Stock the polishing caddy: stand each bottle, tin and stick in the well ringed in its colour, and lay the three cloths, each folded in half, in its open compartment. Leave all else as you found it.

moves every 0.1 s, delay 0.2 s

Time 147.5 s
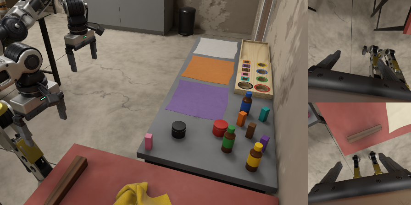C536 R429616380500600500455500411110e385572324 L434614473500600500455500411110e396552534

hold
B500500502
B500500507
B500500515
B500500523
B500500530
B500500537
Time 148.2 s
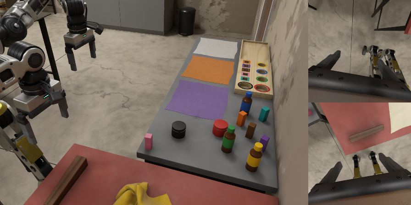C536 R431616382500600500458500409110e387572325 L432614476500600500458500409110e393552535

R500500501 L500500501 B500500544
B500500551
B500500556
L499500500 B500500562
B500500567
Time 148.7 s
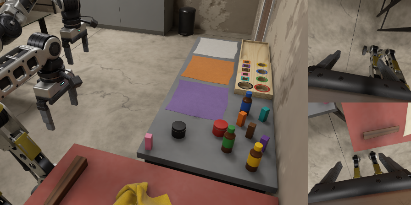C536 R436616396500600500471500404110e401572333 L424614489500600500470500404110e376552542

B500500571
B500500575
R500500501 B500500578
B500500581
L500500501 B500500583
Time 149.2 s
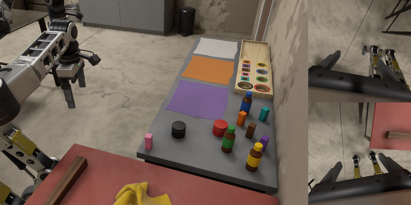C536 R439616424500600500499500400110e422572352 L402614510500600500499500400110e345552547

B500500584
B500500584
B500500584
B500500583
B500500581
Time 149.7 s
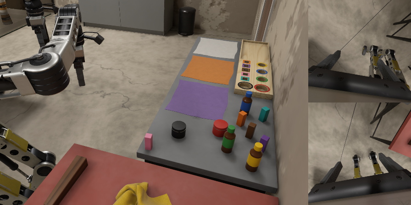C536 R434616456500600500530500405110e439572381 L372614526500600500530500404110e306551543

B500500579
B500500577
B500500573
B500500569
B500500564
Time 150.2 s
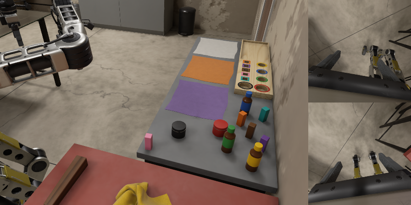C536 R420616483500600500557500418110e448572414 L341614531500600500557500418110e272551528

R501500500 B500500559
B500500553
B500500546
R500500499 L501500500 B500500540
B500500533
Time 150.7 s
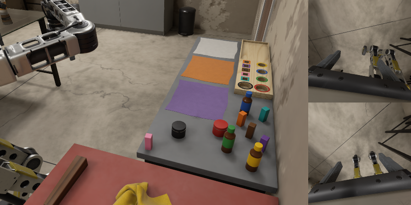C536 R405616499500600500574500432110e447572439 L317614529500600500574500432110e249551510

B500500526
R501500500 B500500518
B500500511
L501500500 B501500504
B506500500
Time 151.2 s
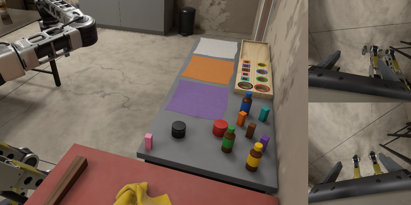C536 R397616505500600500580500440110e445572451 L306614526500600500580500440110e240552499

B514500500
B523500501
B532500501
B540500500
B547500501
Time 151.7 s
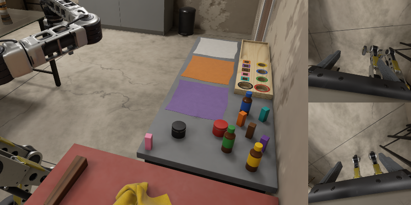C536 R401616511500600500580500441110e448572456 L310614532500600500580500440110e243552503

B553500501
B559500501
B564500501
B567500501
B569500501
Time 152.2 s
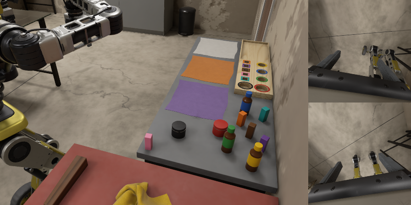C536 R418616534500600500581500441110e463572478 L326614554500600500580500441110e258552524

B570500501
B570500502
B569500502
B567500501
B564500501
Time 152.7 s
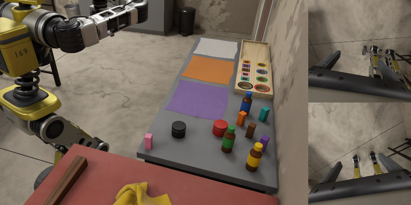C536 R440616565500600500581500441110e485572508 L348614584500600500581500441110e280552553

B559500501
B554500501
B548500501
B540500501
B532500500
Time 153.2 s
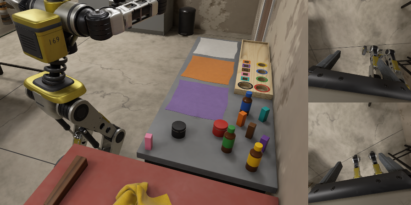C536 R458616591500600500581500442110e504572536 L367614610500600500581500441110e299552580

B524500500
B516500500
hold
B505500494
B512500481
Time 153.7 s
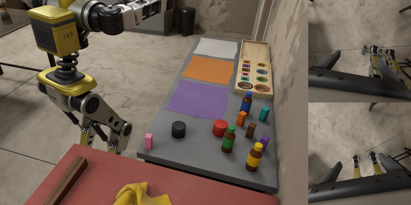C536 R466616603500600500581500442110e514572549 L375614622500600500581500441110e309552593

R502500500 B523500466
B532499453
L502500501 B539498442
B545497434
R501501500 B548497428
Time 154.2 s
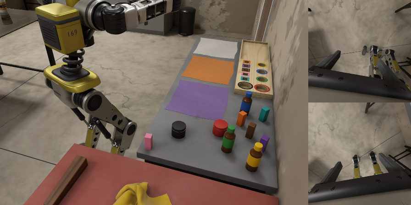C536 R482616604500600500574500433110e522572546 L393614633500600500574500433110e321552609

B549497426
B548497427
B546497432
B541497439
B534498449
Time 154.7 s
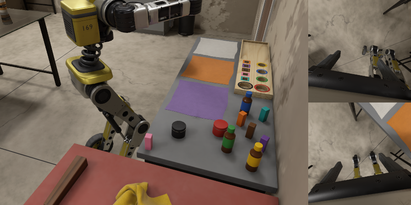C536 R519616600500600500554500416110e542572534 L442614652500600500553500415110e365552648

B526499460
B517500474
L498500500 B507500489
R498499501
hold
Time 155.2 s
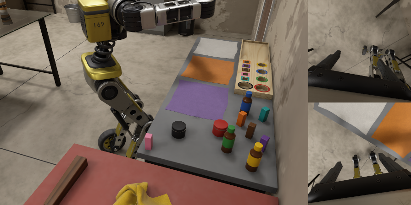C536 R540616593500600500540500408110e554572523 L471614657500600500540500408110e399552666

hold
hold
hold
hold
B502500497
B508500487
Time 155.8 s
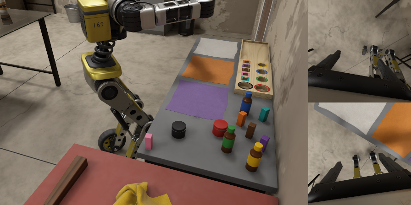C536 R539616593500600500540500408110e554572523 L470614656500600500540500408110e399552666

B517500473
L502500500 B526499457
R502501500 B534498445
L502500499 B539498436
R501500499 B542497431
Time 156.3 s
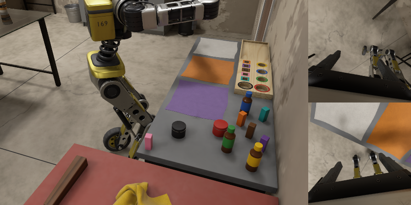C536 R551616587500600500531500405110e557572518 L488614657500600500531500405110e414552672

B543497428
R500500499 B543497430
L500500500 B539498436
B533498446
B526499457
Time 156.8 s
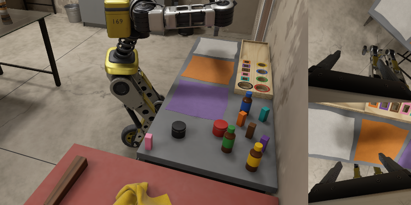C536 R579616566500600500506500400110e567572497 L536614649500600500505500400110e468552683

B517499471
R499500501 B508500486
L498500501
hold
R500500501
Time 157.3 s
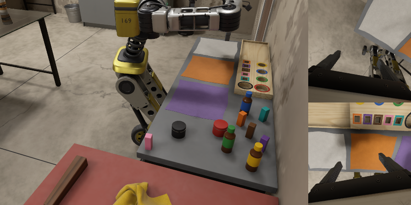C536 R589616554500600500494500400110e570572485 L557614642500600500494500400110e498552683

hold
hold
hold
R499500493500501500500
R497501485500502499497
R495501475500504498500
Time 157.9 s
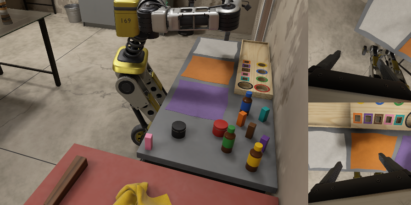C536 R588616554500600500494500400110e570572486 L556614642500600500494500400110e497552683

R494501466499505497496
R492502457499506497500
R491502451499507497497
R490502448499508497500
R490502448499508497497
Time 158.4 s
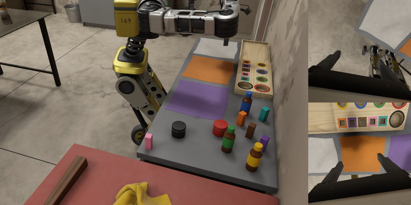C536 R585617537505600499485500401100e565573471 L556614642500600500494500400110e497552683

R490502448499508497500
R490502448498508497496
R490502448498508497500
R491502450499507496500
R492502454499507497500
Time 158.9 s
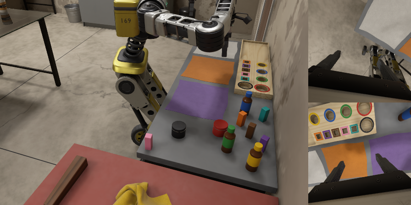C536 R580618509511599496471499404093e547575448 L556614642500600500494500400110e497552683

R493502461499506498497
R494501471499504498500
R496500481499503498500
R499500491
hold
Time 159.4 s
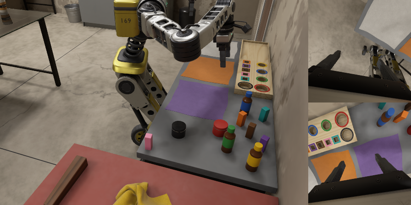C536 R576619488516599494461500408090e527577434 L556614642500600500494500400110e497552683

hold
hold
R499500494500501500500
R497500486499502500496
R495500476499504499500
R494500469499506498495
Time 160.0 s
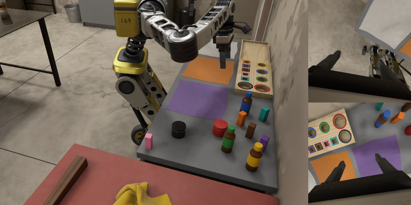C536 R575619486516598493460500409090e524577433 L556614642500600500494500400110e497552683

R493500460498507497500
R492500453498508497496
R491501450498508498500
R491501450498508497497
R491500451498508497500
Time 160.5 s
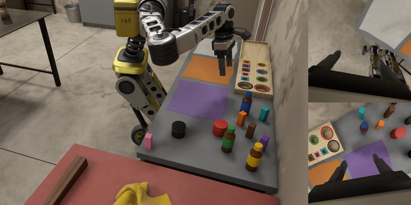C536 R572619467519598489450500414078e507578429 L556614642500600500494500400110e497552683

R490500450497509497496
R491500450497509497500e472502502
R491500450498508497496e475503502
R491501451498508497500e478502503
R490503452498508497497e481500504
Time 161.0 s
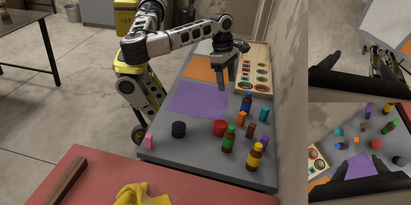C536 R567619440521596482437499423071e487578429 L556614642500600500494500400110e497552683

R491507454498507498500e485501503
R491511457498506499497e489500502
R492512463498505499500e492500502
R492512468499504499500e494500501
R494510476499503500500
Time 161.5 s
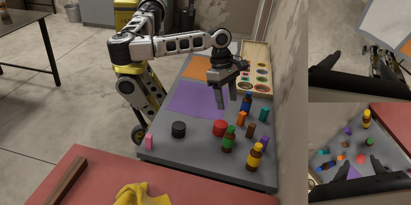C536 R562622415522594476427500432061e478579431 L556614642500600500494500400110e497552683

R496507484
R499503493
R499501498
R500500500
hold
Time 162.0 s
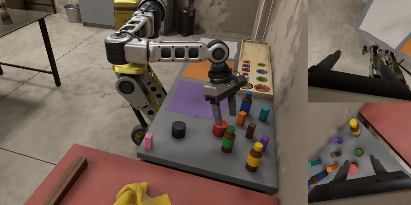C536 R559626404522594474424499435061e476578431 L556614642500600500494500400110e497552683

R501501500
R501504499
R502509497500501500497
R504515496
R505519495500500499500
R506521494
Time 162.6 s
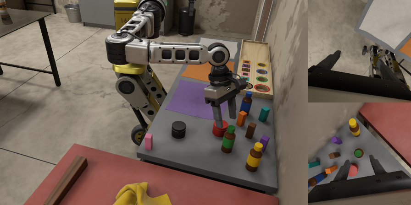C536 R560629403521594474424499435058e477578431 L556614642500600500494500400110e497552683

R506520494
R505521495
R505520495
R504516495
R503512496
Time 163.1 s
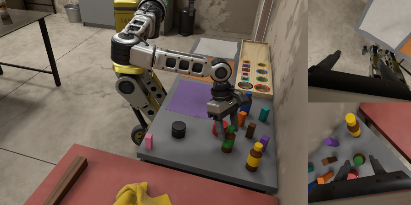C536 R563641400522594474424500435058e480578430 L556614642500600500494500400110e497552683

hold
hold
hold
R500500500
R500500500501500500495
hold
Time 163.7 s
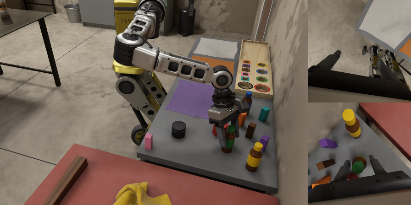C536 R564645399522594474424500435058e483578429 L556614642500600500494500400110e497552683

R500500500500500500495
hold
R500500500500500500495
hold
R500500500500500500495
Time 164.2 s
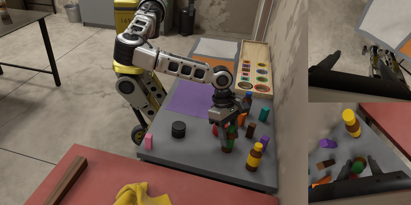C536 R564645399522594474424500435043e483578429 L556614642500600500494500400110e497552683

hold
R500500500500500500495
hold
R500500500500500500495
hold
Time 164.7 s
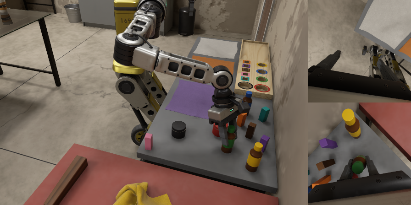C536 R564645399522594474424500435035e483578429 L556614642500600500494500400110e497552683

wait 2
R500494500
R500486500
R500475500
R500466501e496502500
R500459500e498503500
R501457501e501502500
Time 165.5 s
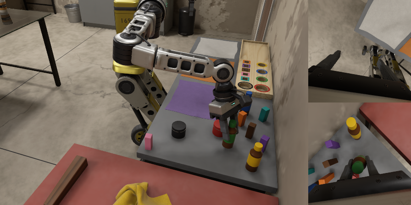C536 R564637399522594474424500435035e482578430 L556614642500600500494500400110e497552683

R504458506e505501499
R508462514500499500500
R516473526500496500500
R523486537500494500500
R527495543500493500500
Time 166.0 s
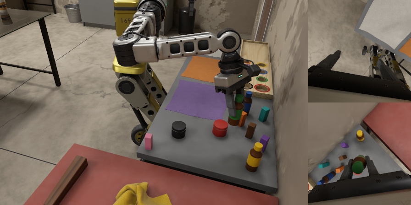C536 R566615403523594474425501434035e483579429 L556614642500600500494500400110e497552683

R528499545500493500500
R527500545500493500500
R527500544500493500500
R527500544500494500500
R527500545501494500500
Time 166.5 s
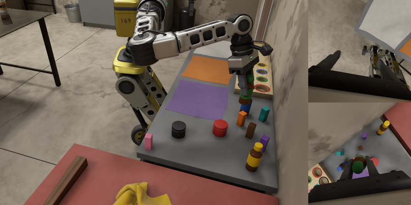C536 R579613424525594477433500426035e495578428 L556614642500600500494500400110e497552683

R527500545501493500500
R527500545500493500500
R527500544500493499500e536495510
R527500544500493499500
R527499544500493500500
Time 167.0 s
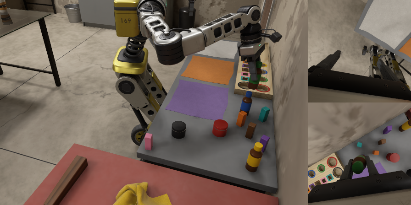C536 R595613450528594481443500418035e514577430 L556614642500600500494500400110e497552683

R527500545500493500500
R527499545500493500500
R526499544500494500500
R526500544500494499500
R527500545500493499500
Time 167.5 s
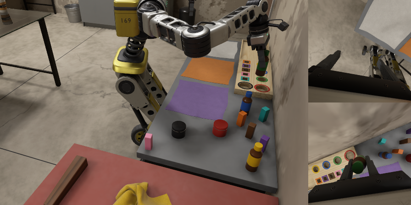C536 R610613474530594484454500411035e535576438 L556614642500600500494500400110e497552683

R527500544500493500500
R525502542500493500500
R521510535501494499500
R515519526501496499500
R509527514
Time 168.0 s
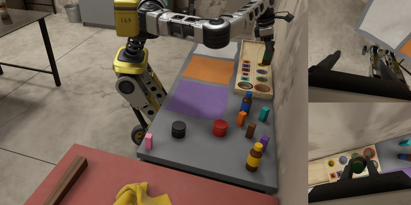C536 R624614498532594488465500406035e554575454 L556614642500600500494500400110e497552683

R504531506500499500500
R501533501
R500531500
R499525500
R499517500
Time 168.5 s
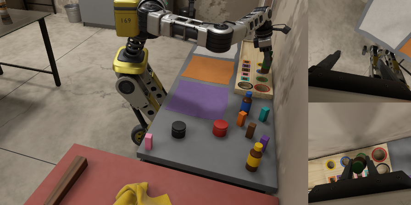C536 R628630503532594489468500405035e558581459 L556614642500600500494500400110e497552683

R500508500
R500503500
R500500500
hold
hold
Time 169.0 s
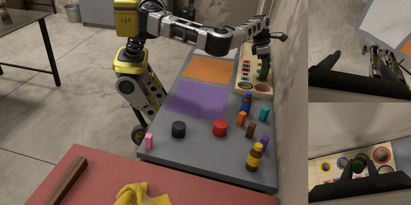C536 R627636503532594489468500405035e557585459 L556614642500600500494500400110e497552683

R499501500
R499503500
R499506500
R499508500
R500509500
R500509500
R500509501
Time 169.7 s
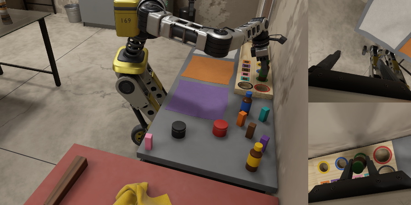C536 R627639503532594490468500405035e557586459 L556614642500600500494500400110e497552683

R500508501
R500504500
hold
hold
R499501500500500500519
hold
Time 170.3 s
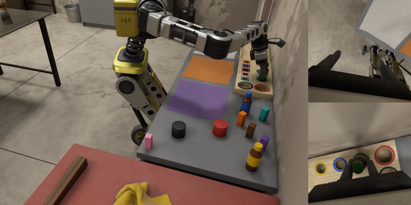C536 R627643503533594490468501405035e557587459 L556614642500600500494500400110e497552683

R500501500
hold
hold
hold
R499493500
R499486500
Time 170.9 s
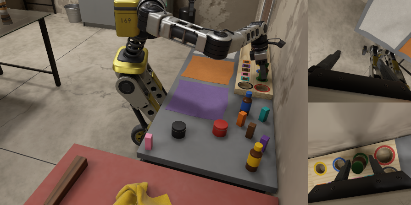C536 R627643503533594490468501405054e557588459 L556614642500600500494500400110e497552683

R498475501
R496468501
R495463499
R493463495
R486471484
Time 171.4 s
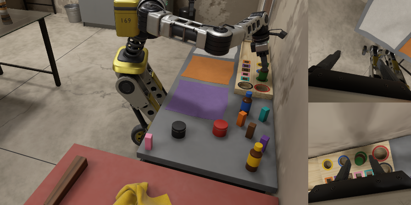C536 R626631504533594490468501405054e557583458 L556614642500600500494500400110e497552683

R479481471
R474491461e470495469
R473497457500501500500e465496468
R472501456
R472501456
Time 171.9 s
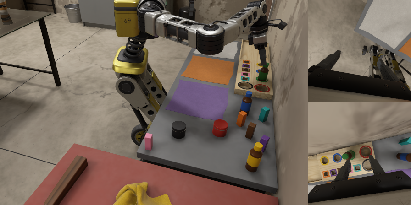C536 R616620490533594489468501405054e548578448 L556614642500600500494500400110e497552683

R472501456
R472500456
R472500456499501501500
R473501457499501501503
R476506462
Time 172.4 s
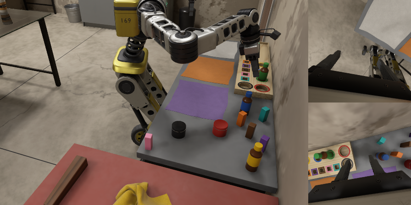C536 R602620468533594489467501405054e525578433 L556614642500600500494500400110e497552683

R481511468
R489518478
R496524488
R500528494
R502529497
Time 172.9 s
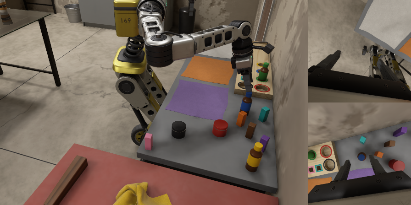C536 R591626450532594488467500406057e507579429 L556614642500600500494500400110e497552683

R503529499
R504528499
R503523499
R502517500
R501509500
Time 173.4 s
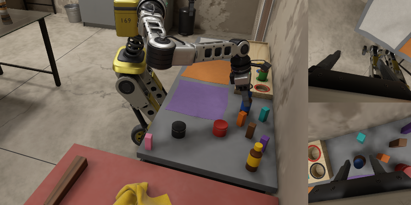C536 R592641448532594488467500406057e507581429 L556614642500600500494500400110e497552683

hold
hold
hold
R500500500500500500495
hold
R500500500500500500495
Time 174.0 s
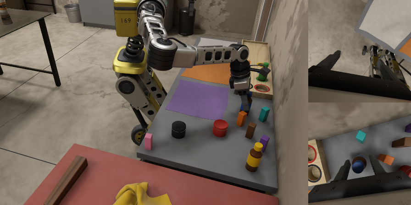C536 R592645448532594488466500406057e508582429 L556614642500600500494500400110e497552683

hold
R500500500500500500495
hold
R500500500500500500495
hold
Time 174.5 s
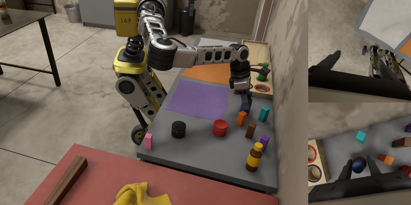C536 R592645448532594488466500406042e508582429 L556614642500600500494500400110e497552683

R500500500500500500495
hold
R500500500500500500495
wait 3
R500493500
R500485500
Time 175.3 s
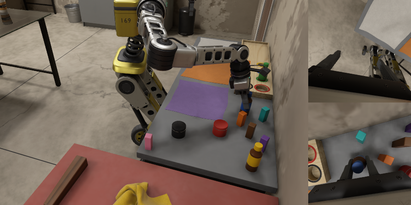C536 R592645448532594488466500406035e508582429 L556614642500600500494500400110e497552683

R500475500
R500467500
R501460500
R501457501
R503457504
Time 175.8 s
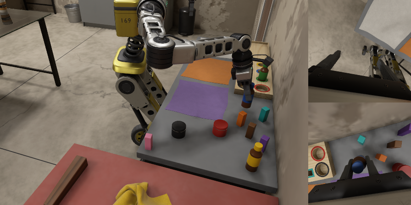C536 R592633448532594488466500406035e507580429 L556614642500600500494500400110e497552683

R506460510
R513470523e525492505 Le499500500
R520482536
R524492542
R525498544
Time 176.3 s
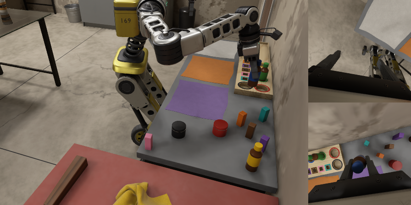C536 R596613455532594488466500406035e513577430 L556614642500600500494500400110e497552683

R525500545
R525500545500499500500
R525500545
R525500545
R524500545
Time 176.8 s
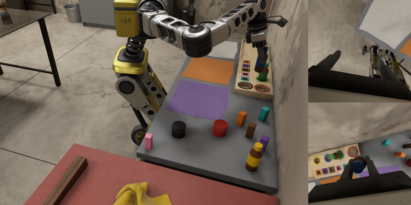C536 R610612479532594488467499406035e536576439 L556614642500600500494500400110e497552683

R524499545e532493532
R525499545501499499500
R525499545
R524502544
R523505541
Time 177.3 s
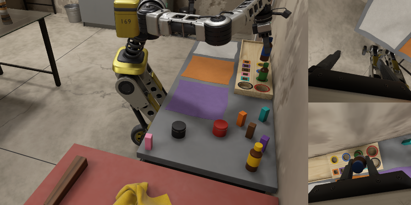C536 R623612503532594489468500405035e555573456 L556614642500600500494500400110e497553683

R518513532
R512522521
R506529510
R502532504
R500532501
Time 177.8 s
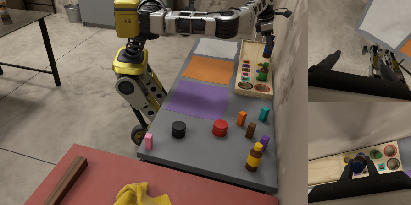C536 R633619520532594489468500405035e566575474 L556614642500600500494500400110e497552683

R500531500
R500525500
R500517500
R499509500
hold
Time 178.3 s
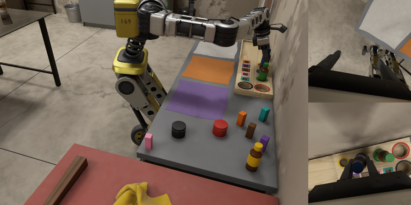C536 R633635521532594489468500405035e566582474 L556614642500600500494500400110e497552683

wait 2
R500501500
R499503500
R499506500
R499508500
R500509500
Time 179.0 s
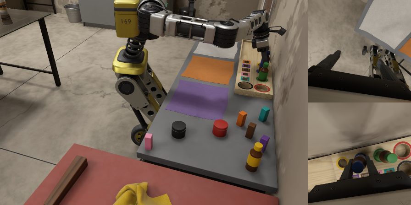C536 R633637521532594489468500405035e566584474 L556614642500600500494500400110e497552683

R500508500
R500508500
R500508500
R500505500
hold
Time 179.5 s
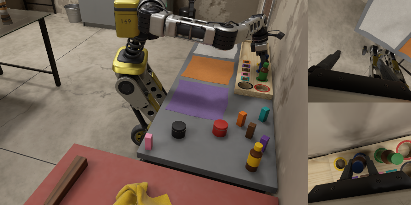C536 R633641521532594489468500405035e566586474 L556614642500600500494500400110e497552683

hold
R500500500500500500519
hold
hold
hold
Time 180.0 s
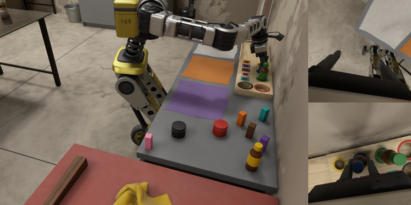C536 R633643521532594489468500405050e566587474 L556614642500600500494500400110e497552683

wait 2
R499494501
R499486501
R498474501
R496466501
R495462499
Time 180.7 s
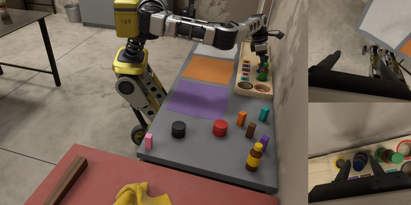C536 R633641521532594489468500405054e566585474 L556614642500600500494500400110e497552683

R493463493
R489471479500502500500
R485482464499505500500
R482493454499506500500
R481498451500506500500
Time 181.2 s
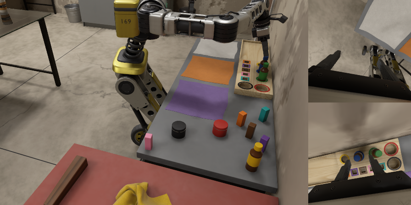C536 R629622517533594489467500406054e564577469 L556614642500600500494500400110e497552683

R481500450500506500500
R482500450500506500500
R482500450500506500500
R481500450499506500500
R481501450499506500500
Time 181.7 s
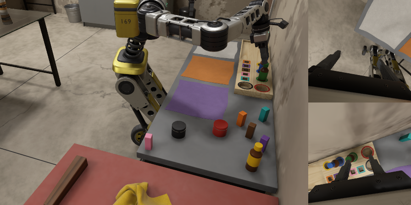C536 R620620494532594485458500409054e550577450 L556614642500600500494500400110e497553683

R481501450500506500500
R481500449500506500500
R481500449499506500500
R481500450499506500500
R481500450500506500500
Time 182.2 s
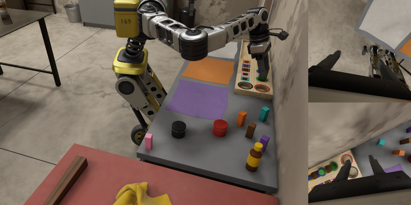C536 R609620464531593481447500415054e531578436 L556614642500600500494500400110e497553683

R481500450500506500500
R481500450500506500500
R481500450499506500500
R481500450499506500500
R481500450500506500500
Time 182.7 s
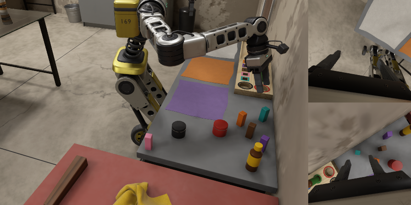C536 R598620437528593478438500422054e514579430 L556614642500600500494500400110e497552683

R481500450500506500500
R481500450499506500500
R481500450499506499503
R482500450499506499500
R482500451499506500500
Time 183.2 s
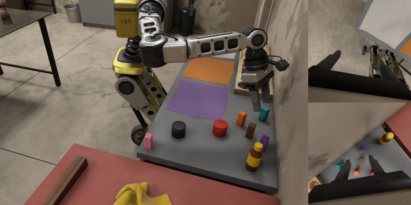C536 R588620410526593474430500429054e502579428 L556614642500600500494500400110e497552683

R484504456500506500500
R487510463500505500500
R492518474499503500500
R497524484
R501527491
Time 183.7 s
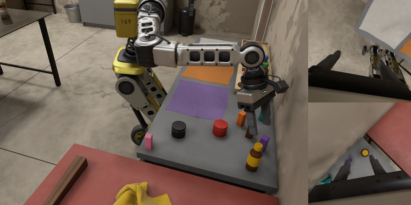C536 R579622386524593471423500437057e499579428 L556614642500600500494500400110e497552683

R503529495
R503530497e505500500
R503528497e505500500
R502523497e506501500
R501518498
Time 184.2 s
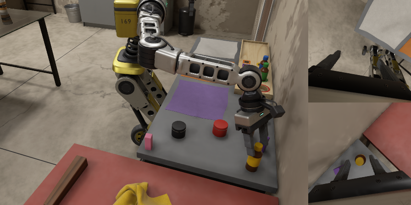C536 R579637380523593470422499437057e501580428 L556614642500600500494500400110e497552683

R501509499
R501503500
hold
hold
R500499500500500500495
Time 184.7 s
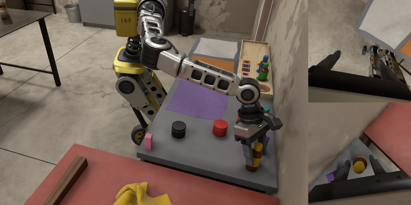C536 R579644379523593470422499437057e503581428 L556614642500600500494500400110e497552683

hold
R500500500500500500495
hold
R500500500500500500495
hold
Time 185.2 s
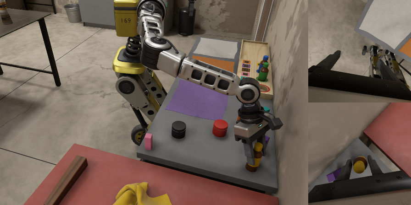C536 R579644379523593470422499437047e503581428 L556614642500600500494500400110e497552683

R500500500500500500495
hold
R500500500500500500495
hold
R500500500500500500495
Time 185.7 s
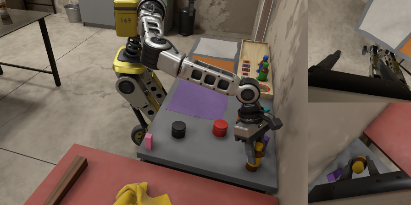C536 R579644379523593470422499437035e503581428 L556614642500600500494500400110e497552683

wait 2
R500493500
R500485500
R500473500
R500465500
R500458500
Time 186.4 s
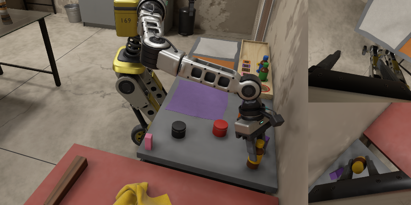C536 R579640379523593470422499437035e503580428 L556614642500600500494500400110e497552683

R500456501
R502456506
R506460514500499500500
R511472529500497500500
R516485542500496500500
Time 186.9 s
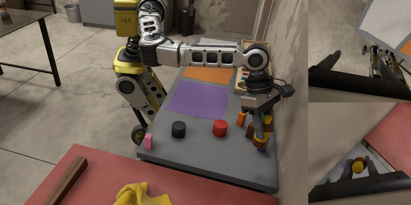C536 R580617381523593470422500437035e502578428 L556614642500600500494500400110e497552683

R519495548500495500500
R519499549501494500500
R519500550501495500500
R519500550500495500500e512497502 Le500501500
R519500551500495500500
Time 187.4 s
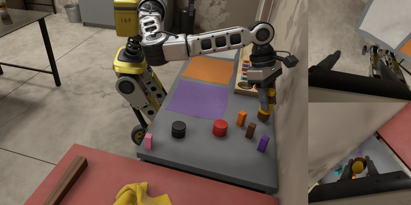C536 R589612404526593472428500431035e504578428 L556614642500600500494500400110e497552683

R519499550501495500500
R519500550501494500500
R519500550500494500500
R518500550500495500500
R519500550500495500500
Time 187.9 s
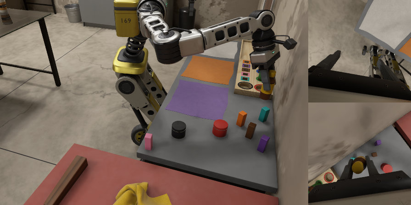C536 R599611431529593475435500424035e513577430 L556614642500600500494500400110e497552683

R519499550500495500500
R519499550500495500500e530496513
R519499550501494500500e530495515
R519499550501494500500e530496517
R518500550500495500500
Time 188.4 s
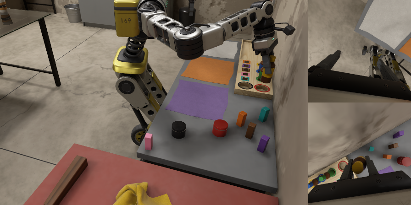C536 R610611458531593478442499418035e529576435 L556614642500600500494500400110e497552683

R518499550500495499500
R519500550500495499500
R519500550500495500500
R519500550500495500500
R519499549500495500500
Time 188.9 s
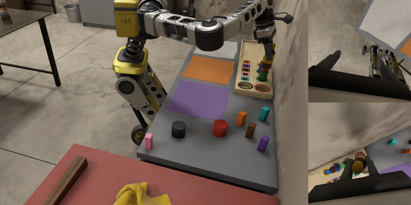C536 R620611485533593481451500413035e547574447 L556614642500600500494500400110e497552683

R518499549500495499500
R518499550500494499500
R519499550500494500500
R519499550501495500500
R518500550501495499500
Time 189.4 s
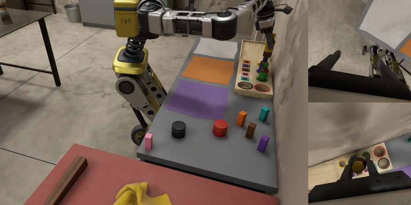C536 R630611512534593484459499409035e562573466 L556614642500600500494500400110e497552683

R517503547500495499500
R514512538500496499500
R510521527500497500500
R506529514500498500500
R502532505
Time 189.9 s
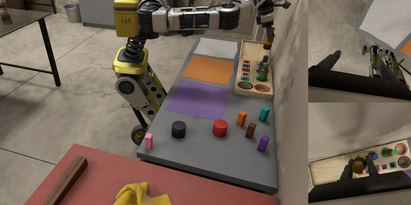C536 R639615536536593487467500406035e570572489 L556614642500600500494500400110e497552683

R500534501
R500532500
R500526500
R500518499
R500509499
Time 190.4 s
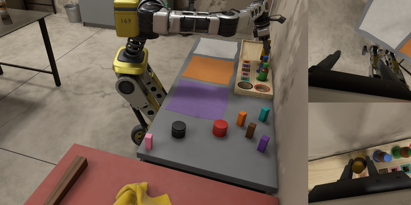C536 R640632538536593488468500405035e571580492 L556614642500600500494500400110e497552683

R500502500
hold
hold
R499501500
R499503501
R499504501
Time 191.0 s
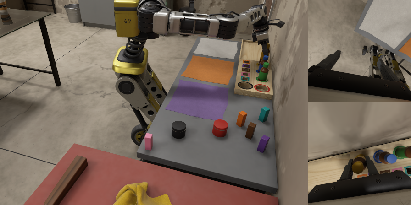C536 R640635538536593488468500405035e571583492 L556614642500600500494500400110e497552683

R499504501
R499506501
R499508500
R500508500
R500509500
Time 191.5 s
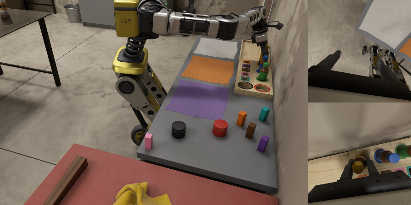C536 R639638539536593488468500405035e571584492 L556614642500600500494500400110e497552683

R500508500
R500507500
R500504500
hold
hold
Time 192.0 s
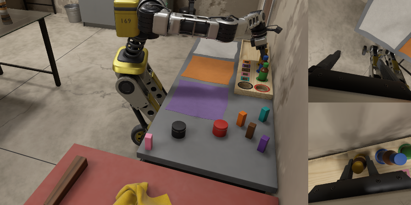C536 R639642539536593488468500405035e571586493 L556614642500600500494500400110e497552683

R499500500500500500519
hold
hold
hold
hold
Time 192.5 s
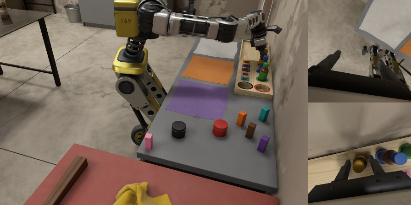C536 R639642539536593488468500405054e571586493 L556614642500600500494500400110e497552683

hold
R500494500
R499486501
R497476501
R496469501
R495463500
R493463496500500500503
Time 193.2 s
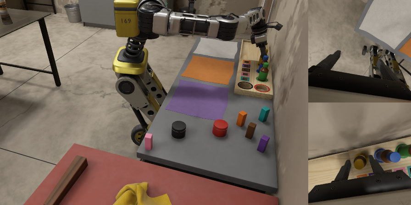C536 R639637539536593488468500405054e571583492 L556614642500600500494500400110e497552683

R487470484500501500500
R481480471500502500503
R477491461500502501500
R476498456500503501503
R475501455500503501500
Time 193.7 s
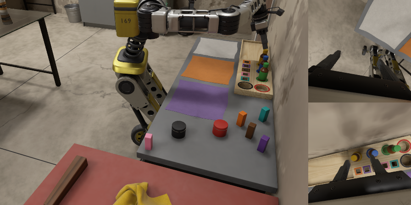C536 R633620533536592487467500406060e569575483 L556614642500600500494500400110e497552683

R474501455500503501503
R474501454500503501500
R474501454500503501503
R474502455
R474502455500502501500
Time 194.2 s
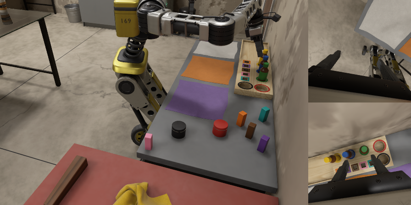C536 R619619509535593486462500407066e558576459 L556614642500600500494500400110e497552683

R473503456500503501500
R472505457500504501500
R471507458500504501500
R470507459500503501500
R470507459500503501500
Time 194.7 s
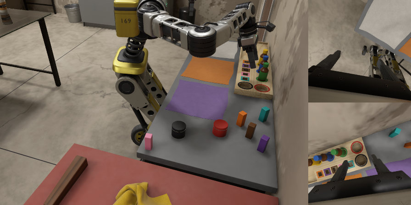C536 R605621485533593484458500409069e538577440 L556614642500600500494500400110e497552683

R470507458500503501500
R470507458501503500500
R470506459500503500500
R470507459500503501500
R470507459500504501500
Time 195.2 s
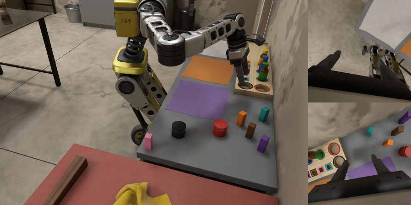C536 R588625463532593483453500412069e512579429 L556614642500600500494500400110e497552683

R470507458500504501500
R469507459500503501500
R469507459500503501500
R471507459500503500500
R475511463500503500500e470500507
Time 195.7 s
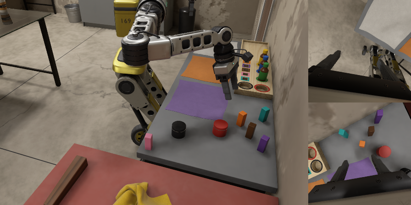C536 R572628440530594482448500415069e486578429 L556614642500600500494500400110e497552683

R480515470500503501500
R489520479
R496525486
R502527492
R504527496
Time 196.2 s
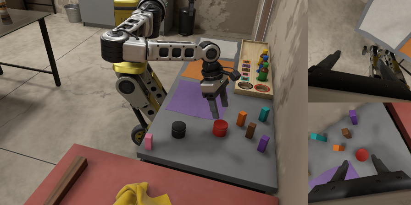C536 R560635423528594481444500417069e472577432 L556614642500600500494500400110e497552683

R504522498
R503516499
R502508499
hold
R500500500
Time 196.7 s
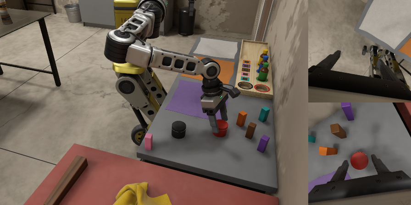C536 R561648420528594481444500417069e476577431 L556614642500600500494500400110e497552683

hold
R500500500500500500495
hold
R500500500500500500495
hold
R500500500500500500495
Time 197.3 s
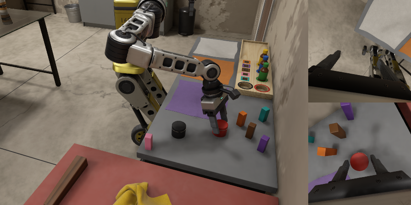C536 R561648420528594480444500417064e477577431 L556614642500600500494500400110e497552683

hold
R500500500500500500495
hold
R500500500500500500495
hold
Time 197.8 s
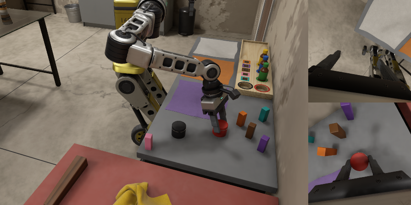C536 R561648420528594480443500418050e477577431 L556614642500600500494500400110e497552683

hold
hold
R500494500500500500495
R500486500
R500476500
R501468501e493502502
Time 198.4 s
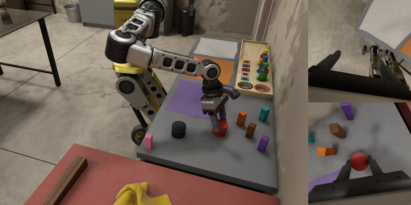C536 R561648420528594480443500418048e477577431 L556614642500600500494500400110e497552683

R504463505e498505500
R509463511500499500500
R520473521500497500500
R529486531500496500500
R533495536500495500500
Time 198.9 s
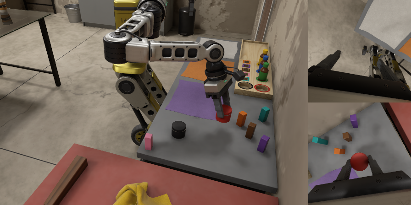C536 R563631422528594481444500417048e475578431 L556614642500600500494500400110e497552683

R534499537500495500500
R534500538500495500500
R534500538500495500500
R534500538500495499500
R534500537500496499500
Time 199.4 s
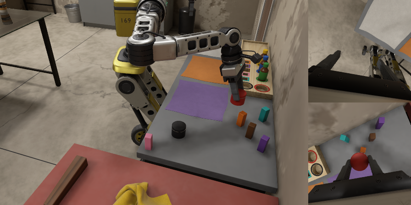C536 R578627439529594483450500413048e495578428 L556614642500600500494500400110e497552683

R534500537500496500500
R534499537500495500500
R533499538500495500500
R533499538500495499500e542499517
R534500537500495499500e542497521
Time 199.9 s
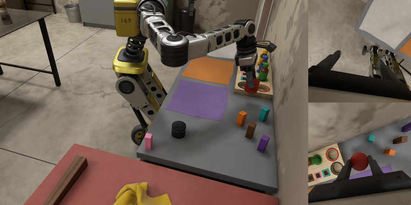C536 R599627461531594485459499409048e520580432 L556614642500600500494500400110e497552683

R533501536500495500500
R528506532500496500500
R523512526500497499500
R514520515
R506526506
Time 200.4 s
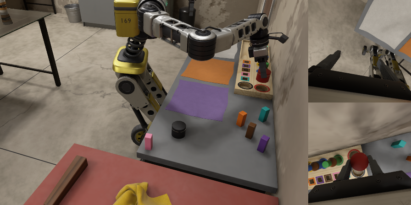C536 R616628480532594488467499406048e542580443 L556614642500600500494500400110e497552683

R501524501
R499517500
R499508500
hold
hold
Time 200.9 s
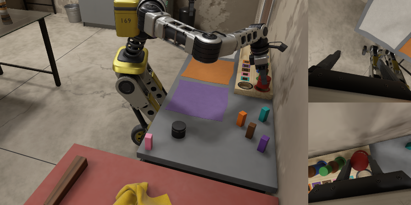C536 R620640484533594488468500405048e546585446 L556614642500600500494500400110e497552683

R500501500
R500503500
R500506500
R500508500
R500509500
R500509500
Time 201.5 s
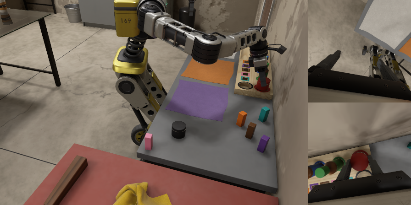C536 R620642484533594489468500405048e545586446 L556614642500600500494500400110e497552683

R500508500
R500507500
R500505500
hold
hold
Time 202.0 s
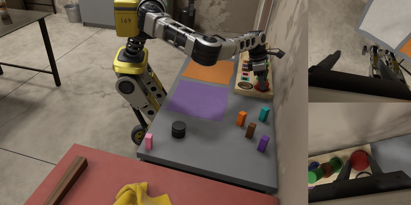C536 R620646484533594489468500405048e546587446 L556614642500600500494500400110e497552683

R500501499500500500515
hold
hold
hold
hold
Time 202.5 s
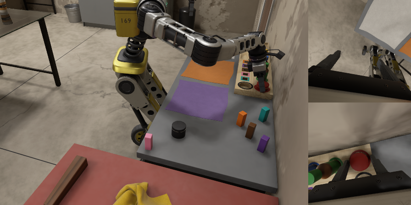C536 R620647484533594489468500405063e546588446 L556614642500600500494500400110e497552683

hold
R499494501
R497486501
R495475501
R492470499
R482472491500503501500
R471480482501505501500
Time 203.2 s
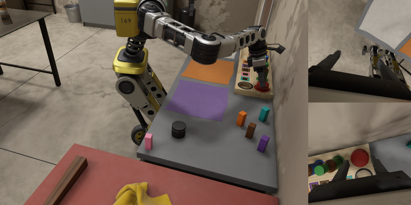C536 R618639484533594489468500405063e545585445 L556614642500600500494500400110e497552683

R463490475502507502500
R459498470502508502500
R457502469501508502500
R457502469501508503503
R457502469502509503500
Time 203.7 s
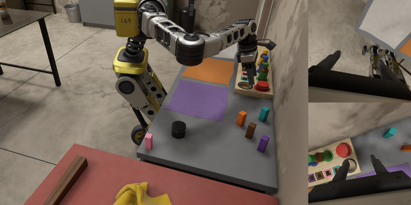C536 R601632473530595487458501409063e531582436 L556614642500600500494500400110e497552683

R457501469502509502500
R457501469501508502500
R458501470501508503500
R458502470502508503500
R457501469502508502500
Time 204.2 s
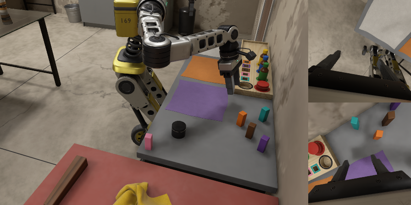C536 R577633456524596485444501417066e504580428 L556614642500600500494500400110e497552683

R457501469501508502500e448496506
R457501469501509503503e451499510
R458501470502509503500
R457501469501508502500
R457501469501508502500
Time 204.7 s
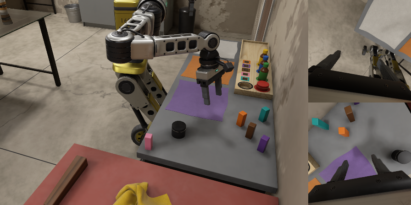C536 R554633440518597485432501427069e477577431 L556614642500600500494500400110e497552683

R457501469501508502500
R459502470502508502500e468498520
R462504473501508502500e474501518
R471511479501506502500
R480519486500504502500
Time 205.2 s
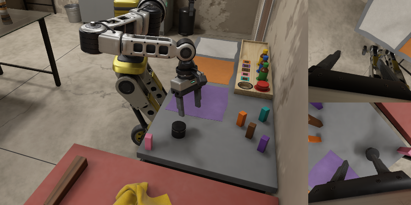C536 R531634424513598486422501438069e455575441 L556614642500600500494500400110e497552683

R489525493500502501500
R496526497
R500523499
R501517500e504505497
R500509501
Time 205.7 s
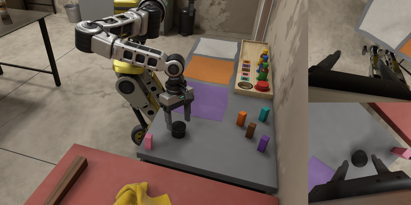C536 R524645418510598486419500442069e450575445 L556614642500600500494500400110e497552683

hold
R500500500
hold
R500500500500500500495
hold
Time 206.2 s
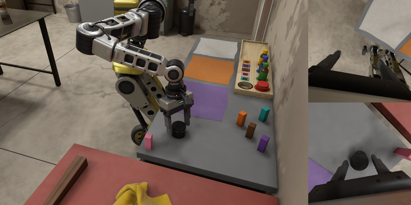C536 R524649418510598486419500442069e451576444 L556614642500600500494500400110e497552683

R500500500500500500495
hold
R500500500500500500495
hold
R500500500500500500495
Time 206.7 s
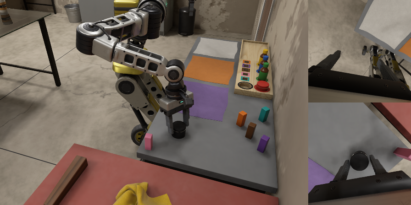C536 R524649418510598486419500442054e451576444 L556614642500600500494500400110e497552683

hold
R500500500500500500495
hold
R500500500500500500495
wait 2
R500494500
R500486500
R500475500
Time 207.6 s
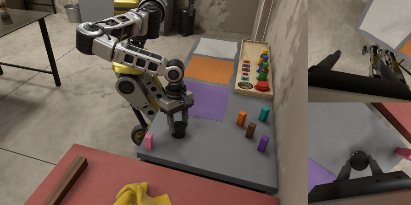C536 R524649418510598486419500442048e451576444 L556614642500600500494500400110e497552683

R502467502e496498503
R509465508500498500500e501500499
R517469516500496500500
R527481525500494500500
R535492531500492500500
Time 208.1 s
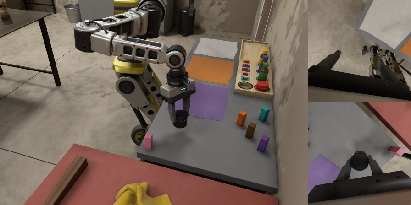C536 R525635420511598486419500441048e450575445 L556614642500600500494500400110e497551683

R539499534500491500500
R539500535500491500500
R538500535500491500500e541508480
R538500535500491500500
R538500535500491499500
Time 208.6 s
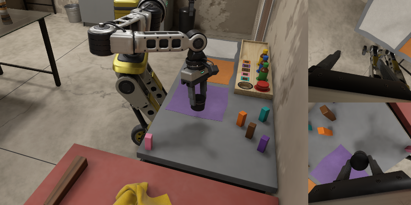C536 R543630436512598487428500430048e465574435 L556614642500600500494500400110e497552683

R538500535501492500500
R538499535501492500500
R538500535500491500500
R538500534500491499500
R538499534500491499500
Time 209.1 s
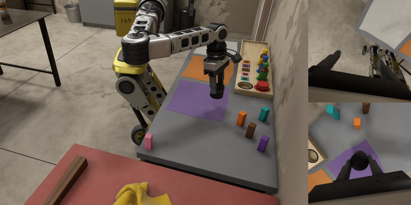C536 R564630455514599490440500420048e492578428 L556614642500600500494500400110e497552683

R538499535500491499500
R538500535500491500500
R538500535500491500500
R538500534500491499500e547501521
R536501533500492499500e542499522
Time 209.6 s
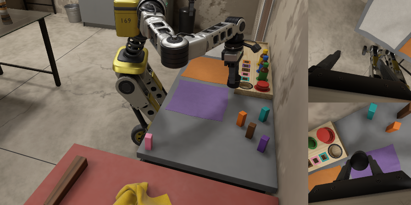C536 R585630473515598492455500411048e521581432 L556614642500600500494500400110e497552683

R532504530500492499500
R521514520
R511523510501498500500
R504523503
R501516501
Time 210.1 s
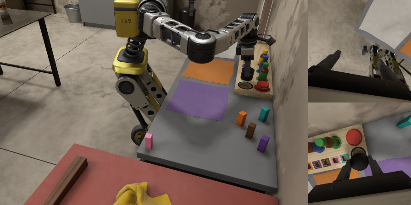C536 R602633489517598494467500405048e541583442 L556614642500600500494500400110e497552683

R499508500
hold
hold
R500500500
hold
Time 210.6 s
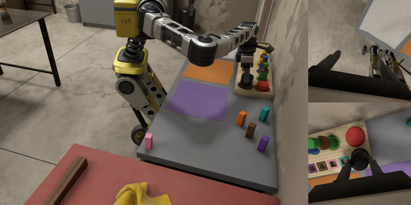C536 R603641490517598495468501405048e542586443 L556614642500600500494500400110e497552683

R500502500
R499504500
R499506500
R500508500
R500509500
R500508500
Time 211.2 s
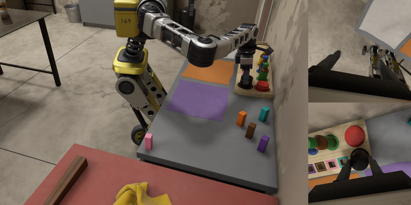C536 R603643490517598495468501405048e542586443 L556614642500600500494500400110e497552683

R500508500
R500508500
R500505500
hold
hold
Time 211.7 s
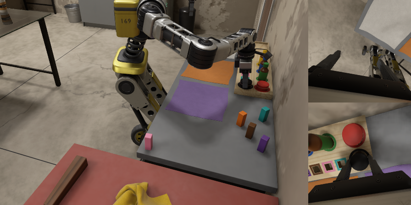C536 R603647490517598495468500405048e542588443 L556614642500600500494500400110e497552683

R500502500500500500515
hold
hold
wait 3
R499494500
R498487500
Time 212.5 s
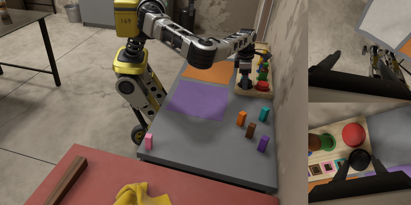C536 R603647490517598495468500405063e542589443 L556614642500600500494500400110e497552683

R496478501
R494473499500501500497
R491474488500504499500
R488480475499508499496
R486488462499512499500
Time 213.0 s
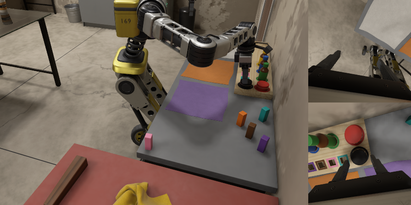C536 R601639490517598495467500405060e541585442 L556614642500600500494500400110e497552683

R486495456499514499496
R485498453499515499500
R485499453499515499497
R485499453498515499500
R485498453498514499496
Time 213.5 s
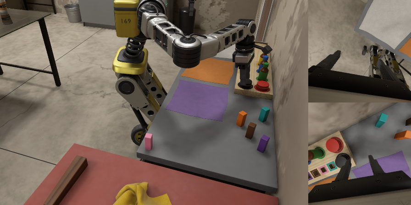C536 R595633473518598490450500413052e526583434 L556614642500600500494500400110e497552683

R485498453499514498500
R485498453499515498497
R486501457498514499500
R489505464498512499500
R494513474499508499500
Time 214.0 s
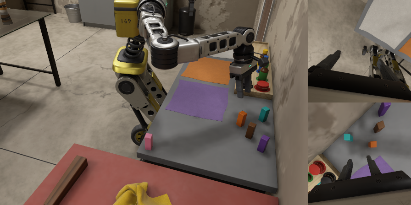C536 R586632445517597483427500432042e509581429 L556614642500600500494500400110e497552683

R497519482500504500500
R500524490
R502525495
R502521498
R501515498
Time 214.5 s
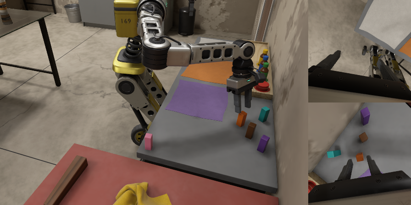C536 R582640432515597479418500442042e504581428 L556614642500600500494500400110e497552683

R501508499
hold
hold
hold
R500500500500500500495
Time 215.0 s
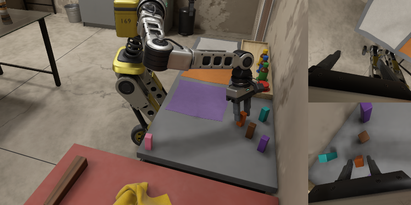C536 R583647431515597479419500442042e505582428 L556614642500600500494500400110e497552683

hold
R500500500500500500495
hold
R500500500500500500495
hold
R500500500500500500495
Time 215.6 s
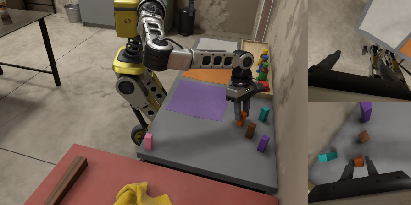C536 R583647431515597479419500442033e505582428 L556614642500600500494500400110e497552683

hold
R500500500500500500495
hold
R500500500500500500495
hold
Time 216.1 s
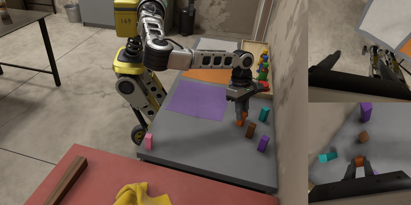C536 R583647431515597479419500442021e505582428 L556614642500600500494500400110e497552683

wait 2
R500493500
R500485500
R500474501
R501467503
R504465512500498500500
R508470525500496500500e513496501
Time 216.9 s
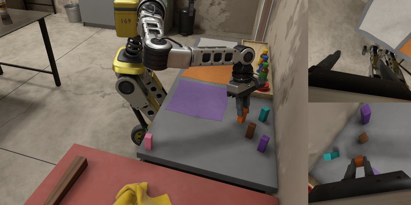C536 R583640431515597479419500442021e504581428 L556614642500600500494500400110e497552683

R513482538500494500500e522497502
R515493546500493500500e528499505
R516499550500492501500e532502507
R516500550500492500500e535502510
R517500550500492500500
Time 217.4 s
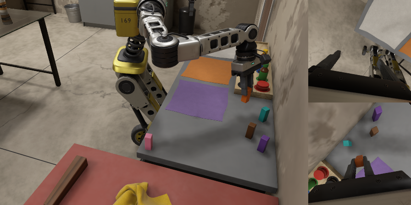C536 R588628446517597480424500435021e512580430 L556614642500600500494500400110e497552683

R517500550500492500500
R517500550500492500500
R516500550500492500500
R516500551501493500500
R516500551501493500500
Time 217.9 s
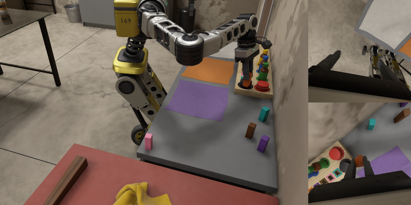C536 R597628474519597482434499425021e532581437 L556614642500600500494500400110e497552683

R517500550500492499500
R517500550500492499500
R516500550500492500500
R516500550500492500500e529496536
R516500550500492500500
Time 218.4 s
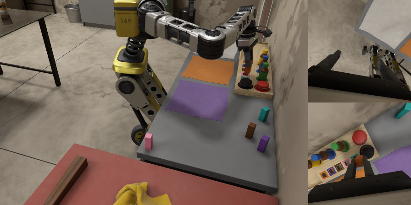C536 R606628501522597486445500416021e551583451 L556614642500600500494500400110e497552683

R516500550501492499500
R516500550501492499500
R516500550500492500500
R516501548500492500500
R514504544500493499500
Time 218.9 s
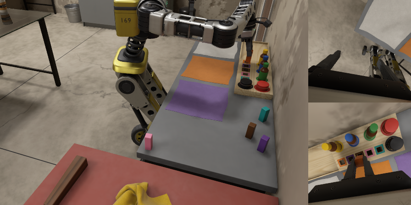C536 R615628528523597489458500409021e565581472 L556614642500600500494500400110e497552683

R510513530501495499500
R505523516
R503524505500499500500
R501518502
R500509500
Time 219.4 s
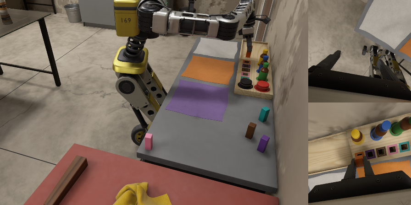C536 R621634547524597492468500405021e571583490 L556614642500600500494500400110e497552683

hold
hold
hold
R500502500
R499504500
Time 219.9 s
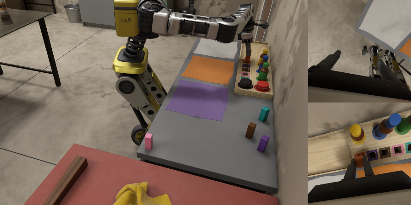C536 R622638547524597491468500405021e571586490 L556614642500600500494500400110e497552683

R499506500
R500507500
R500509500
R500509500
R500508500
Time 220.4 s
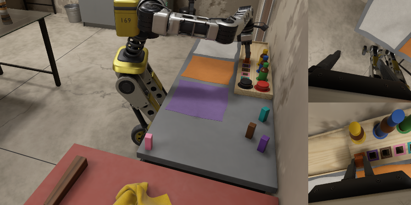C536 R621641547524597491468500405021e570587490 L556614642500600500494500400110e497552683

R500507500
R500504500
hold
hold
R500501500500500500513
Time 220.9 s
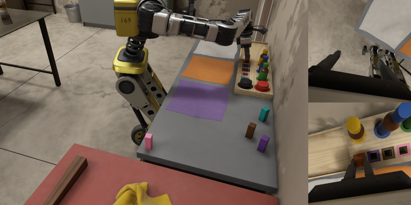C536 R621645547524597491468500405021e570589491 L556614642500600500494500400110e497552683

hold
hold
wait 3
R499493500
R498486500
R497476501
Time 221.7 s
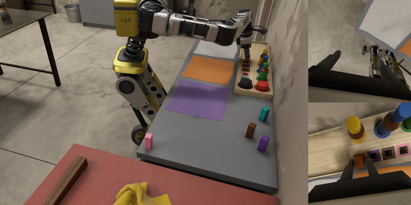C536 R621645547524597491468500405034e570589491 L556614642500600500494500400110e497552683

R494470500
R492469489500501500500
R489475477500502499500
R487485464499504499500
R486495455499504499503
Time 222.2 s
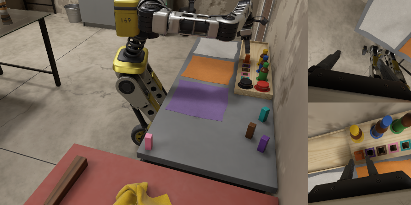C536 R619632546524597491468500405034e570582488 L556614642500600500494500400110e497552683

R486500451499504499500
R485501450499504499500
R485501451499504499500
R486500451499505499500
R486500451499505499500
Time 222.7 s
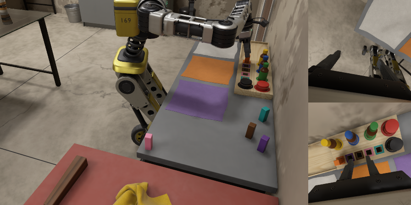C536 R611628522527596488461500408037e562581466 L556614642500600500494500400110e497552683

R486501451499504499503
R487501451499504499500
R488500451499505499500
R489500450499504499500
R491501450499504499500
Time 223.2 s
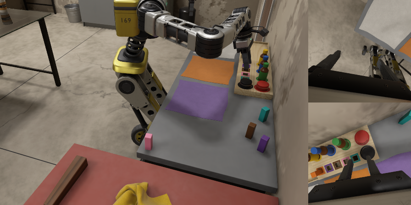C536 R604629496528595485454500411040e546581446 L556614642500600500494500400110e497552683

R493501449499505499500
R493501449498505499500
R493501449498504498500
R493501450499504498500
R493501449499504499500
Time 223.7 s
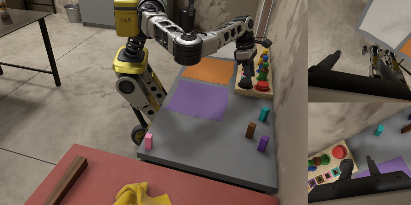C536 R599629469529594481447499416040e527581434 L556614642500600500494500400110e497552683

R493501449499505499500
R493500449499505498500
R493500450499504498500
R493501450499504498500
R493501449499505499500
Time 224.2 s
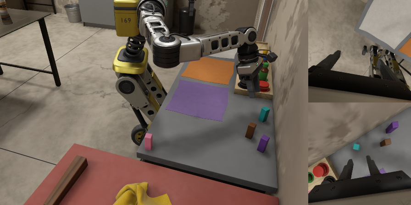C536 R595629441530593477440499420040e511580429 L556614642500600500494500400110e497552683

R493501449499505499500
R493501451499504498500
R494504455498504498500
R497509462498504499500
R500516472
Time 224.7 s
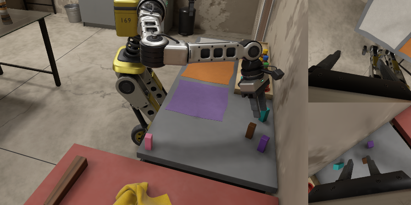C536 R591630414530591473434500425040e502579428 L556614642500600500494500400110e497552683

R503521482
R505525489500500499500
R506526494
R505522496
R503516497
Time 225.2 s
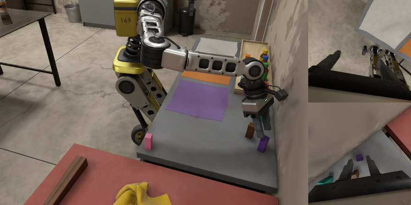C536 R591639400531591471431500427040e504581428 L556614642500600500494500400110e497552683

R502508498
hold
hold
hold
R499500500500500500495
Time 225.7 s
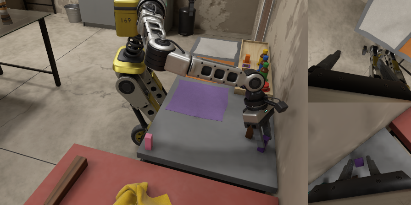C536 R593646399531591471431500427040e506582429 L556614642500600500494500400110e497552683

hold
R500500500500500500495
R500500500500500500495
R500500500500500500495
R500500500500500500495
R500500500500500500495
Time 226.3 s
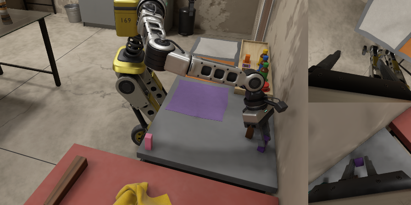C536 R593646399531591471431500427030e506582429 L556614642500600500494500400110e497552683

R500500500500500500495
R500500500500500500495
hold
hold
R500500500500500500495
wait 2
R500493500
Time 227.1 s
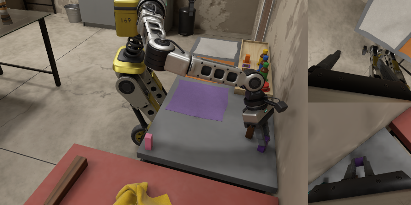C536 R593646399531591471431500427021e506582429 L556614642500600500494500400110e497552683

R500485500
R500475500
R500467502
R501462510500499500500
R503464520500498500500
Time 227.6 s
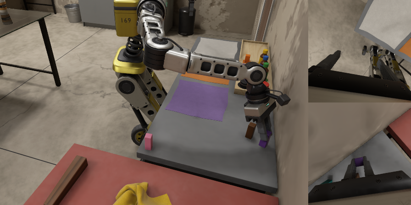C536 R593638399531590471431500427021e505581428 L556614642500600500494500400110e497552683

R504477534500497500500
R506490546500496500500
R507497552500495500500
R507500553500494500500
R506501553501494500500
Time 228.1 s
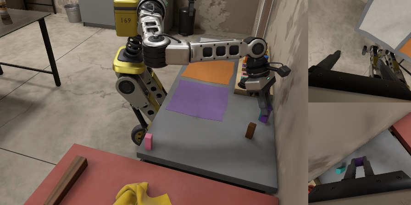C536 R595626416533590472435500424021e504579428 L556614642500600500494500400110e497552683

R506500552501495501500e515499502 Le500500499
R506500552500495501500e519498503
R506500552500495500500
R506501553501495500500
R507500552500495500500
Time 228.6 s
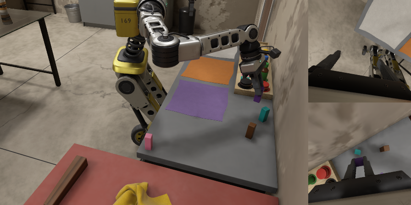C536 R598626444535590476443500418021e511580429 L556614642500600500494500400110e497552683

R506500552500495500500
R506501552500495500500
R506500552500495500500
R507500553501494500500e535499518
R508500552501495500500
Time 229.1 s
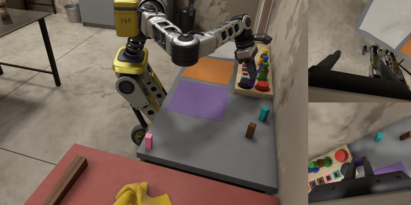C536 R602626472537590479451500413021e526581434 L556614642500600500494500400110e497551683

R510500551500495500500
R512500551500495500500
R514500551500496500500
R515500550500496500500
R516500550500496500500
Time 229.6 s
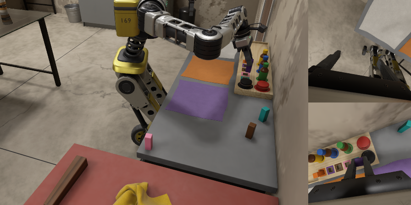C536 R606626497539591482458500409021e546581446 L556614642500600500494500400110e497551683

R516500550501496499500
R515500550501496499500
R514503546500496500500
R512508540500496500500
R508518525
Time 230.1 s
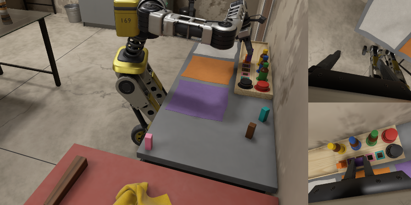C536 R615626527540591486465500406021e563582467 L556614642500600500494500400110e497551683

R503526511
R501525503
R500518500
R500509500
hold
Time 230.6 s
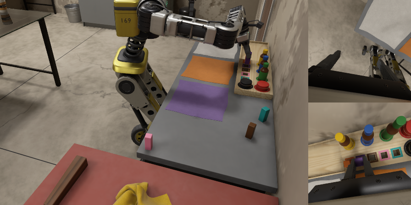C536 R618637536540591487468500405021e567586478 L556614642500600500494500400110e497551683

hold
hold
R500502500
R500504500
R500507500
R500508500
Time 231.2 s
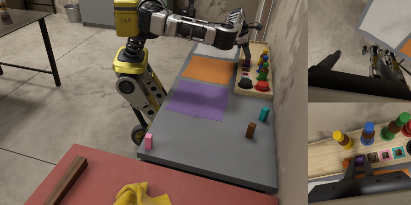C536 R618638536540591487468500405021e567587478 L556614642500600500494500400110e497551683

R499508500
R500508500
R500508500
R500508500
hold
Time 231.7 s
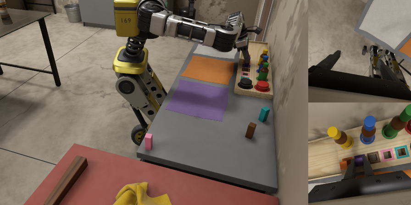C536 R618643536540591487468500405021e567589478 L556614642500600500494500400110e497551683

hold
hold
R500501500500500500510
R500501500500500500508
hold
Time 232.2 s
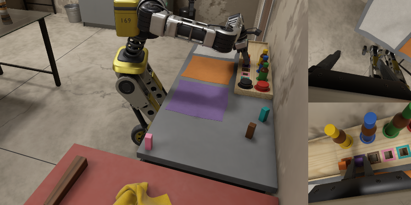C536 R618644536540590487468500405021e567590478 L556614642500600500494500400110e497551683

hold
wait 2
R499493500
R498485501
R497474501
R495468499
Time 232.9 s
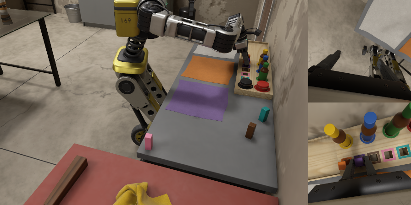C536 R618644536540591487468500405029e567590478 L556614642500600500494500400110e497551683

R492467490500501500500
R490471477500502501504
R488483463501503501500
R486495453501504501507
R485501449500505501500
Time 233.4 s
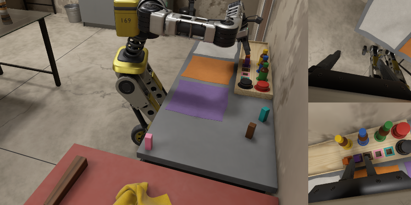C536 R615630534540590486467500406029e566582473 L556614642500600500494500400110e497551683

R485501449500505502500
R485501449500505502500
R486501448500504501504
R486501448500504501500
R486501449500505501500
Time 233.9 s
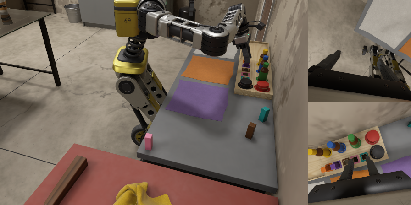C536 R607627505537592484459501409036e551582451 L556614642500600500494500400110e497551683

R487502449500505502500
R487503449501504502500
R487503448501504501500
R487503448500504501500
R488503448500505501500
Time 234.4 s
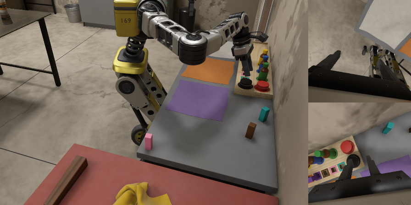C536 R599628478534593482452501412040e530581436 L556614642500600500494500400110e497551683

R488503448500505501500
R487503448500504501500
R487502449500504501500
R487502449500505501500
R488503449500505501500
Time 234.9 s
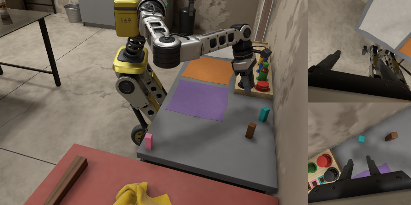C536 R592629450531593480445501416040e510580429 L556614642500600500494500400110e497551683

R489504451501504501500
R490506454501504501500
R493513465500503501500
R498520476
R503525487
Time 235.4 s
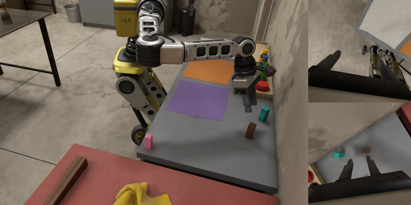C536 R586631423527594480439501421040e499579428 L556614642500600500494500400110e497551683

R505527493
R504524496
R503517497
R502509499
hold
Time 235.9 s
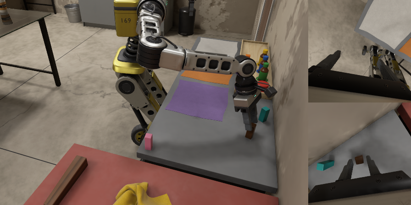C536 R587644415527594479438500422040e501580428 L556614642500600500494500400110e497551683

hold
hold
R500500500500501500495
hold
R500500500500500500495
hold
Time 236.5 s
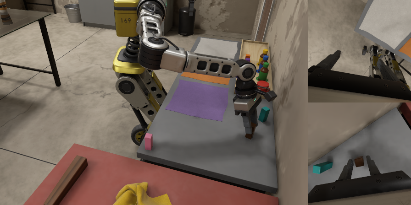C536 R587646415527594479437500422035e502581428 L556614642500600500494500400110e497551683

R499500500500500500495
hold
R500500500500500500495
hold
R500500500500500500495
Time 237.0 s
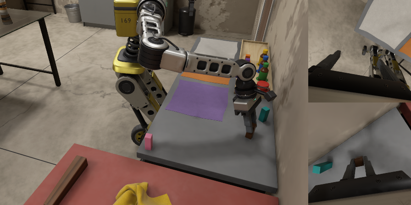C536 R587646415527594479437500422025e501581428 L556614642500600500494500400110e497551683

hold
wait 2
R500494500
R500486500
R500476500
R501468502
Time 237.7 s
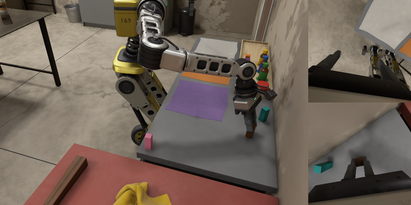C536 R587645415527594479437500422021e501581428 L556614642500600500494500400110e497551683

R502464510500499500500
R504466520500498500500
R507478533500497500500
R510490544500496500500
R510498549500495501500
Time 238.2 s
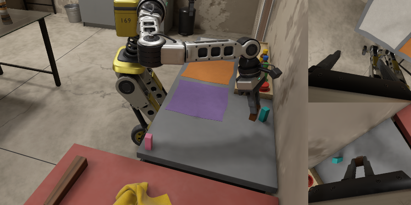C536 R588628421527594479439500421021e501579428 L556614642500600500494500400110e497551683

R511500550500495500500e521500502 Le499500500
R511500550500495500500
R510499550500495500500
R510501550501495500500
R510501550501496500500
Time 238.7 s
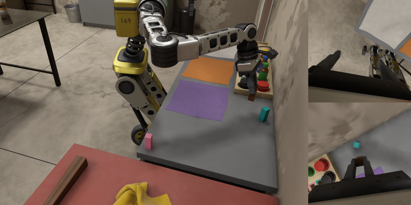C536 R594626447529594481446499416021e510580429 L556614642500600500494500400110e497551682

R510500550500496500500
R510500550500495500500
R511500550500495500500
R511500550501495500500e536498519
R512500549501495500500
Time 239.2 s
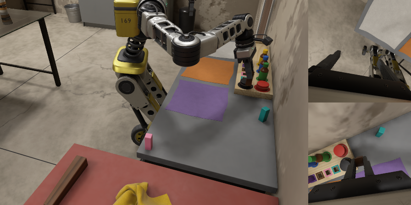C536 R599627474530594484453500411021e527581434 L556614642500600500494500400110e497551682

R512500549500495500500
R513500549500496500500
R515500548500496500500
R516500548500496500500
R516500548500496500500
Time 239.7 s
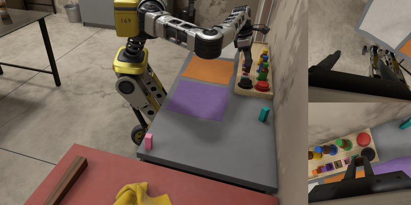C536 R606627501531594487461500408021e547581447 L556614642500600500494500400110e497551682

R515502545500496499500
R512506539501496499500
R508516525501497500500
R504525512
R501524504
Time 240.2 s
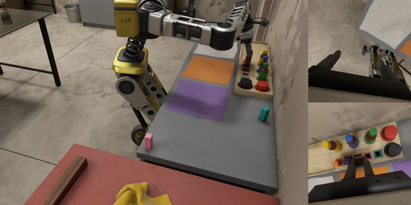C536 R614629524532594489467500405021e562582465 L556614642500600500494500400110e497551682

R500517501
R500508500
hold
hold
R500502499
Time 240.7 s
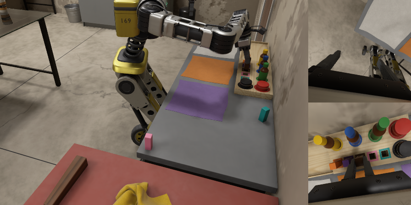C536 R615638526532594489468500405021e563587468 L556614642500600500494500400110e497551682

R500504499
R500506499
R500508500
R500509500
R500509500
R500508500
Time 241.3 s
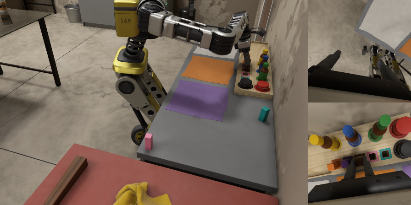C536 R615640526532594489468500405021e563588468 L556614642500600500494500400110e497551682

R500507500
R500505500
hold
hold
R500501500500500500510
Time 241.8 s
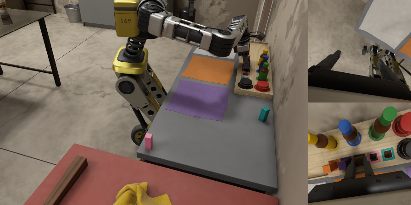C536 R615644526532594489468500405021e563590468 L556614642500600500494500400110e497551682

R500501500500500500508
R500500500
hold
hold
hold
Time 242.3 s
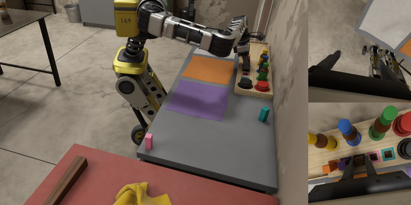C536 R614644526532594489468500405029e563590468 L556614642500600500494500400110e497551682

R499493500
R498486501
R497476501
R495469500
R494466491500503499500
R491471479499505499503
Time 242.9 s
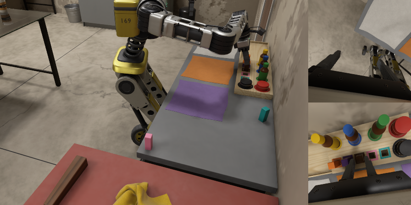C536 R614637526532594489468500405029e563587468 L556614642500600500494500400110e497551682

R490482464498509498500
R490494453497512497500
R490499448497513496500
R489501447496513497503
R489501447496513497500
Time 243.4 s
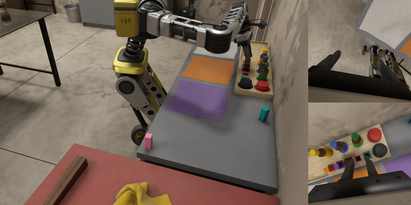C536 R609627509534592482454499411032e557581458 L556614642500600500494500400110e497551682

R490501448497512497500
R492502447497513496500
R495503447497514496500
R498504447496514496500
R500504446496513496500
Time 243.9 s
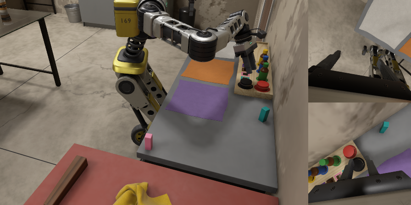C536 R604627483534589469436498423035e541581442 L556614642500600500494500400110e497551682

R500504446496513496500
R500505448497514496500
R501508454497513497500
R503512462497510497500
R504517472498506498500
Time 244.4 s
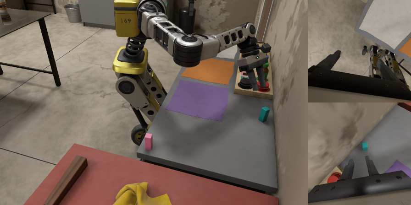C536 R603630452530584454417499444035e529582435 L556614642500600500494500400110e497551682

R505521479
R506523485
R506524489
R505521492
R503516494
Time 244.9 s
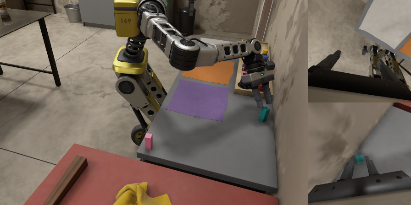C536 R605640439528582450413500450035e526585434 L556614642500600500494500400110e497551682

R502508497
R501502499
hold
hold
R500500500500500500495
hold
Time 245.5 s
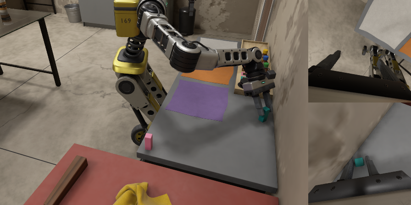C536 R607646437529582450413500450035e527587434 L556614642500600500494500400110e497551682

R500500500500500500495
hold
R500500500500500500495
hold
R500500500500500500495
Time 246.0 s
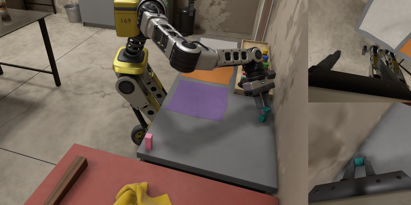C536 R607646437529582450413500450025e527587434 L556614642500600500494500400110e497551682

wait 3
R500494500
R500486500
R500476500
R500470501
R500466507500499500500e500488499
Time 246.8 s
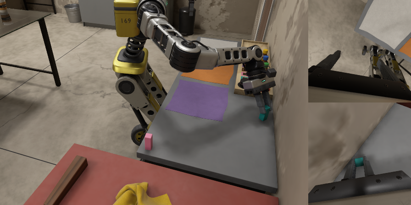C536 R607643437529582450413500450021e526586434 L556614642500600500494500400110e497551682

R500467516500496500500e502487500
R501477529500491500500
R501489541500487500500
R502496548500484500500
R502498550500484500500
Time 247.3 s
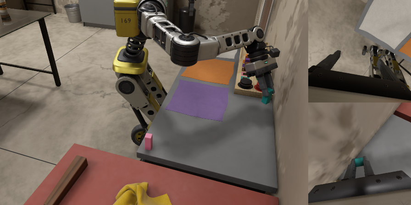C536 R607627444532582453417500444021e527581434 L556614642500600500494500400110e497551682

R502500551500484501500
R501501551500484501500
R501501551500484500500
R501500551500484500500
R501500552500484500500
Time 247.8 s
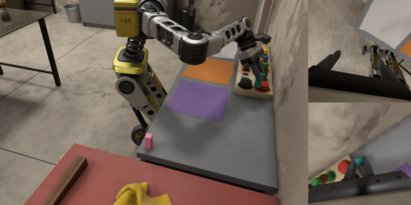C536 R608626471544582464437499422021e534582438 L556614642500600500494500400110e497551682

R501501551501485500500
R501504545501486500500
R500508538500487500500
R500517524500492500500
R500524511
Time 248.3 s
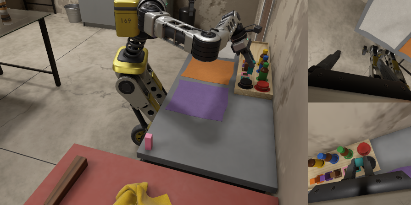C536 R608627497553582478461500408021e546583446 L556614642500600500494500400110e497551682

R500522503e502506503
R499516501
R500508500
hold
hold
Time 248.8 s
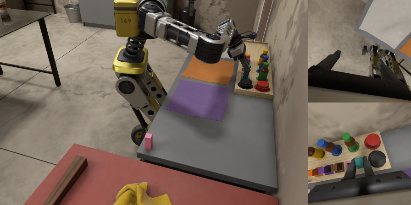C536 R608637504554582481468500405021e549587449 L556614642500600500494500400110e497551682

hold
R500500500500499500500
R500501500
R500502500500498499500
R500502500
R500504500
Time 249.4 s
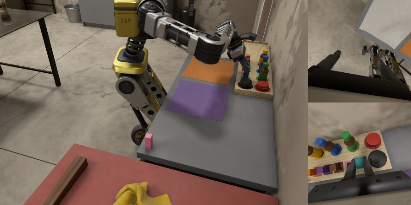C536 R608638504554582482469500405021e548587449 L556614642500600500494500400110e497551682

R500507500
R500509500
R500509500
R500509500
R500509500
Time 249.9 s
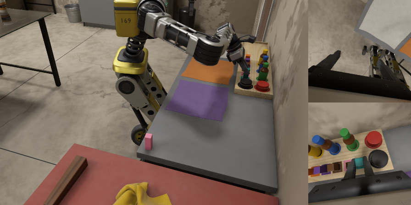C536 R608641504555582483470500405021e548588449 L556614642500600500494500400110e497551682

hold
R500501500
hold
hold
R500501500499500500511
hold
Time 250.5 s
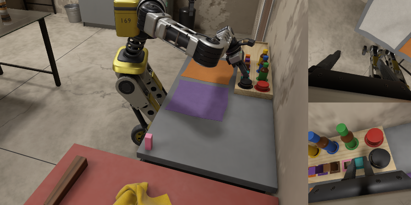C536 R608644504555581483470500405021e548590449 L556614642500600500494500400110e497551682

hold
hold
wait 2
R499493500
R498486500
R497476501
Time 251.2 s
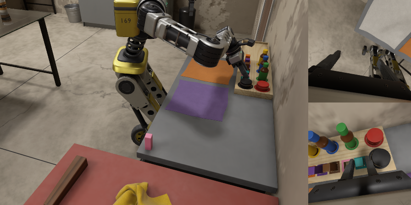C536 R608644504555581482470499405032e548590449 L556614642500600500494500400110e497551682

R495470501
R490468496501502501500
R484471488502504501500
R475482477503509502500
R467494469505513503500
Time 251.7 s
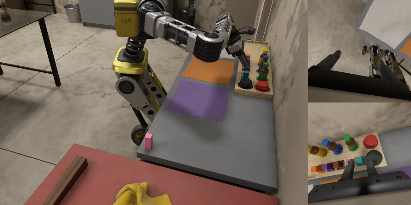C536 R605630503554582482468500405032e547584447 L556614642500600500494500400110e497551682

R464500465506514503500
R463502464506514504503
R463502464506515504500
R463503463506515504500
R463503463505514504500
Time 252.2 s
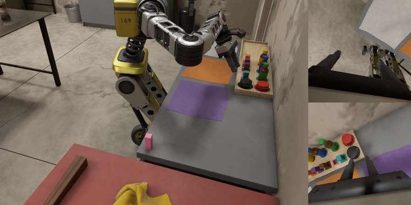C536 R587627486545586478447507415035e530582436 L556614642500600500494500400110e497551682

R463502464505514504500
R463502464506514504500
R463502464506514503500
R463502464505514503500
R463502464505514504503e440496508
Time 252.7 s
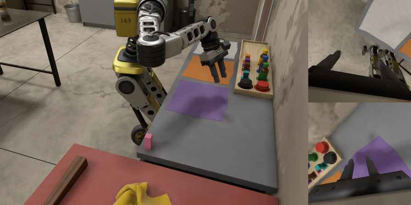C536 R566628466534591478426511433035e500579428 L556614642500600500494500400110e497551682

R463502465506514504500
R463502465506515504500
R463502464506515504500
R463502464506514504500e456498522
R463502465505514503500e464501522
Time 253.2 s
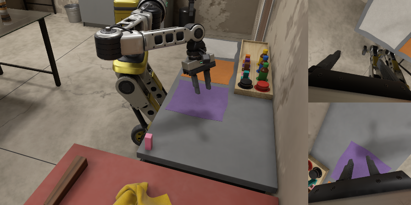C536 R546629447522596480411512457038e468576434 L556614642500600500494500400110e497551682

R463501465505514503500e469500521 Le501500501
R463501465505514504500e474498519
R462502465506514504503
R463502465506514504500
R463502465505514504500
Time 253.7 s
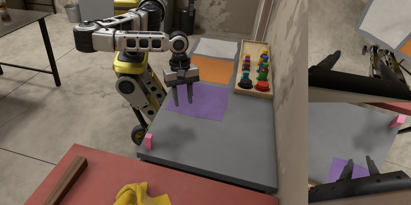C536 R526630428512598486402509483038e449575446 L556614642500600500494500400110e497552683

R463501465505514504500e493500507
R464502465506514504500
R466504468506514503500
R470506472504513503500
R478512480503509503500
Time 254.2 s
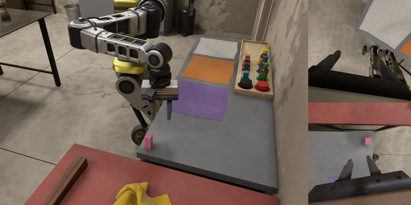C536 R506631410503600496401503510041e444574451 L556614642500600500494500400110e497552683

R487520487501505502500
R494525493e501510498
R498526497
R500522500
R500516500500500500500
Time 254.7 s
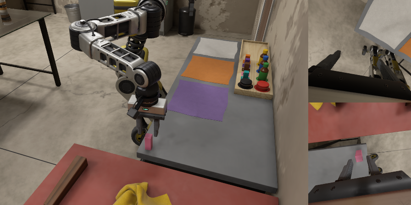C536 R497641402500600500402500521041e444576450 L556614642500600500494500400110e497551683

R500508500
R500503500
hold
hold
R500500500500500500495
hold
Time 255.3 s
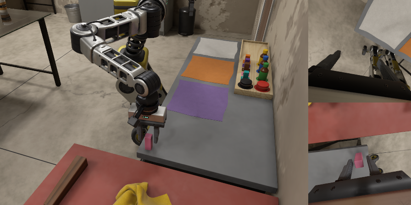C536 R497647402500600500402500521041e445578449 L556614642500600500494500400110e497551683

R500500500500500500495
hold
R500500500500500500495
hold
R500500500500500500495
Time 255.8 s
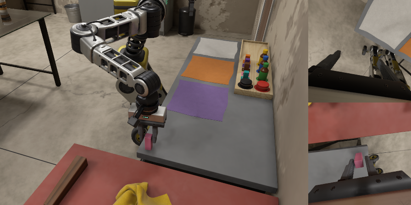C536 R497647402500600500402500521027e445578449 L556614642500600500494500400110e497551683

hold
R500500500500500500495
hold
R500500500500500500495
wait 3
R500493500
R500486500
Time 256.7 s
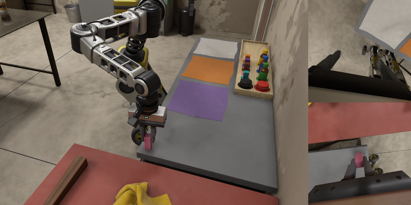C536 R497647402500600500402500521021e445578449 L556614642500600500494500400110e497551683

R500476500
R500468500
R503462504e499491502
R507462509e500492501
R517471520e500496500
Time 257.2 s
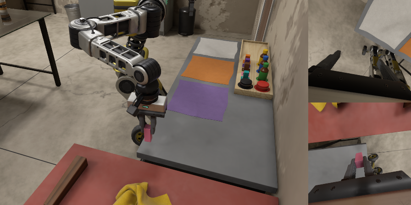C536 R497635402500600500402500521021e444574450 L556614642500600500494500400110e497551683

R527483531500501500500
R532494536
R533499538501501500500
R533500539501501500500
R533500539e514501487
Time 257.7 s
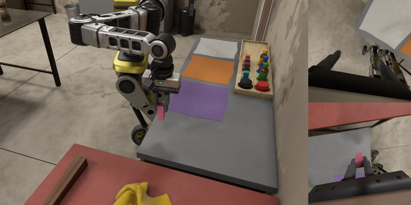C536 R510624416500600499403500522021e445571450 L556614642500600500494500400110e497551683

R533500539500501500500e519504484
R534500539
R533501539501501499500
R533501539501501499500
R533500538500501500500
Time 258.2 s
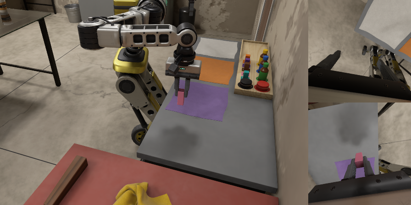C536 R528624437499600499403499524021e455571442 L556614642500600500494500400110e497551683

R533500538500501500500
R533500539
R533500539501502500500
R533501539
R534501538
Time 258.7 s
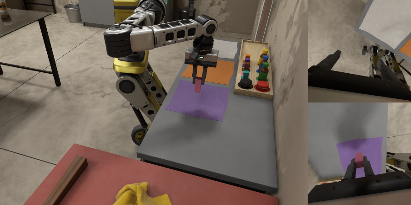C536 R544624456500600499403500525021e476573431 L556614642500600500494500400110e497551683

R534500538500501499500
R533500539
R533500539500501499500e559508510
R533500539
R533500539500501500500
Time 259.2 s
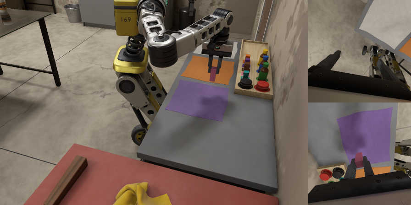C536 R564625479500600500404500528021e509579429 L556614642500600500494500400110e497551683

R533500538
R533500538500501499500
R533500538500501499500
R535500537
R538500534501501500500
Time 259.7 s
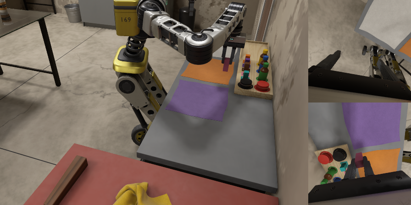C536 R582625499500600499405500530021e538582440 L556614642500600500494500400110e497551683

R542499526
R544500518500501499500
R540507512
R532515507
R519523502
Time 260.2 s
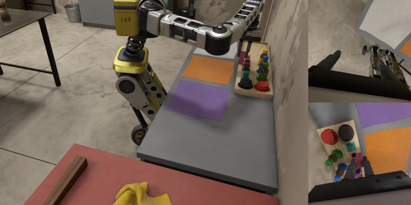C536 R603625514499600499405499532021e557583458 L556614642500600500494500400110e497551683

R508528500
R501525499
R500517499
R500509499
hold
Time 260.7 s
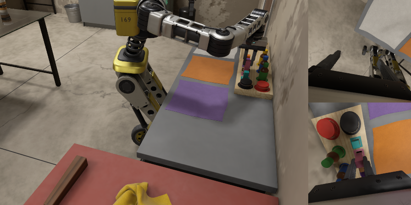C536 R610637515500600499405500532021e560587464 L556614642500600500494500400110e497551683

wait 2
R500501500
R500504500
R499507500
R499508500
R500509500
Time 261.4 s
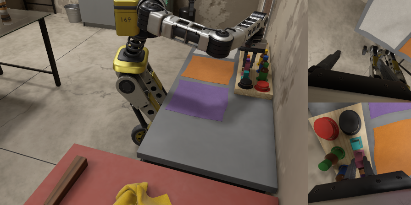C536 R610639515500600500405500532021e560588464 L556614642500600500494500400110e497551683

R500512499
R500510499
R499507499
R499505499
hold
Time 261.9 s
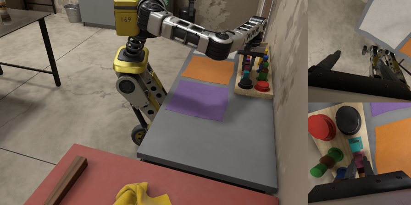C536 R610644515500600500405500531021e560591464 L556614642500600500494500400110e497551683

hold
R499501499499500501515
hold
R500500500500500500500
hold
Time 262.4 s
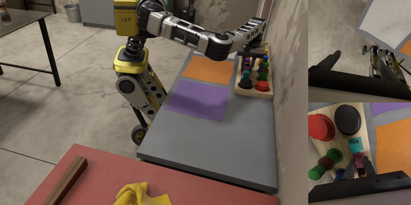C536 R610645515500600500405500531027e560591464 L556614642500600500494500400110e497551683

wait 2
R500497500 L502500499500502500500
R500493500 L504501499500505500496
R500487501e501491499 L507501498500508500500
R499483501 L509501498500511500496
R499479500 L510502497500513500500
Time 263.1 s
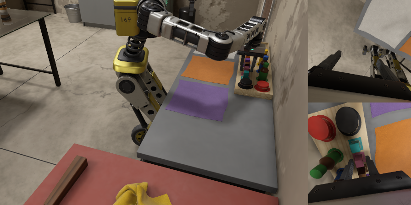C536 R610643515500600500405500531036e560591464 L557614642500600500489500401106e498552683

R498478501 L511503497500515500497
R498479503 L512503497500515500500
R498482506 L513503497500515500496
R497485510 L513504496500516500500
R495489514500500500503 L514505496500516500496
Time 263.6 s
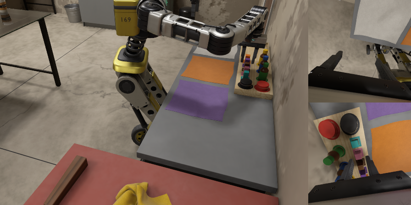C536 R609632516500600500405500531036e560585463 L563615640500600500464500407095e507560686

R493493521 L515506496500516500500
R491497527500500500504 L516506495500517499496
R490499530 L517507495500518499500
R490500530 L517507495500518500496
R491501530 L516508495500517500500
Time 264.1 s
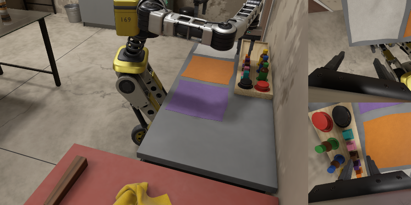C536 R606628527500600499405500531040e563583468 L571618638500600500437500422087e515557684

R491502531500500500504 L516508495499517500496
R490501531 L516507496499517499500
R490501531 L516507496500517499496
R491501531 L516507496500518500500
R491501531501500500503 L516508496500518500496
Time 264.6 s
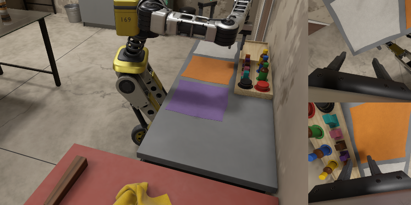C536 R600628543500600499405500531044e568583479 L580623635500600500415500447075e524550679

R490501531 L517508495500517499500
R490501530 L516507495500517499496
R491501530 L516507495500517500500
R491501531500500500503 L516507496500517500496
R490501531 L516508496500517500500
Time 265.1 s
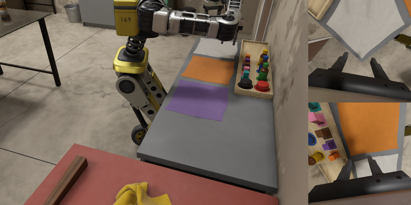C536 R595629560500600500405500531047e571584491 L588627633500600500403500478067e534547674

R490502530 L514509497500517500497
R492504526 L513509497499516499500
R493508523500500500503 L511510497499515499500
R493515521 L511516497500513500500
R493522520 L512521497500511500496
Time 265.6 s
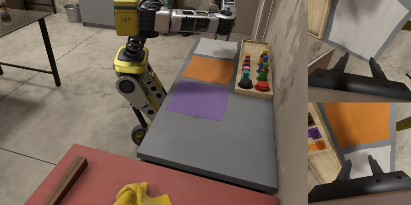C536 R591630575500600499405500531053e572583505 L596631630500600500400500509060e542548670

R494526517 L510524497500510500500
R495527514 L507523498500509499500
R496522510 L505519498500507499500
R498515507501500500503 L503513499500505500500
R499508504 L502507500500503500500
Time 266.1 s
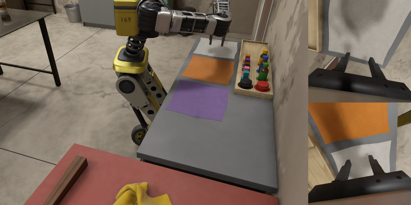C536 R588641584500600499405500531053e570589515 L601642629500600500404500527056e550552666

L501502500
R500500500
hold
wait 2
L499496503
L499491506
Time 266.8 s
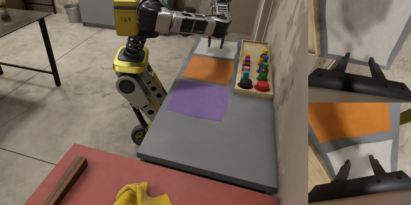C536 R587645586500600500405500531056e569591516 L602645629500600500405500532056e551554665

L499485509
L499482511
L498484510
L499489507
L500494504
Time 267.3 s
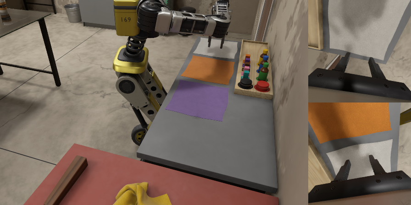C536 R587645586500600500405500531056e569591516 L601639633500600500405500532056e548552668

hold
L500500500
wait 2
L500500501
L499498504501499500500
L499497508501498500500
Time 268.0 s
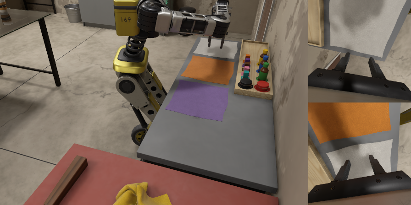C536 R587645586500600500405500531056e569591516 L601637634500600500405500532056e546552669

L499495511501497499500
L498494515502496499500
L497493518502494500500e490495504
L496492521502493500500e488494505
L495490524502493499500e485495507
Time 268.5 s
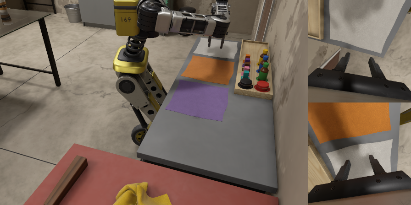C536 R587645586500600500405500531056e569591516 L600634640501600502404500527056e543551671

L492490526502492499500e483497508
L490490527502491500500e481498509
L489491527502490500500e481499509
L488491527501489500500e479502510
L485493527501489500500e478503510
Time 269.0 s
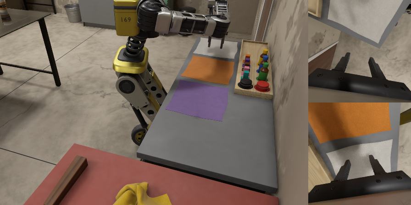C536 R587645586500600500405500531056e569591516 L597629653501600506401501512056e534549675

L483495526500489501500e478504509
L482497523499489501500e478507509
L482499520498489501500e478511510
L482501516497490502500
L482504512496491503500
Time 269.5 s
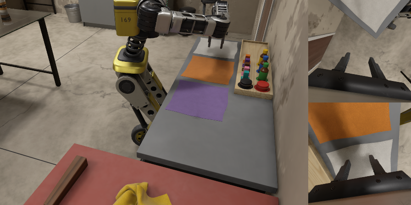C536 R587645586500600500405500531056e569591516 L588626667500600505400500491056e522552681

L482507507496491503500e483519508
L484508503495492503500e485520507
L486510499494493503500e489522506
L489511494494495503500e493523505
L493513490494498503500e498524504
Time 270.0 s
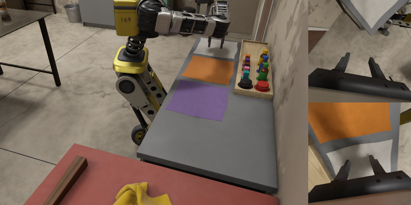C536 R587645586500600500405500531056e569591516 L579629672495600496403494475056e512561686

L499515486494501501500e502526503
L504517483494503500500e505527503
L508517479494505499500
L511515476495507499500
Re500501500 L513513474496508499500e517523497
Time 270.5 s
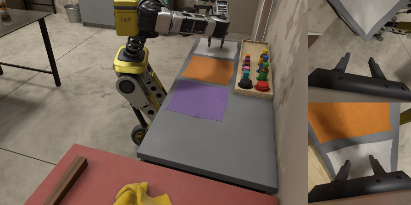C536 R587645586500600500405500531056e569591516 L578637665493598484404489475056e511574688

L515510473497509498500e519517496
L517507471498510497500e522512495
L516505471499511498500e523509494
L516501474500511498500e524505493
L516499475501511497500e524504492
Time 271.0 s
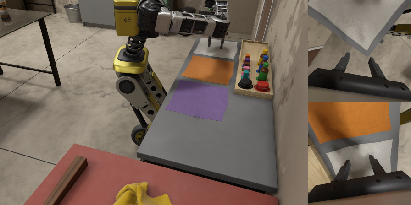C536 R587645586500600500405500531056e569591516 L585642650492598480401491492056e520585686

L515498477502510497500e522502492
L514496479503510497500e521499492
L514495481504509497500e520497492
L513494483504509497500e519494492
L511493486504508497500e516492493
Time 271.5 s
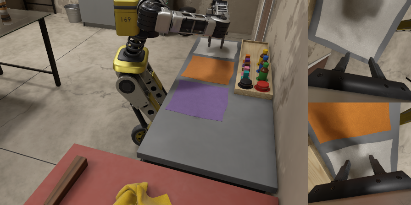C536 R587645586500600500405500531056e569591516 L593641638493599485401495512056e533587681

L511493488505507497500e515492493
L510493490505507497500e514492493
L508493492504506498500e513491493
L507494494504505498500e509493495
L506495495503504498500e507493496
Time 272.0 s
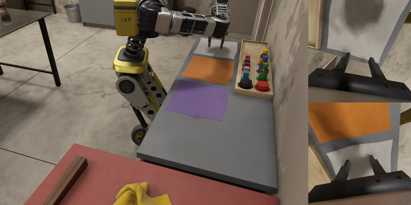C536 R587645586500600500405500531056e569591516 L599638631497600494403499525056e542583677

L505496497503503498500e505494497
L504496498502502499500e505495497
L502498498502502500500
L501499499501501500500
hold
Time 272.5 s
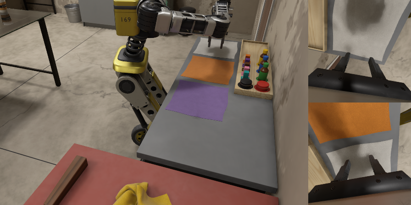C536 R587645586500600500405500531056e569591516 L602635629500600499405500531056e546579675

hold
hold
R500502500 L500506500
R500505500 L499512500
R500509500 L499520500
R500511500 L500525500
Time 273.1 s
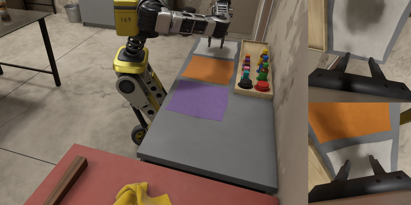C536 R587645586500600500405500531056e569591516 L602635629500600500405500532056e547579674

R500512500 L500528500
R500511500 L499527500
R499509500 L500522500
R500507500 L500515500
R500506500 L500510500
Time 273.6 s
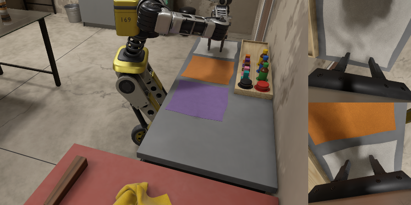C536 R587651586500600500405500531056e569594516 L602649629500600500405500532056e547584674

R500506500 L500507500
R500506500 L500506500
R500506500 L500505500
L500503500
R500502500500501500497 L500502500500500500497
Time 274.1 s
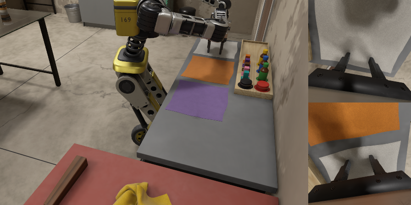C536 R587654586500600500405500531056e568596516 L602654629500600500405500532056e547586673

hold
R500502500500500500500 L500502500500500500500
hold
hold
R500502500500500500493 L500502501500500500493
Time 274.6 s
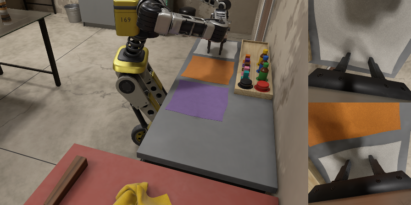C536 R587655586500600500405500532053e568596516 L602655629500600500405500532054e547586673

hold
R500502500500500500493 L500502500500500500493
hold
R501502500500500500496 L500502500500500500495
hold
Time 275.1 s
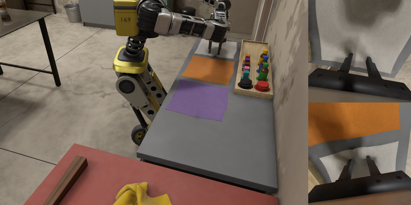C536 R587655586500600500405500532040e568596516 L602655629500600500405500532041e547586673

hold
R501502500500500500493 L500502501500500500494
hold
hold
R500502499499500500495 L500502500500500500495
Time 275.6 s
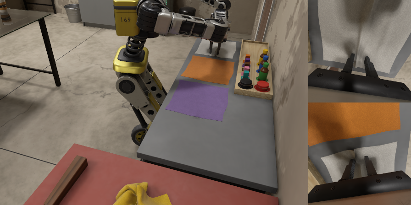C536 R587655586500600500405500532030e568596516 L602655629500600500405500532030e547586673

hold
hold
R500502500500500500494 L500502500500500500493
hold
R501502499500500500494 L500502501500500500495
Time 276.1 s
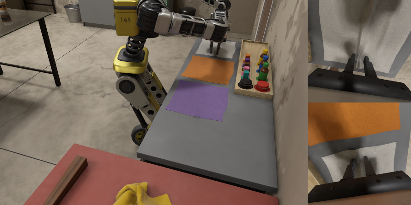C536 R587655586500600500405500531020e568596517 L602655629501600500405500532019e547586673

hold
hold
R501502499500501500496 L500502501500500501495
hold
hold
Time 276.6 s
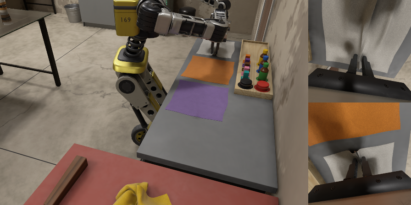C536 R587655586500600500405500531011e568596516 L602655629501600500405501532010e547586674

hold
R500502499499500500496 L500502501500500500497
hold
R500502499500500501503 L500502501500500500504
R500502499500500501500
R500502499499500500497 L500502501501500500497
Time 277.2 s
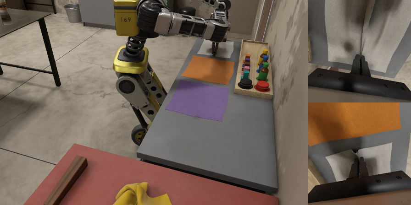C536 R587655586500600500405500532004e568596517 L602655629500600500405500532004e547586673

R500502499499500500500
hold
hold
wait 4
R500498499 L500498501
R500493499 L500493501
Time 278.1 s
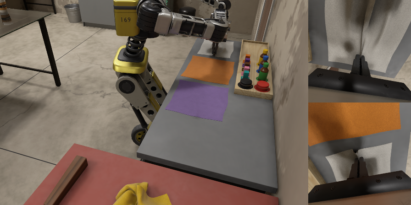C536 R587655586500600500405500532003e568596517 L602655628500600500405500532003e547586673

R500485499 L500485501e500491501
R500480499 L500480501
R500477500 L500477500
R500476500 L500476500
R500475500 L500475500
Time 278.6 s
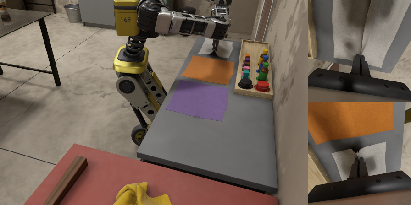C536 R587648586500600500405500532003e569593516 L602648629500600500405500532003e547583674

R500475500 L500475501
R500475500 L500474501
R499475500 L500475500
R499475500 L500475500
R500475499 L500475500
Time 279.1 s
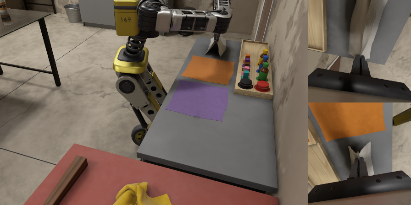C536 R587635586500600500405500532003e570586516 L602635629500600500405500532003e546580675

R500477499 L500477500
R500479500 L500479500
R500484500 L500484500
R500489500 L501489500
R500495500 L500495501
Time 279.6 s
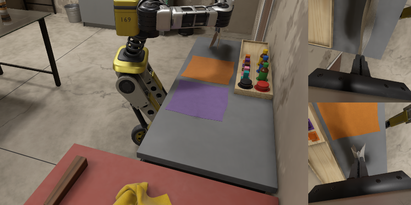C536 R587623586500600500405500532003e570579517 L602623629500600500405500532003e546576674

R500498500
L500500500
hold
hold
hold
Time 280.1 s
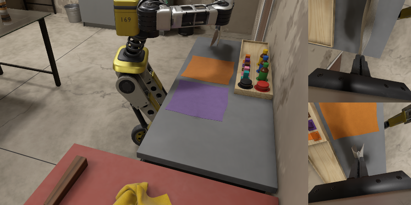C536 R587620586500600500405500532003e570577517 L602620629500600500405500532003e547575674

hold
hold
hold
hold
R505500498500500499500 L504500499499500499500
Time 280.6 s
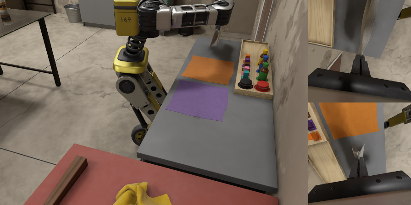C536 R587620586500600500405500532003e570577517 L602620629500600500405500532003e547575674

R510501496499500497500 L510500496499500497500
R516501493498500495500 L516501493498500495500
R520501490498500493500 L520501491498500494500e508497494
R526501488498500492500 L526501489497500492500
R531501486497500490500 L531501487497500489500
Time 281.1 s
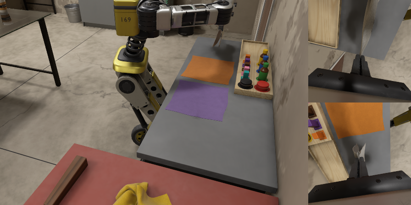C536 R591620584504600498405504532003e571577516 L606620627504600498405504532003e548575673

R535501485496500489500 L534502486497500489500
R536501485496500488500 L536501485496500488500
R536501484496500488500 L536500485496500488500
R536501484496500488500 L536501485496500488500
R536500484496500489500 L536501485496500488500
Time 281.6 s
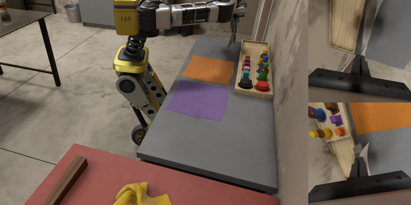C536 R609621576524597492408525530003e571574513 L624621619523597492408525531003e554576668

R536500484496500489500 L536501485497500488500e511502489
R535501485496500488500 L535500485497499488500
R533501486497500488500 L534500486496499488500
R529502488497500490500 L530502488496500489500
R525504490497500492500 L525504490497500491500
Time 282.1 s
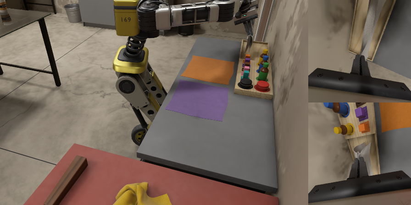C536 R629622568543589485416546528002e571573512 L643622611543589486415545528003e561578661

R521506492498500493500 L522505492498500492500
R520508492498500493500 L520507493498500493500
R519508493498500493500 L519508494498500493500
R517508494498500494500 L518509495498500494500
R513507495498500495500 L514507496499500495500
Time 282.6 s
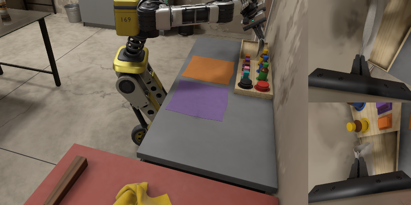C536 R640624563555582482422557526003e571575513 L655624606554582481423558526003e565582656

R510506497499500496500 L510505497499499496500
R505503498
L501501500500500499500
hold
hold
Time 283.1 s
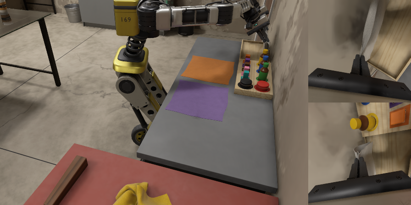C536 R647627561561577480427564524003e571577514 L661627604561577480427564524003e566585653

hold
hold
hold
hold
hold
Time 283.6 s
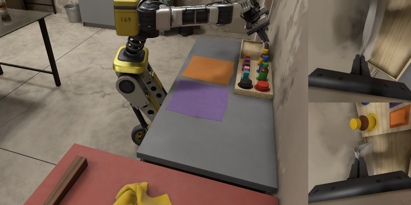C536 R647627561561577480427564524003e571577514 L661627604561577480427564525003e566585653

hold
hold
R502503499499500499500 L503502499500500499500
R504506499 L504506499
R501509500499501499500 L501509500499500499500
R496509501499500498500 L497509501499500498500
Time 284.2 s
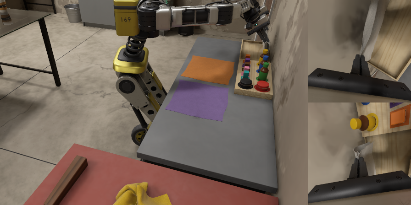C536 R647628561561577480427564524003e571577514 L661627603561576480428564524003e567585653

R492507503 L492507503
R490505503500500499500 L489505504e493499511
R488505503 L488505504e492499511
R488505503 L489505504500500499500e493500510
R489506504499500499500 L489506504
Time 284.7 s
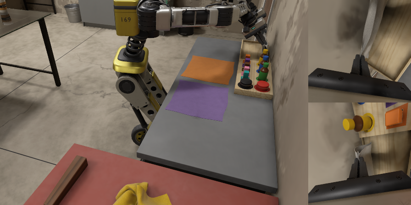C536 R645632562563575479429566523003e571579513 L659632604563575479429566524003e564587656

R489507504 L490506504499500499500
R490507504500501499500 L490507505
R490507503500501499500 L490508504500500499500
R490508503499500499500 L491508503500500498500
R491509503499500499500 L491508503
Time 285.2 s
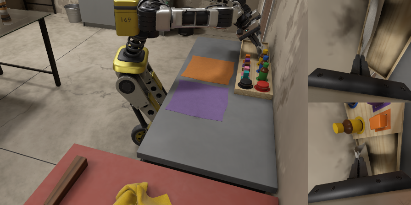C536 R639635564564574479430567524003e571580512 L653635606564574478430567523003e560588661

R491509504500500498500 L491509504499500499500
R491509503 L491509503499500499500
R491509502499500499500 L492510503
R492510502 L492511503500500499500
R493511503 L493511503
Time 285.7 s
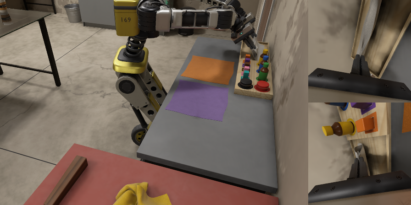C536 R634639565566572478432569523003e571583513 L649639608565572478431569523003e556590665

R493511503500500499500 L492511503500500499500
R493511502 L493511503
R493511502 L493510503500500499500
R494509502 L494509502
R495507501 L495507502
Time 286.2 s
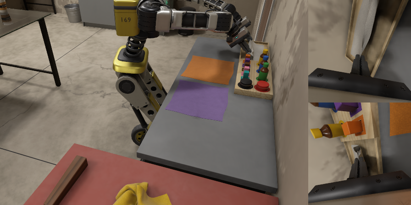C536 R630645567567571478432570523003e571585514 L644645610566571477432570523003e553592667

R497504500 L498504501
hold
R500500500
R500500500499500499500 L500500500
hold
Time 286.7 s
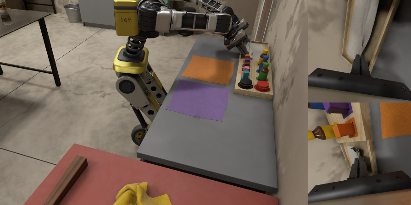C536 R628648568567571478432570523003e570587514 L642648610567571477433570523003e552594668

hold
R500500500500500500510 L500500500500500499510
L500500500500500499509
hold
R500500500500500500497
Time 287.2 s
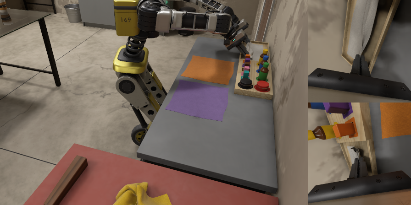C536 R628648568567571478433571522006e570587514 L642648610567571477433571523006e552594668

L500500500
hold
R500500500500500500511 L500500500500500500508
hold
hold
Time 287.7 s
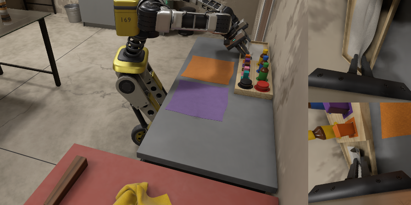C536 R628648568567571478433571522009e570587514 L642648610567570477433571523012e551594668

hold
hold
hold
hold
hold
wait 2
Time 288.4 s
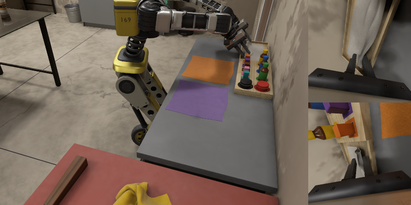C536 R628648568567571478433571522020e570587514 L642648610567570477433571523020e552594668

hold
R496496501500500500503 L496497501500500500504
R493493503500500500508 L492494503500500500508
R490491504 L490491505
R489491504500500500503 L489490504500500501504
R489490504501501502500 L489490504500500502500
R489489503501501503505 L489490504501500503504
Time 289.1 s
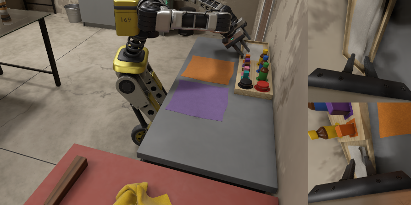C536 R625646569567571478433571522028e570586514 L639646611567570477433571523028e549593670

R488487504502500506500 L488487505502500506500
R485485505503500510504 L486484505503500509504
R485484505503500511500 L485484505504500511500
R486485505503500510500 L486486505503500511500
R489489504503500508500 L489489503502500508500
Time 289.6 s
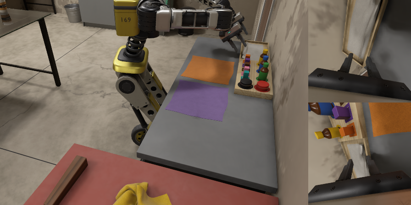C536 R618639571560577480427564525040e571582513 L633639614561577480427564524040e547588674

R492493503502500505500 L492492502502500505500
R496496501 L496496501501500503500
R499498500500500501503 L499499500500500501503
R501500500 L500500500
hold
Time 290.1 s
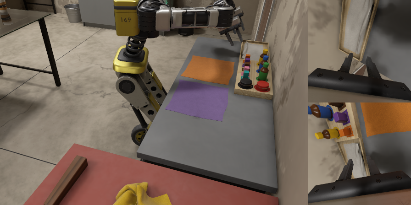C536 R613634573551585483420553527040e571579512 L627634616550585483420553527040e547584674

hold
hold
R495501495501500501500 L496501495501500502500
R490502489501500503500 L491502489501500504500
R483503480502500506500 L484503480502500505500e509495494
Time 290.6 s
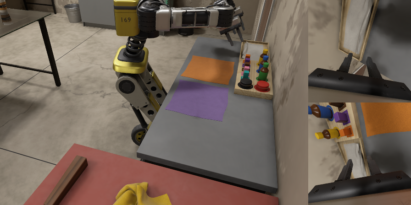C536 R613634573550585483419553527043e571579512 L627634616550585483420553527043e547584674

R476504473502500508500 L477504473503500507500e513497490
R470504466503500509500 L471504465503500509500e518499485
R466505463503500510500 L468505462503500511500
R464506460503501512500 L466505460504500512500
R463505460503501512500 L466505459504500512500
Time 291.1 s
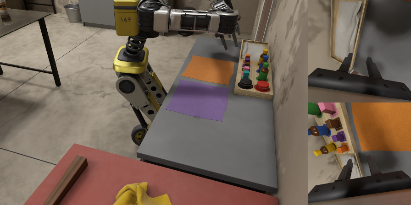C536 R601636559539591488414541529043e572580497 L616636602539591487414541529043e552583669

R463505460504500512500 L465505459504500511500
R463506460504500512500 L465505460504500511500
R464505460503500512500 L465505460503500511500
R464505460503500512500 L466505460503500512500
R466508463503500512500 L468507463503500511500e518502463
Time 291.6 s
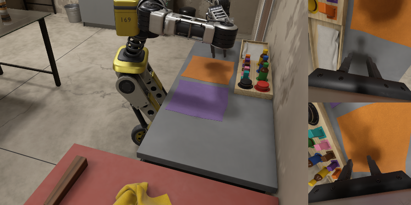C536 R581638538519598494407520531043e565584472 L597638580519598494407520531043e565584655

R470511467503500511500 L472511467503500510500
R477519476502500508500 L479519476502500507500
R485526484501500504500 L486525484501500505500
R492525490500500503500 L492525491501500503500
R495521494 L495521494
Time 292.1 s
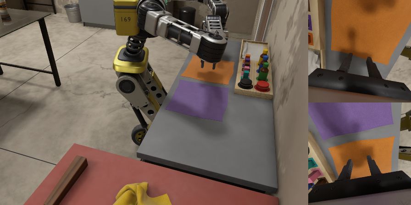C536 R566645521502600499405502532043e551587452 L582645563502600499405502531043e574588636

R497515497 L498515497
R499510499 L499510499
R500507500 L500507500
R500506500501500500500 L500506500
hold
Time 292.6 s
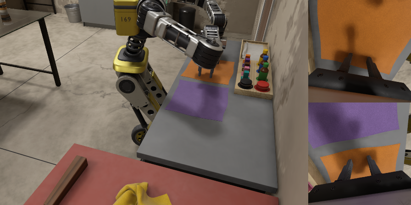C536 R564654519500600499405500532043e548592449 L580654561500600500405500531043e574593633

hold
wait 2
R500501500499500500493 L500502500500500500493
hold
R501501500500500500500
hold
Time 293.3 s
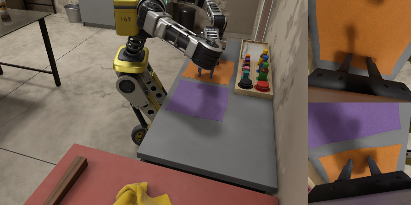C536 R564655519500600500405500532043e547592449 L580655561500600500405500531043e574594633

hold
R501501499500500500494 L501502500500500500494
hold
hold
R500501500500500500495 L500502500500500500495
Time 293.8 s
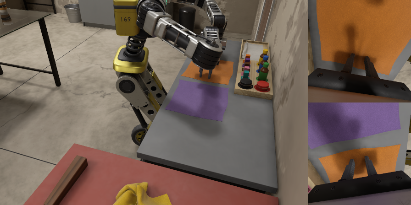C536 R564655519500600500405500531031e547592449 L580655561500600500405500532031e574594633

hold
R500501500500500500494 L500502500500500500494
hold
R500501500500501500495 L501502500500500500494
hold
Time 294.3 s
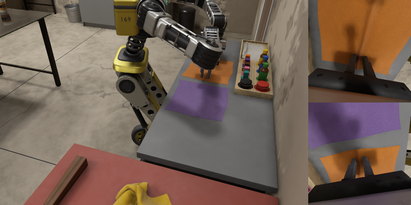C536 R564655519500600500405500531020e547592449 L580655561500600500405500532021e574594633

hold
R501501500500500500494 L500502500500500500495
hold
R500501500500499500497 L500502501500500500496
hold
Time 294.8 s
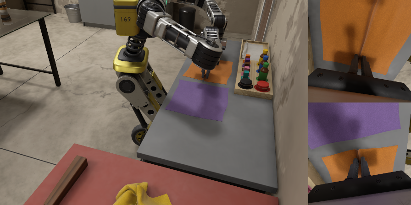C536 R564655519500600500405500532009e547592449 L580655561500600500405500532011e574594633

R500501500500500500505 L500502501500500500503
R500501500500500500497 L500502501501500500497
R500501500500500500497
hold
hold
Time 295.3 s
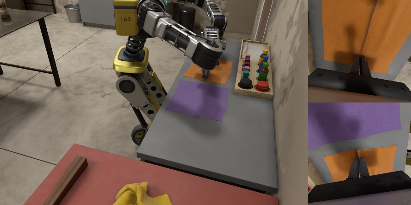C536 R564655519500600500405500532002e547592449 L580655561501600500405501532002e574594633

hold
hold
L499502501500500501500
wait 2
R500497500 L500497501
R500491500 L500492501
R500484500 L500484500
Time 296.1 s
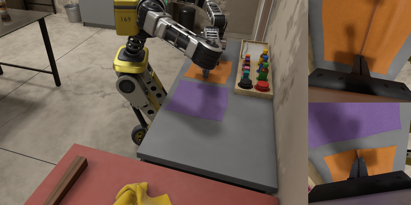C536 R564655519500600500405500532002e547592449 L580655561500600500405500532002e574594633

R500479500 L500478500
R500476500 L500475500
R500474500 L500474500
R500473499 L500474500
R500473500 L500474500
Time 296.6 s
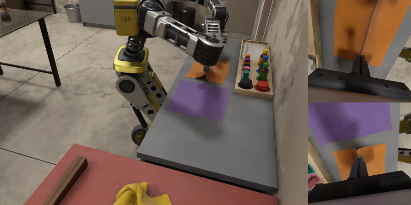C536 R564645519500600500405500532002e548588449 L580645561500600500405500532002e575590633

R500474500 L500474500
R500474500 L500473500
R500474500 L500473500
R500474501 L500474501
R502475504 L502475504
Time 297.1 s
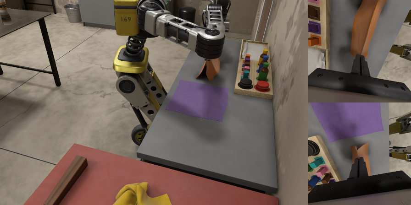C536 R564630519501600500405500531002e548582448 L580630561500600500405500532002e575583633

R504477509 L504477508
R509482517 L508482517500500499500
R513488524 L512488525
R515494530499500499500 L515494531500500499500
R516498533 L516498533
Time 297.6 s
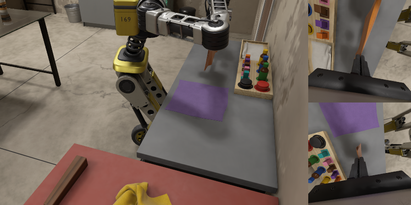C536 R566619524500600500405500531002e553576453 L583619566501600500405501532002e575577636

R516500534 L516500534500500499500
R517500534500500498500 L516500534500500498500
R517500533 L515500534
R517500533 L515500534500500499500
R517500534500500499500 L516500534
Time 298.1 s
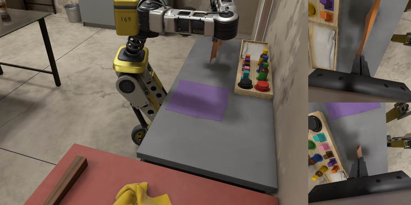C536 R575617542502600499405502531002e564574470 L591617584503600500405503532002e569577650

R517500534500500498500 L516500535500500499500
R517500533 L516499535500500498500
R518499533500500498500 L517499533
R520499530500500498500 L520500530499499498500
R523500527499500497500 L522501527499500497500
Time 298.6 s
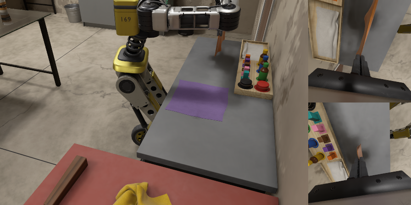C536 R585617560504600498405504532002e570573489 L600617603504600499405504532002e560578662

R527501522499500495500 L525501523499500495500
R528501518498500494500 L526500519498500494500
R527501513499500494500 L525500515498500494500
R523500510499500494500 L522501512499500495500
R518500507499500495500 L517501508499500496500
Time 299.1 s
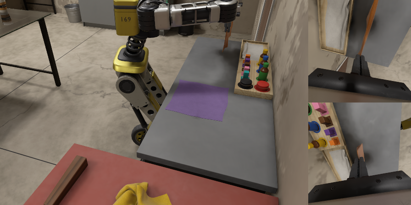C536 R598618573510599496406511531002e572571505 L613617615511599496406512532002e556579666

R512500505499500497500 L511500505499500497500
R507500502 L506500503500500498500
R502500500500500499500 L502500501
hold
hold
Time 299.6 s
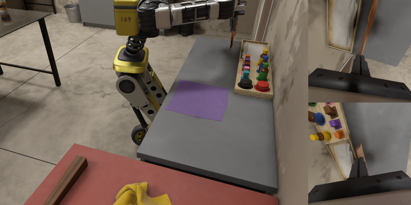C536 R605618576516599494407517531002e571570511 L619618619516599495407517532002e556579666

hold
hold
hold
hold
hold
hold
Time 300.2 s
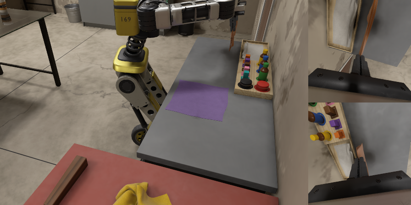C536 R605618576517598495407517531002e571570511 L619618619516599495407517531002e556579666

R504500499499500499500 L504500499499500498500
R509500497499500497500 L509500497499500497500
R515501495498500495500 L515500495498500495500
R520501492498500493500 L520501493498500493500
R525500491497500491500 L525501491497500490500
R530500489496500489500 L530501489496500489500
R533500489496500488500 L533500489496500488500
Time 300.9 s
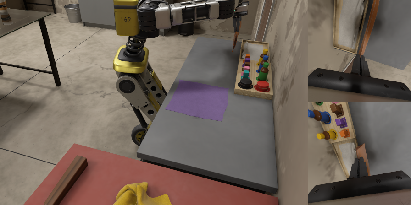C536 R611618574523597492408524531002e571569511 L625618617523597492408524531002e558580665

R534500489496500487500 L534500489496500487500
R533500489496500487500 L533500489496500487500
R531501489496500488500 L531501489497500488500
R527502490497500490500 L527502490497500490500
R523504492498500492500 L524503491497500491500
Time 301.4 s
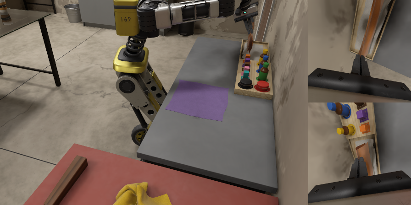C536 R626618568541590486415543529002e571568512 L640618611541590486415543529002e561583660

R521505493498500493500 L522504493497500492500
R521505493497500493500 L521505493498499493500
R520506493498499493500 L520507493498499494500
R519507493498500494500 L518507494498500494500
R515506494499500496500 L515505495499500495500
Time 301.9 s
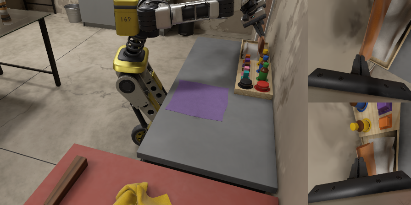C536 R640620563555581481423558526002e571570513 L654620606555581481423558526002e565587655

R510503497499500497500 L511503497499500496500
R506501498 L505502498
hold
R500500500500500499500
L500500500
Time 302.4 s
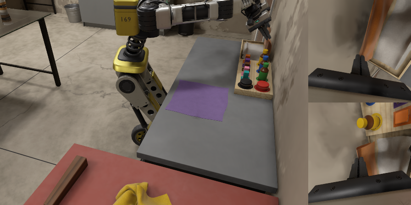C536 R648623560562576479428565524002e571573515 L662623603562576479428565524002e567589652

hold
hold
hold
hold
hold
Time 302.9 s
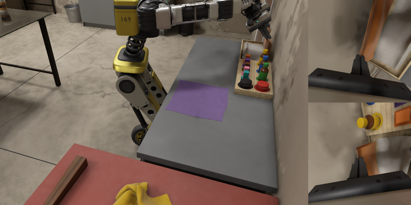C536 R648623560562575479429566524002e571573515 L662623603562576479428565524002e567589652

hold
hold
hold
hold
hold
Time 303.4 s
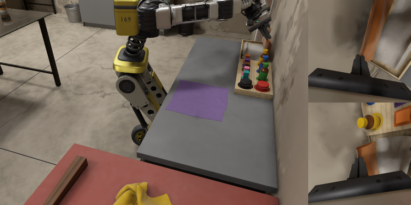C536 R648623560562575479429566524002e571573514 L662623603562576479428565524002e567589651

hold
hold
R500504500 L500503500
R499507500 L500507500
R498510501 L499510501
R497511501 L497511501
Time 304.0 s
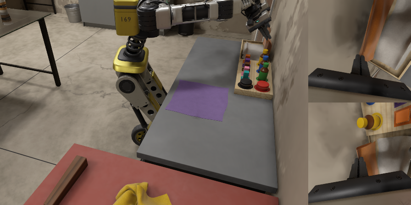C536 R648623560562575479429566524002e571573515 L662623603562576479428565524002e567589652

R494510502 L493510502500500499500
R491508503 L491508503
R489506504499500499500 L490506504
R489506503 L489506504
R489506503 L489506504499500499500
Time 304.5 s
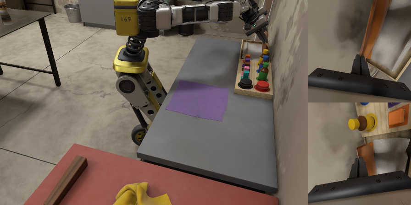C536 R645628561562575479429566524002e571575514 L660628604563575479429566524002e564592654

R489506503 L489505503
R490506504500500499500 L490506504
R490507504 L490507504500500499500
R490508503499500499500 L490508504
R491508503 L491508503499500499500
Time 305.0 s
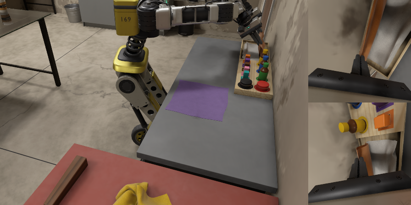C536 R640631563564574479430567524002e571576513 L654631606563574479429567523002e560594659

R491508503500500499500 L492508503499500499500
R491508503500500499500 L491508503500500499500
R492508503 L491509503500500498500
R492509503499500499500 L491509503
R492510503 L492510503
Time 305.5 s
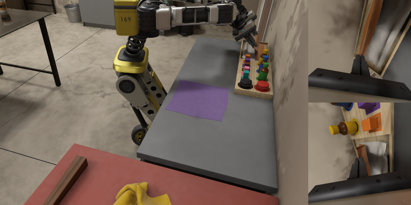C536 R635636565565573478431568523002e571577513 L649636608565573478431568523002e556596663

R492510503500500499500 L493509503
R492510502500500499500 L493510503500500499500
R493510502 L493511502
R493510503500500499500 L493511502499500499500
R493510503 L493510502
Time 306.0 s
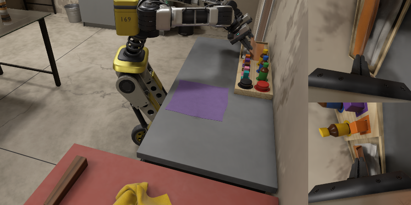C536 R630641567566572478432570523002e571580514 L645641610566572478432570523002e552598666

R494509502 L494508502
R496507501 L496507502
R497504501 L498505501
hold
R500500500
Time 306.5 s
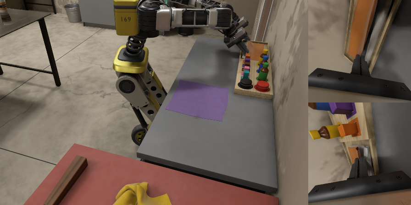C536 R627646568567571478433570523002e571582515 L641646611567571477433570522002e549599668

hold
R500500500 L499500500500500499500e499504502
R498501501 L497501501
R496502501499500499500 L496501502
R497500501 L497500502
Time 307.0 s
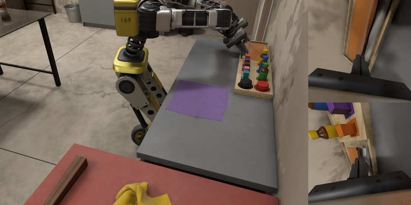C536 R627646568567571478433570523002e571583515 L641647611567571477433571522002e549600669

hold
R500500500
hold
R500500500500500500510 L500500500500500500510
hold
hold
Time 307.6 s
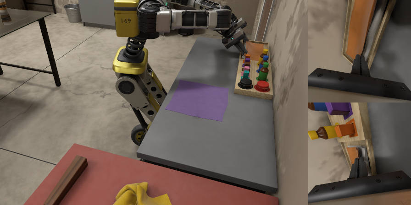C536 R626647568567570477433571522002e571584515 L640647611567570477433571522002e548600670

hold
R500500500500500500508 L500500500500500500508
hold
hold
hold
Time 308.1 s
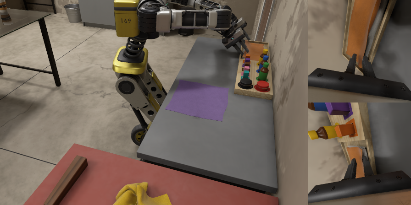C536 R626647568567570477433571522020e571584515 L640647611567570477433571522020e548600670

R496497501500500500503 L497496501500500500503
R492494503500500500508 L493493502500500500508
R490491504 L490491504
R489490504500500501503 L489490504500500500503
R490490503501500502500 L489490504501500502500
R490490503501500503505 L490490503501500504505
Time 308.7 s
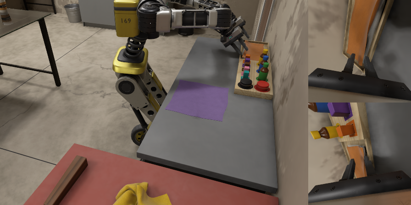C536 R623644569567570477433571522028e571582515 L637644612567571478433571522028e546599671

R489489504502500506500 L490489503502500506500
R489488505503500509504 L489488504503500509504
R489487504503500511500 L489487504503500511500
R490488503503500510500 L489488504503500510500
R492491503503500508500 L492490503503500508500
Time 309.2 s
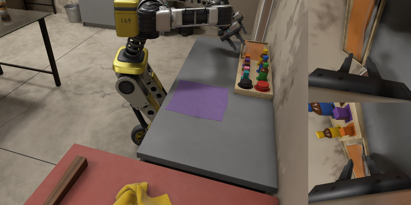C536 R617638572561577480427564524040e571579514 L631638614561577480427564524040e545595674

R494494502502500506500 L494493502502500506500
R497497501
R499499500500500501503 L499500500500500501503
hold
hold
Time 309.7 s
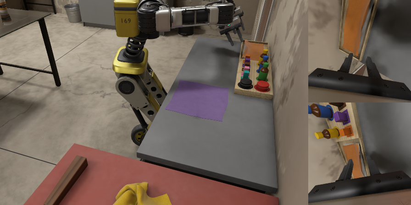C536 R613634573550585483419553527040e571577512 L627634616550585483420553527040e546592673

hold
hold
R498500495 L497500495500500501500
R495500488500499502500 L494500488501499502500
R492501478501498504500 L489500478501498503500
R489501470501498505500 L484501471501497505500
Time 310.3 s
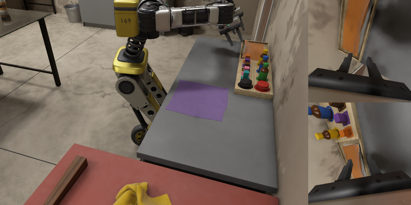C536 R612634572550585483419552526043e571576511 L626634614549585483419552526043e547592673

R485501463501497506500 L480502464501497506500
R483501458501496507500 L478502459501496507500
R482502455501496507500 L476502456501496507500
R482502454501496508500 L475501455501496507500
R481501454501496508500 L475501455501496508500e526501466
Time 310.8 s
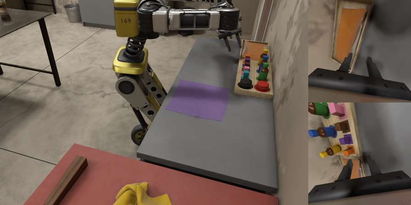C536 R605635553542590488413543522043e571575492 L617635596541590488413543522043e555594665

R482501454501496508500 L475501455502496508500e525500464
R482502455501496508500 L476501456502496508500e523502461
R481502455501496508500 L476502456501496508500e520503460
R481501455501496508500 L475502455501496507500
R482501454501497508500 L475501455501496507500
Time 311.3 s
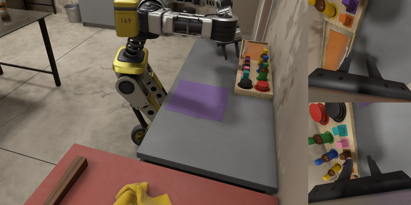C536 R595635528529595493406530516043e562575465 L603635572529595493406530516043e568595647

R482502454501497508500 L475501456501496508500
R481502455501496508500 L476501456501496508500
R481501455500496507500 L475501455501497507500e507494455
R482501454500496507500 L475501455501496507500e505488456
R482501454501496508500 L476500456501496507500
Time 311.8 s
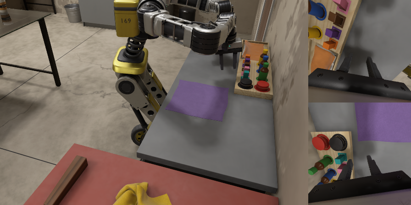C536 R586636506517598497402517511043e543576444 L591636551517598497402517510043e575597623

R482501456501496508500 L476500457501496507500
R484500460501497507500 L478501461500497507500
R486500466501497505500 L482501467500497505500e494496468
R490501476500498504500 L487501476500498504500e497488478
R493501484500499503500 L491500484500499502500e498490486
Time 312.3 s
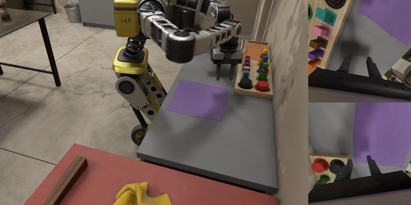C536 R576636483504600500400504504043e522578432 L578636527504600500400504503043e575594599

R497500492 L496500493500499501500
hold
L500500500
hold
B500500499
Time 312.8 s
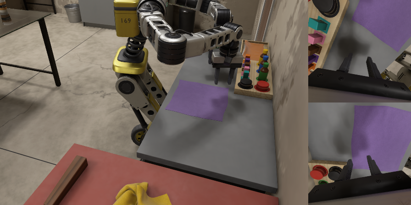C536 R573636475500600500400500501043e516578430 L574637520500600501400500501043e574591591

B500500490
B500500474
R499500499 L500500499 B500500457
B500500444
B500500437
B500500436
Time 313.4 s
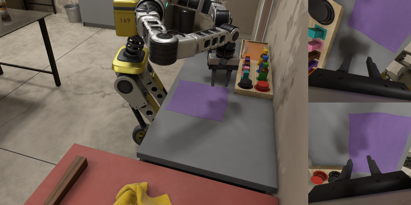C536 R567636469500600500400500509043e507578429 L571637514500600500400500508043e576591585

B500500442
R500500500 B500500454
B500500471
B500500488
R502500501
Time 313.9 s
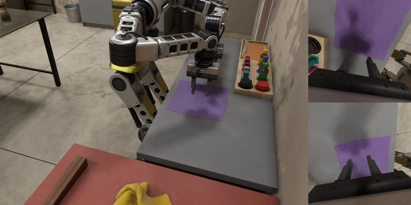C536 R545636454501600500405500530043e478578428 L559637497500600500404500529043e579591565

hold
R500500500
hold
hold
hold
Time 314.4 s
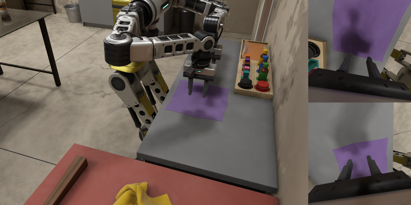C536 R543636453500600500405500532043e476578428 L558637495500600500405500531043e579591563

R500505500 L500505500
R500511500 L500511500
R500519500 L500519501
R500524501 L500524501
R500526501 L500526501
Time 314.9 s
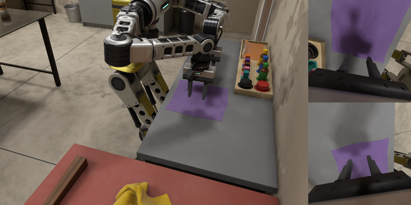C536 R543639453500600500405500532043e475578428 L558639495500600500405500531043e579592564

R500525500500499500500 L500525501
R501520500 L500520501
R501514500 L500514500
R500509500 L500509500
R500506500 L500506500
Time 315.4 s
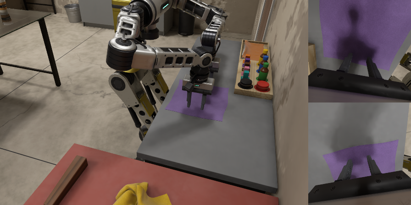C536 R543652453500600500405500531043e477581428 L558652496500600500405500531043e578599565

R500506500 L500506500
R500505500 L500506500
R500503500
L500502500
hold
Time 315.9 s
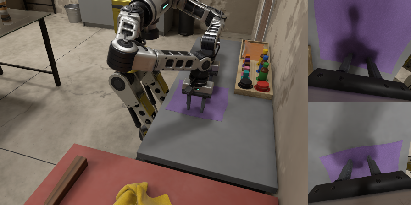C536 R543655453500600500405500531043e478582428 L558655496500600500405500531043e578600565

hold
R500502500500500500493 L500502500500500500493
hold
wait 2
R500501500500500500494 L500502500500500500494
hold
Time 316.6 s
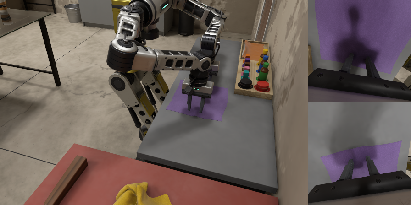C536 R543655453500600500405500531037e478582428 L558655496500600500405500531036e578600565

hold
hold
R500502500500500500494 L501502500500500500495
hold
hold
hold
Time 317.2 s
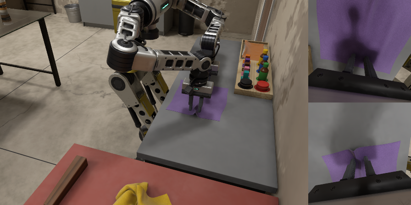C536 R543655453500600500405500531025e478582428 L558655496500600500405500531026e578601565

R501502500500500500495 L500502500500500500494
hold
hold
hold
R500501500500500500494 L501502500500500500494
hold
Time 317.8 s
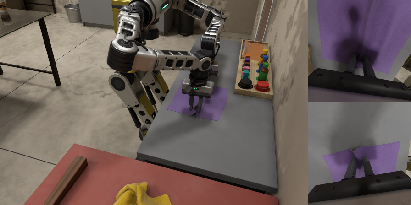C536 R543655453500600500405500531021e478582428 L558655496500600500405500531021e578601565

hold
hold
R500502500500500500495 L500502500500500500495
hold
hold
hold
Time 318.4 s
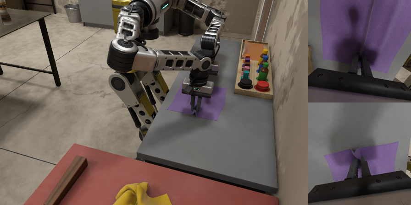C536 R543655453500600500405500531011e478582428 L558655496500600500405500531010e578601565

R500502500500500500496 L500502500500500500496
hold
L500502501501500500504
hold
R500502500501500500497 L500502500500500501497
hold
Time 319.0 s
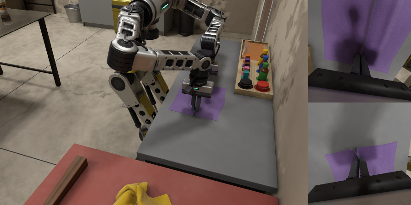C536 R543655453500600499405501531006e478582428 L558655496500600500405501531004e578601565

R499503499500500501500
hold
hold
hold
hold
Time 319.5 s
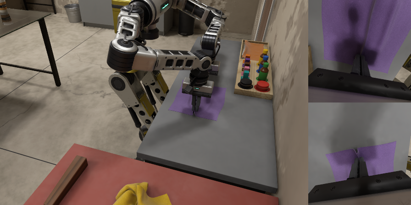C536 R543655454500600500405500531003e478582428 L558655496500600499405500531002e578601565

hold
R499499499 L500497501
R499493499 L500492501
R499486500 L500484500
R500479500 L500478500
R500475500 L500475500
R500473500 L499474500
R500473500 L500473500
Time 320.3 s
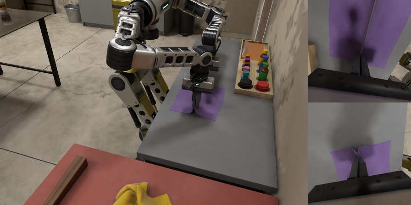C536 R543649453500600500405500531002e477581428 L558649496500600499405500531002e579598565

R500473500 L500473500e502483497
R500474500 L500473500e502482497
R500474500 L500473500e502479497
R500473500 L500474500e502474497
R500473500e501491500 L500474500e502476499
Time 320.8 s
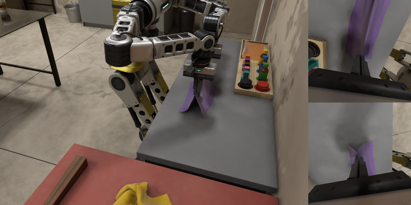C536 R543634453500600500405500531002e476578428 L558634496500600499405500531002e580590564

R501475500 L500475500e501478499
R501478500 L500477500e499477499
R500483500 L500482500e499483498
R500487500 L500487500
R500494500 L500494500
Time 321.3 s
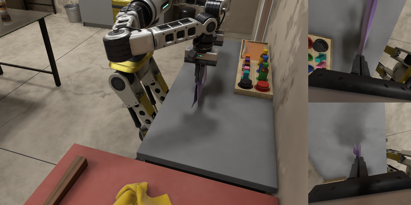C536 R543621454500600500405500531002e476574428 L558621496500600500405500531002e581577564

hold
R500500499
hold
hold
hold
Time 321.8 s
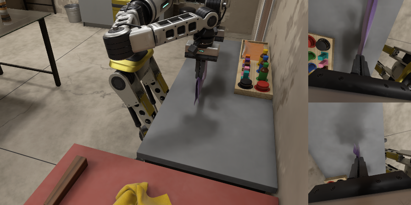C536 R543617453500600500405500531002e477573428 L558617496500600500405500531002e581575563

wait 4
B500500506
B500500519
R501500501 L501500501 B500500536
B500500552
B500500561
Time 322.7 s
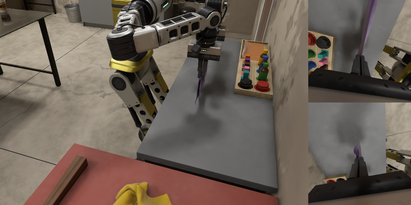C536 R547617455500600500404500528002e480573428 L560617498500600500404500528002e580575566

B500500564
R500500500 B500500560
B500500550
B500500534
B500500516
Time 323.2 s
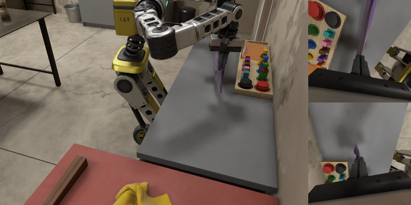C536 R569617471500600500400500506002e508573429 L572617516500600499400500506002e577575585

R499500499 L499500499
hold
hold
R500500500
hold
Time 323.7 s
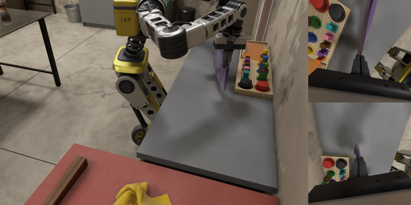C536 R572617475500600500400500502002e516573431 L573617520500600500400500502002e575575591

hold
hold
hold
hold
hold
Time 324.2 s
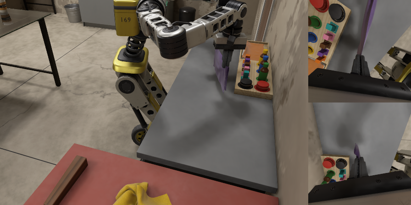C536 R572617475500600500400500502002e516573431 L573617520500600500400500502002e575575591

hold
hold
hold
hold
hold
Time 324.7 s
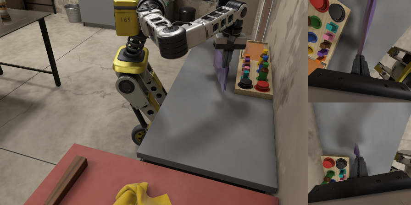C536 R572617475500600500400500502002e516573431 L573617520500600500400500502002e575575591

hold
hold
hold
hold
hold
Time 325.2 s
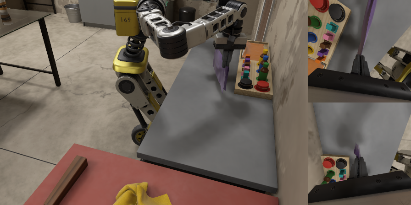C536 R572617475500600500400500502002e516573431 L573617520500600500400500502002e575575591

R501500504 L502500504
R502500510500501500500 L503500509500501500500
R503500516500502500500 L506500516500502500500
R505500521500502499500 L508500521500502500500
R506500528500502499500 L511500527500502500500
R507500533500503499500 L512500532500503499500
R508500537500504500500 L514500536500504499500
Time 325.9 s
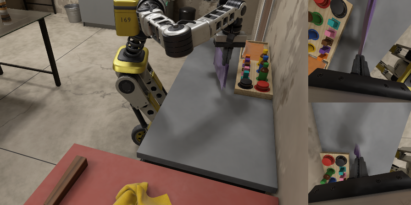C536 R573617480500600500400500504002e521572432 L575617525500600499400500504002e577576597

R509499539500504500500 L515500538501504500500e502498538
R509499541500504499500e533492521 L515500539501503500500e501492539
R509500541500504499500e532491523 L515499539500503499500e498490540
R509500540500504499500e531492525 L515499539500504499500e495494539
R509500540501503499500 L515500539500504500500
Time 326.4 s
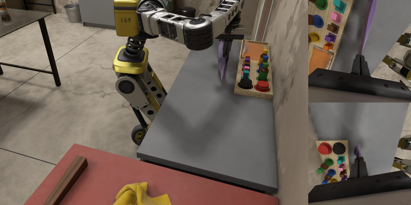C536 R578617501501600499401501511002e538570441 L583617545501600499401501510002e578575616

R509500540501503499500 L515500539501504500500
R508500540500504499500 L515500539501504499500
R509500540500504499500 L515500539500504499500
R509500541500504499500 L515499540500504499500
R509500541500504499500 L515499540500504499500
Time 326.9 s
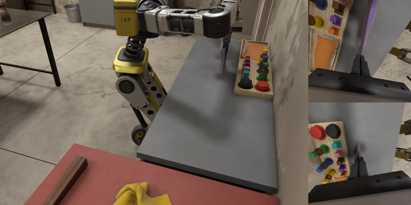C536 R583617523502600499402503518002e554567456 L591617566502600499402502518002e575575636

R509499540500504499500 L516500539500504499500
R509500540500504499500 L516500539500504499500
R509500540500504499500 L515500539500504499500
R509500540501504498500e510495537 L515500539501504499500e485498524
R510500539501504498500 L516500539501503499500
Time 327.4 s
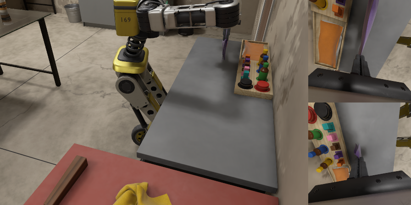C536 R588617544503600498403504525002e566565476 L600617587504600499403504525002e568577652

R513500535500503498500 L517499535500503499500
R516500532499502497500 L519500532499503498500
R519500528499501496500 L521501528499502495500
R522500524499501494500 L522500524499500494500
R522500519498500494500 L521500520499500494500
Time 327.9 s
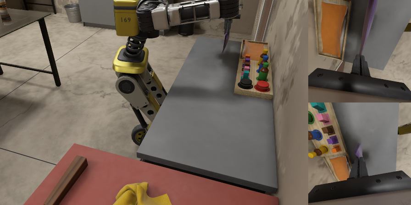C536 R594617564506600498405507531002e570564497 L609617607506600498405506531002e560577662

R519500515498500494500 L518500517498500495500
R515500511499500495500 L514500513499500496500
R510500508 L509500508499500497500
R505500503 L505500504500500498500
R502500501
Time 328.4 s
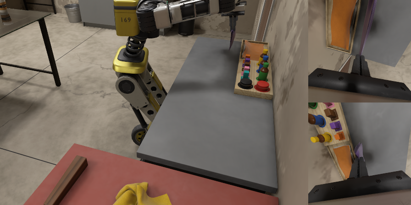C536 R605617575516599495406516531002e570564510 L619617617515599495406515531002e557578666

hold
hold
hold
hold
R504500498499500498500 L504500498499500498500
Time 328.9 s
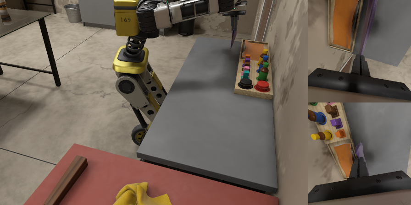C536 R606617576516599495407517531002e570564512 L620617618516599495407517531002e557578666

R509500496498500496500 L509500496499500497500
R514501495498500494500 L514501495498500495500
R519501493498500493500 L519501493497500493500
R525500491497500491500 L525501492497500490500
R529500490496500489500 L530500490497500488500e506500494
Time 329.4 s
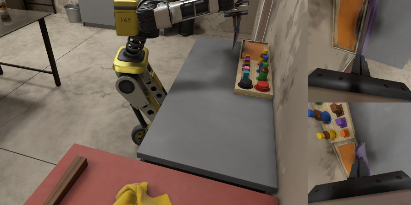C536 R610618574522597492408524531002e569563512 L625617617522597493408523531002e558578665

R531501489496500488500 L532501489496500488500
R532500489496500487500 L532500489496500487500
R532500489496500488500 L532501489496500487500
R530501489496500488500 L530501490496500488500
R527502490497500490500 L527502491497500490500
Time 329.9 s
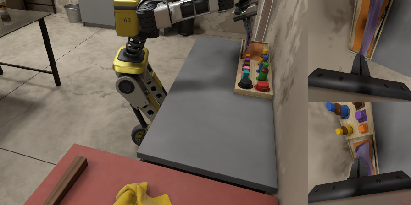C536 R627618568542590486415544528002e569563512 L641618611542590486415544529002e561580662

R523503492498500492500 L524503492497500491500
R521504493498500493500 L521504493498500493500
R521505493498500493500 L521505493498500493500
R521506492498500493500 L521506493498500493500
R519506493498500494500 L519507494498500494500
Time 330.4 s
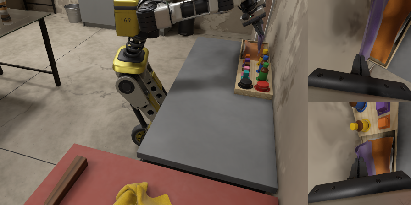C536 R640619563555581481423558526002e569565514 L654619606555581482423558526002e564583657

R515505495498500495500 L515504495498500495500
R511504496 L511503496499500496500
R506502498499500498500 L506502498
R502500499
hold
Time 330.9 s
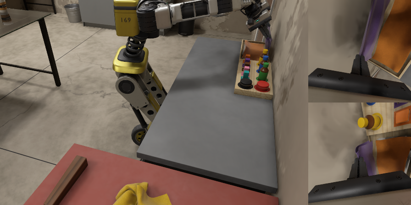C536 R648622560562576479428565524002e570569516 L663622603562576479429566524002e567587652

hold
hold
hold
hold
hold
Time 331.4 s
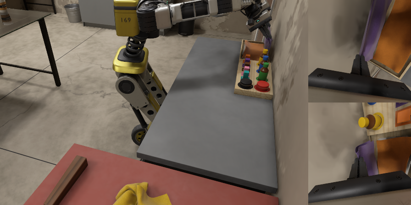C536 R648622560562575479429566524002e570569516 L663622603562575479429566524002e567587652

hold
hold
hold
R500504500 L500503500
R500508500 L500507500
R499511500 L499511500
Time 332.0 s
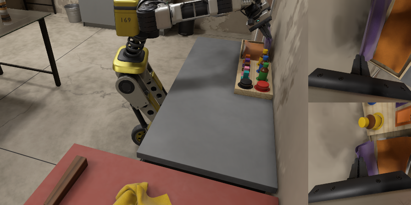C536 R648622560562575479429566524002e570569516 L663622603562575479429566524002e567587652

R497511501 L498512501
R494511502 L495510502
R492509503 L492508503499499499500e494500509
R490507503 L490506504
R489505503500500499500 L489505504
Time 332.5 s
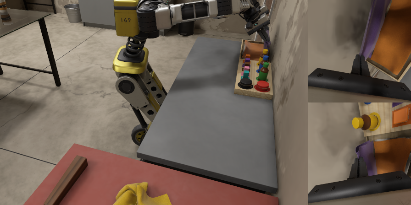C536 R647627561563575479429566524002e570571516 L662627603562576479429566524002e566589653

R489505503 L489506503
R490505503 L489506504500500499500
R490506503 L489507504
R489507504499500499500 L490507504
R490508503 L491507503500500499500
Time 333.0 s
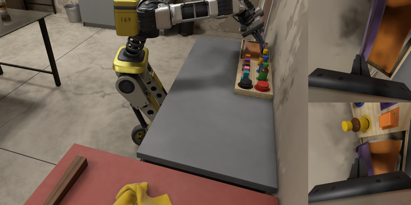C536 R642630563563575479429567524002e570571515 L656630605563574479429567523002e562590659

R490508504500500499500 L491508504499500498500
R491508503500500499500 L490508504
R491508503499500498500 L490508503
R491509503 L491508503500500499500
R491509503 L492509503
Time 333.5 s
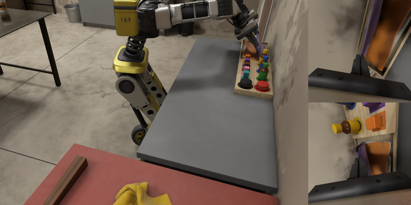C536 R636634565565573479431568523002e570572515 L650634607565573478431569523002e558591663

R491509503500500499500 L492509503500500499500
R491509503 L492509503500500499500
R492510503 L492510503
R493510503 L492511503499500499500
R493510503499500499500 L493510503
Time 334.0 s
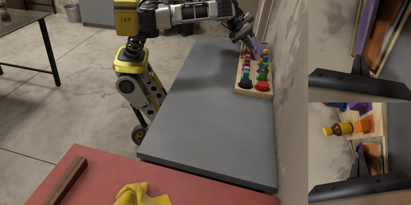C536 R631639566566572478432570523002e570573516 L646639609566572478432570523002e554593667

R492510502 L493510503
R493509502 L494508502
R495507501 L495507502
L497504501
R499501500 L499502500500500499500
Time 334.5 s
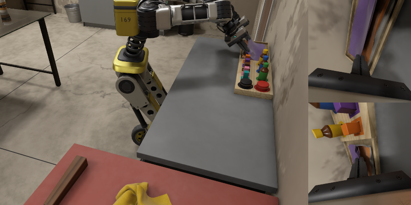C536 R628644568567571478433571522002e570576517 L642644610567571477433570522002e551595669

L500500500
hold
R500500500500500499510 L500499500500500500510
hold
R500500500500500500500 L500500500
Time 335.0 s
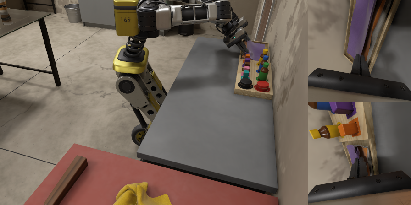C536 R627645568567571478433571522002e570577518 L641645611567571477433571522002e550596669

hold
R500500500500500500508 L500500500500500500508
hold
hold
hold
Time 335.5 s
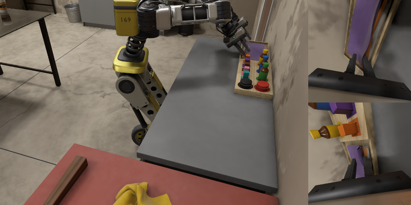C536 R627645568567571478433571522020e570577518 L641645611567571478433571522020e550596669

R497496502500500500503 L497497501500500500503
R493493503500500500507 L493494503500500500507
R490491504 L490491504
R489491504500500500504 L489490504500500500505
R488490504501501501500 L488489504501500501500
R487488504501501502508 L487488505501500502507
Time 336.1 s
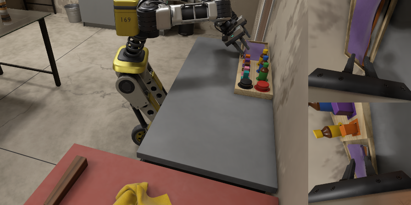C536 R624643569567570478433571522027e570575518 L639643612567571478433571522027e548594671

R484484505501500506500 L484484505502500506500
R480481507503500509517 L481481507503500509517
R476477508504500511500 L476477508503500511500
R472477510504500513527 L472476509504500513527
R470477511504500515500 L470477510505501515500
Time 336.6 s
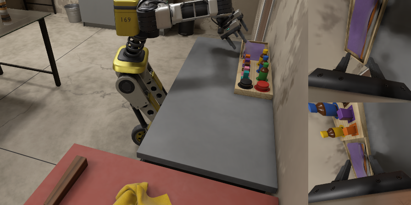C536 R616635572562576479428565524056e570569516 L630635615562576480428565524056e544589675

R470480511504500515519 L470480511505501515519
R473483510504500513500 L472483510504500514500
R477486508504500511508 L477485508503500511508
R483489505503500508500 L483489506503500508500
R489493504502500505500 L489493504502500506500
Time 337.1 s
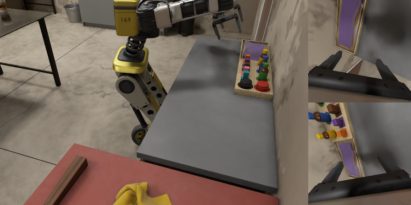C536 R602625577543589486415545528102e569564514 L616625620543589486415545529102e541583678

R495497502 L495497502
R499499501500500501500
R500500500
L500500500
hold
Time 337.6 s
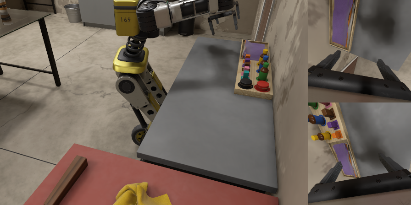C536 R595620579533594489411534530110e569563514 L610620622533594489411535530110e541581678

hold
hold
hold
hold
hold
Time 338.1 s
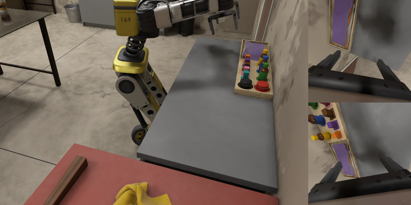C536 R595620579533594489411534529110e569563514 L610620622533594489411535530110e541581678

hold
hold
hold
hold
hold
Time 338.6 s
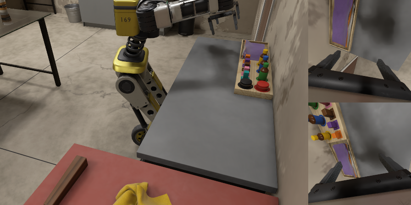C536 R595620579533594489411534530110e569563514 L610620622533594489411535530110e541581678

done
